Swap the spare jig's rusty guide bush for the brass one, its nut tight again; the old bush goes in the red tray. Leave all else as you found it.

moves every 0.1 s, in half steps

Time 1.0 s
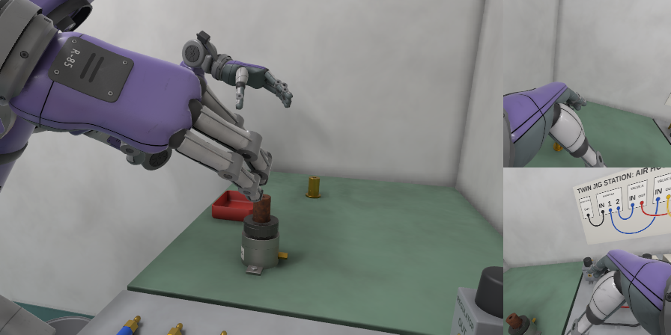C513 R487516334529568568594495465096t515488623i521606624m504606625r487607622e414550291 L510514478529567432404517476096t515512623i521394624m504394625r487393622e436551518

hold
hold
Ri501500500r500489501
Ri502500500m501500500r500458494
Rm502500500r502437467
Rm502500500r503451448
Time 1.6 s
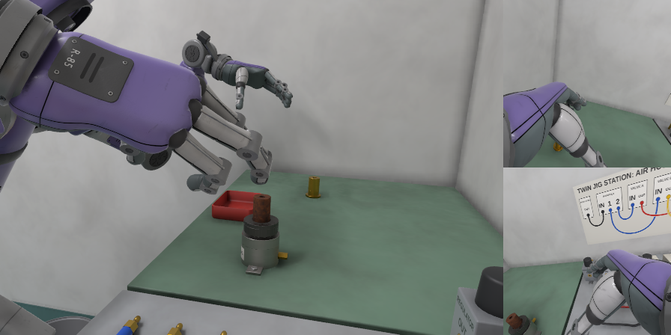C513 R487516334529568568594495465096t515488623i523605624m505606625r489548601e414550291 L510514478529567432404517476096t515512623i521394624m504394625r487393622e436551517

Ri501500500r502480459
Rr501497481
Rr500499493
Rr500500495
hold
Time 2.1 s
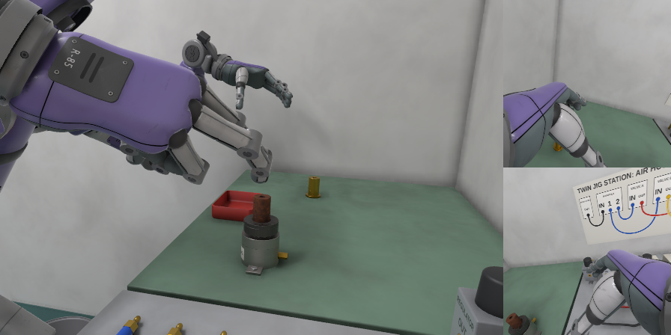C513 R487516334529568568594495465096t515488623i524605624m506606625r490539567e414550291 L510514478529567432404517476096t515512623i521394624m504394625r487393622e436551517

Rr500501498 Li501500500r500511501
Li502500500m501500500r500542494
Li502500500m502500500r502563467
Lr503549448
Lr502521457
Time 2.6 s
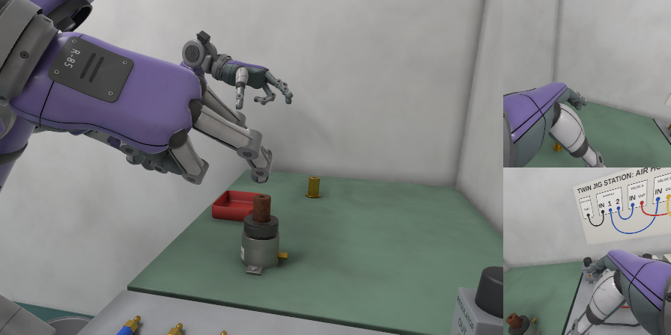C513 R487516334529568568594495465096t515488623i524605624m506606625r490540566e414550291 L510514478529567432404517476096t515512623i523395624m506394625r490460579e436551517

Lr501502478
Lr500499492
hold
R500494500e491490495 L500494500e494490506
R498480499e479468488 L498480499e482470515
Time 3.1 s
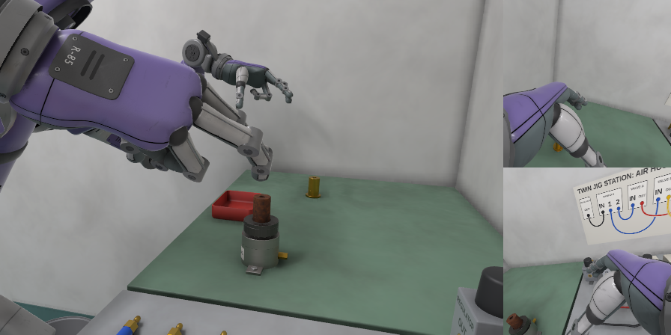C513 R487515334529567568594495465096t515488623i524605624m506606625r490540566e414549291 L510513478529567432404517476096t515512623i523394624m506394625r490460566e435551518

R498464499e469446485 L497464501e474448521
R498452499e471434486 L497452501e474434521
R500444500501500498500e475426485 L500444500501500498500e478426522
R500448500e481432487 L500448500e482432517
R500458500e485444493 L500456500e485444512
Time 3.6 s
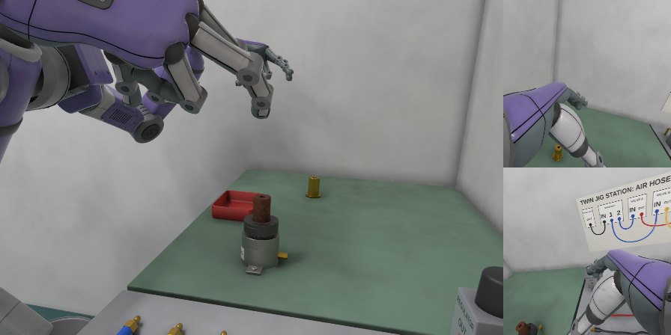C513 R487502334529567568594495465096t515488623i524605624m506606625r490540566e407532287 L510500478530567432405518476096t515512623i523394624m506394625r490460566e429534523

R500460500e489448494 L502460501e487448508
R502462501e489450494 L502462501e487448508
R502468501e489454496 L500468500e485452507
R502482501499500502500e489468501 L500482500499500502500e484464505
Re493484502 L503496499e488480504
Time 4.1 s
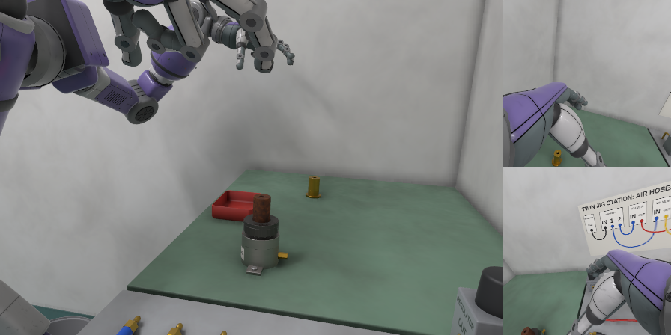C513 R487495334529568568594495465096t515488623i524605624m506606625r490540566e404519286 L510492478529567431404517476096t515512623i523394624m506394625r490460566e426521526

hold
hold
hold
hold
L501502498
L506518489501506503500
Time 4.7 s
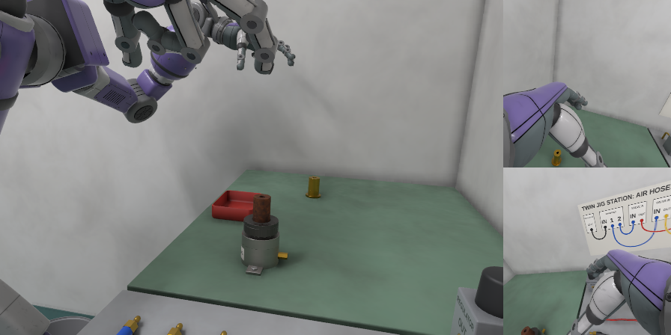C513 R487495334529568568594495465096t515488623i524605624m506606625r490540566e404519286 L510493478529567431404517476096t515512623i523394624m506394625r490460566e425520526

L513546473500516506500
L520576454499524510500e507512492
L521600439497530514500e507514492
L516616434497534514500e508518490
L511622432495532513500e509522486
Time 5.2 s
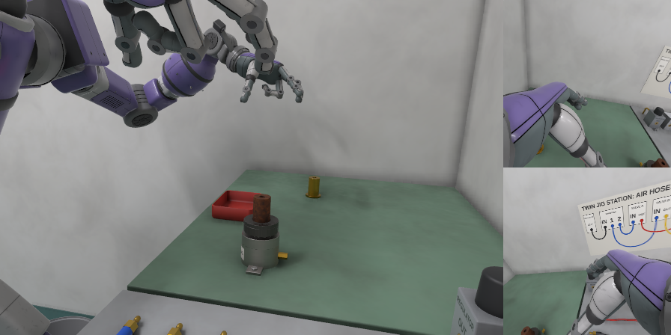C513 R487495334529568568594495465096t515488623i524605624m506606625r490540566e404519286 L514514465506568427400507498096t515512623i523394624m506394625r490460566e427524524

L504614438494526513500e506520487
L498598449494522511500e503516491
L495566466496514505500e502510494
L495532484497506501500e499506497
L498510495
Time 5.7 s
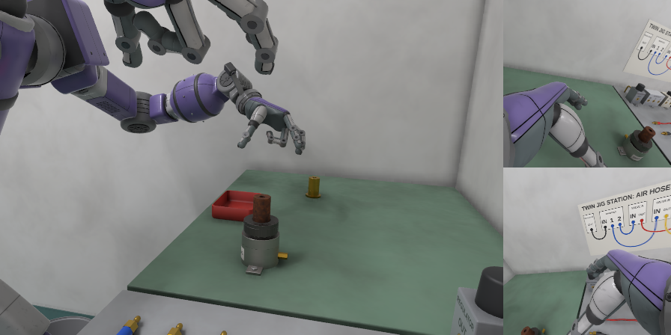C513 R487495334529568568594495465096t515488623i524605624m506606625r490540566e404519286 L513535454489564424401501515096t515512623i523394624m506394625r490460566e428528521

L500502500
hold
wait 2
R501500504502500501500
R501502511506498502500
R502502520511494504500
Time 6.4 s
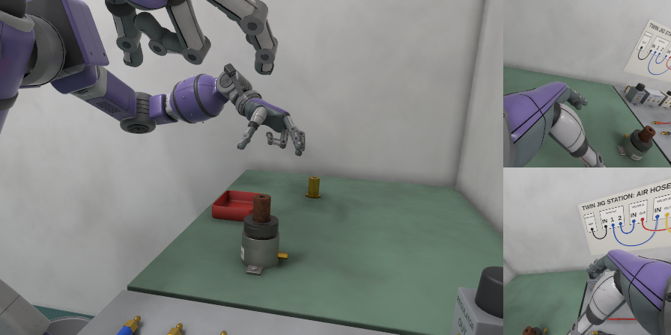C513 R487495335528567569594497466096t515488623i524605624m506606625r490540566e404519286 L513536454489564424401501515096t515512623i523394624m506394625r490460566e428528521

R503504528517492506500
R504504539523490508500
R503502547528488510500
R501502553532486511500
R499500559535484514500
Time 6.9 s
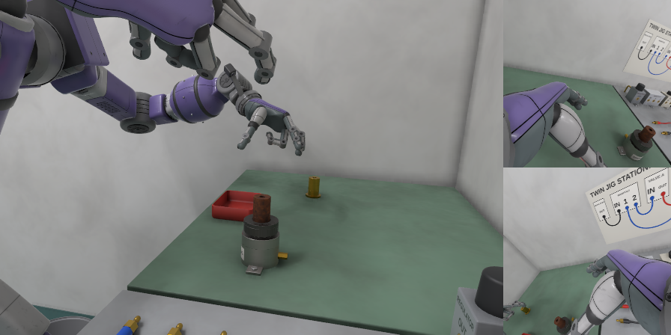C513 R487495346516551584597510476096t515488623i524605624m506606625r490540566e406520287 L513536454489564424401501515096t515512623i523394624m506394625r490460566e428528521

R499498565542482519500
R498494569547482524500
R497490571547482529500e528514510
R494486574552480533500e528510510
R494484572555480538500e528510512
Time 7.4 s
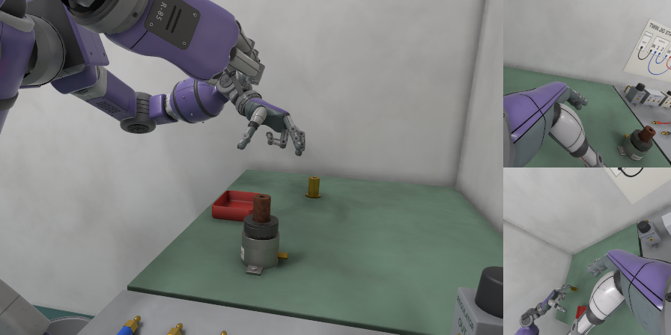C513 R485492366492512599593538503096t515488623i524605624m506606625r490540566e413523289 L513536454489564424401501515096t515512623i523394624m506394625r490460566e428528521

R497482571557480545500e532510513
R500480570556480553500e535510514
R503480565554480559500e537508515
R508480562554480565500e537504515
R517482561555482574500e537502515
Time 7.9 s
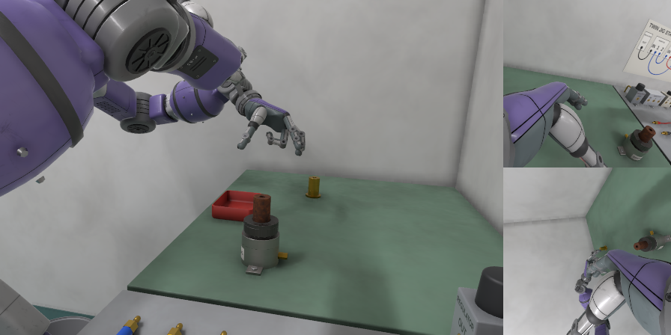C513 R485484383483456588561565545096t515488623i524605624m506606625r490540566e423526293 L513535454489564424401501515096t515512623i523394624m506394625r490460566e428528521

R529482558556484584500e543500517
R545478555558484598500e549496519
R562474553560484615500e557488524
R576476551561484626500e561480525
R579484548559486630500
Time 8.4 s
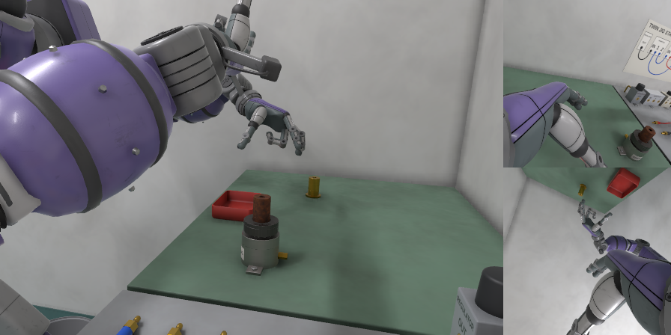C513 R501477397537423552488552585096t515488623i524605624m506606625r490540566e437524299 L513535454489564424401501515096t515512623i523394624m506394625r490460566e428528521

R573496546554486628500
R565508545549488624500
R555520548547490624500
R545532549542494620500e550452526
R532544549538498617500e547446524
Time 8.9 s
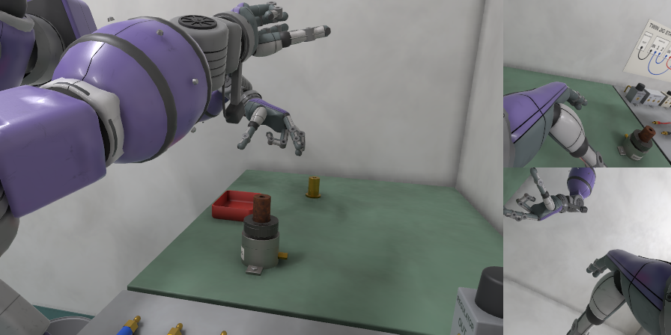C513 R519483409592485535462474589096t515488623i524605624m506606625r490540566e452515307 L513536454489564424401500515096t515512623i523394624m506394625r490460566e428528521

R520552547537504614500e543446527
R507560542532510610500e539444528
R496564537527516606500e535440527
R489566526523524599500e531440527
R484566516519534593500e528440531
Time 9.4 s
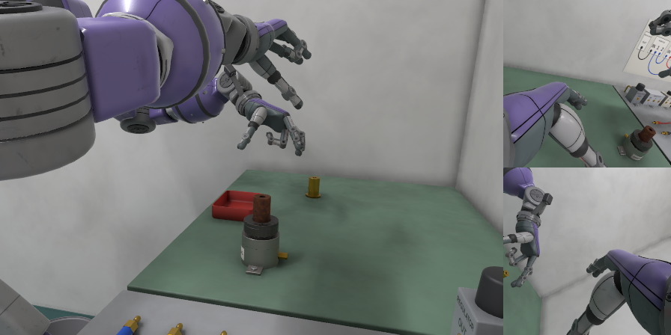C513 R520502419571563532521438575096t515488623i524605624m506606625r490540566e462500314 L513536454489564424401500515096t515512623i523394624m506394625r490460566e428528521

R482564504514540583500e521440524
R479560493508544575500e518440527
R476556483505550567500e516442529
R474546476502552558500e512442527
R477540469501552547500e507446522
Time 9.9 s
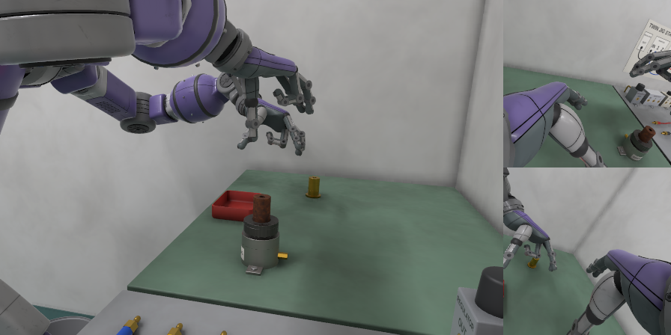C513 R513519416527594518582467547096t515488623i524605624m506606625r490540566e466485321 L513536454489564424401501515096t515512623i523394624m506394625r490460566e428528521

R479534463497554539500e504452520
R480526459495554532500e503454522
R482520460494548525500e501458522
R482516460493544521500e499460521
R485510463491540514500e500466519
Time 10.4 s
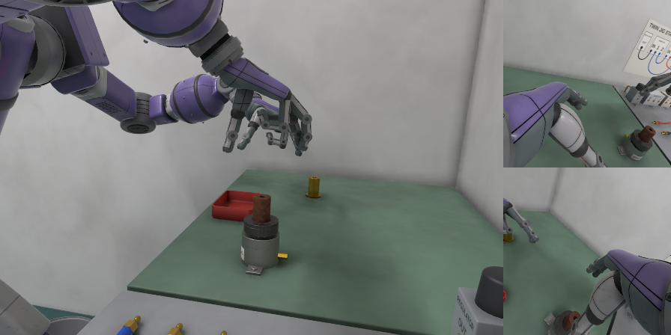C513 R507526405505600507600494504096t515488623i524605624m506606625r490540566e467474326 L513536454489564424401500515096t515512623i523394624m506394625r490460566e428528521

R486506466492536510500e499474515
R489504471494530506500e499480515
R491500476494524504500e498480512
R495500484494518504500e499484508
R498500489497512503500e500492506
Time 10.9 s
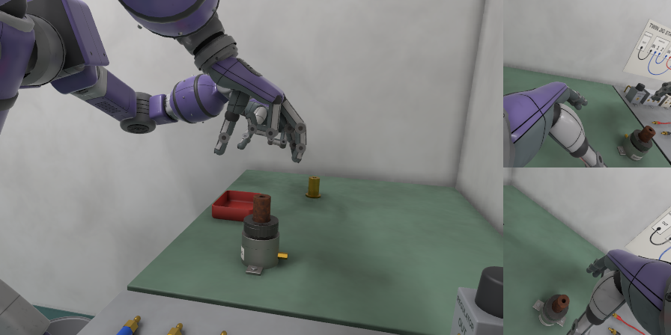C513 R504527398500600501598500478096t515488623i524605624m506606625r490540566e466468329 L513535454489564424401501515096t515512623i523394624m506394625r490460566e428528521

hold
hold
hold
hold
R500500500498532499500t500503501i500494501m500497500 Lt500497501i500506501m500503500
R500500500498562499500t500509501i500488501m500491500 Lt500491501i500512501m500509500
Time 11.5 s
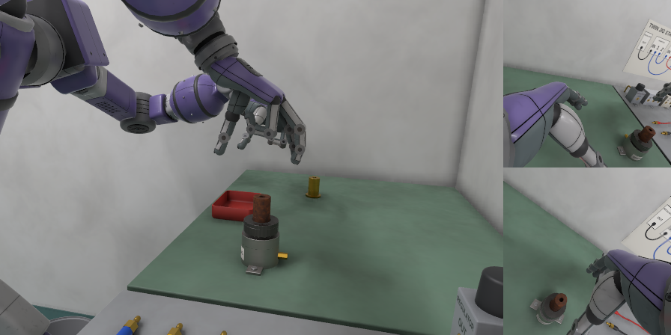C513 R504527397500600500595500468096t515488623i524603625m506606625r490540566e467467331 L513535454489564424401501515096t515512623i523397625m506395625r490460566e428528521

R499500504500576500500t500512501i500486500m500488500e519484570 Lt500488501i500514501m500512500
R499504502500574500500t500512500i500494500m500488500e510470571 Lt500488500i501512500m500512500
R504522508498558499500t500504500i500496500m500495500 Lt500489500i501511500m500512500
R507544515498542499500t500504500m500495500 Lt500488500i500511500m500512500
R511560518500536500500t500506500i500496500m500498500 Lt500487500i500505500m500512500
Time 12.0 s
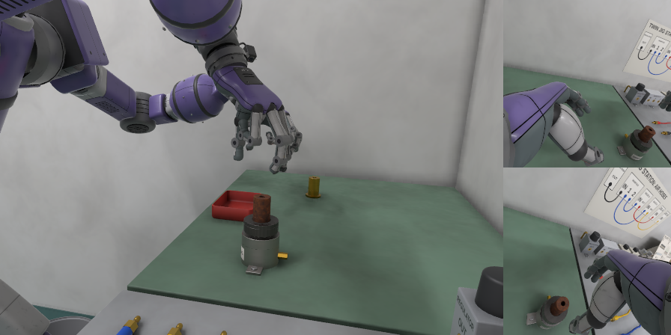C513 R504532399500600499562500422074t515502624i524590625m506591625r490540566e471466348 L513536454489564424401501515062t515493624i524418626m506414625r490460566e428528521

R511564517500536500500t500502500i500499500 Lt500495500i500505500m500505500
R506566513500534500500t500504500i500498500m500497500 Lt500497500i500504500m500505500
R504566508500534500500t500499500i500501500m500499500e512542538 Lt500502500i500501500m501500500
R501562504501532498500 Lt500493499i500503499m500504499r500500499
R499558502501530498500i500501500 Lt500499500i500501500m500502500r500501500
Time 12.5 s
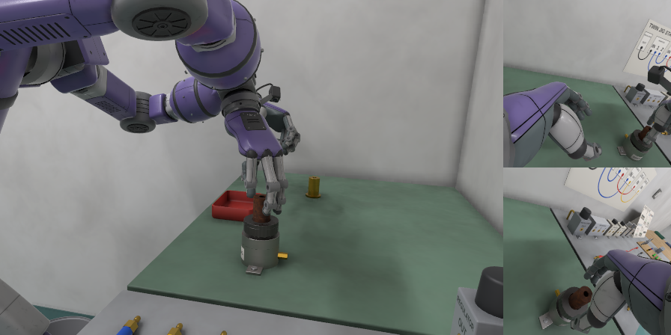C513 R506549402500600500534500406068t515505624i524589625m506589625r490540566e475478359 L513535454489564424401501515048t515485624i524423625m506422625r490459566e428528521

R500548500500524500500 Lt500496500i500503500m500503500r500501500
R500536500500518500500 Lt500500501i500499500m500500501r500500501
R500520500500512500500 Li500499500m500499500
Lm500499500
R500500500
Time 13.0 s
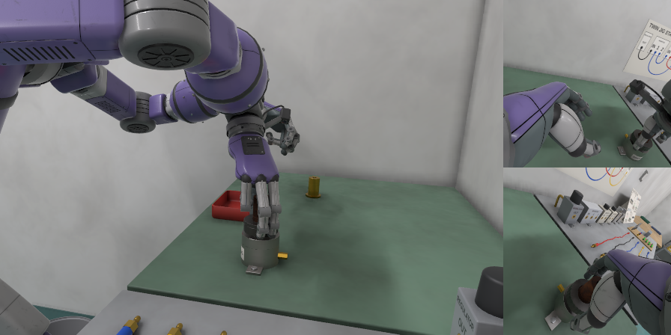C513 R506557402500600500519500402069t515505624i524589625m506589625r490540566e476485362 L513536454489564424401501515045t515483625i524423625m506423625r490460566e428528521

Lt500500499
Rt500503500i500497500m500497500
R500502500500496500500t500505500i500495500m500495500
Rt500505500i500495500m500495500
R501502498t500505500i500495500m500495500
R500502500500498500500t500504500i500495500m500495500
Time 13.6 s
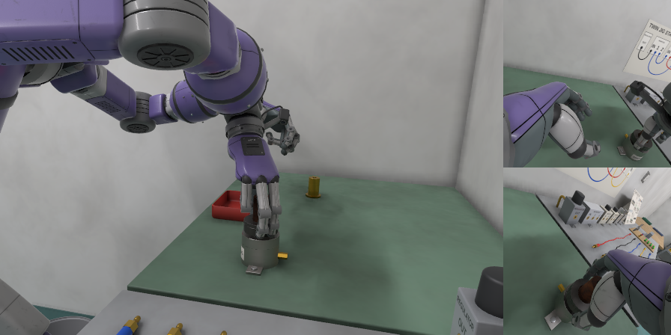C513 R506557402500600500521500402056t515511624i524582625m506582625r490540566e476485361 L513536454489564424401501515045t515483624i524423625m506423625r490460566e428528521

R500502500t500504500i500495500m500495500
Rt500504500i500495500m500495500
Rt500499500i500501500m500495500
Rt500503500i500498500m500498500
R500500500500492500500t500513498i499494499m500495498r500500498
R500500500500478500500t501522497i499489499m500491498r500500497
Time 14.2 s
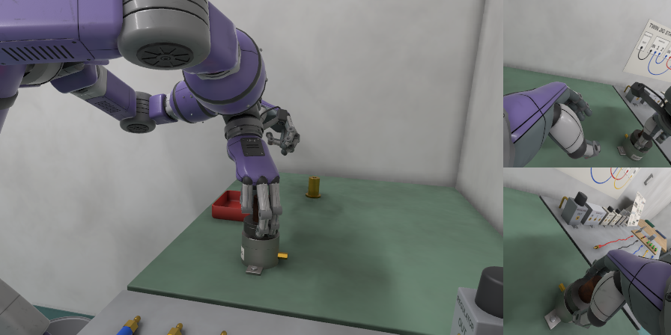C513 R506557402500600500526500404049t516514624i523579625m506578625r490540565e476485361 L513536454489564424401501515045t515483624i524423625m506423625r490460566e428528521

R502500501500444500500t501523496i499488498m500490497r500500497e497476472
R502498501500408500500t501524496i499487498m500488497r500500497
R500498500500390500500r500500497e489462433
R500500500502388501500r500500497
R499500502502388501500r500501497e478470414
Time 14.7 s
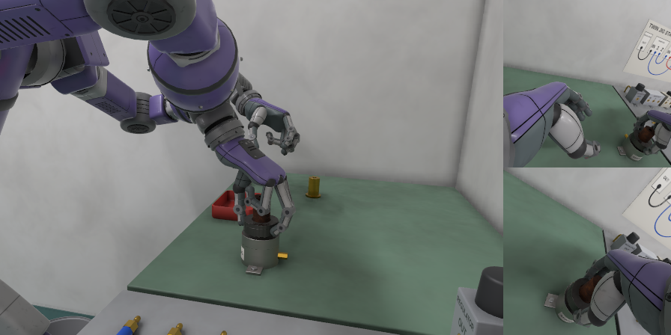C513 R506557401500600500591500458048t515515624i523579625m506578625r490540560e474477347 L513535454489564424401501515045t515483624i524423625m506423625r490460566e428528521

R499500502500388500500
R499500502500386500500r500501498e468484413
R499500502500388500500
R497500503501390503500r500501498e469478443
R495502502501396503500
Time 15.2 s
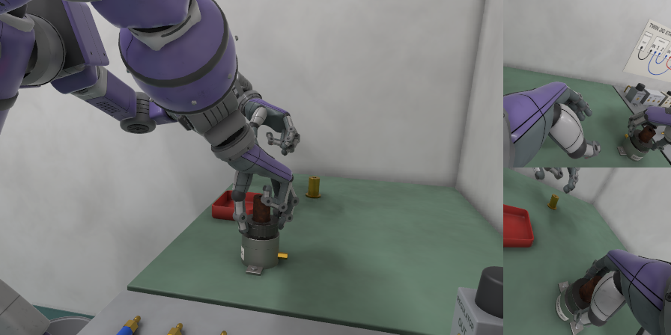C513 R506557401500600499583500555048t514515624i523579625m506578625r490542557e466472326 L513536454489564424401500515045t515483624i524423625m506423625r490460566e428528521

R495502502502420501500e487454506
R495502502502448501500
R495502502501466503500e499454540
R497500503499472502500e501470534
R499500502499474502500t505523496m500486497r500501500
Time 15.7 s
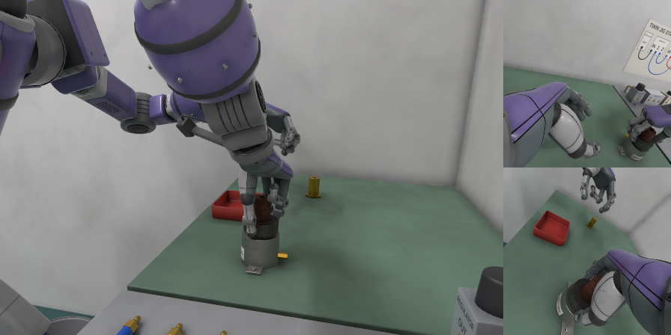C513 R506557401501600500552500585048t513515624i523579625m505578625r490542556e465461332 L513536454489564424401500515045t515483624i524423625m506423625r490460566e428528521

R497502503499472502500
R495502502501470503500
R495502502499466502500e500588449
R495502502499448502500e502608463 Le500500500
R495502502499430504500e506624481
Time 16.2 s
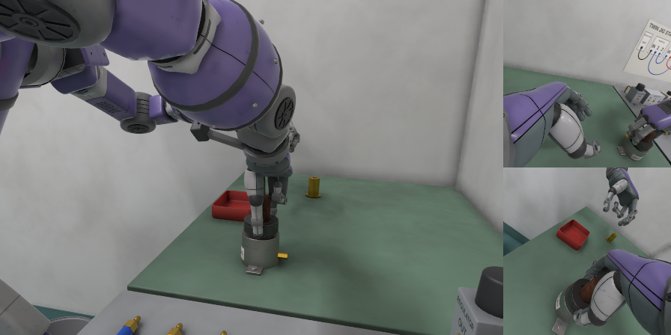C513 R507557402502600500518500598048t515515625i523578625m505577625r490543556e465481320 L513536454489564424401501515045t515483624i524423625m506423625r490460566e428528521

R496502501501416504500
R494502500501400504500
R494502500499388504500
R494502500499388504500
R494502500499386504500e535512613
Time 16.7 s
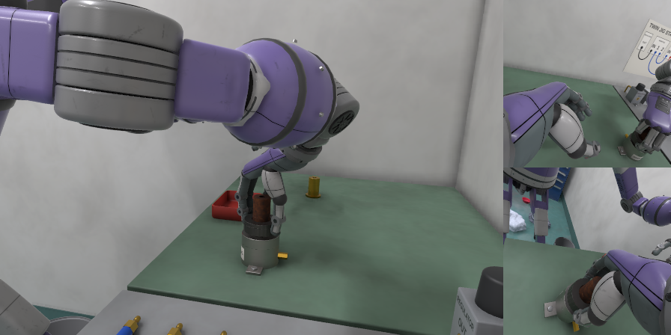C513 R507557402501600501431500572048t515515625i523578625m505577625r490543556e472499334 L513536454489564424401500515045t515483624i524423625m506423625r490460566e428528521

R494502498499384504500e531494625
R494502498497386501500
R494502498497384501500
R496502499495388502500
R497500497496386501500
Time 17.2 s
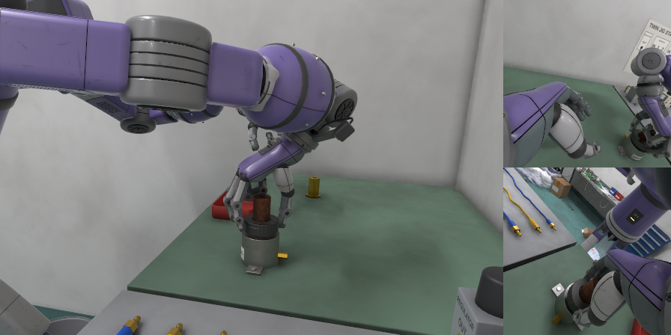C513 R506557402500600501403501476048t515514625i523578625m505577625r490543556e476498363 L513536454489564424401501515045t515483624i524423625m506423625r490460566e428528521

R497500497497402501500e498484542
R499500497497446501500m501489497
hold
hold
R499500497497504501500t501521496i499490499m500491498
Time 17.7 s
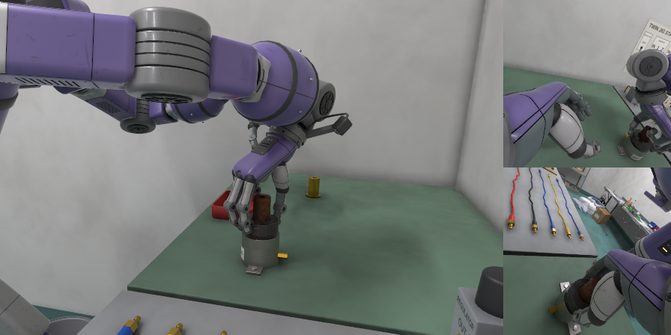C513 R506557402500600501417500444048t516514625i523578625m505576625r490543556e476496368 L513535454489564424401501515045t515483624i524423625m506423625r490460566e428528521

R499500497497506501500t501509499i500496500m500496499
R499500497497512501500t501500500i500501500m500501500
R499500497500524500500t501499500i500501500
R499500497500558500500t501499500i500502500m500501500
R498500499500594500500t501499500i500502500m500502500
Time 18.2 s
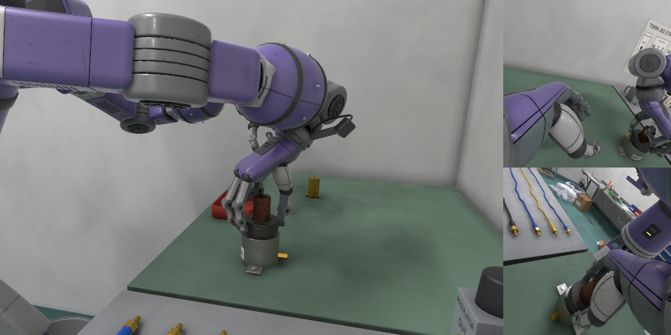C513 R506557401500600500404500473053t515511625i524580625m505579625r490543556e476497366 L513536454489564424401501515045t515483624i524423625m506423625r490460566e428528521

R499500502500610500500t500496500i500505500m500505500e500510432
R500500500502614501500t500495500i500505500m500507500r500498504
R498498499502614501500t500497500m501505500r500497506e491504391
R498498499501616503500t500499500r500497507
R499498502502612501500t500501500r500499505e470496384
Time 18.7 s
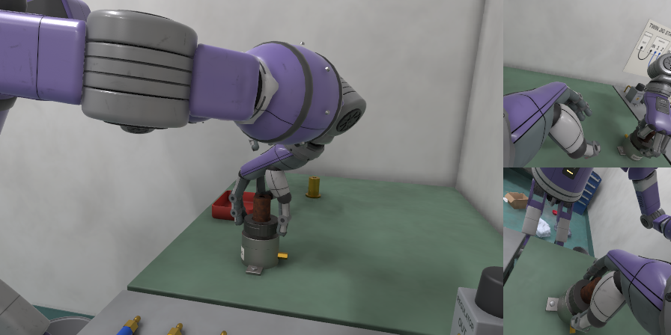C513 R506557401500600499428501569063t515507625i524585625m506585625r490540563e474499342 L513536454489564424401501515045t515483624i524423625m506423625r490460566e428528521

R499500502502614501500r500500504
R497498501502614501500e457478397
R497498501503610499500
R497498501503594499500e473446449
R497500501504576499500
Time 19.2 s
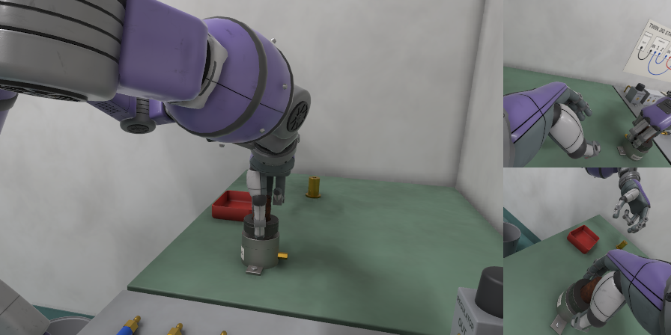C513 R506557401500600499514501599062t515508625i524585625m506585625r490540566e466491319 L513536454489564424401501515045t515483624i524423625m506423625r490460566e428528521

R500500500502566501500
R498500499502564501500
R497500501500562500500e496476499 Le498500499
R497500503500560500500e497520490 Le498500499
R499500502502564501500e499550491
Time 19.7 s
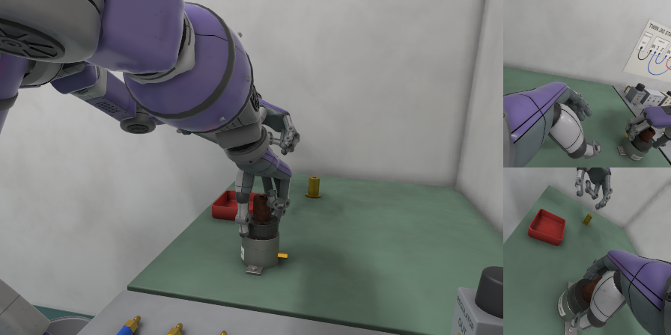C513 R505557402500600499565501576062t515508625i524585625m506585625r490540566e464484317 L513535454489564424401501515045t515483624i524423625m506423625r490460566e428528521

R502500501500580500500e507558504
R503498499501600498500
R502498501501614498500
R504498501501616498500e541522579
R501500503498614499500e543510597
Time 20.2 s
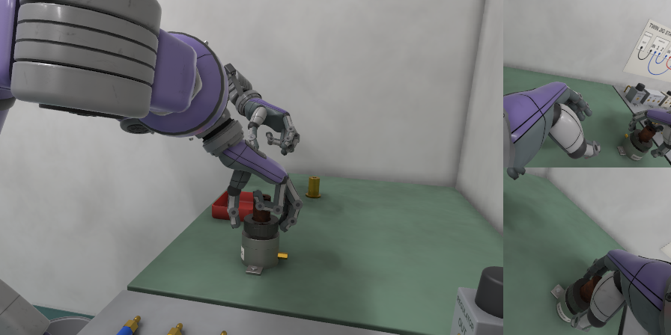C513 R506557402500600501600500492062t515508625i524585625m506585625r490540566e469495327 L513536454489564424401501515045t515483624i524423625m506423625r490460566e428528521

R500500500498612499500e537508603
R497502501497614501500e530496603
R497502501497616501500e525472608
R500500500497616501500e516452603
R500498500497614501500e508454596
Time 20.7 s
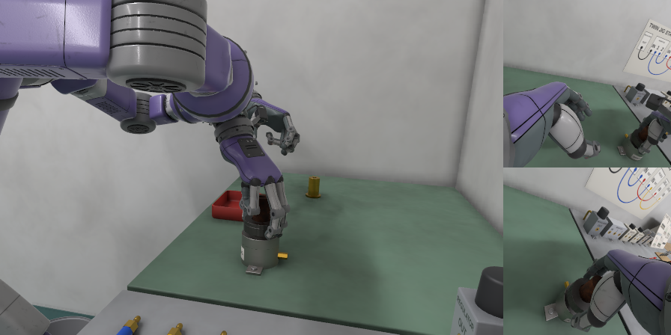C513 R506557401500600500543500410062t515508625i524585625m506585625r490540566e476491352 L513535454489564424401501515045t515483624i524423625m506423625r490460566e428528521

R500498500498578499500e502472562
R499498502500532500500
R500498500500506500500
hold
Rt500501500i500498500m500498500
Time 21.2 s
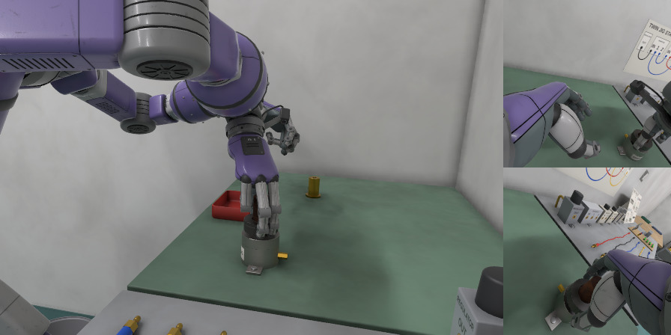C513 R506557402500600500520500402062t515508625i524585625m506585625r490540566e477488360 L513535454489564424401501515045t515483624i524423625m506423625r490460566e428528521

R500500500500498500500t500504500i500495500m500495500
R500500500500496500500m500495500
Rt500504500i500495500m500495500
Rt500504500i500495500m500495500
Rt500504500i501500500m500495500
Rt500499500i500501500m500500499
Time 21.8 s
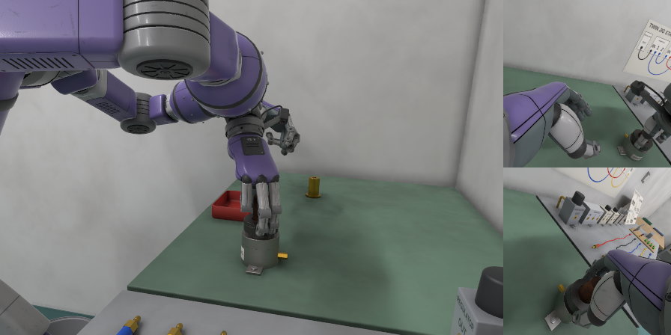C513 R506557401500600500521500402051t515513625i524579625m506578626r490540566e477488360 L513536454489564424401501515045t515483624i524423625m506423625r490460566e428528521

R500500500500494500500t500507499i500496500m500497499r500500499
R500500500500484500500t501516498i499491499m500492498r500500497
R500500500500450500500t501523496i499487498m500488497
R502500501500412500500r500500497e495464454
R502500501500392500500t501523495i499487498m500487497r500500497
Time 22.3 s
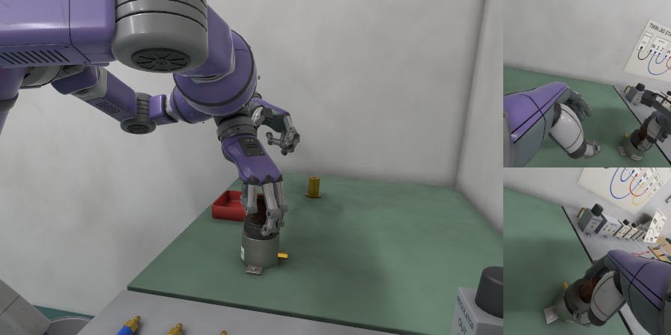C513 R506557401500600500554499416048t515515624i524578625m506577625r490540563e476484355 L513535454489564424401501515045t515483624i524423625m506423625r490460566e428528521

R500500500500386500500
R499500502499386502500r500500497e480474411
R499500502499386502500e473472413
R499500502502388501500t503523496r500501497
R497500501502388501500e464488418
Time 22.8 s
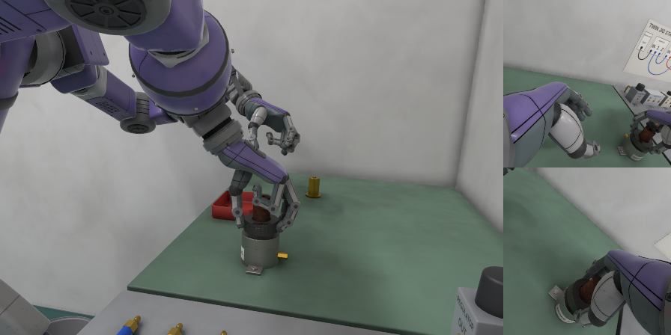C513 R506557401500600499600500504047t514515624i524578625m506577625r490540558e470477332 L513536454489564424401501515045t515483624i524423625m506423625r490460566e428528521

R497502501501392503500
R495502502499398502500r500501499e474472464
R495502502501412503500e484452497
R495502502501436503500e494444523
R495502502501454503500t504522496i499486498r500501499e500458530
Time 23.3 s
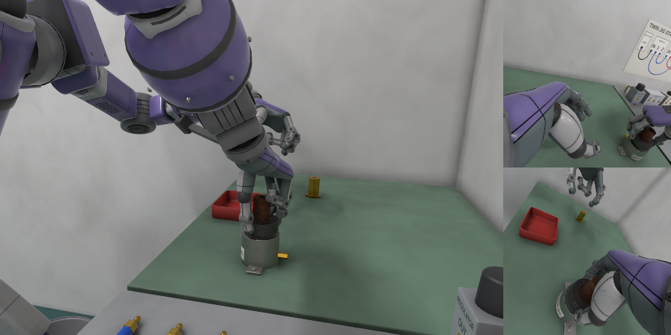C513 R506557401501600500564500577047t514516624i524579625m506578625r490542557e465468325 L513536454489564424401500515045t515483624i524423625m506423625r490460566e428528521

R497502501499460502500e502494507
R497502501499462502500
R495502502499460502500e500578456
R495502502499446502500e502612456 Le500502500
R495502502499430504500e507624479
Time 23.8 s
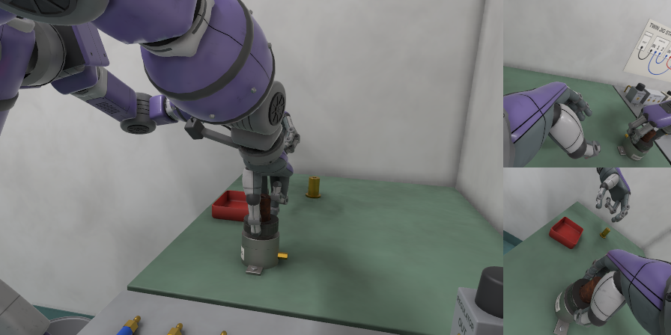C513 R507557402502600500529500596047t515515624i524578625m506577625r490543556e465480320 L513536454489564424401500515045t515483624i524423625m506423625r490460566e428528521

R496502501501418504500
R494502500501404504500
R494502500499392504500
R494502500499386504500
R494502498499386504500e537512610
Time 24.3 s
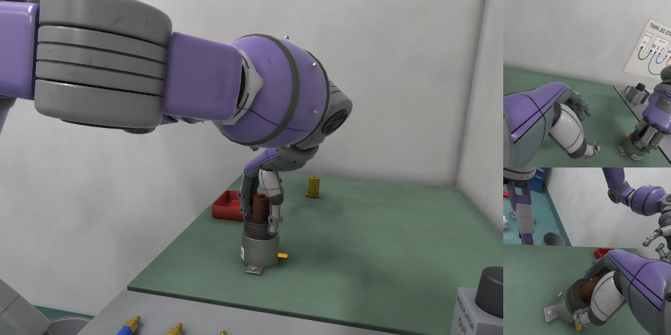C513 R507557402501600501444500583047t515515624i524578625m506577625r490543556e472498333 L513536454489564424401500515045t515483624i524423625m506423625r490460566e428528521

R494502498497386503500
R496502499497386501500t505523495i498487498e524490622
R496502499497384501500
R497502497497384501500
R497502497496384501500
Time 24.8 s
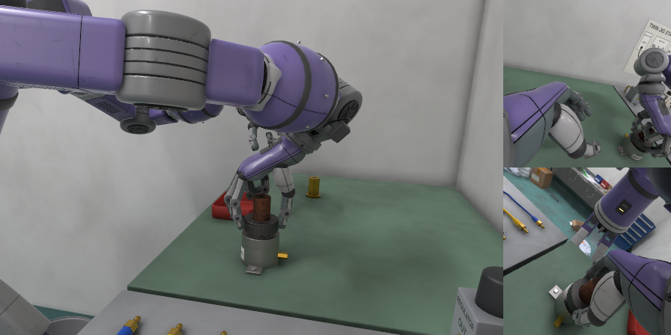C513 R506557402501600502400501492047t516515624i523578625m506576625r490543556e476497361 L513536454489564424401501515045t515483624i524423625m506423625r490460566e428528521

R499500497496394501500
R499500497496432501500
R499502497497476501500
Rt501524495i499488498m500489497
hold
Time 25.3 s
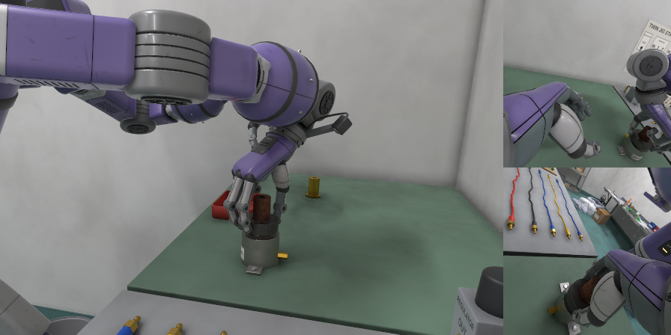C513 R506557402500600501417500444047t516514624i523578625m506576625r490543556e476496368 L513535454489564424401501515045t515483624i524423625m506423625r490460566e428528521

Rt501518497i500491499m500492498
R501500498498504499500t501506500i500497500m500497500
R501500498500506500500t501500500i500501500m500501500
R501500498499512502500t501499500i500501500
R498500499499524502500t501498500i500502500m500501500e501498498
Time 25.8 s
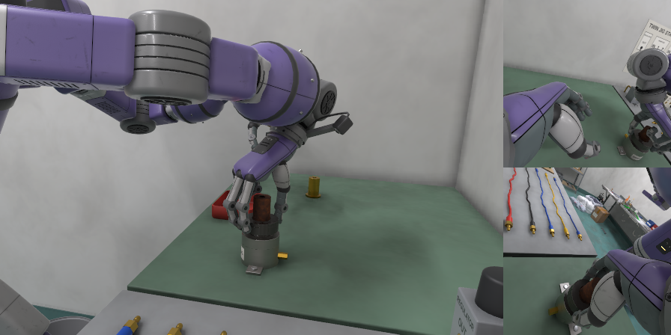C513 R506557402500600500415500448051t515512624i523579625m505578625r490543556e476496368 L513535454489564424401501515045t515483624i524423625m506423625r490460566e428528521

R497500501500558500500t501498500i500502500m500502500
R498498499500594500500t501496500i500506500m500507500r500499502
R498500499499610502500t500496500m501507500r500499505e500512432
R500500500501614503500t499498500r500499505
R500500500502616501500r500499506
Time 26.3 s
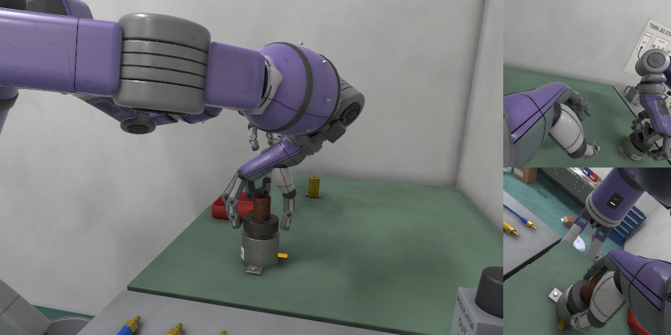C513 R506557402500600500403500525062t516508624i523585625m506585625r490542560e476498354 L513536454489564424401501515045t515483624i524423625m506423625r490460566e428528521

R498498499502612501500r500499505e480502384
R498498499502616501500r500499504
R497498501502614501500e465488391
R499500502502614501500
R499498502502610501500e463462422
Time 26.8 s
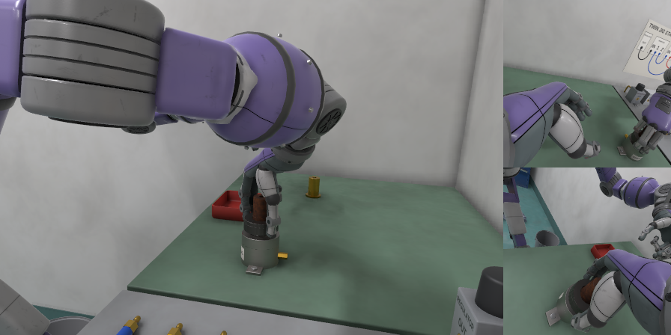C513 R506557401500600499472501596062t515508624i523585625m506585625r490540566e469497325 L513535454489564424401501515045t515483624i524423625m506423625r490460566e428528521

R497498501503594499500e473444449
R497498501503574499500
R500500500502568501500
R500500500502564501500
R497500501500562500500e494476498 Le501500498
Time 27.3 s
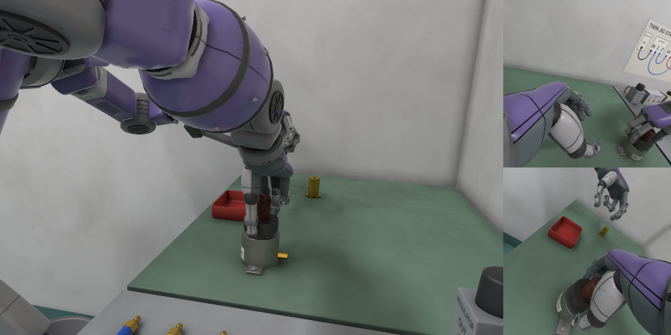C513 R506557401500600500542500591062t515508624i523585625m506586625r490540566e464482318 L513536454489564424401501515045t515483624i524423625m506423625r490460566e428529521

R496500501500562500500e497520490 Le501500498
R500500500500566500500e498552487
R503500499500578500500e506560502
R504500501501596498500
R503498503501610498500
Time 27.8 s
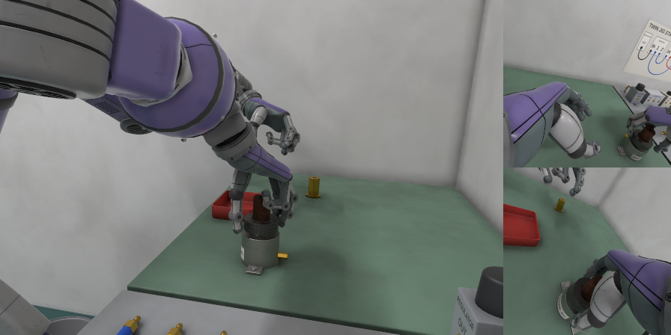C513 R506557401499600500590501544062t515508624i523585625m506586625r490540566e465492319 L513535454489564424401501515045t515483624i524423625m506423625r490460566e428528521

R501498503501614498500e541518579
R500500500498614499500e541506590
R500500500498614499500e537508601
R499502502498614499500e532500606
R499500502497616501500e524482603
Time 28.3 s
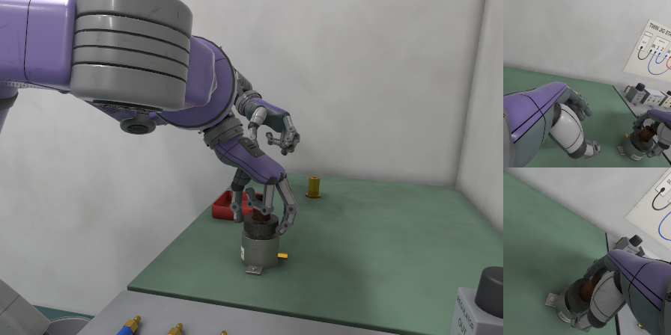C513 R506557402500600501583500445062t515508624i523585625m506586625r490540566e475495342 L513536454489564424401500515045t515483624i524423625m506423625r490460566e428529521

R500500500497614501500e515462598
R500500500497612501500e508452596
R500498500498580499500e501458566
R499496502500536500500
R500498500500508500500
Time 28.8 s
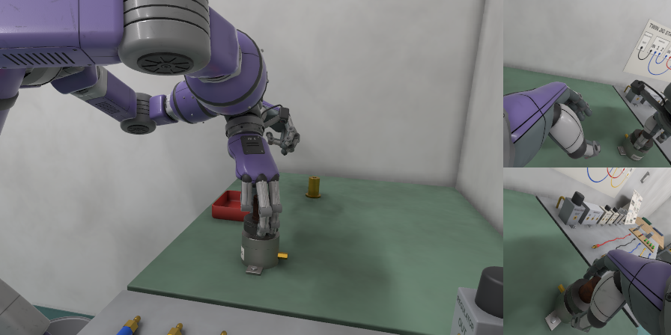C513 R506556402500600500520500402062t515508624i523585625m506586625r490540566e476486361 L513535454489564424401501515045t515483624i524423625m506423625r490460566e428528521

hold
Rt500501500i500499500m500499500
R500500500500498500500t500505500i500495500m500495500
R500500500500496500500
Rt500505500i500495500m500495500
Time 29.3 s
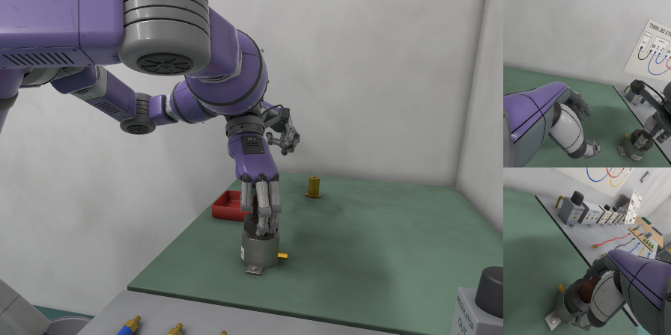C513 R506556402500600500521499402055t515511624i523581625m506582625r490540566e476486361 L513536454489564424401501515045t515483624i524423625m506423625r490460566e428528521

Rt500504500i500495500m500495500
Rt500504500i501500500m500495500
Rt500502500i500499500m500499500
R500500500500494500500t500511499i499495500m500496499r500500499
R500500500500484500500t501520497i499490499m500491498r500500497
R500500500500454500500t501523496i499488498m500489497
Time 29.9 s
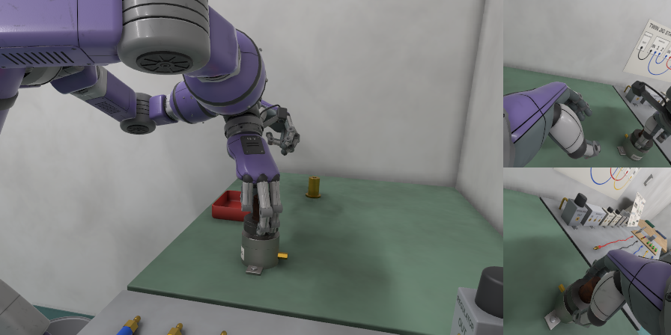C513 R506557402500600500526500404049t516515624i523580626m506579625r490540564e476486360 L513536454489564424401501515045t515483624i524423625m506423625r490460566e428528521

R500500500500416500500r500500497e495472452
R500500500500394500500t501523495i499487498m500487497r500500497
R500500500500388500500e486466423
R500500500499388502500r500501497
R499500502499388502500e474478409
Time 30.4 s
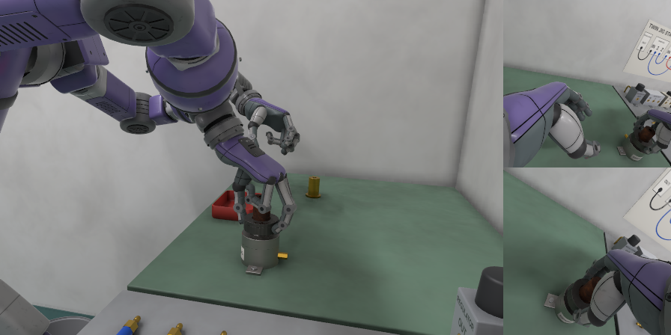C513 R506557401500600499592499461048t516515624i524579625m506578625r490541560e474479343 L513535454489564424401501515045t515483624i524423625m506423625r490460566e428528521

R499500502502386501500e467478411
R497502501502386501500r500501498
R497502501499392502500e466484431
R496502501499398502500
R495502502501412503500r500501499e484458492
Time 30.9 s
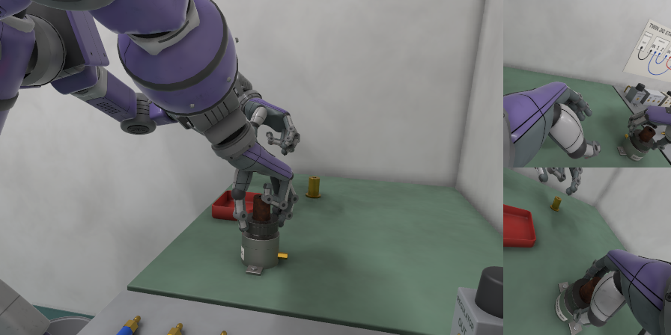C513 R506556401501600499582500557048t515516624i524579625m506579625r490542557e465473324 L513535454489564424401501515045t515483624i524423625m506423625r490460566e428529521

R495502502501432503500
R496502501501450503500e499466521
R497502501501460503500e502504501
R499502502499458502500e503550473
R497502501499454502500e502584458
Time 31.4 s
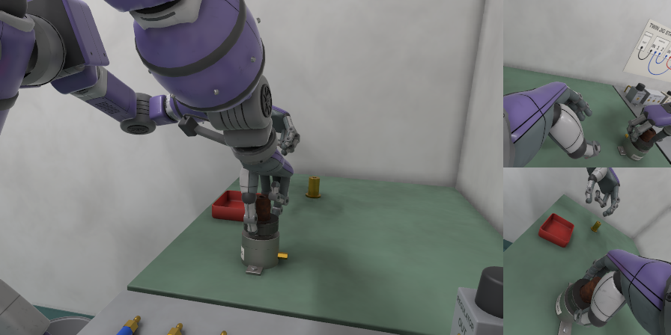C513 R506556402501600500545500589048t514516624i524579625m506579625r490543556e465471324 L513536454489564424401500515045t515483624i524423625m506423625r490460566e428529521

R497502501499442502500e503610465 Le500500500
R497502501499430502500e509620486
R496502501499420502500t503523496e511606510
R496502499499406502500
R496502501499390502500
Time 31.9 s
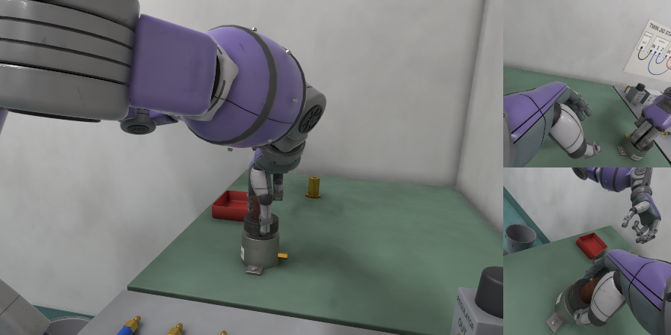C513 R506556402501600500480500598048t514515624i524578625m506578625r490543556e467497323 L513535454489564424401501515045t515483624i524423625m506423625r490460566e428528521

R496502501499384502500e542520601
R496502501497386501500
R496502499497386501500t504524496e533494621
R498502499497384501500
R498502499496384499500e512486614
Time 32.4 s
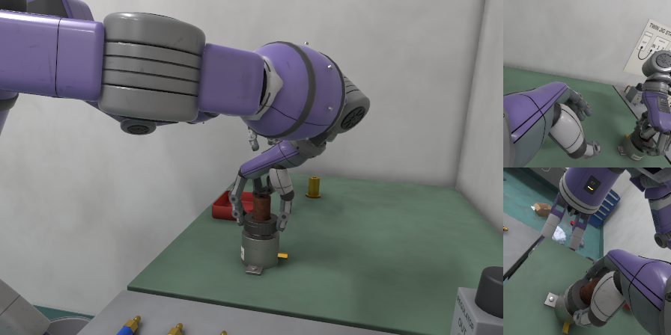C513 R506556402500600502405499532048t515514624i524577625m506577625r490543556e476499352 L513536454489564424401500515045t515483624i524423625m506423625r490460566e428529521

R498502499496386499500
R499502497496386499500
R499502497496396499500
R501502498496434499500
hold
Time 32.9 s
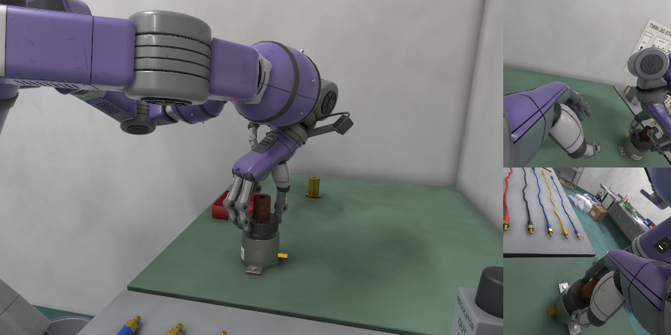C513 R506556402500600501416500446048t517514624i524577625m506576625r490543556e476496367 L513536454489564424401501515045t515483624i524423625m506423625r490460566e428529521

R501502498
hold
Rt500518497i499493499m500493498
R501502498498502499500t500505500i500498500m500498500
R501500498498506499500t500499500i500501500m500501500
R500500500498512499500t500499500i500501500m500501500
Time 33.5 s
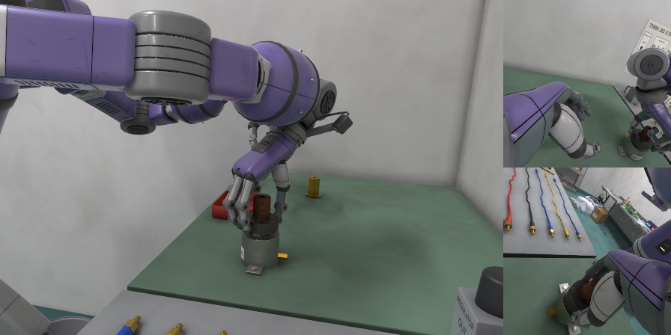C513 R506556402500600500415500447052t516511625i524578625m506578625r490543556e476496367 L513536454489564424401501515045t515483624i524423625m506423625r490460566e428529521

R500500500500526500500t501499500i500502500m500502500
R500500500500560500500t501498500i500503500m500502500
R501500498500596500500t500495500i500506500m500507500r500499502e501508454
R501500498500612500500t499496500r500499505
R500500500500614500500t499499500r500498506
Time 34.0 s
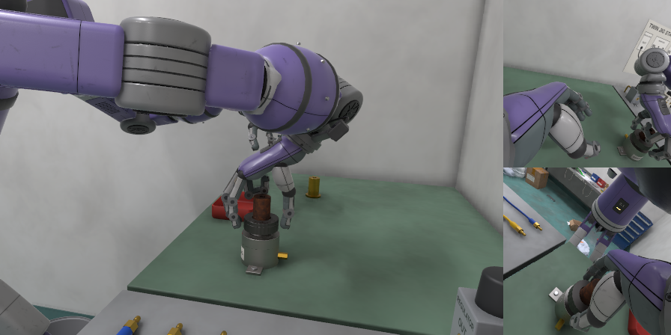C513 R506556402500600500401500516063t516507625i524584625m506585625r490542560e476498358 L513535454489564424401501515045t515483624i524423625m506423625r490460566e428529521

R500500500500612500500t499501500r500498506e488508392
R500498500500614500500r500499505
R500498500502612501500t499501500e470496384
R500500500503616499500
R500500500503616499500e457480397
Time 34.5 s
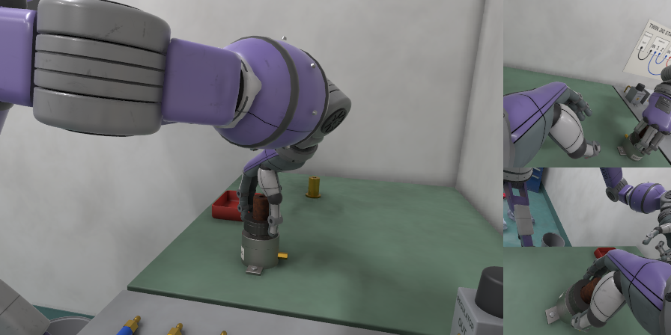C513 R506557401500600499464501593062t515508625i524585625m506585625r490540566e470499330 L513535454489564424401501515045t515483624i524423625m506423625r490460566e428529521

R498498499503610499500e462462419
R500498500503594499500e473444449
R497498501503578499500
R497498501501570498500
R497500501500566500500
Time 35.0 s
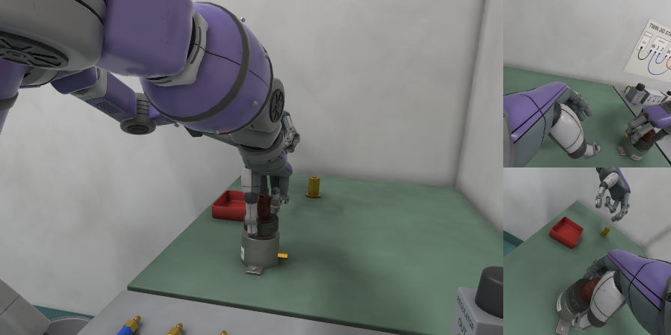C513 R506556401501600499541501591062t515508625i524585625m506585625r490540566e464486317 L513536454489564424401501515045t515483624i524423625m506423625r490460566e428529521

R497500501502562501500e497490497 Le500500500
R499500502502562501500e497530490
R500500500500570500500
R503500499500584500500
R502500501501598498500
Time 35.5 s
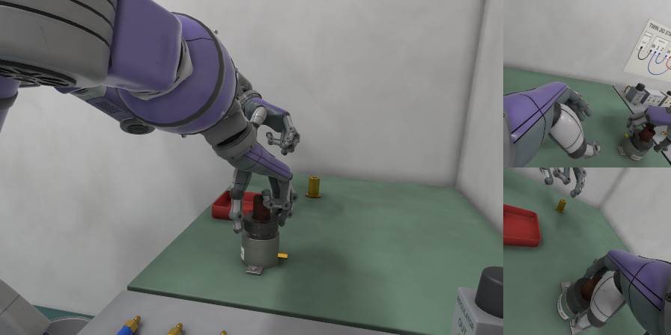C513 R506556401499600500588501547062t515508625i524585625m506585625r490540566e465489318 L513536454489564424401501515045t515483624i524423625m506423625r490460566e428528521

R501500503501606498500
R501500503501614498500e542520586
R502500501498616499500
R500498500497614501500e535518603
R498500499497612501500e527502600
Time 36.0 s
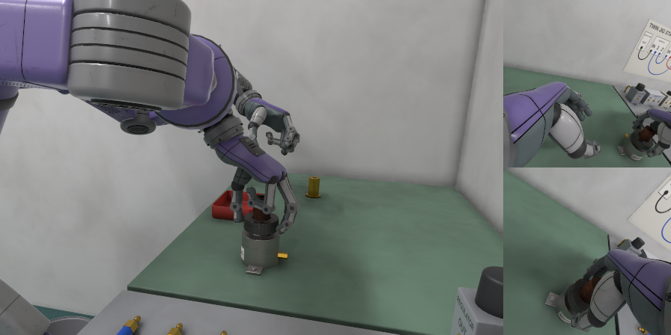C513 R506556402500600501586500448062t515508625i524585625m506585625r490540566e474495338 L513535454489564424401501515045t515483624i524423625m506423625r490460566e428529521

R498502499497612501500e521478600
R499500502497614501500e513456599
R499498502497606501500e505450590
R500498500498568499500
R500500500500526500500
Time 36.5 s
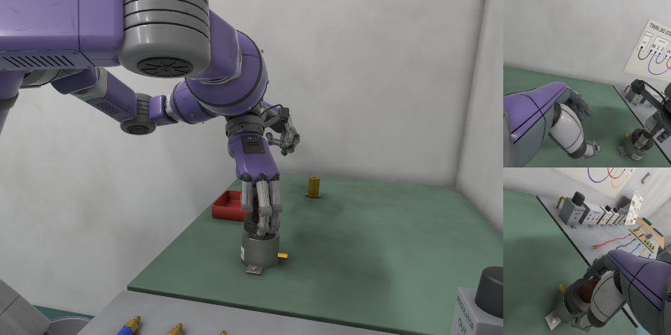C513 R506556402500600500520500402062t515508625i524585625m506585625r490540566e477487360 L513536454489564424401500515045t515483624i524423625m506423625r490460566e428529521

hold
hold
R500500500500498500500t500502500i500497500m500497500
R500500500500496500500t500504500i500494500m500495500e499490497
Rt500504500m500495500
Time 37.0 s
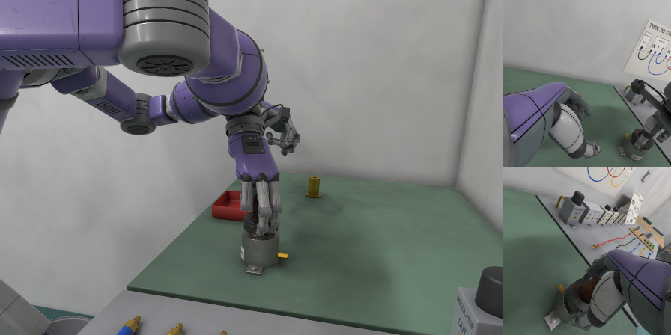C513 R506556402500600500521500402055t515511625i524581625m506582625r490540566e476487360 L513536454489564424401501515045t515483624i524423625m506423625r490460566e428529521

Rt500504500i500495500m500495500
Rt500504500i500499500m500495500
R500500500500498500500t500504500m500495500
R500500500500492500500i500498500m500498500
R500500500500480500500t501512498i499493499m500495498r500500498
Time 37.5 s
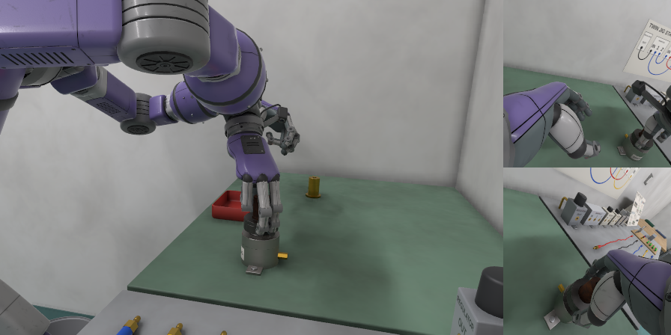C513 R506556401500600500526500403050t515513625i524579625m506578626r490540566e476486360 L513536454489564424401501515045t515483624i524423625m506423625r490460566e428529521

R502500501500446500500t501521496i499489498m500491497r500500497
R502500501500414500500t501522496i499488498m500489497r500500497e495470454
R500498500500398500500t501523495i499486498m500488497r500500497
R500498500500394500500r500500497e486468430
R499498502500394500500t502523496r500500497
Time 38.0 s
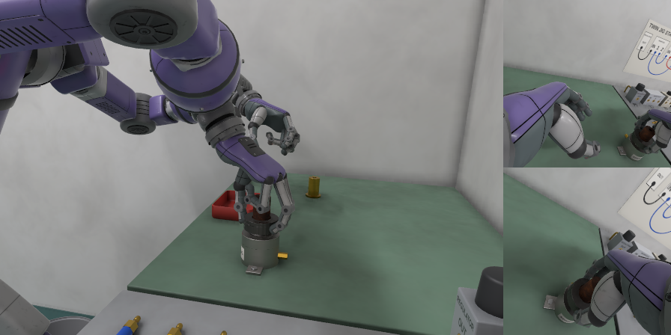C513 R506556401500600499588500453047t515515624i524578625m506577625r490540561e475480347 L513536454489564424401501515045t515483624i524423625m506423625r490460566e428529521

R499500502502396501500r500501497e475478418
R499500502502394501500 Le501494503
R497500501500392500500r500501498
R497500503500392500500
R497500503501396503500r500501498e471476454
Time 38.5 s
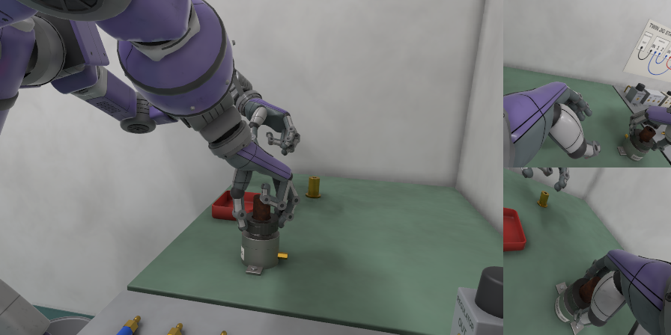C513 R506556401501600499588500547047t514516624i524579625m505578625r490542557e467476325 L513536454489564424401500515045t515483624i524423625m506423625r490460566e428528521

R497500503501422503500
R495500502502446501500
R495500502501458503500
R495502502501460503500
R497500501499460502500e501484511
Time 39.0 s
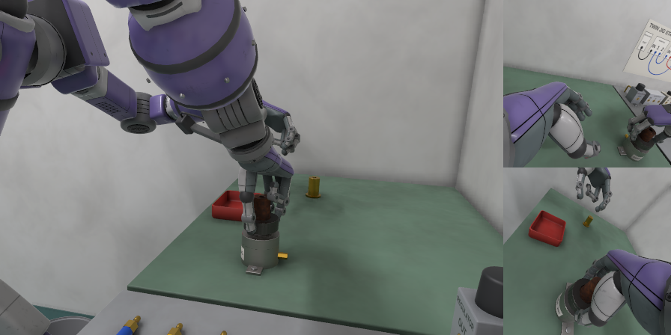C513 R506556401501600500556499583047t513516624i524578625m505578625r490543556e464468325 L513536454489564424401500515045t515483624i524423625m506423625r490460566e428528521

R497500503499458502500t505522496m501487497r500501500e503540480
R497502503499454502500e503582461
R496500501501450503500e501596465 Le500500500
R493500502499450502500e503590480
R494502500499436504500e508592501
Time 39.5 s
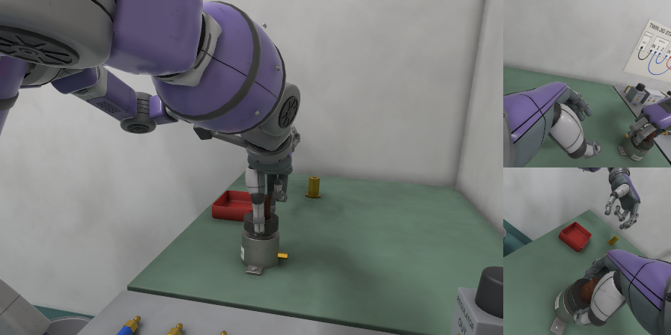C513 R507556402502600500515500599047t514515624i524578625m506577625r490543556e465485319 L513536454489564424401500515045t515483624i524423625m506423625r490460566e428528521

R494502500499414504500
R494502500501396504500
R494502500499394504500e537530582
R494502500499392504500
R494500498499394504500
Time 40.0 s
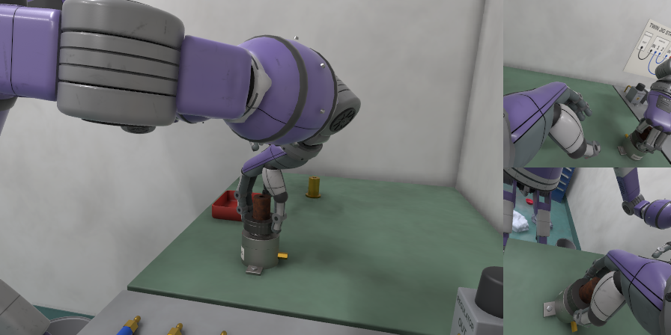C513 R507556402501600501430500571047t514515624i524578625m506577625r490543556e472498335 L513536454489564424401500515045t515483624i524423625m506423625r490460566e428528521

R494502498497392503500e526496615
R494502498497392503500
R496496499497410503500t505524495m500488497e507488591
R496492499497438501500
R497490497497466501500
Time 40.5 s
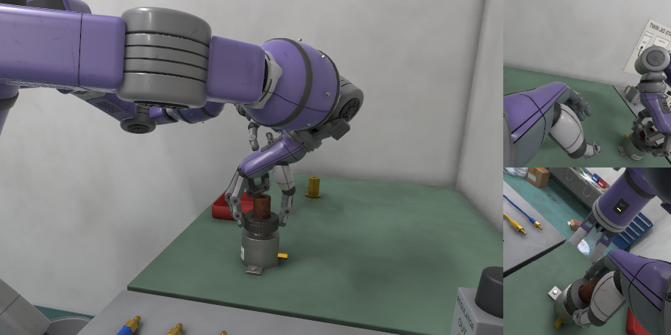C513 R506555402500600501400500502047t516515624i524577625m506576625r490543556e477497359 L513536454489564424401500515045t515483624i524423625m506423625r490460566e428528521

R497492497
hold
hold
R499478502
R499456504500502500500t501524495 L498502495
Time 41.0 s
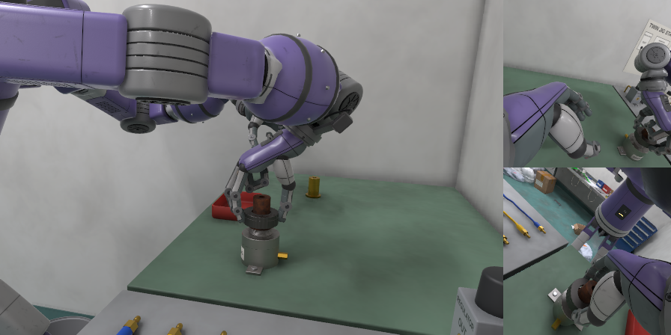C513 R506552402500600500400500500047t517514624i524578625m506576625r490543556e477496360 L513536454489564424401501515045t515483624i524423625m506423625r490460566e428528521

R499434504 L491508470501494503500
R501422496500504500500e499454491 L483516439501486503500
R501426473500506500500 L474522415500480500500
R499444447500506500500 L470526401500476500500
R500472420500506500500m500493498 L471528393500476500500
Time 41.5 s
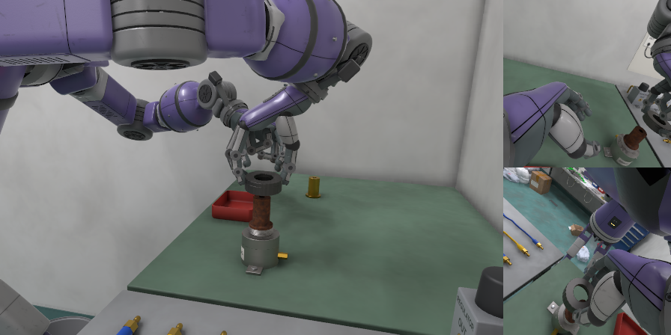C513 R506536395500600500400500504046t516515624i524578625m506574625r490543556e476486354 L508541435500565424400499500045t515483624i524423625m506423625r490460566e428532519

R501490405e488484422 L475526392500478500500
R500500401499504502500e482478424 L485528396500482500500
R501500405499506502500e479484432 L493528403501488498500
R501502405500506500500e480494434 L500528413500492500500
R501500411500504500500e481492445 L504522432
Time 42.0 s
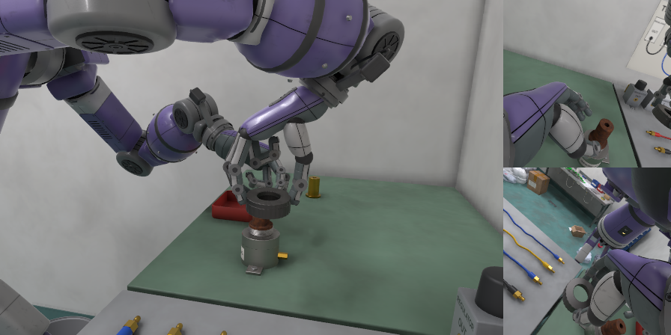C513 R506536369500600501400500508046t516515624i524578625m506574625r490543556e472483334 L505548409509564424401499488045t515483624i524423625m506423625r490460566e434551498

R501500429e484484461 L506518451
R500500445500504500500e486486472 L503514465
R500498468 L502508482
hold
R500500500497500501500t501523496i498486498
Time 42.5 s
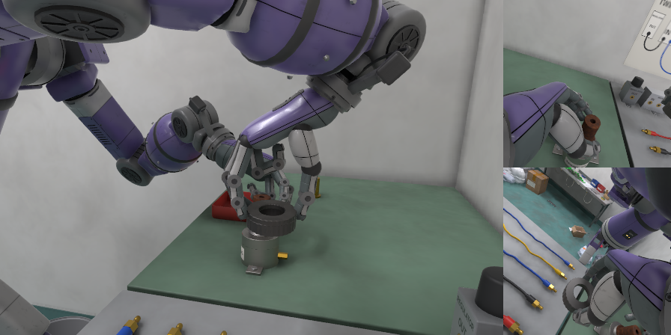C513 R506536359500600501401500510046t516515624i524578625m506574625r490543556e469480327 L506551402509565424401499488045t515483624i524423625m506423625r490460566e437555490

hold
Lt500498500i500503500m500503500
L500500500501502498500t500496500i500505500m500505500
L500500500500504500500t500496500i500505500m500505500
Lt500496500i500505500m500505500
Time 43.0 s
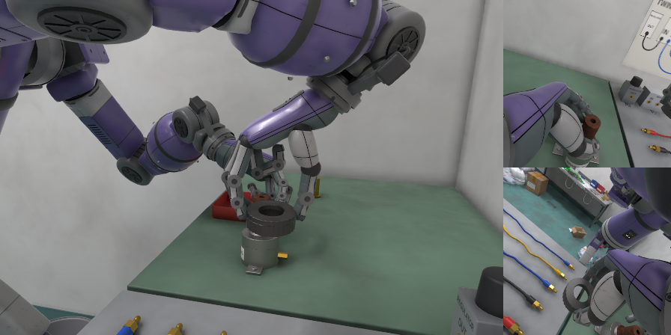C513 R506536359499600500401499510046t515515624i524578625m506574625r490543556e469481327 L506551403508565424401499489037t515480624i524428625m506428625r490460566e437554491

Lt500497500i500505500m500505500
Lt500497500i500505500m500505500
Lt500497500i500505500m500505500
Lt500496500i500505500m500505500
Li500506500m500505500
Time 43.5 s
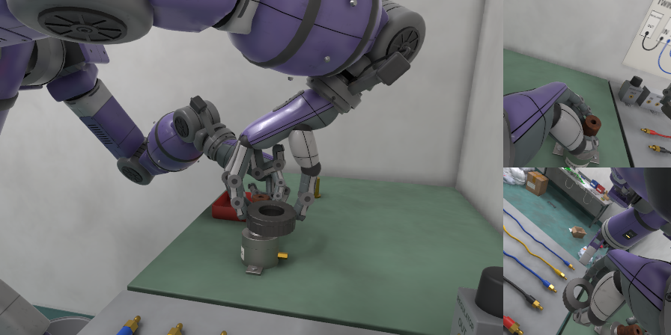C513 R506536359499600500401499510046t515515624i524578625m506574625r490543556e469481327 L506551403508565424401499489025t516475624i524435626m506435626r490460566e437554491

L500500500t499496501i500500499m500499500
R500498500 Lt499496500i500499499m500499499
Lt500495499i499505499m500505498r500500499
Lt501490497i499510499m500509498r500500497
L500496500t502485495i498512497m500511497
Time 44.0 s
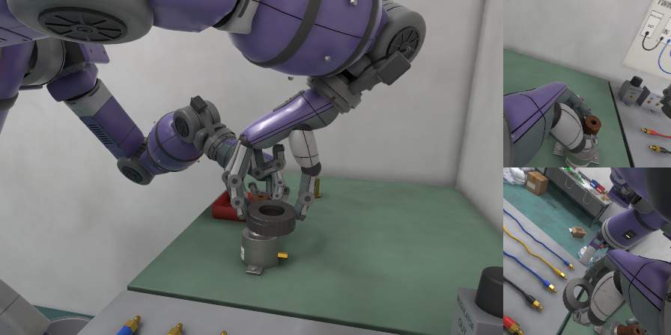C513 R507536359499600500401499510046t515515624i524578625m506574625r490543556e469481328 L506551403508565424401499489021t515473624i524437626m506437626r490460564e437554491

L500492500t502484495m500509497r500500497
L498486499t502482495i498511497m499510497r500500497
L498482499t503482495i499510497r500500497
L500480500r500500497
L499476504
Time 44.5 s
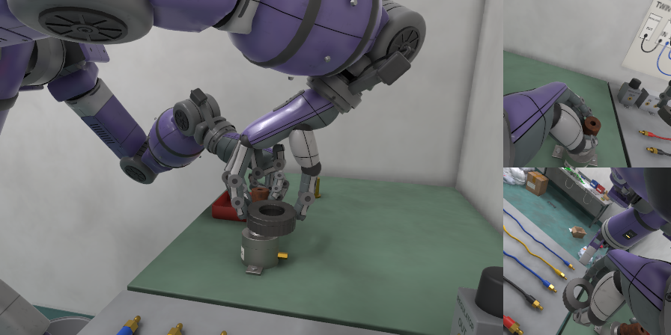C513 R507536359499600500401499510046t515515624i524578625m506574625r490543556e469481328 L506547403507565424401499489021t514474624i524438626m506438626r490460560e439553491

L498468512i498509497r500499497
L495468526
L491480552
L489494576t503482495m500508496r500499498
L486504592
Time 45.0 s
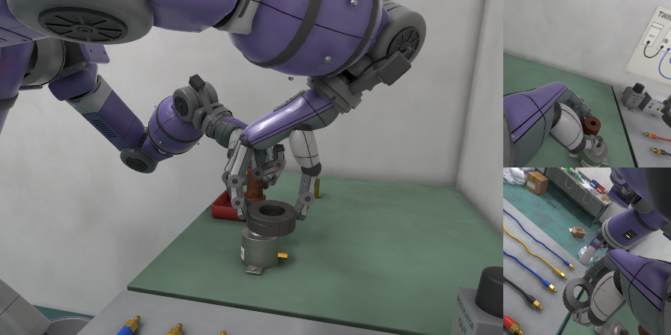C513 R507536359499600500401499510046t515515624i524578625m506574625r490543556e469481328 L504542416508565424401499489021t515474624i524438626m506438626r490458556e436549499

L483506600
L483504600
L485506600
L484508598500498500500
L484514596
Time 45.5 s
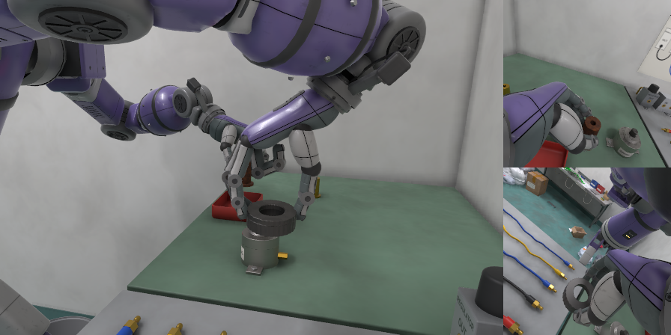C513 R507536359499600500401499510046t515515624i524578625m506574625r490543556e469481328 L500544442508564424401499489021t515474624i524438626m506438625r490458556e417533521

L486526592
L487536580501500498500
L489542564
L493538546
L495522526
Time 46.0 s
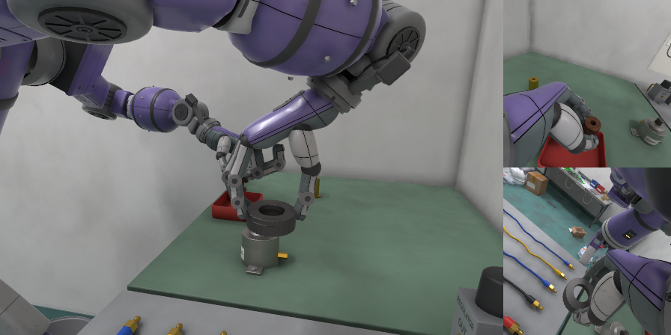C513 R506536359499600500401499510046t515515624i524578625m506574625r490543556e469481327 L497553459509564424401500489021t515474624i524438626m506438625r490458556e403521529

Rt500523495
L500500500
hold
L500504500
L498526506
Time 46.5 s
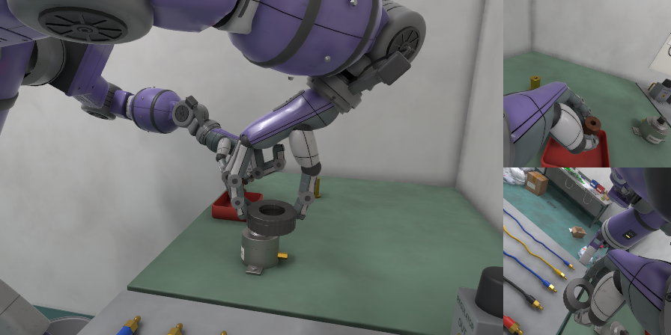C513 R507536359499600500401499510046t513516624i524578625m506574625r490543556e469481328 L497554460509565424401500489021t515474624i524438626m506438625r490458556e402520529

Rt503523495 L497548509
L497552508
L499542504
L499522502
hold
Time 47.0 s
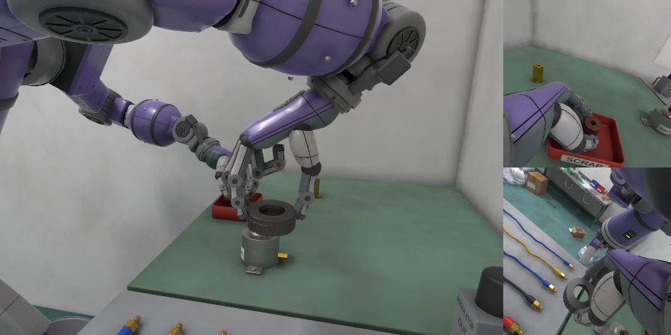C513 R507536359499600500401499510045t514516624i524578625m506574625r490543556e469481328 L496565461509564424401500489021t515474624i524438626m506438625r490458556e401524527

L500500500
hold
Rt504522495i498485497 Lt502486496i499507498m500506498r500499500
L500500500500502500500t501495499i500502499m500502499
L500498500t500501500i500499500m500499500r500501500
L500494500500502500500t500501500i500499500m500499500r500501500
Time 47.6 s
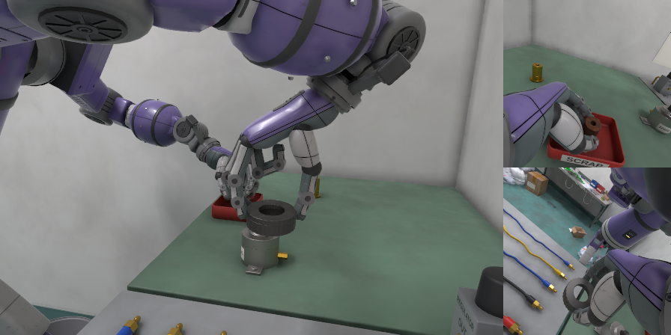C513 R507536359499600500401499510046t516516624i524578625m506574625r490543556e469481328 L496565461508564424401500490024t515476625i524437626m506437626r490458556e402524527

L500486500t500501500i500498500m500498500
L500466500t500502500i500498500m500498500
L502446501t500505500i500493500m500493500r500500502e506466513
L516434510508500501500t500510500i500488500m500488500r500501505e521450518
L532434519516502501500t500507500r500501507e538444517
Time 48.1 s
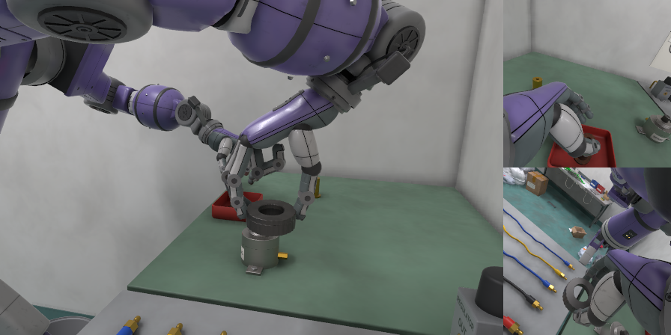C513 R506536359499600500401499510046t516516624i524578625m506574625r490543556e469481328 L499553462507568427400500490041t515483625i524427626m506427626r490459559e404517530

L538454524520502503500t500502500
Rt501523496m501493499 L537476521520500503500r500501505
L533492522518500502500e540444507
L534492524519500500500r500500502e532478500
L544492532525500502500e534536488
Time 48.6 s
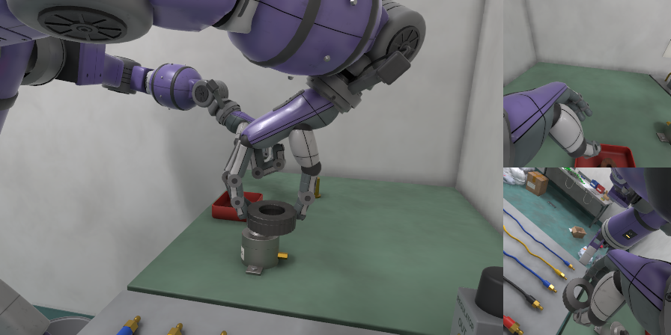C513 R506536359499600500401499510046t515515624i524578625m506574625r490543556e469480328 L508548469506580440400500491045t515483625i524424626m506424626r490460566e415504532

L558492535531500502500
L569490538535502501500
L572492542537502502500
L572492542539502503500
L572494542539500503500
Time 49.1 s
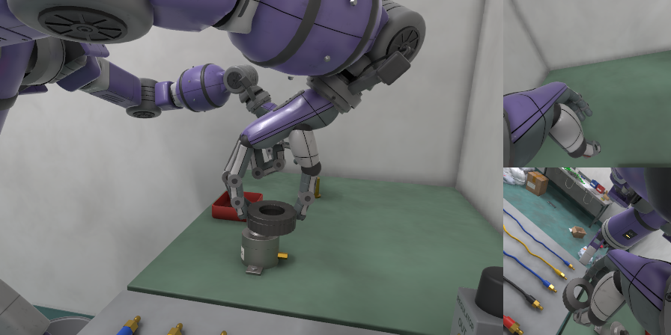C513 R506536359499600500401499510046t515516624i524578625m506574625r490543556e469481328 L526547481502595469400499492045t515483625i524424626m506424626r490460566e431518524

L574496542540500501500
L572498543540500501500
L563498538534500501500
L551498530527500501500
L533500520519500500500
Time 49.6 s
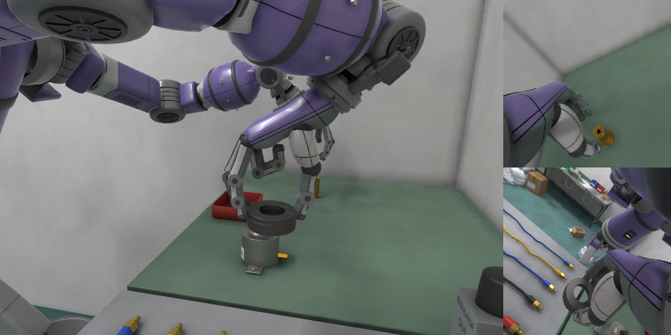C513 R507536359499600500401499510046t515516624i524578625m506574625r490543556e469481328 L542547492499600498400499493045t515483625i524424626m506424626r490460566e449519514

L514500509
hold
Rt503523495 L499500502501500498500
hold
L503514499
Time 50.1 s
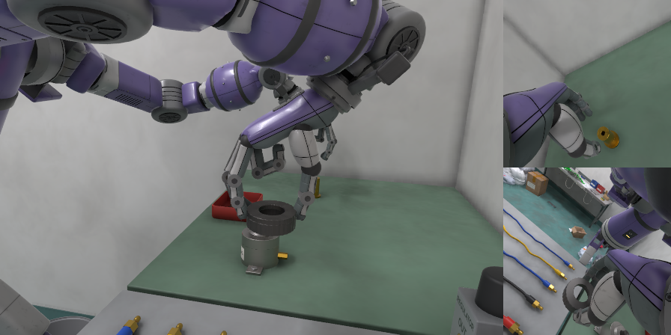C513 R506536359499600500401499510046t515516624i524578625m506574625r490543556e469481328 L543547493500600500400500493045t515483625i524424626m506424626r490460566e450519513

L506536496
L508556494
L508564496
L503562497
L500548500
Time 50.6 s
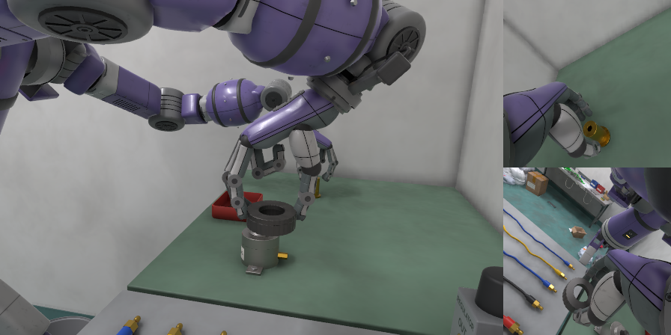C513 R507536359499600500401499510046t516516624i524578625m507574625r490543556e469481328 L544562492500600500400500493045t515483625i524424626m506424626r490460566e449524511

L500530500
L500512500
hold
hold
L500500500500502500500t500496500i500504500m500504500
L500500500500504500500t500495500i500506500m500506500
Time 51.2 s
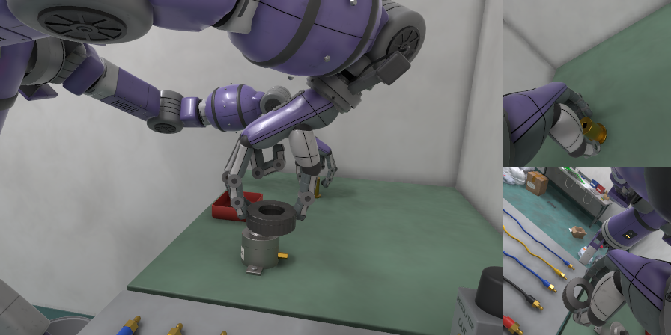C513 R506536359499600500401499510046t516516624i524578625m507574625r490543556e469481328 L545565492500600500400500494041t515481625i524426626m506426626r490460566e449526511

Lt500495500i500506500m500506500
Lt500495500i500506500m500506500
Lt500496500i500506500m500506500
Lt500495500i500506500m500506500
Lt500495500i500506500m500506500
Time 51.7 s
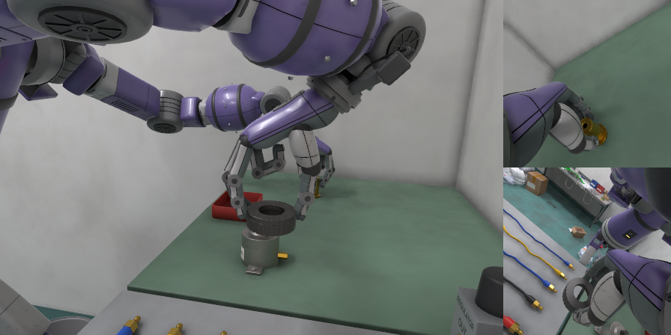C513 R506536359499600500401499510046t516516624i524578625m507574625r490543556e469481328 L545564492500600500400500494024t515474625i524435626m506435626r490460566e449526511

L501500498t500495500i500507500m500501500
Lt500499499i499502499m500502499
L500500500t500492498i499503499m500505498r500500499
Lt501487496i499505498m500507497r500500497
hold
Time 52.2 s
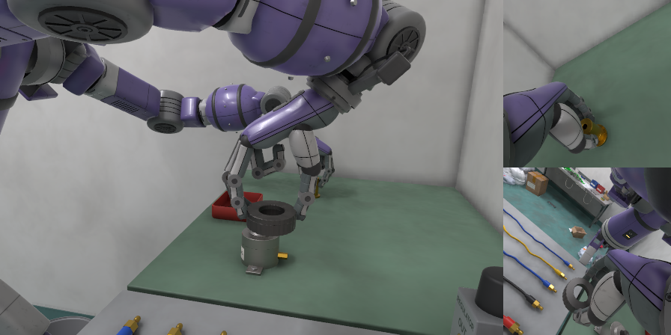C513 R506536359499600500401499510046t516516624i524578625m507574625r490543556e469481328 L545565492500600500400500494020t515472624i524438626m506437625r490460564e449526511

L500494500t501487497i499506498m500507498r500500497
L500486500r500500497
L500464500
L499442497m499507497r500499497
L494422485t501485496i498507498m499508496
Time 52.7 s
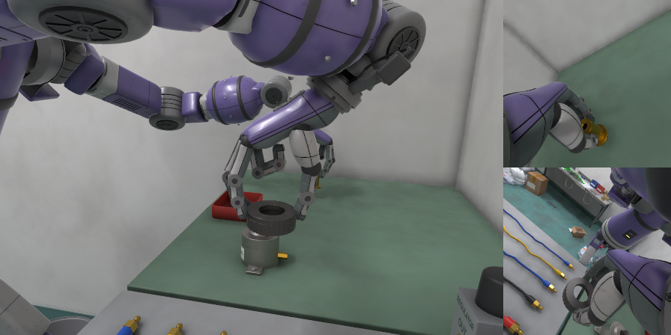C513 R507536359499600500401499510046t516516624i524578625m507574625r490543556e469481328 L544556491500600500400500494020t515472624i524438625m506437626r490459559e450524511

L485412470500502500500t501484496m500509496r500499497e513468506
L473426444t501482495i498508497m500509496e509478505
L461450421r500499498e510494495
L456472405e511506487
L455484402i499508498r500499499e515510482
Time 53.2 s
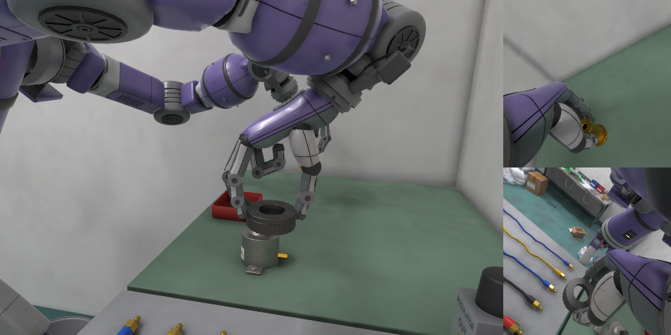C513 R507536359499600500401499510046t516516624i524578625m507574625r490543556e469480328 L536542473500600500400500495019t515472624i523438625m506437625r490458556e452520511

L452492399e518514477
L452492399
L452492399
L453492402
L451492401499502502500
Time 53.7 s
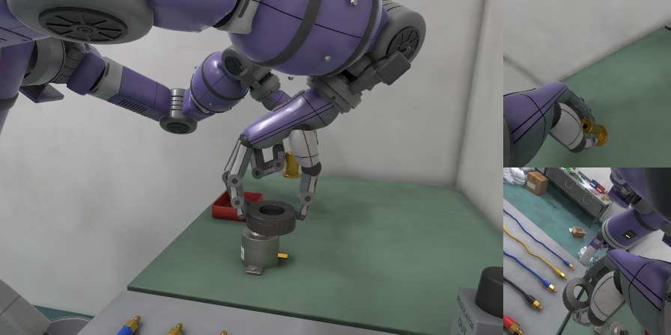C513 R507536359499600500401499510046t516516624i524578625m507574625r490543556e469481328 L523540446500600500400500495019t515472624i524438626m506437625r490457556e459524502

L452492399
L454494400
L453498402e538496439
L454502404500502500500e538474450
L457506409e538462456
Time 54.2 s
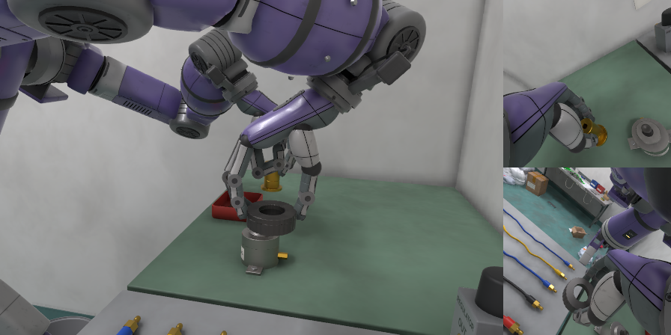C513 R507536359499600500401499510046t516516624i524578625m507574625r490543556e469480328 L511540420500600500400500496019t515472624i524438626m506437625r490457556e469524486

L461510421e534460461
L471510442e527466469
L484504467e515480482
L495500490e504494493
Le500498500
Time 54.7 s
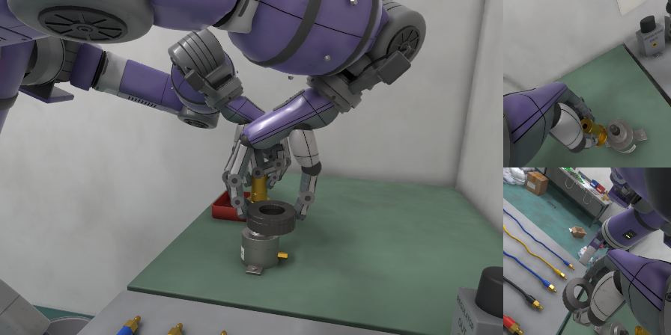C513 R507536359499600500401499510046t516516624i524578625m507574625r490543556e469480328 L506541409500600500400500496019t515472624i524438626m506437625r490457556e474518479

hold
L501498498
L501502484497500501500e507490492
L503506467496500501500e511482485
L503508465496500501500e511488480
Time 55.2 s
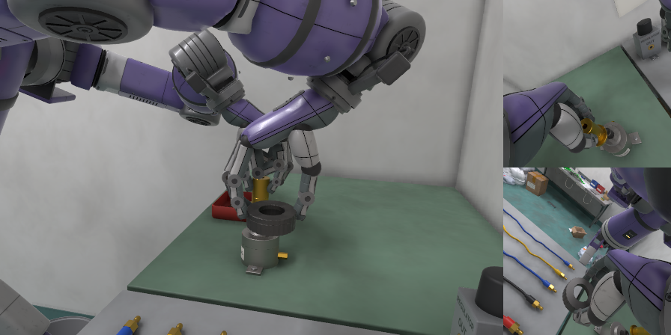C513 R507536359499600500401499510046t516516624i524578625m507574625r490543556e469481328 L506542405500600498400500497019t515472624i524438626m506437625r490457556e476516478

L501506471496500501500e506498483
L501506484
L500506494
L500510500
L499512502
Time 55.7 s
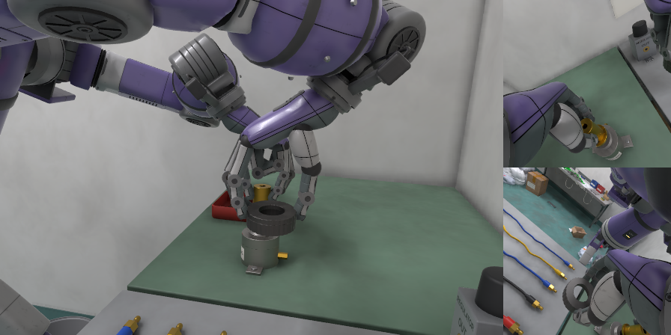C513 R507536359499600500401499510046t516516624i524578625m507574625r490543556e469481328 L507545402499600497400499496019t515472624i524438626m506437625r490457556e476516475

L499514502
L500514500
L500514500
L500512500
L500506500
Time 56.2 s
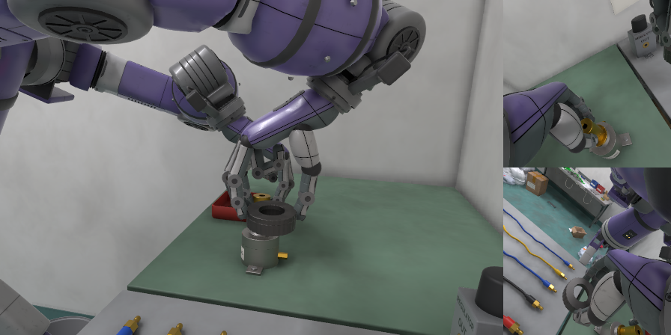C513 R507536359499600500401499510046t516516624i524578625m507574625r490543556e469481328 L507549402499600497400499496019t515472624i524438626m506437625r490457556e475519476

hold
hold
L500500500500502500500t500491498i499504499m500504499
L500498500500504500500t499500500i500501500m500501500
L499482502t500501500i500499500m500499500
R499498504500498500500 L501462503t500501500i500498500m500498500
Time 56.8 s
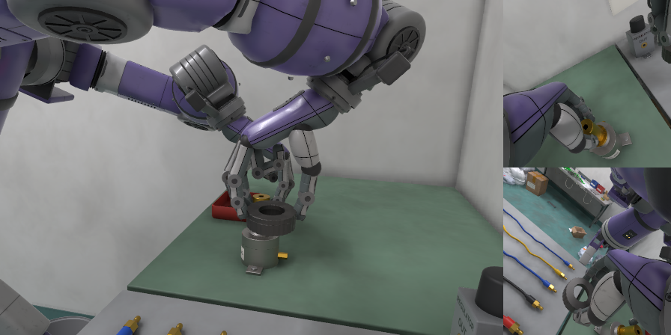C513 R507536359499600500401499510046t516516624i524578625m507574625r490543556e469481328 L507548402499600497400499498022t515474625i524438626m506436626r490457556e475518476

R499498521500490500500 L501444515494502500500t500501500i500498500m500498500
R498498544500480500500 L504442533489502501500t500502500i500497500m500497500
R498500563500472500500 L507464566478504501500t500507500i500490500m500492500r500501504e468492586
R498498573500468500500 L511484592470506502500t500509500i500488500m500489500r500502506e438506627
R499498578500466500500 L512498608465506503500t500506500r500503507e413510637
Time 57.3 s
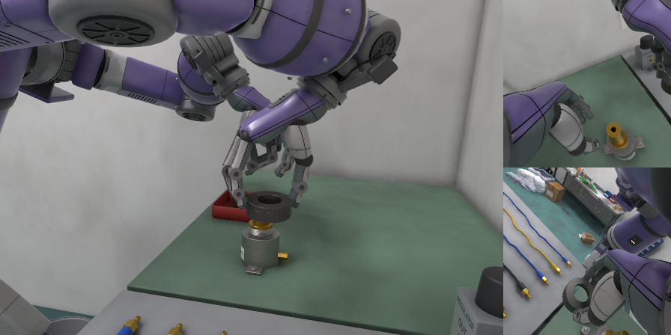C513 R506536371499600500400499491046t516516624i524578625m507574625r490543556e472481337 L508537414498598482400499501038t515480625i524427626m506427626r490458559e469515493

R496498579500466500500 L512500608465506503500r500501505
R497498577500464500500e513494572 L513498606465508503500m500499499r500500504
R497498577501464498500e512488578 L513498606465508503500
R496498579501464498500e505484580 L513498604465506503500
R497500577500466500500e501488585 L512498595468504502500
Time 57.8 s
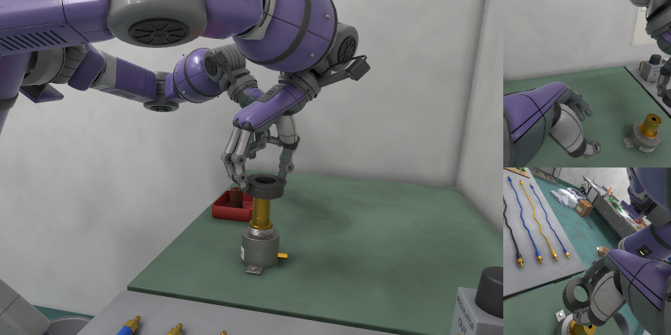C513 R505536392500600500409500459046t516516624i524578625m507574625r490543556e475479356 L511536441494588452400497509045t515483625i524423626m506423625r490459566e442513521

R498510567500470500500 L510498582472504501500
R498522554500476500500 L508498562478504501500
R498534531500486500500 L505500534487502500500
R499536510 L502500511
R501524498501500498500e504522495
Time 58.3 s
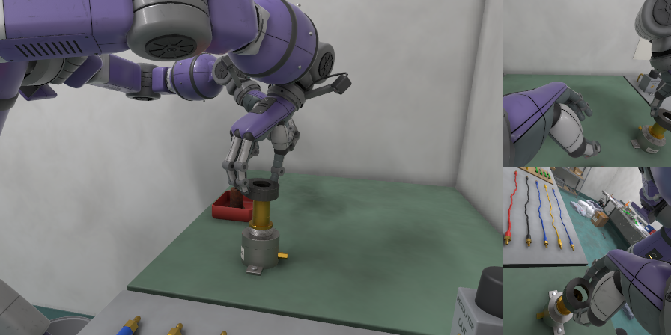C513 R505542404499600500417499444046t516516624i524578625m507574625r490543556e475483369 L513535454492579439401499511045t515483625i524423626m506423625r490459566e430507528

R501508498
hold
hold
R500500500
R501502503
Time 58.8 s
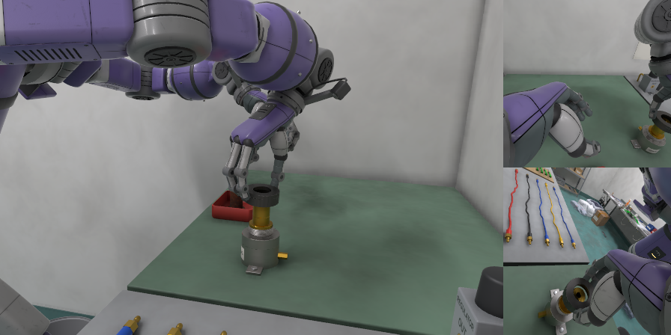C513 R505544404500600500417500444046t516516624i524578625m507574625r490543556e476484369 L513535454492579439401499511045t515483625i524423626m506423625r490459566e430507528

R501504503
R500506500
R500508500
R500508500
R500504500
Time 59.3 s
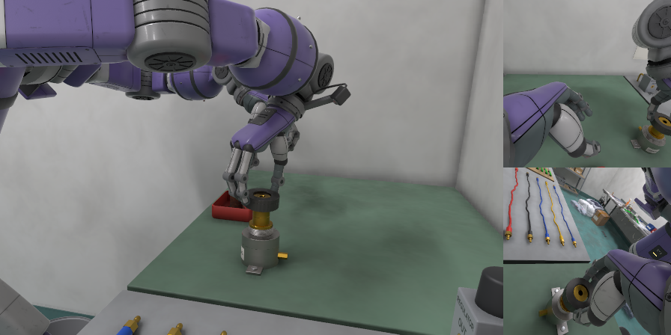C513 R505546404500600500417500444046t516516624i524578625m507574625r490543556e476486369 L513535454492579439401499511045t515483625i524423626m506423625r490459566e430507528

hold
hold
R500514500500492500500e502516501
R501530498500482500500e503530499
R499536497500480500500e503528499
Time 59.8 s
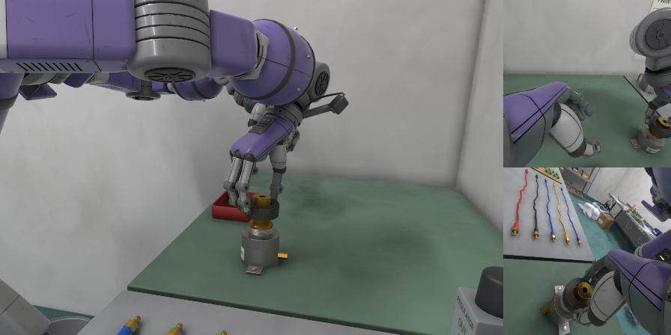C513 R505550404500600500422500437046t516516624i524578625m507574625r490543556e476489369 L513535454492579439401499511045t515483625i524423626m506423625r490459566e430507528

R499530497500484500500e502520501
R498526499e501520503
R500520500500496500500e501522503
R500510500
hold
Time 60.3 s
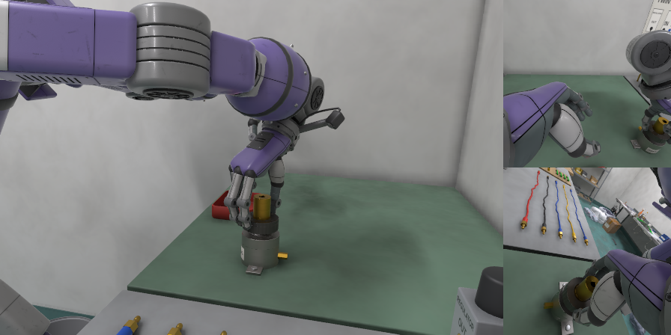C513 R505555403500600500426500433046t516516624i524579625m507574626r490543556e476494369 L513535454492579439401499511045t515483625i524423626m506423625r490459566e430507528

hold
R500500500500546500500
R500500500500590500500
R500500500500608500500e502516458
R498500499500610500500
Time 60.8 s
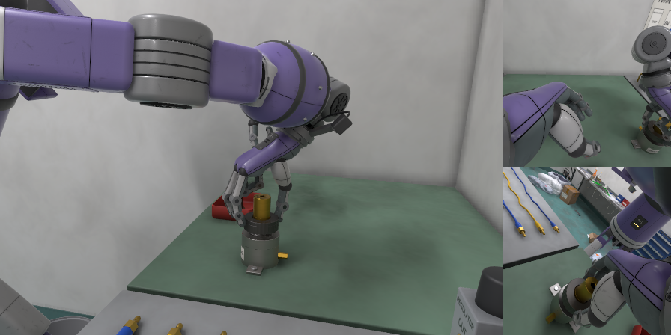C513 R506555404501600500401500487046t514514624i524577625m507573625r490543556e476497365 L513536454492579439401499511045t515483625i524423626m506423625r490459566e430507528

R496500499500610500500e499508411
R494500498502612501500t504525496i498489498m499495498
R494500498502612501500e486504385
R492500497501610503500t508527496i499491499m500497499
R492500499501610503500e467494387
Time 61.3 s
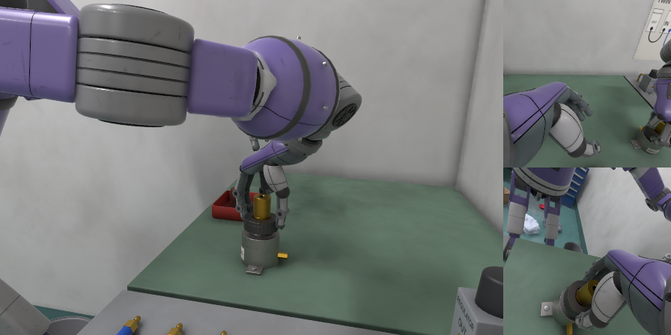C513 R506556403501600499437502578046t509512624i524574625m506572625r490543556e474498339 L513536454492579439401499511045t515483625i524423626m506423625r490459566e430507528

R490500499504612501500t512527496i499492499e461486392
R487500500504610501500e461474409
R487500502502608501500t514527496m500496499e466452431
R484500503501590503500e474436457
R482500504504572501500t507526495m500492497e485436482
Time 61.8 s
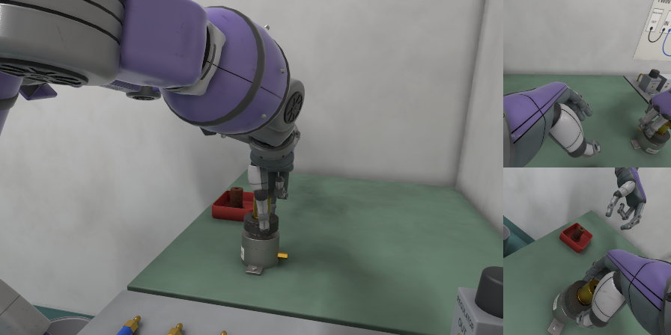C513 R507555402501600499524501597046t509514624i523576625m505574625r490543556e465488319 L513535454492579439401499511045t515483625i524423626m506423625r490459566e430507528

R483502507504566501500e492442497
R480502508503562503500e494476498 Le500504500
R482502509501564503500t513524496i499490498e498518493 Le500500500
R484502509502566501500t512523497e501554492
R487502508502576501500e507564504
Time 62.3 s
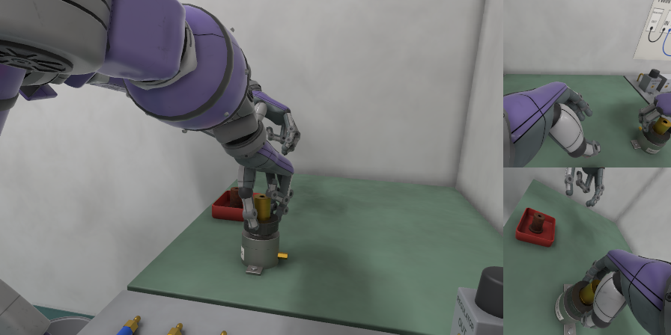C513 R506555402500600499575500566045t503517623i523576625m505577625r490543556e464486317 L513536454492579439401499511045t515483625i524423626m506423625r490459566e430508528

R486500510502592501500e519548525
R488500511503602499500e532530555
R488500511503608499500e539520577
R489500513503610499500e541516592
R489500513500610500500e537512601
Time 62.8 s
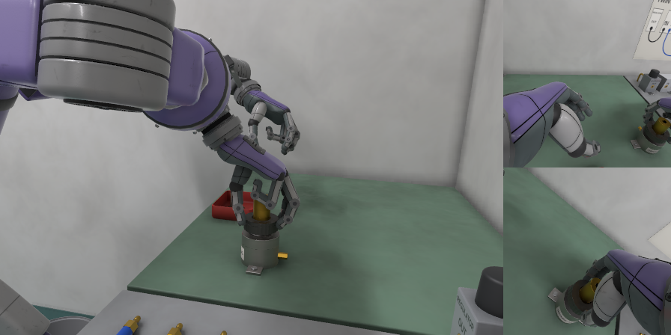C513 R506555402500600500597500477045t504519623i523579625m505579625r490543556e471494331 L513535454492579439401499511045t515483625i524423626m506423625r490459566e430508528

R491500514500608500500e532500606
R491500514500610500500e525472608
R492500512500608500500e516460603
R494500511500608500500t508517497i499483498e508458596
R496500511500594500500t505517497e501460583
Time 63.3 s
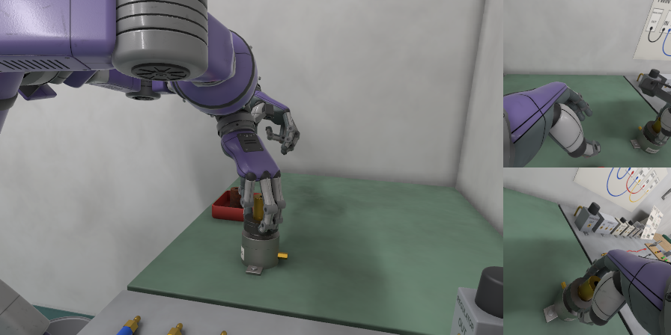C513 R505555402500600500534500406046t510520624i524582625m506580626r490543556e476488356 L513535454492579439401499511045t515483625i524423626m506423625r490459566e430507528

R496500511498552499500e498472550
R497500509500516500500t502517496
hold
Rt500517496
R497502508t500510498i499489499m500491498
R501504504500496500500t500502500i500498500m500498500
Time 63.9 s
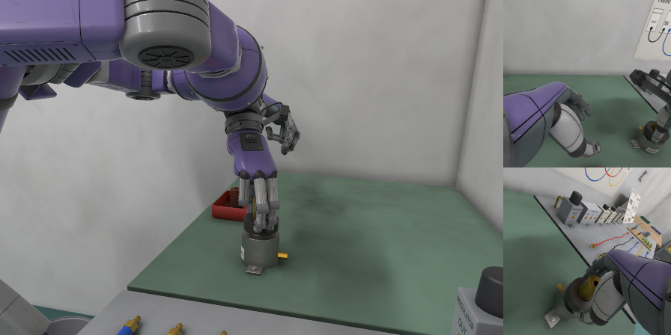C513 R505555402500600500519500402046t510520624i524582626m506580626r490543556e476485362 L513535454492579439401499511045t515483625i524423626m506423625r490459566e430507528

R504504501500492500500t501499500i500501500m500501500
R505506498500486500500t501499500i500501500m500501500 L500500500
R506508496500468500500t501498500i500502500m500502500
R506506496500430500500t501498500i500503500m500502500
R501502496500400500500t502491501i500506500m500506500r500499503e495464441
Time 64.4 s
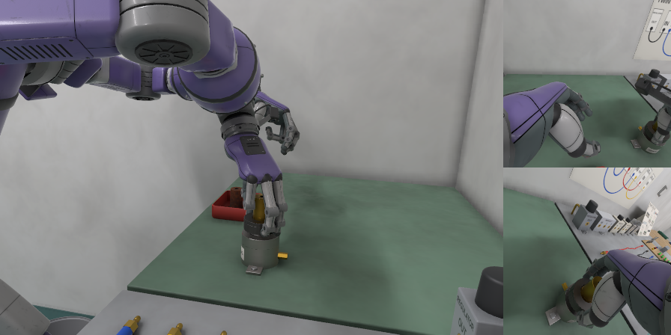C513 R506557402500600500546500411054t511515624i524585626m506583626r490543556e476483357 L513535454492579439401499511045t515483625i524423626m506423625r490459566e430507528

R499498497500390500500t503491501i499503500m500504500r500498506
R498498499500388500500t504493500i499500500m501501500r500497507e483468420
R500500500500386500500t503498500i500497500r500498506
R500500500500386500500t501501500i500497500e471484406
R498500499502386501500r500500502e465484410
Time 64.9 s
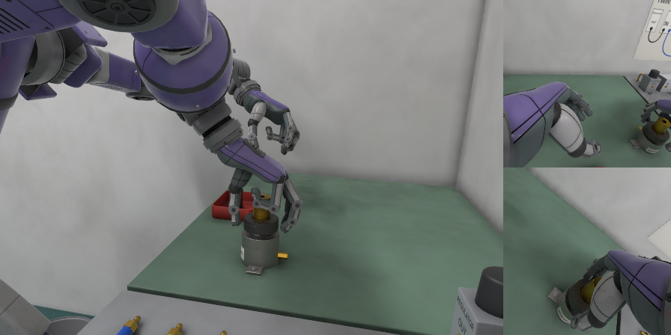C513 R506557402500600499600500494064t515507624i524586626m507586626r490540565e471476336 L513535454492579439401499511045t515483625i524423626m506423625r490459566e430507528

R498500499502390501500t500501500
R501500498501396503500r500500501e471478450
R501500498499404502500
R502498501502426501500
R502498501502448501500e496456524
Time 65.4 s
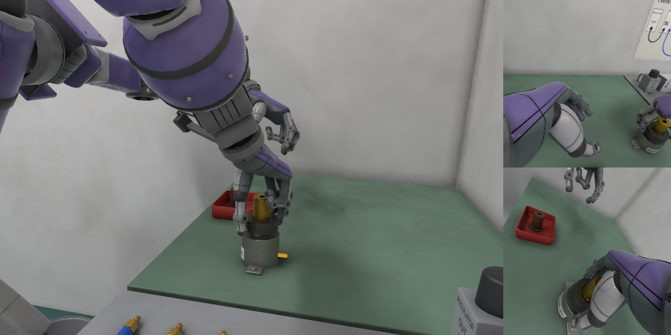C513 R506557402499600499567501574062t515508625i524585626m507586626r490540566e465469325 L513535454492579439401499511045t515483625i524423626m506423625r490459566e430507528

R504498499503460499500e500476519
R504498499501462498500
R502500501500462500500e503562465
R499500502500456500500e500592449
R500502500500442500500e502620458
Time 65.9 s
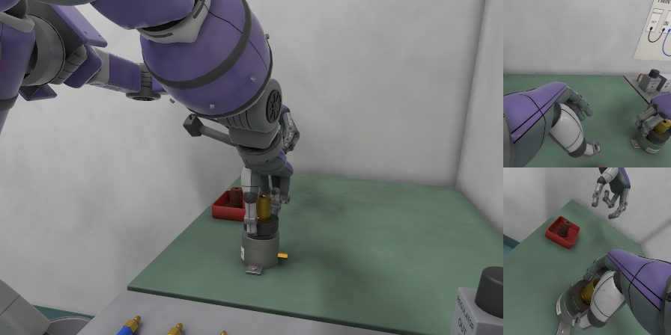C513 R506556402500600500536500593062t515508624i524585626m507586626r490540566e465476322 L513535454492579439401499511045t515483625i524423626m506423625r490459566e430508528

R501500498500426500500e506620483
R499502497500414500500e515600518
R500500500500400500500
R500500500500390500500
R499500502500388500500e539516602
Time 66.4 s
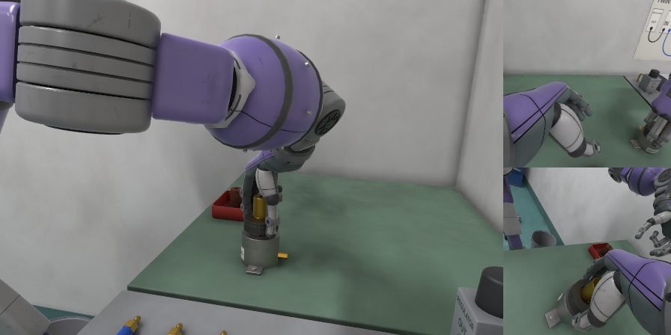C513 R506557402500600500456500590062t515508624i524585626m507586626r490540566e470499329 L513535454492579439401499511045t515483625i524423626m506423625r490459566e430507528

R499500502498386499500
R502498501498386499500e528490622
R502500501498384499500
R502498501497386497500e508482608
R500498500497384497500
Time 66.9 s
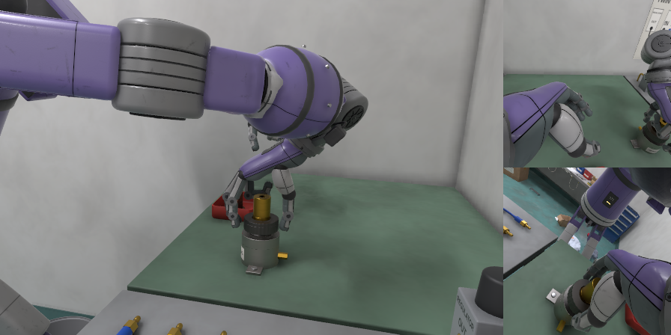C513 R506557402499600502400499508062t515508624i524585626m507586626r490540566e476498358 L513535454492579439401499511045t515483625i524423626m506423625r490459566e430508528

R503496499497384497500
R503498499497404497500
R504498499497444497500
hold
R502500501499498497500
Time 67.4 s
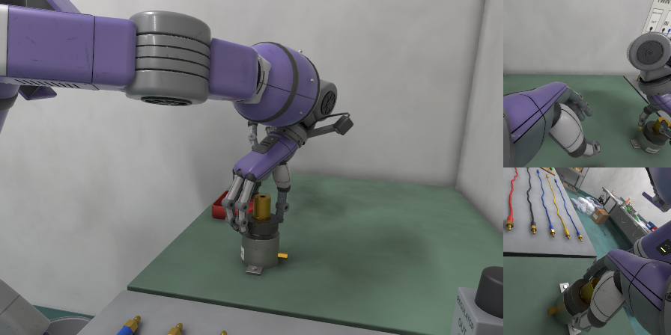C513 R506557402499600500416499445062t515508624i524585626m507586626r490540566e476496368 L513535454492579439401499511045t515483625i524423626m506423625r490459566e430507528

hold
hold
R501500498500502500500t500504500i500496500m500495500
R501500498500504500500
Rt500504500i500496500m500494500
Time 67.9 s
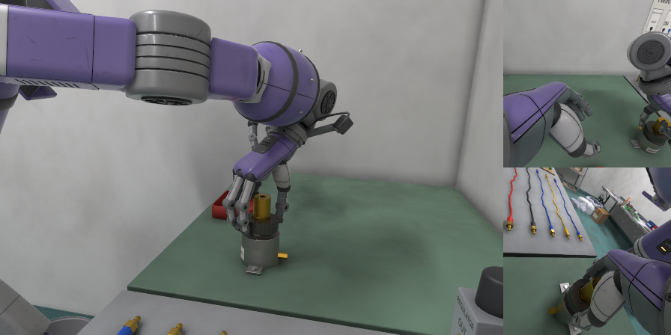C513 R506556402500600500416500446056t515511625i524582626m507582626r490540566e476496368 L513535454492579439401499511045t515483625i524423626m506423625r490459566e430507528

Rt500504500i500495500m500494500
Rt500504500i500495500m500494500
Rt500499500i500498500m500499500
R500500500500508500500t501508499i499497499m499495498r500500499
R500500500500522500500t501517498i499493499m499491497r500500497
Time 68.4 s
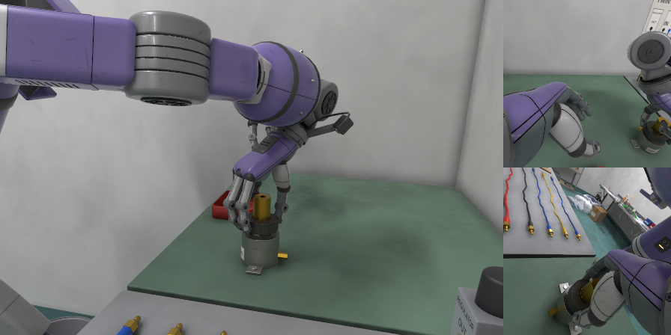C513 R506557402500600500413500450050t515513624i524579625m506578626r490540565e476496368 L513535454492579439401499511045t515483625i524423626m506423625r490459566e430507528

R500500500500558500500t502524496i499489499m499488497
R500500500500592500500i499489499m500489497r500500497e503510461
R500500500500610500500t501524495i499488498m500487497r500500497
R500500500500610500500e497508410
R500500500502612501500r500500497
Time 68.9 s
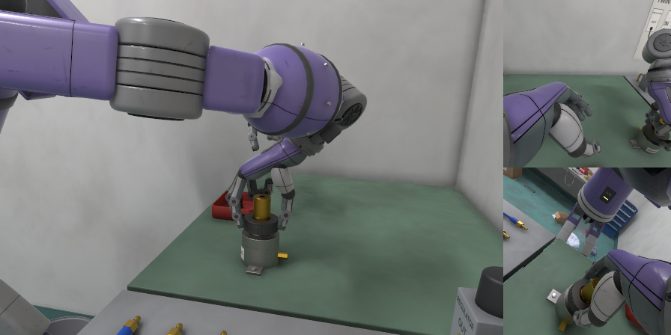C513 R506557402500600499406500534048t514514624i524577625m506577625r490540561e476499355 L513535454492579439401499511045t515483625i524423626m506423625r490459566e430507528

R500500500502616501500e480504379
R500500500502616501500t502524496r500501497
R500500500500614500500e463492386
R500500500501616498500
R500500500501610498500t503524495r500501499e459462414
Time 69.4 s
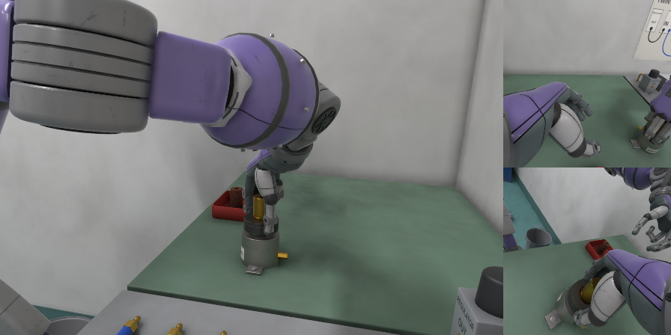C513 R506557402500600499482501598048t514514624i524577625m506577625r490541557e469498326 L513535454492579439401499511045t515483625i524423626m506423625r490459566e430508528

R498500499503594499500e471446444
R498500499503578499500
R498500499501568498500r500501499
R498500499500564500500
R496500499500562500500e496472499 Le500502500
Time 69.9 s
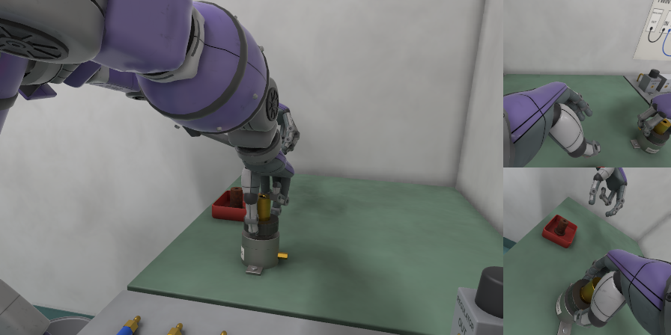C513 R506557402499600500549500587048t514515624i524577625m506578626r490543556e464484318 L513535454492579439401499511045t515483625i524423626m506423625r490459566e430507528

R496500501500562500500e498512495
R497500501498566499500e503536499
R497500501498580499500
R497500501498596499500
R497500501499604497500e533518558
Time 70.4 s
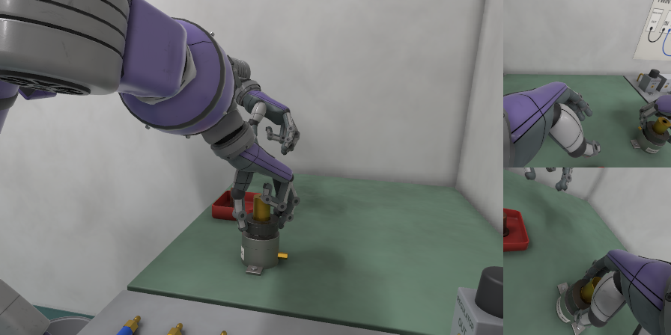C513 R506557402499600500595501532048t514515624i524578625m506578626r490543556e466490320 L513535454492579439401499511045t515483625i524423626m506423625r490459566e430507528

R497498501499610497500
R497498501498614499500e541514592
R499498502498616499500
R497498501498616499500e529508601
R497498501498612499500e521484600
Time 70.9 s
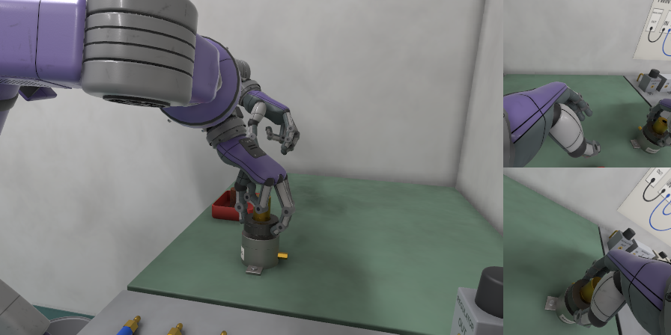C513 R506557402500600501576501435048t515515624i524578625m506578626r490543556e475494342 L513535454492579439401499511045t515483625i524423626m506423625r490459566e431508528

R497498501497614501500e515462604
R499498502497612501500e506460593
R499498504498578499500e501474564
R499498502498530499500
hold
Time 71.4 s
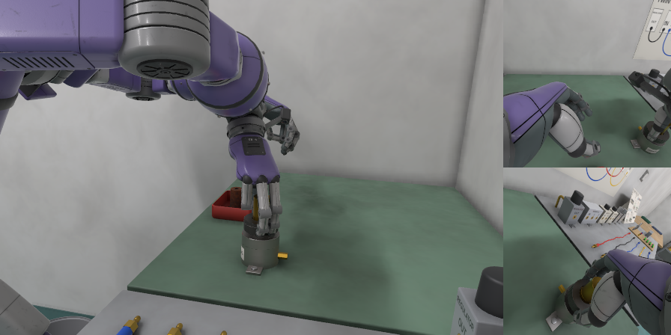C513 R506557402500600500520500402048t515515624i524578625m506578626r490543556e476488360 L513535454492579439401499511045t515483625i524423626m506423625r490459566e430508528

hold
R499498502
hold
Rt502514498i499492499m500492498
R499498502500498500500t500502500i500499500m500498500
R499498502500494500500t500499500i500501500m500501500
R499500502500488500500t500499500i500501500m500501500
R500500500500468500500t500498500i500501500m500501500
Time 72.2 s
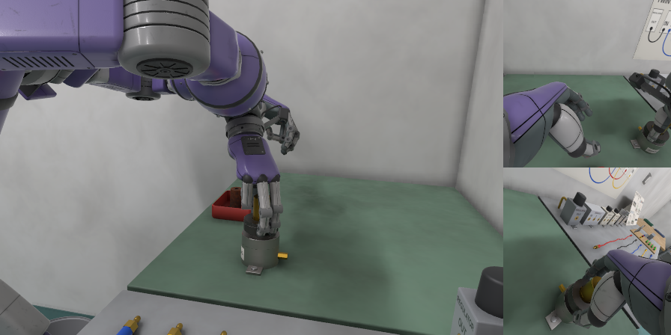C513 R506557402500600499524499403052t515513624i524580625m506580626r490543556e477487360 L513535454492579439401499511045t515483625i524423626m506423625r490459566e430508528

R500500500500430500500t500497500i500502500m500502500
R500500500500400500500t500494500i500506500m500506500r500499503e493462441
R500500500500390500500t500496500m500506499r500498506
R501500498500388500500i499502500m500503499r500497507
R501500498502386501500r500499506e476478409
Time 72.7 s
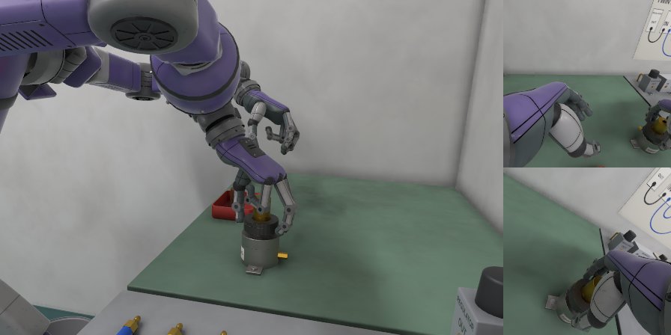C513 R506557402501600500589499454063t515508624i524586626m506586625r490540561e474480344 L513535454492579439401499511045t515483625i524423626m506423625r490459566e430508528

R498500499501388503500m500499500r500500504
R500500500500386500500e466484414
R501502498500390500500
R501500498502396501500r500500501e468476445
R501500498501406503500
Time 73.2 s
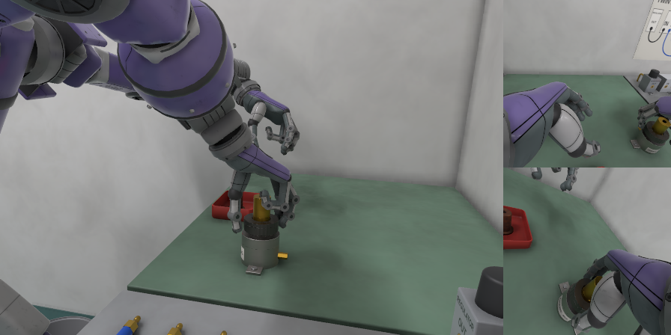C513 R506557402500600499586500551063t515508624i523585626m506585625r490540566e466475324 L513535454492579439401499511045t515483625i524423626m506423625r490459566e430508528

R503498499502424501500e489448509
R504498499502448501500
R506498500502458501500e499476515
R506498502500460500500e502532482
R502500501500458500500
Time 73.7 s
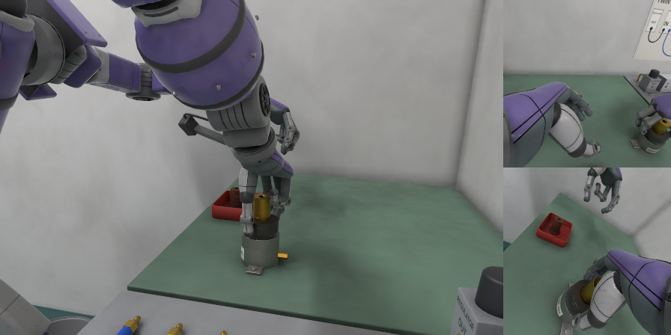C513 R506557402500600500548500588063t515508624i523585626m506585625r490540566e465469325 L513535454492579439401499511045t515483625i524423626m506423625r490459566e430508528

R501502498500450500500e502598456
R500500500500434500500e503618472
R499500497500422500500e508610496
R501500498500408500500
R500502500500396500500
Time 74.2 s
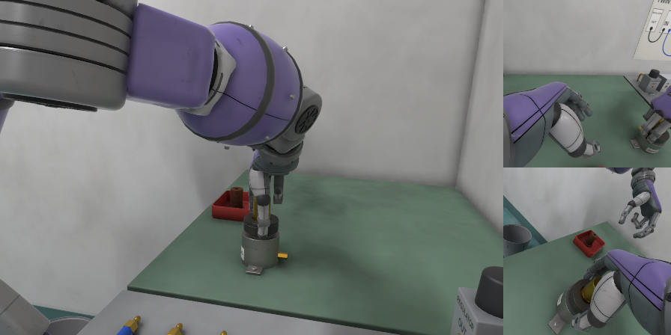C513 R506557401500600500487500599062t515508624i523585626m506585625r490540566e467495322 L513535454492579439401499511045t515483625i524423626m506423625r490459566e430508528

R501500503500388500500e539528591
R499500502500384500500
R499498502500386500500e532500617
R500498500499386497500e526486621
R502500501497386497500
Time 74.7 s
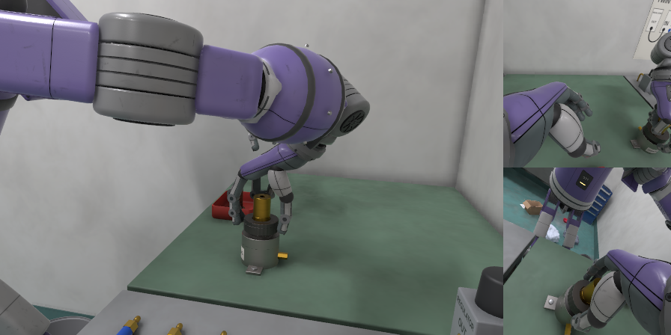C513 R506557402499600502408498540062t515508624i523585626m506585625r490540566e476499349 L513535454492579439401499511045t515483625i524423626m506423625r490459566e430508528

R502500501497386497500
R502500501497386497500
R503498499497386497500e500480563
R503498499495416496500
R504498499497462497500
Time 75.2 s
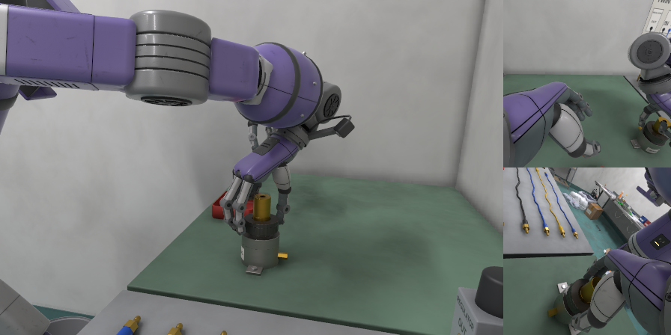C513 R506557402499600501415500448062t515508624i523585626m506585625r490540566e476496368 L513535454492579439401499511045t515483625i524423626m506423625r490459566e430508528

hold
R503498499498500499500
hold
R500500500t500502500m500499500
Rt500506500i500496500m500495500
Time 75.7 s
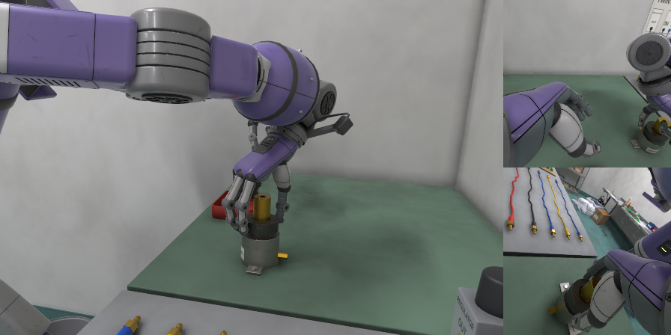C513 R506557402499600500417499445062t515508624i523585626m506585625r490540566e476496369 L513535454492579439401499511045t515483625i524423626m506423625r490459566e430508528

R501500498500504500500
Rt500505500i500496500m500495500
R500500500t500504500i500495500m500495500
Rt500499500i500495500m500495500
Ri500499500m501500500
R500500500500506500500t500507499i500498499m500497499r500500499
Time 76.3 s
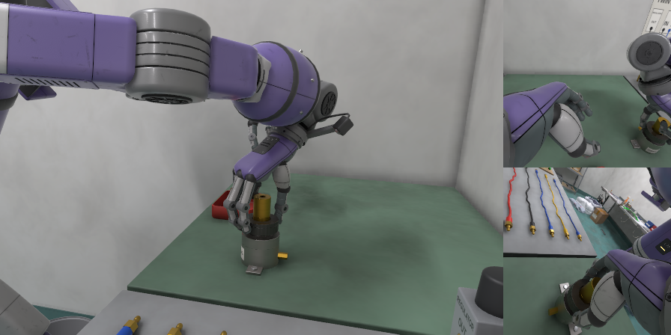C513 R506557402499600500416499446052t515512624i523579626m506579626r490540566e476496369 L513535454492579439401499511045t515483625i524423626m506423625r490459566e430508528

R500500500500514500500t501517498i500493499m500493498r500500497
R500500500501546498500t502524496i499488498m499489497
R500500500501584498500r500500497
R500500500500608500500t503524495i499487498m500488497r500500497e502512439
R500500500500612500500t503524496
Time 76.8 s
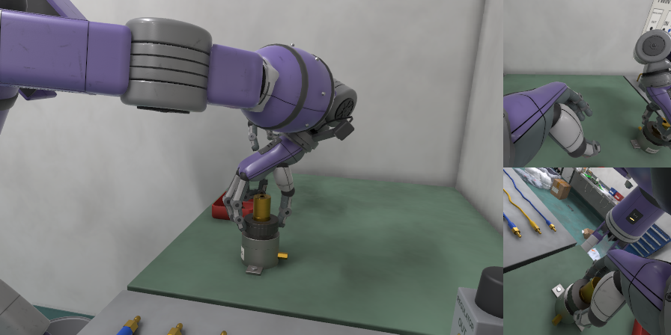C513 R506557402500600500400500497048t514515624i524578625m506577625r490541562e476498361 L513535454492579439401499511045t515483625i524423626m506423625r490459566e430508528

R500500500500614500500r500500497e492506394
R499500497502616501500
R499500497502614501500r500501497e474498379
R499500497502614501500
R499500497501612498500e461482396
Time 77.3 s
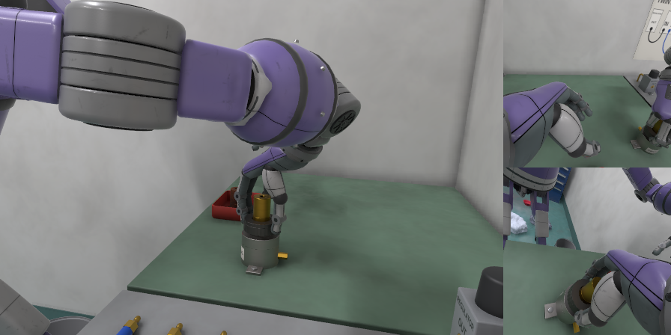C513 R506557402500600499447501585047t513515624i525577625m507577625r490541558e472499333 L513535454492579439401499511045t515483625i524423626m506423625r490459566e430508528

R498500499501614498500t505524496r500501498
R498500499503602499500e469450437
R498500499503580499500
R496500499500570500500e485434482
R496500499500566500500
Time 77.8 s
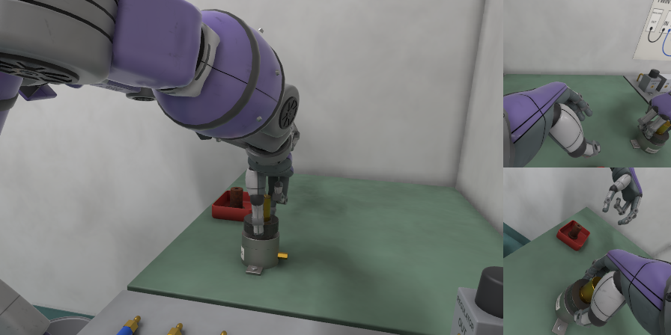C513 R507557402500600499530501595047t514515624i525577625m507577625r490542556e465486318 L513535454492579439401499511045t515483625i524423626m506423625r490459566e430507528

R496502501500562500500t506524495i498488498r500501500e497456503
R493500502500560500500e496502494 Le502504501
R495500502501560498500e498532489
R496502501501572498500
R495500502498588499500
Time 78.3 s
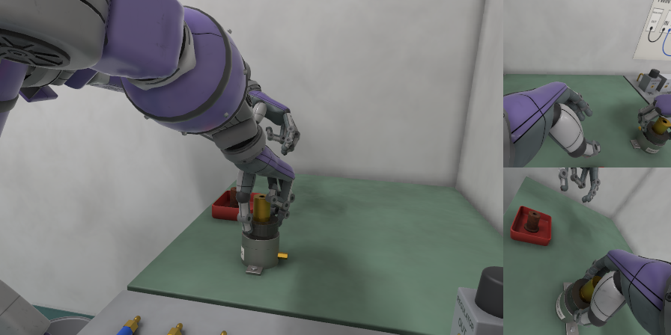C513 R507557401499600500578500562047t515516624i524578625m506578625r490543556e464486318 L513536454492579439401499511045t515483625i524423626m506423625r490459566e431508528

R497500503498602499500
R497500503501608498500e537518572
R499500504499612497500
R498500506498614499500e538520600
R498498506498616499500
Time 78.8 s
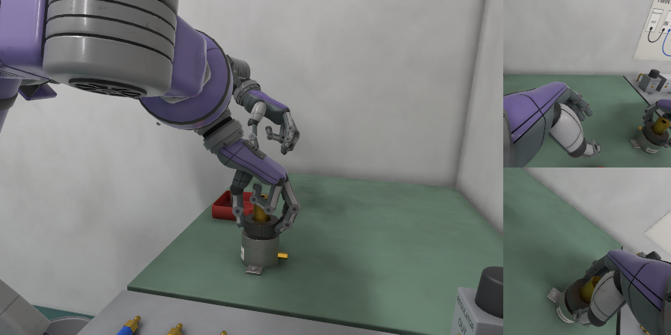C513 R506557401499600501595501469047t515515624i524578625m506577625r490543556e473492335 L513535454492579439401499511045t515483625i524423626m506423625r490459566e430507528

R499500504498614499500e525510601
R499500504498612499500e517476599
R501498504496614499500e510464596
R501498504498594499500e503468577
R501498503498548499500
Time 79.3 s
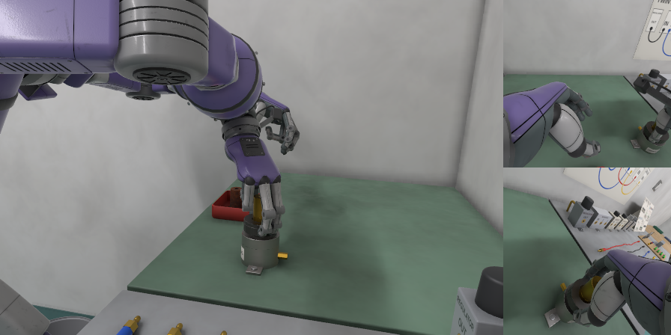C513 R506557402500600500526500404047t516515624i524578625m506577625r490543556e477489359 L513535454492579439401499511045t515483625i524423626m506423625r490459566e430507528

R501498503
hold
hold
Rt501513498i499493499m500494499
R501498503500494500500t500501500i500499500m500499500
R501500503500488500500t500499500i500501500m500501500
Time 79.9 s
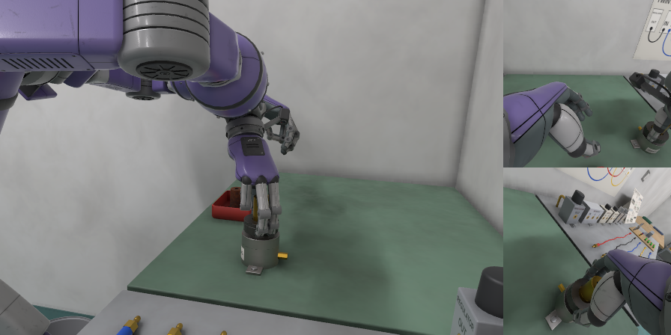C513 R506557402500600500522500402050t516514624i524580625m506579625r490543556e477488360 L513535454492579439401499511045t515483625i524423626m506423625r490459566e430507528

R502500501500476500500t500498500i500501500m500501500
R502500501500442500500t500498500i500501500m500501500e498478474
R502500501498406499500t500498500i500502500m500502500
R500500500498388499500t500494500i500506500m500506500r500499503e490464431
R500500500500388500500t500495500i500504500r500497506e485464421
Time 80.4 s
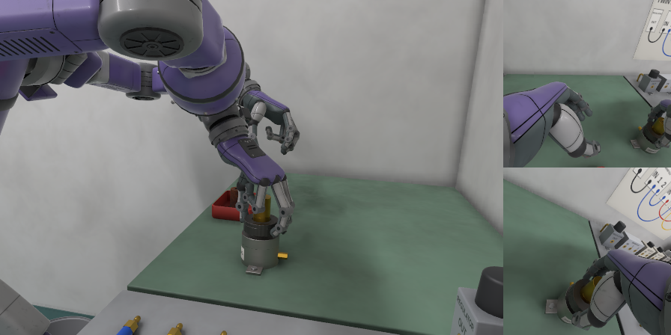C513 R506557402500600500580500440060t516509624i524585625m506584625r490542558e476482350 L513535454492579439401499511045t515483625i524423626m506423625r490459566e430507528

R500500500500386500500t500497500m500503500r500497507
R500500500500386500500r500499506e472480408
R498500499499388502500r500500504
R499500497501390503500e464482420
R501500498502396501500
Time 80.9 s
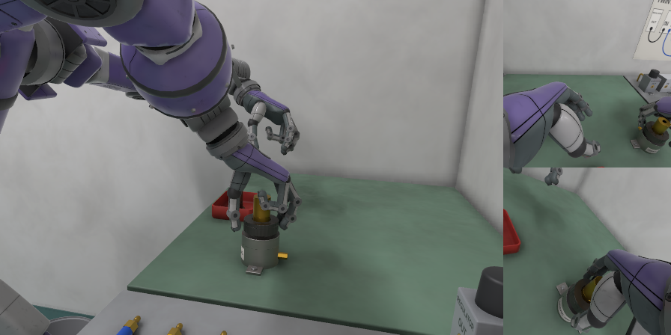C513 R506557402500600499593501538063t515508624i524585625m506586625r490540565e468476328 L513535454492579439401499511045t515483625i524423626m506423625r490459566e430507528

R501500498502402501500r500500501
R503500499502418501500e487452502
R504498499502440501500
R504498499500456500500
R504500499500462500500e501504498
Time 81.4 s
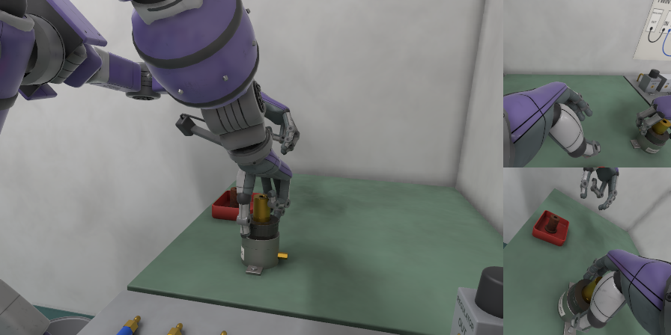C513 R506557402500600499554500584063t515508624i524585625m506586625r490540566e465466328 L513535454492579439401499511045t515483625i524423626m506423625r490459566e430507528

R504498501501460498500
R500502500500456500500e500592449
R500500500500442500500e500612458
R501502498500428500500e506618483
R501500498500414500500
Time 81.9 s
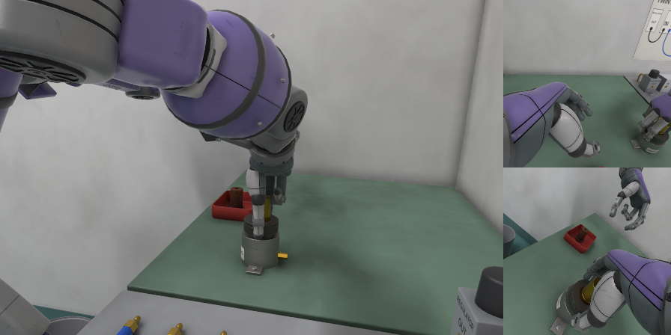C513 R506557402500600500504500600063t515508624i524585625m506586625r490540566e466488320 L513536454492579439401499511045t515483625i524423626m506423625r490459566e430507528

R501502498500400500500
R502498501500392500500
R499500502500386500500
R499500502500384500500e535508613
R499500502498384499500e531490625
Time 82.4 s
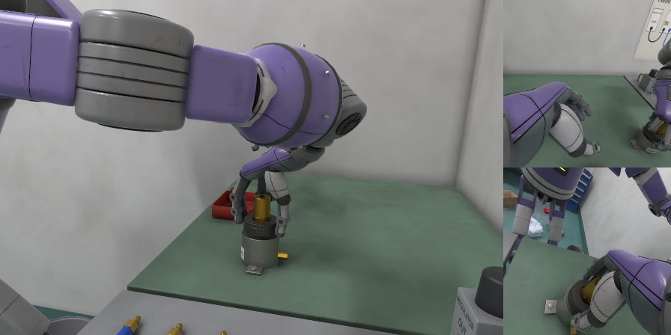C513 R506557402499600501418498558063t515508624i524585625m506586625r490540566e474499340 L513535454492579439401499511045t515483625i524423626m506423625r490459566e430507528

R502500501497384497500
R502498501497386497500e509486611
R500500500497384497500
R503498499497384497500
R504498499497400497500
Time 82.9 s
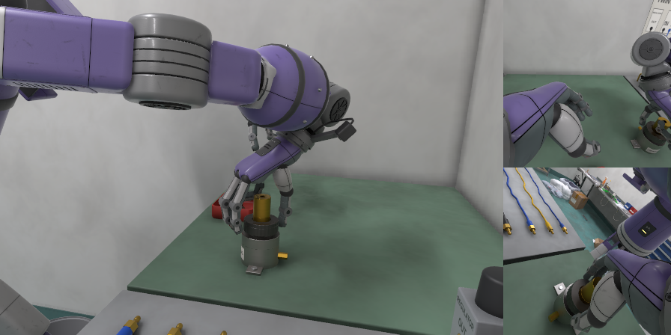C513 R506557402499600502408499460063t515508624i524585625m506586625r490540566e476497366 L513535454492579439401499511045t515483625i524423626m506423625r490459566e430507528

R504498499495440496500
R503498499
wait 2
R500500500500500500500
Rt500502500i500498500m500499500
Rt500506500i500494500m500495500
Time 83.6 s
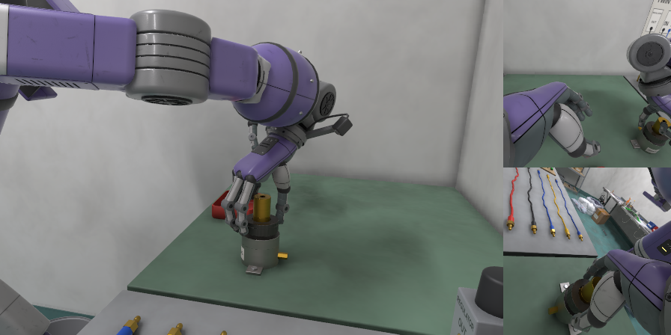C513 R506557402500600500417500445061t516509624i524584625m506585625r490540566e476496368 L513535454492579439401499511045t515483625i524423626m506423625r490459566e430507528

R502500501500504500500
Rt499505500i500495500m500495500
R500500500t500504500i500495500m500495500
Rt500499500i499500500m500495500
Rt500501500i499500500m500499500
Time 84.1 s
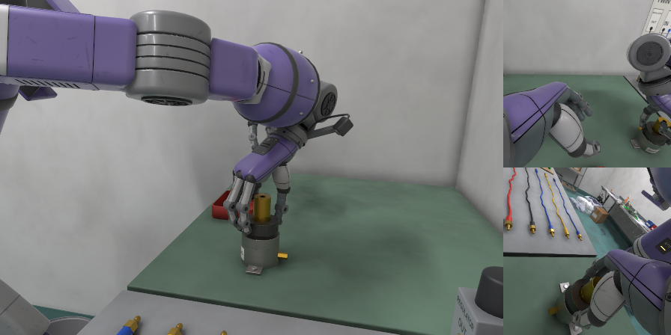C513 R506557402500600500416500446052t515512624i524579625m506578626r490540566e476496368 L513535454492579439401499511045t515483625i524423626m506423625r490459566e430507528

R500500500500506500500t500510499i499495500m500496499r500500499
R500500500500514500500t501520497i500490499m500493498r500500497
R500500500500544500500t502524496i499488498m500489497
R500500500500580500500r500500497e502508469
R500500500500602500500t502525496i499487498m500488497r500500497
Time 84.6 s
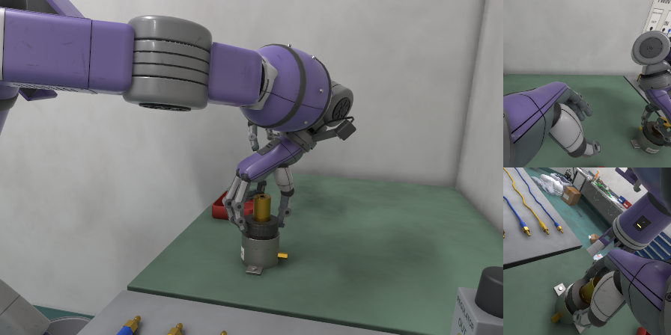C513 R506557402500600500401500486048t515514624i524578625m506577625r490540562e476498365 L513535454492579439401499511045t515483625i524423626m506423625r490459566e430507528

R500500500500606500500i499488498
R500500500500608500500r500500497e495506403
R500500500500610500500
R498500499502610501500t503525495r500501497e477498382
R498500499503610499500
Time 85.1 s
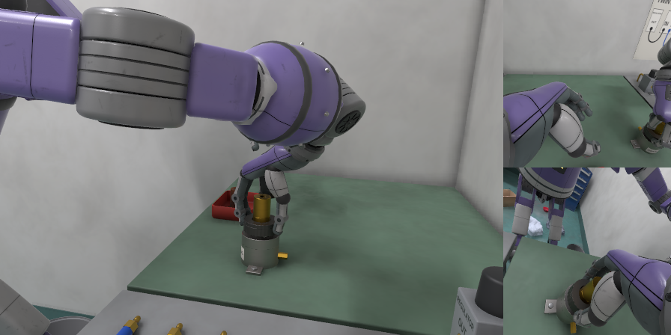C513 R506557402500600499434500575048t514514624i524577625m507577625r490541558e474499340 L513535454492579439401499511045t515483625i524423626m506423625r490459566e430507528

R498500499500610500500
R498500499500608500500t504525495r500501498e461476409
R498500499503598499500
R498500499503586499500e477442456
R498500499501580498500
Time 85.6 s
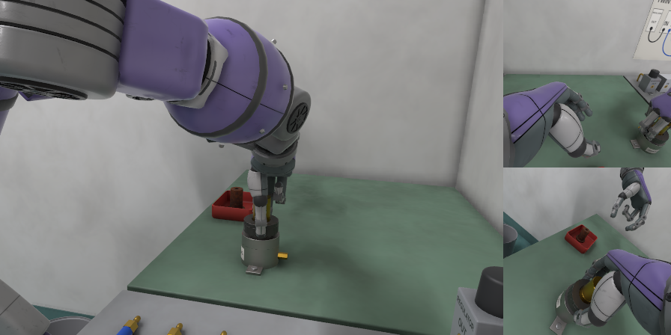C513 R507557402500600500518500598048t514514624i524577625m506578625r490542556e466491319 L513535454492579439401499511045t515483625i524423626m506423625r490459566e430507528

R498500499500572500500
R496500501500562500500e494456498
R496500501500558500500e496492494 Le501500498
R495502502500564500500e498538489
R497502501498582499500t506524495r500501500e502566494 Le499494502
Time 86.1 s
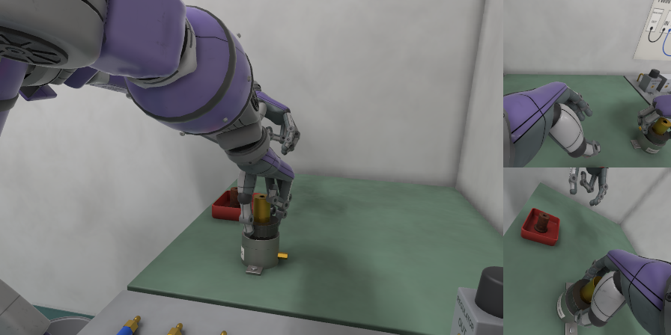C513 R506557402499600501571501570048t513515624i524578625m506578625r490542556e464485317 L513536454492579439401498511045t515483625i524423626m506423625r490459566e431508528

R497500501499594497500
R499500502499604497500
R499500504499606497500
R499500504498608499500e541516586
R499498504498608499500e539500596
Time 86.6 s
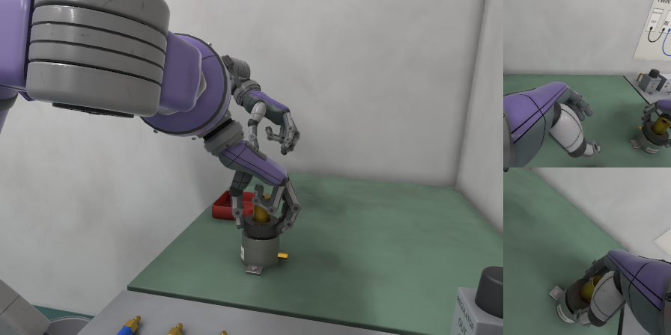C513 R506557401499600501598501482048t515515624i524578625m506578625r490543556e470495329 L513535454492579439401499511045t515483625i524423626m506423625r490459566e430507528

R499498504496608499500
R499500502496610499500e527498602
R499500502498608499500e518472595
R498498499497600501500t509523496m498485497e512458589
R496498499497562501500t512523496m497484496
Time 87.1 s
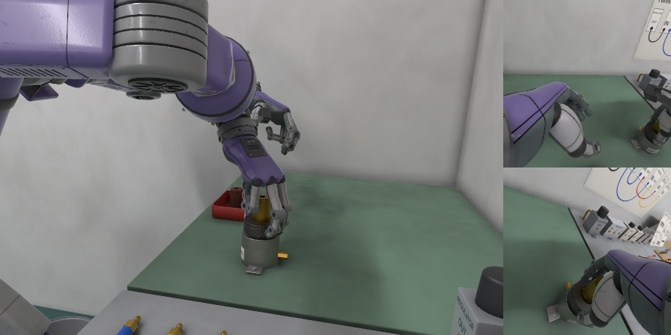C513 R507557402500600501545501411047t510516624i526578625m506579626r490543556e476491353 L513536454492579439401499511045t515483625i524423626m506423625r490459566e430507528

Rt514523496i495488498e502488526
hold
R499498502498502499500i497486498m500488497
hold
Rt503523495
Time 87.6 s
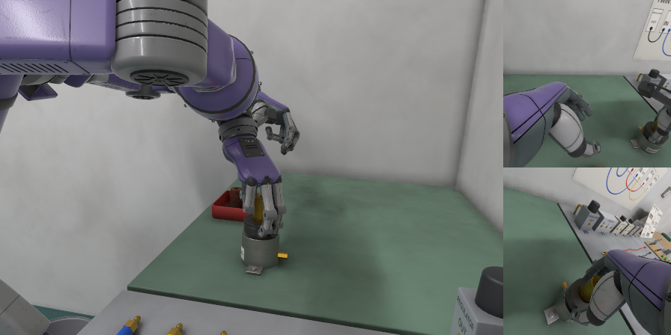C513 R506557401500600500541500409047t519516624i524579625m504577625r490543556e476490356 L513535454492579439401499511045t515483625i524423626m506423625r490459566e430507528

R503498503498504499500
R503500503498530499500e500490525
R501500503500558500500e500486542
R501498503498572499500t503523496m501489497e499494546
R501498503498572499500e499522534
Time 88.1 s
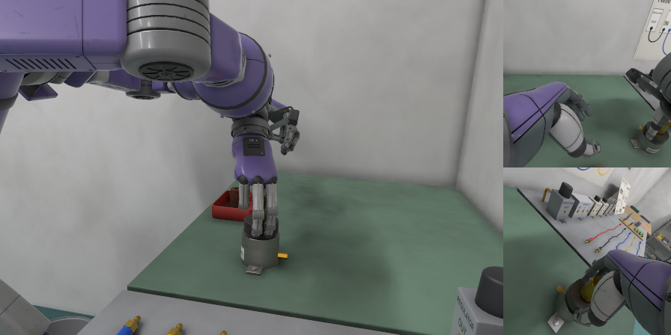C513 R506557402500600500500500400047t514516624i524579625m505578626r490543556e477488362 L513535454492579439401499511045t515483625i524423626m506423625r490459566e430507528

R502498501498544499500
R500498500499518502500
R500500500500504500500
hold
hold
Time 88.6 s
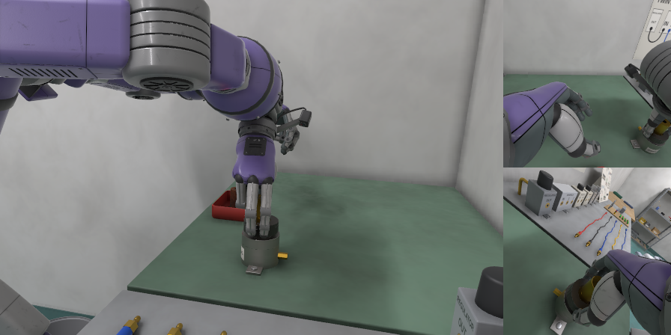C513 R506557402500600500486500401047t516515624i524578625m505577625r490543556e477492364 L513535454492579439401499511045t515483625i524423626m506423625r490459566e430507528

R502500501498498499500t503518497i499489499m501492498
R502500501498496499500t501506500i500496500m500497500
R502500501500490500500t500499500i500501500m500501500
R502500501500478500500t500499500i500501500m500501500e499482496
R502500501500450500500t500498500i500501500m500502500e499464489
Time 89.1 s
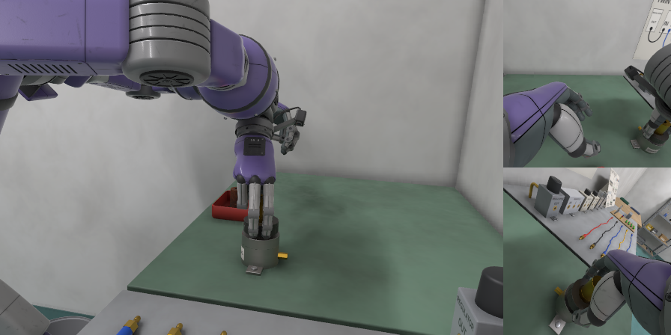C513 R506557402501600500499500400052t516513625i524581626m505579626r490543556e477490364 L513535454492579439401499511045t515483625i524423626m506423625r490459566e430507528

R502500501500422500500t500498500i500502500m500502500
R500500500499406502500t500495500i500505500m500505500r500499502
R498500499499410502500t499495500m501506499r500499505
R498500499500444500500i500502500m501504500r500497506
Rt499499500m501501500r500498506
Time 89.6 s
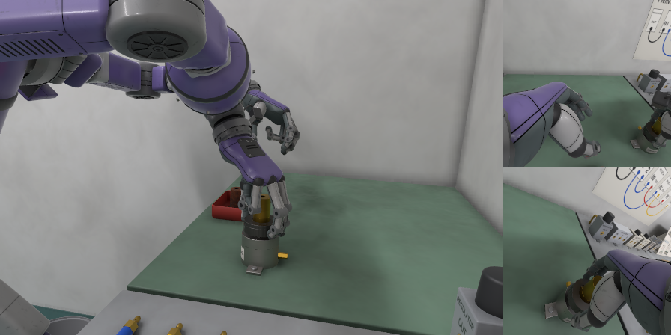C513 R506557402500600500560500420063t515508625i524585626m505586626r490541561e476483354 L513535454492579439401499511045t515483625i524423626m506423625r490459566e430507528

R500500500500498500500r500499505
hold
Rt500502500i499499500m501497500r500500502
R500500500500502500500t500504500i499496500m501495500
R502500501500504500500t500504500m500495500
Rt500504500i500496500m500494500
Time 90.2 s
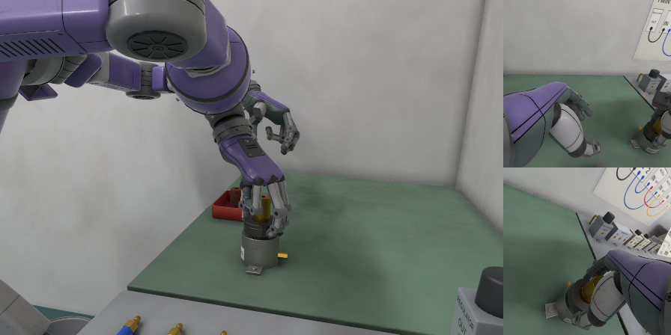C513 R506557402500600500560500420055t515511625i523582626m506581626r490540566e476483354 L513535454492579439401499511045t515483625i524423626m506423625r490459566e430507528

Rt500504500i500496500m500494500
Rt500504500i500495500m500499500
R497500501500502500500t500499500i500495500m500500499
R497500501500508500500t500505499i500498499m500495498
R499500502500518500500t500514498i500494499m500490498r500500498
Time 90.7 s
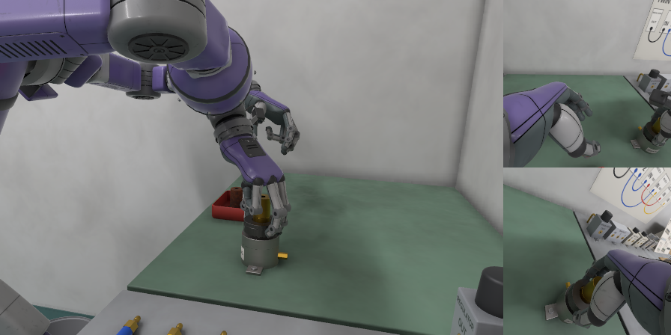C513 R506557402500600500556500417050t515514624i524579625m507579625r490540566e476483354 L513535454492579439401499511045t515483625i524423626m506423625r490459566e430507528

R499500502500538500500t501522496i499489498m499487497r500500497
R498500499500556500500t502522496i498488498m499486497r500500497
R498500499500566500500t506521496r500500497
R497498501500568500500t510521497r500500497e500514536
R501498503500566500500t513521497r500500497
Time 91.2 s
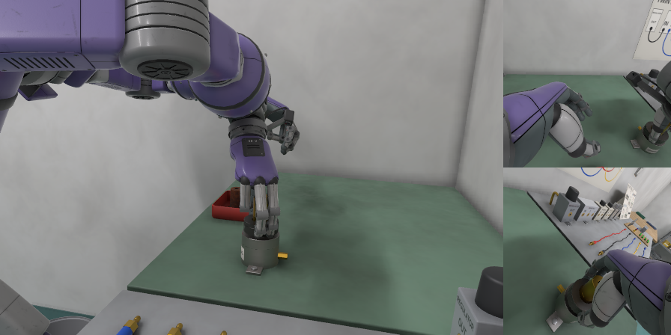C513 R506557402500600499508499400046t507516624i524578625m506578625r490540561e476488362 L513535454492579439401499511045t515483625i524423626m506423625r490459566e430507528

R501498503500558500500r500501497e499526521
R501498503500536500500t517521496r500501497
R504498501501516498500t519520497i497487498
hold
Rt520520496m499490497r500501499
Rt515515498i498490499m500493498
R508498501501502498500t505505500i499497500m500498500
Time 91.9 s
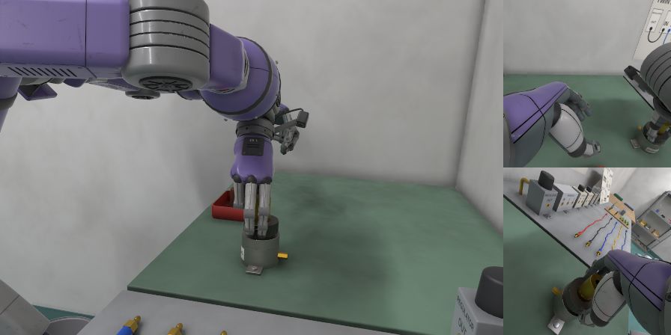C513 R505557402499600499488499401044t507518623i524579625m506575625r490542557e476491364 L513535454492579439401499511045t515483625i524423626m506423625r490459566e430507528

R509498499501500498500t500499500i500501500m500501500r500499501
R509496499501494498500t500498500m500501500
R506490500501490498500t501498500i500501500m501502500
R504472501500482500500t501498500i500502500m501502500e499462497
R502450501500476500500t503494500i500505500m501505500r500500501e496436494
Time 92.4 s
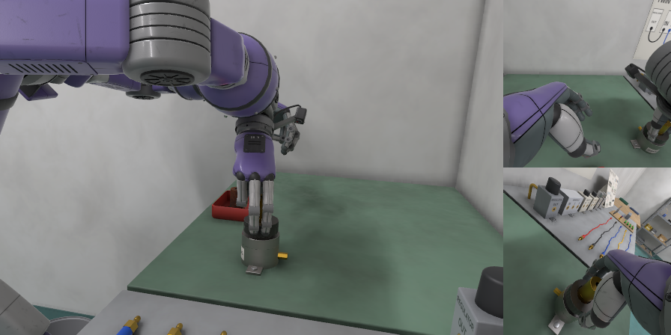C513 R506555402500600500496500400051t506515623i524581625m506580626r490541558e477488364 L513535454492579439401499511045t515483625i524423626m506423625r490459566e430507528

R500434500500468500500t505489501i500510500m500510499r500499504e490418492 Le500500500
R501426498500464500500t506491501i500507500m500508500r500499506e485412489
R499426496500464500500t505496501i500502500r500499506e483424482
R495430490500462500500t504499500r500500504e481434468
R488446475499462502500e482452447
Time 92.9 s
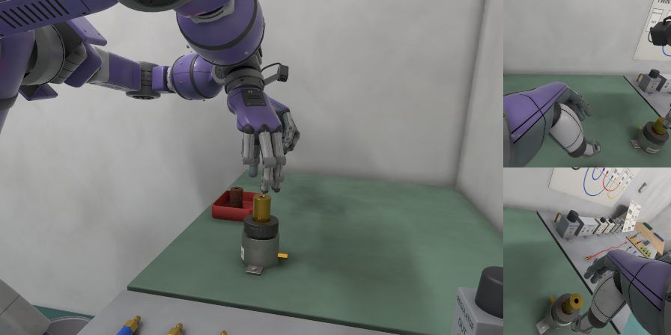C513 R506536401501600500528500404069t513505624i524589625m506589626r490540565e473468359 L513535454492579439401499511045t515483625i524423626m506423625r490459566e430507528

R483460458499462502500e481464430
R476476441500462500500r500500501e478472416
R470484433500460500500e471474406
R468490432500462500500
R469490435499464502500
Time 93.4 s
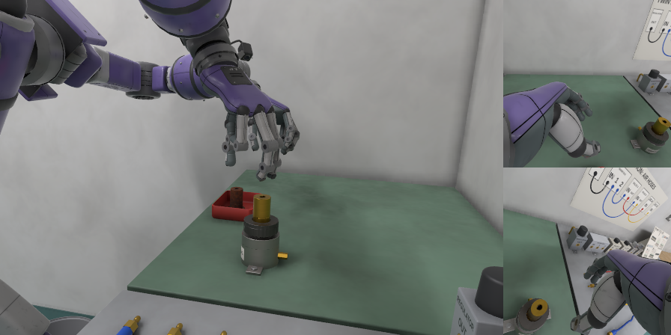C513 R499530386501600500561500420069t515505624i524589625m506589626r490540566e466460337 L513535454492579439401499511045t515483625i524423626m506423625r490459566e430507528

R474492445499470502500
R479494455500478500500
R488498475500488500500e484510461
hold
hold
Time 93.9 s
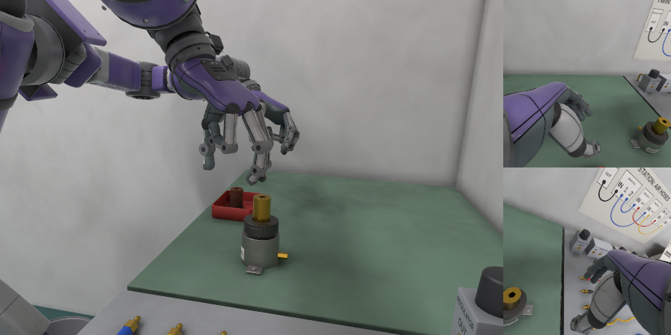C513 R494528376500600500574500432069t515505624i524589625m506589626r490540566e460461323 L513535454492579439401499511045t515483625i524423626m506423625r490459566e430507528

hold
hold
hold
hold
hold
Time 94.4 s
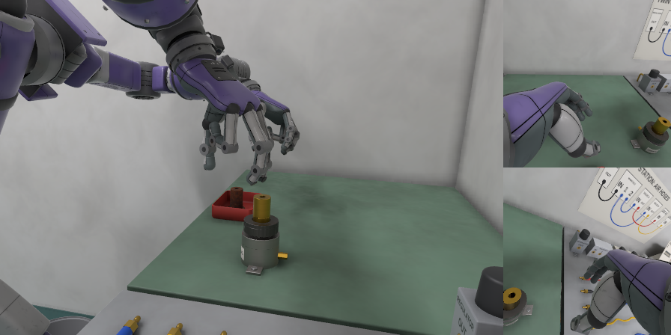C513 R495528377500600500573500432069t515505624i524589625m506589626r490540566e460461323 L513535454492579439401499511045t515483625i524423626m506423625r490459566e430507528

hold
hold
hold
hold
hold
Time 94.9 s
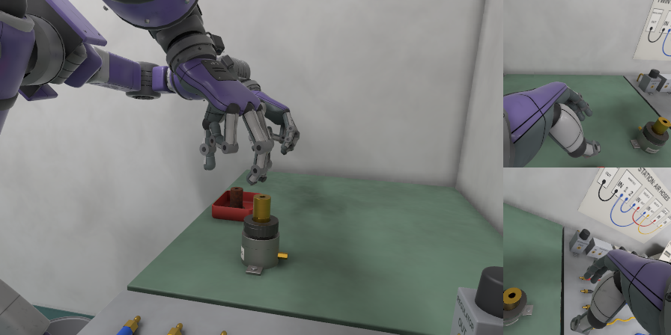C513 R495528377500600500573500432069t515505624i524589625m506589626r490540566e460461323 L513535454492579439401499511045t515483625i524423626m506423625r490459566e430507528

done
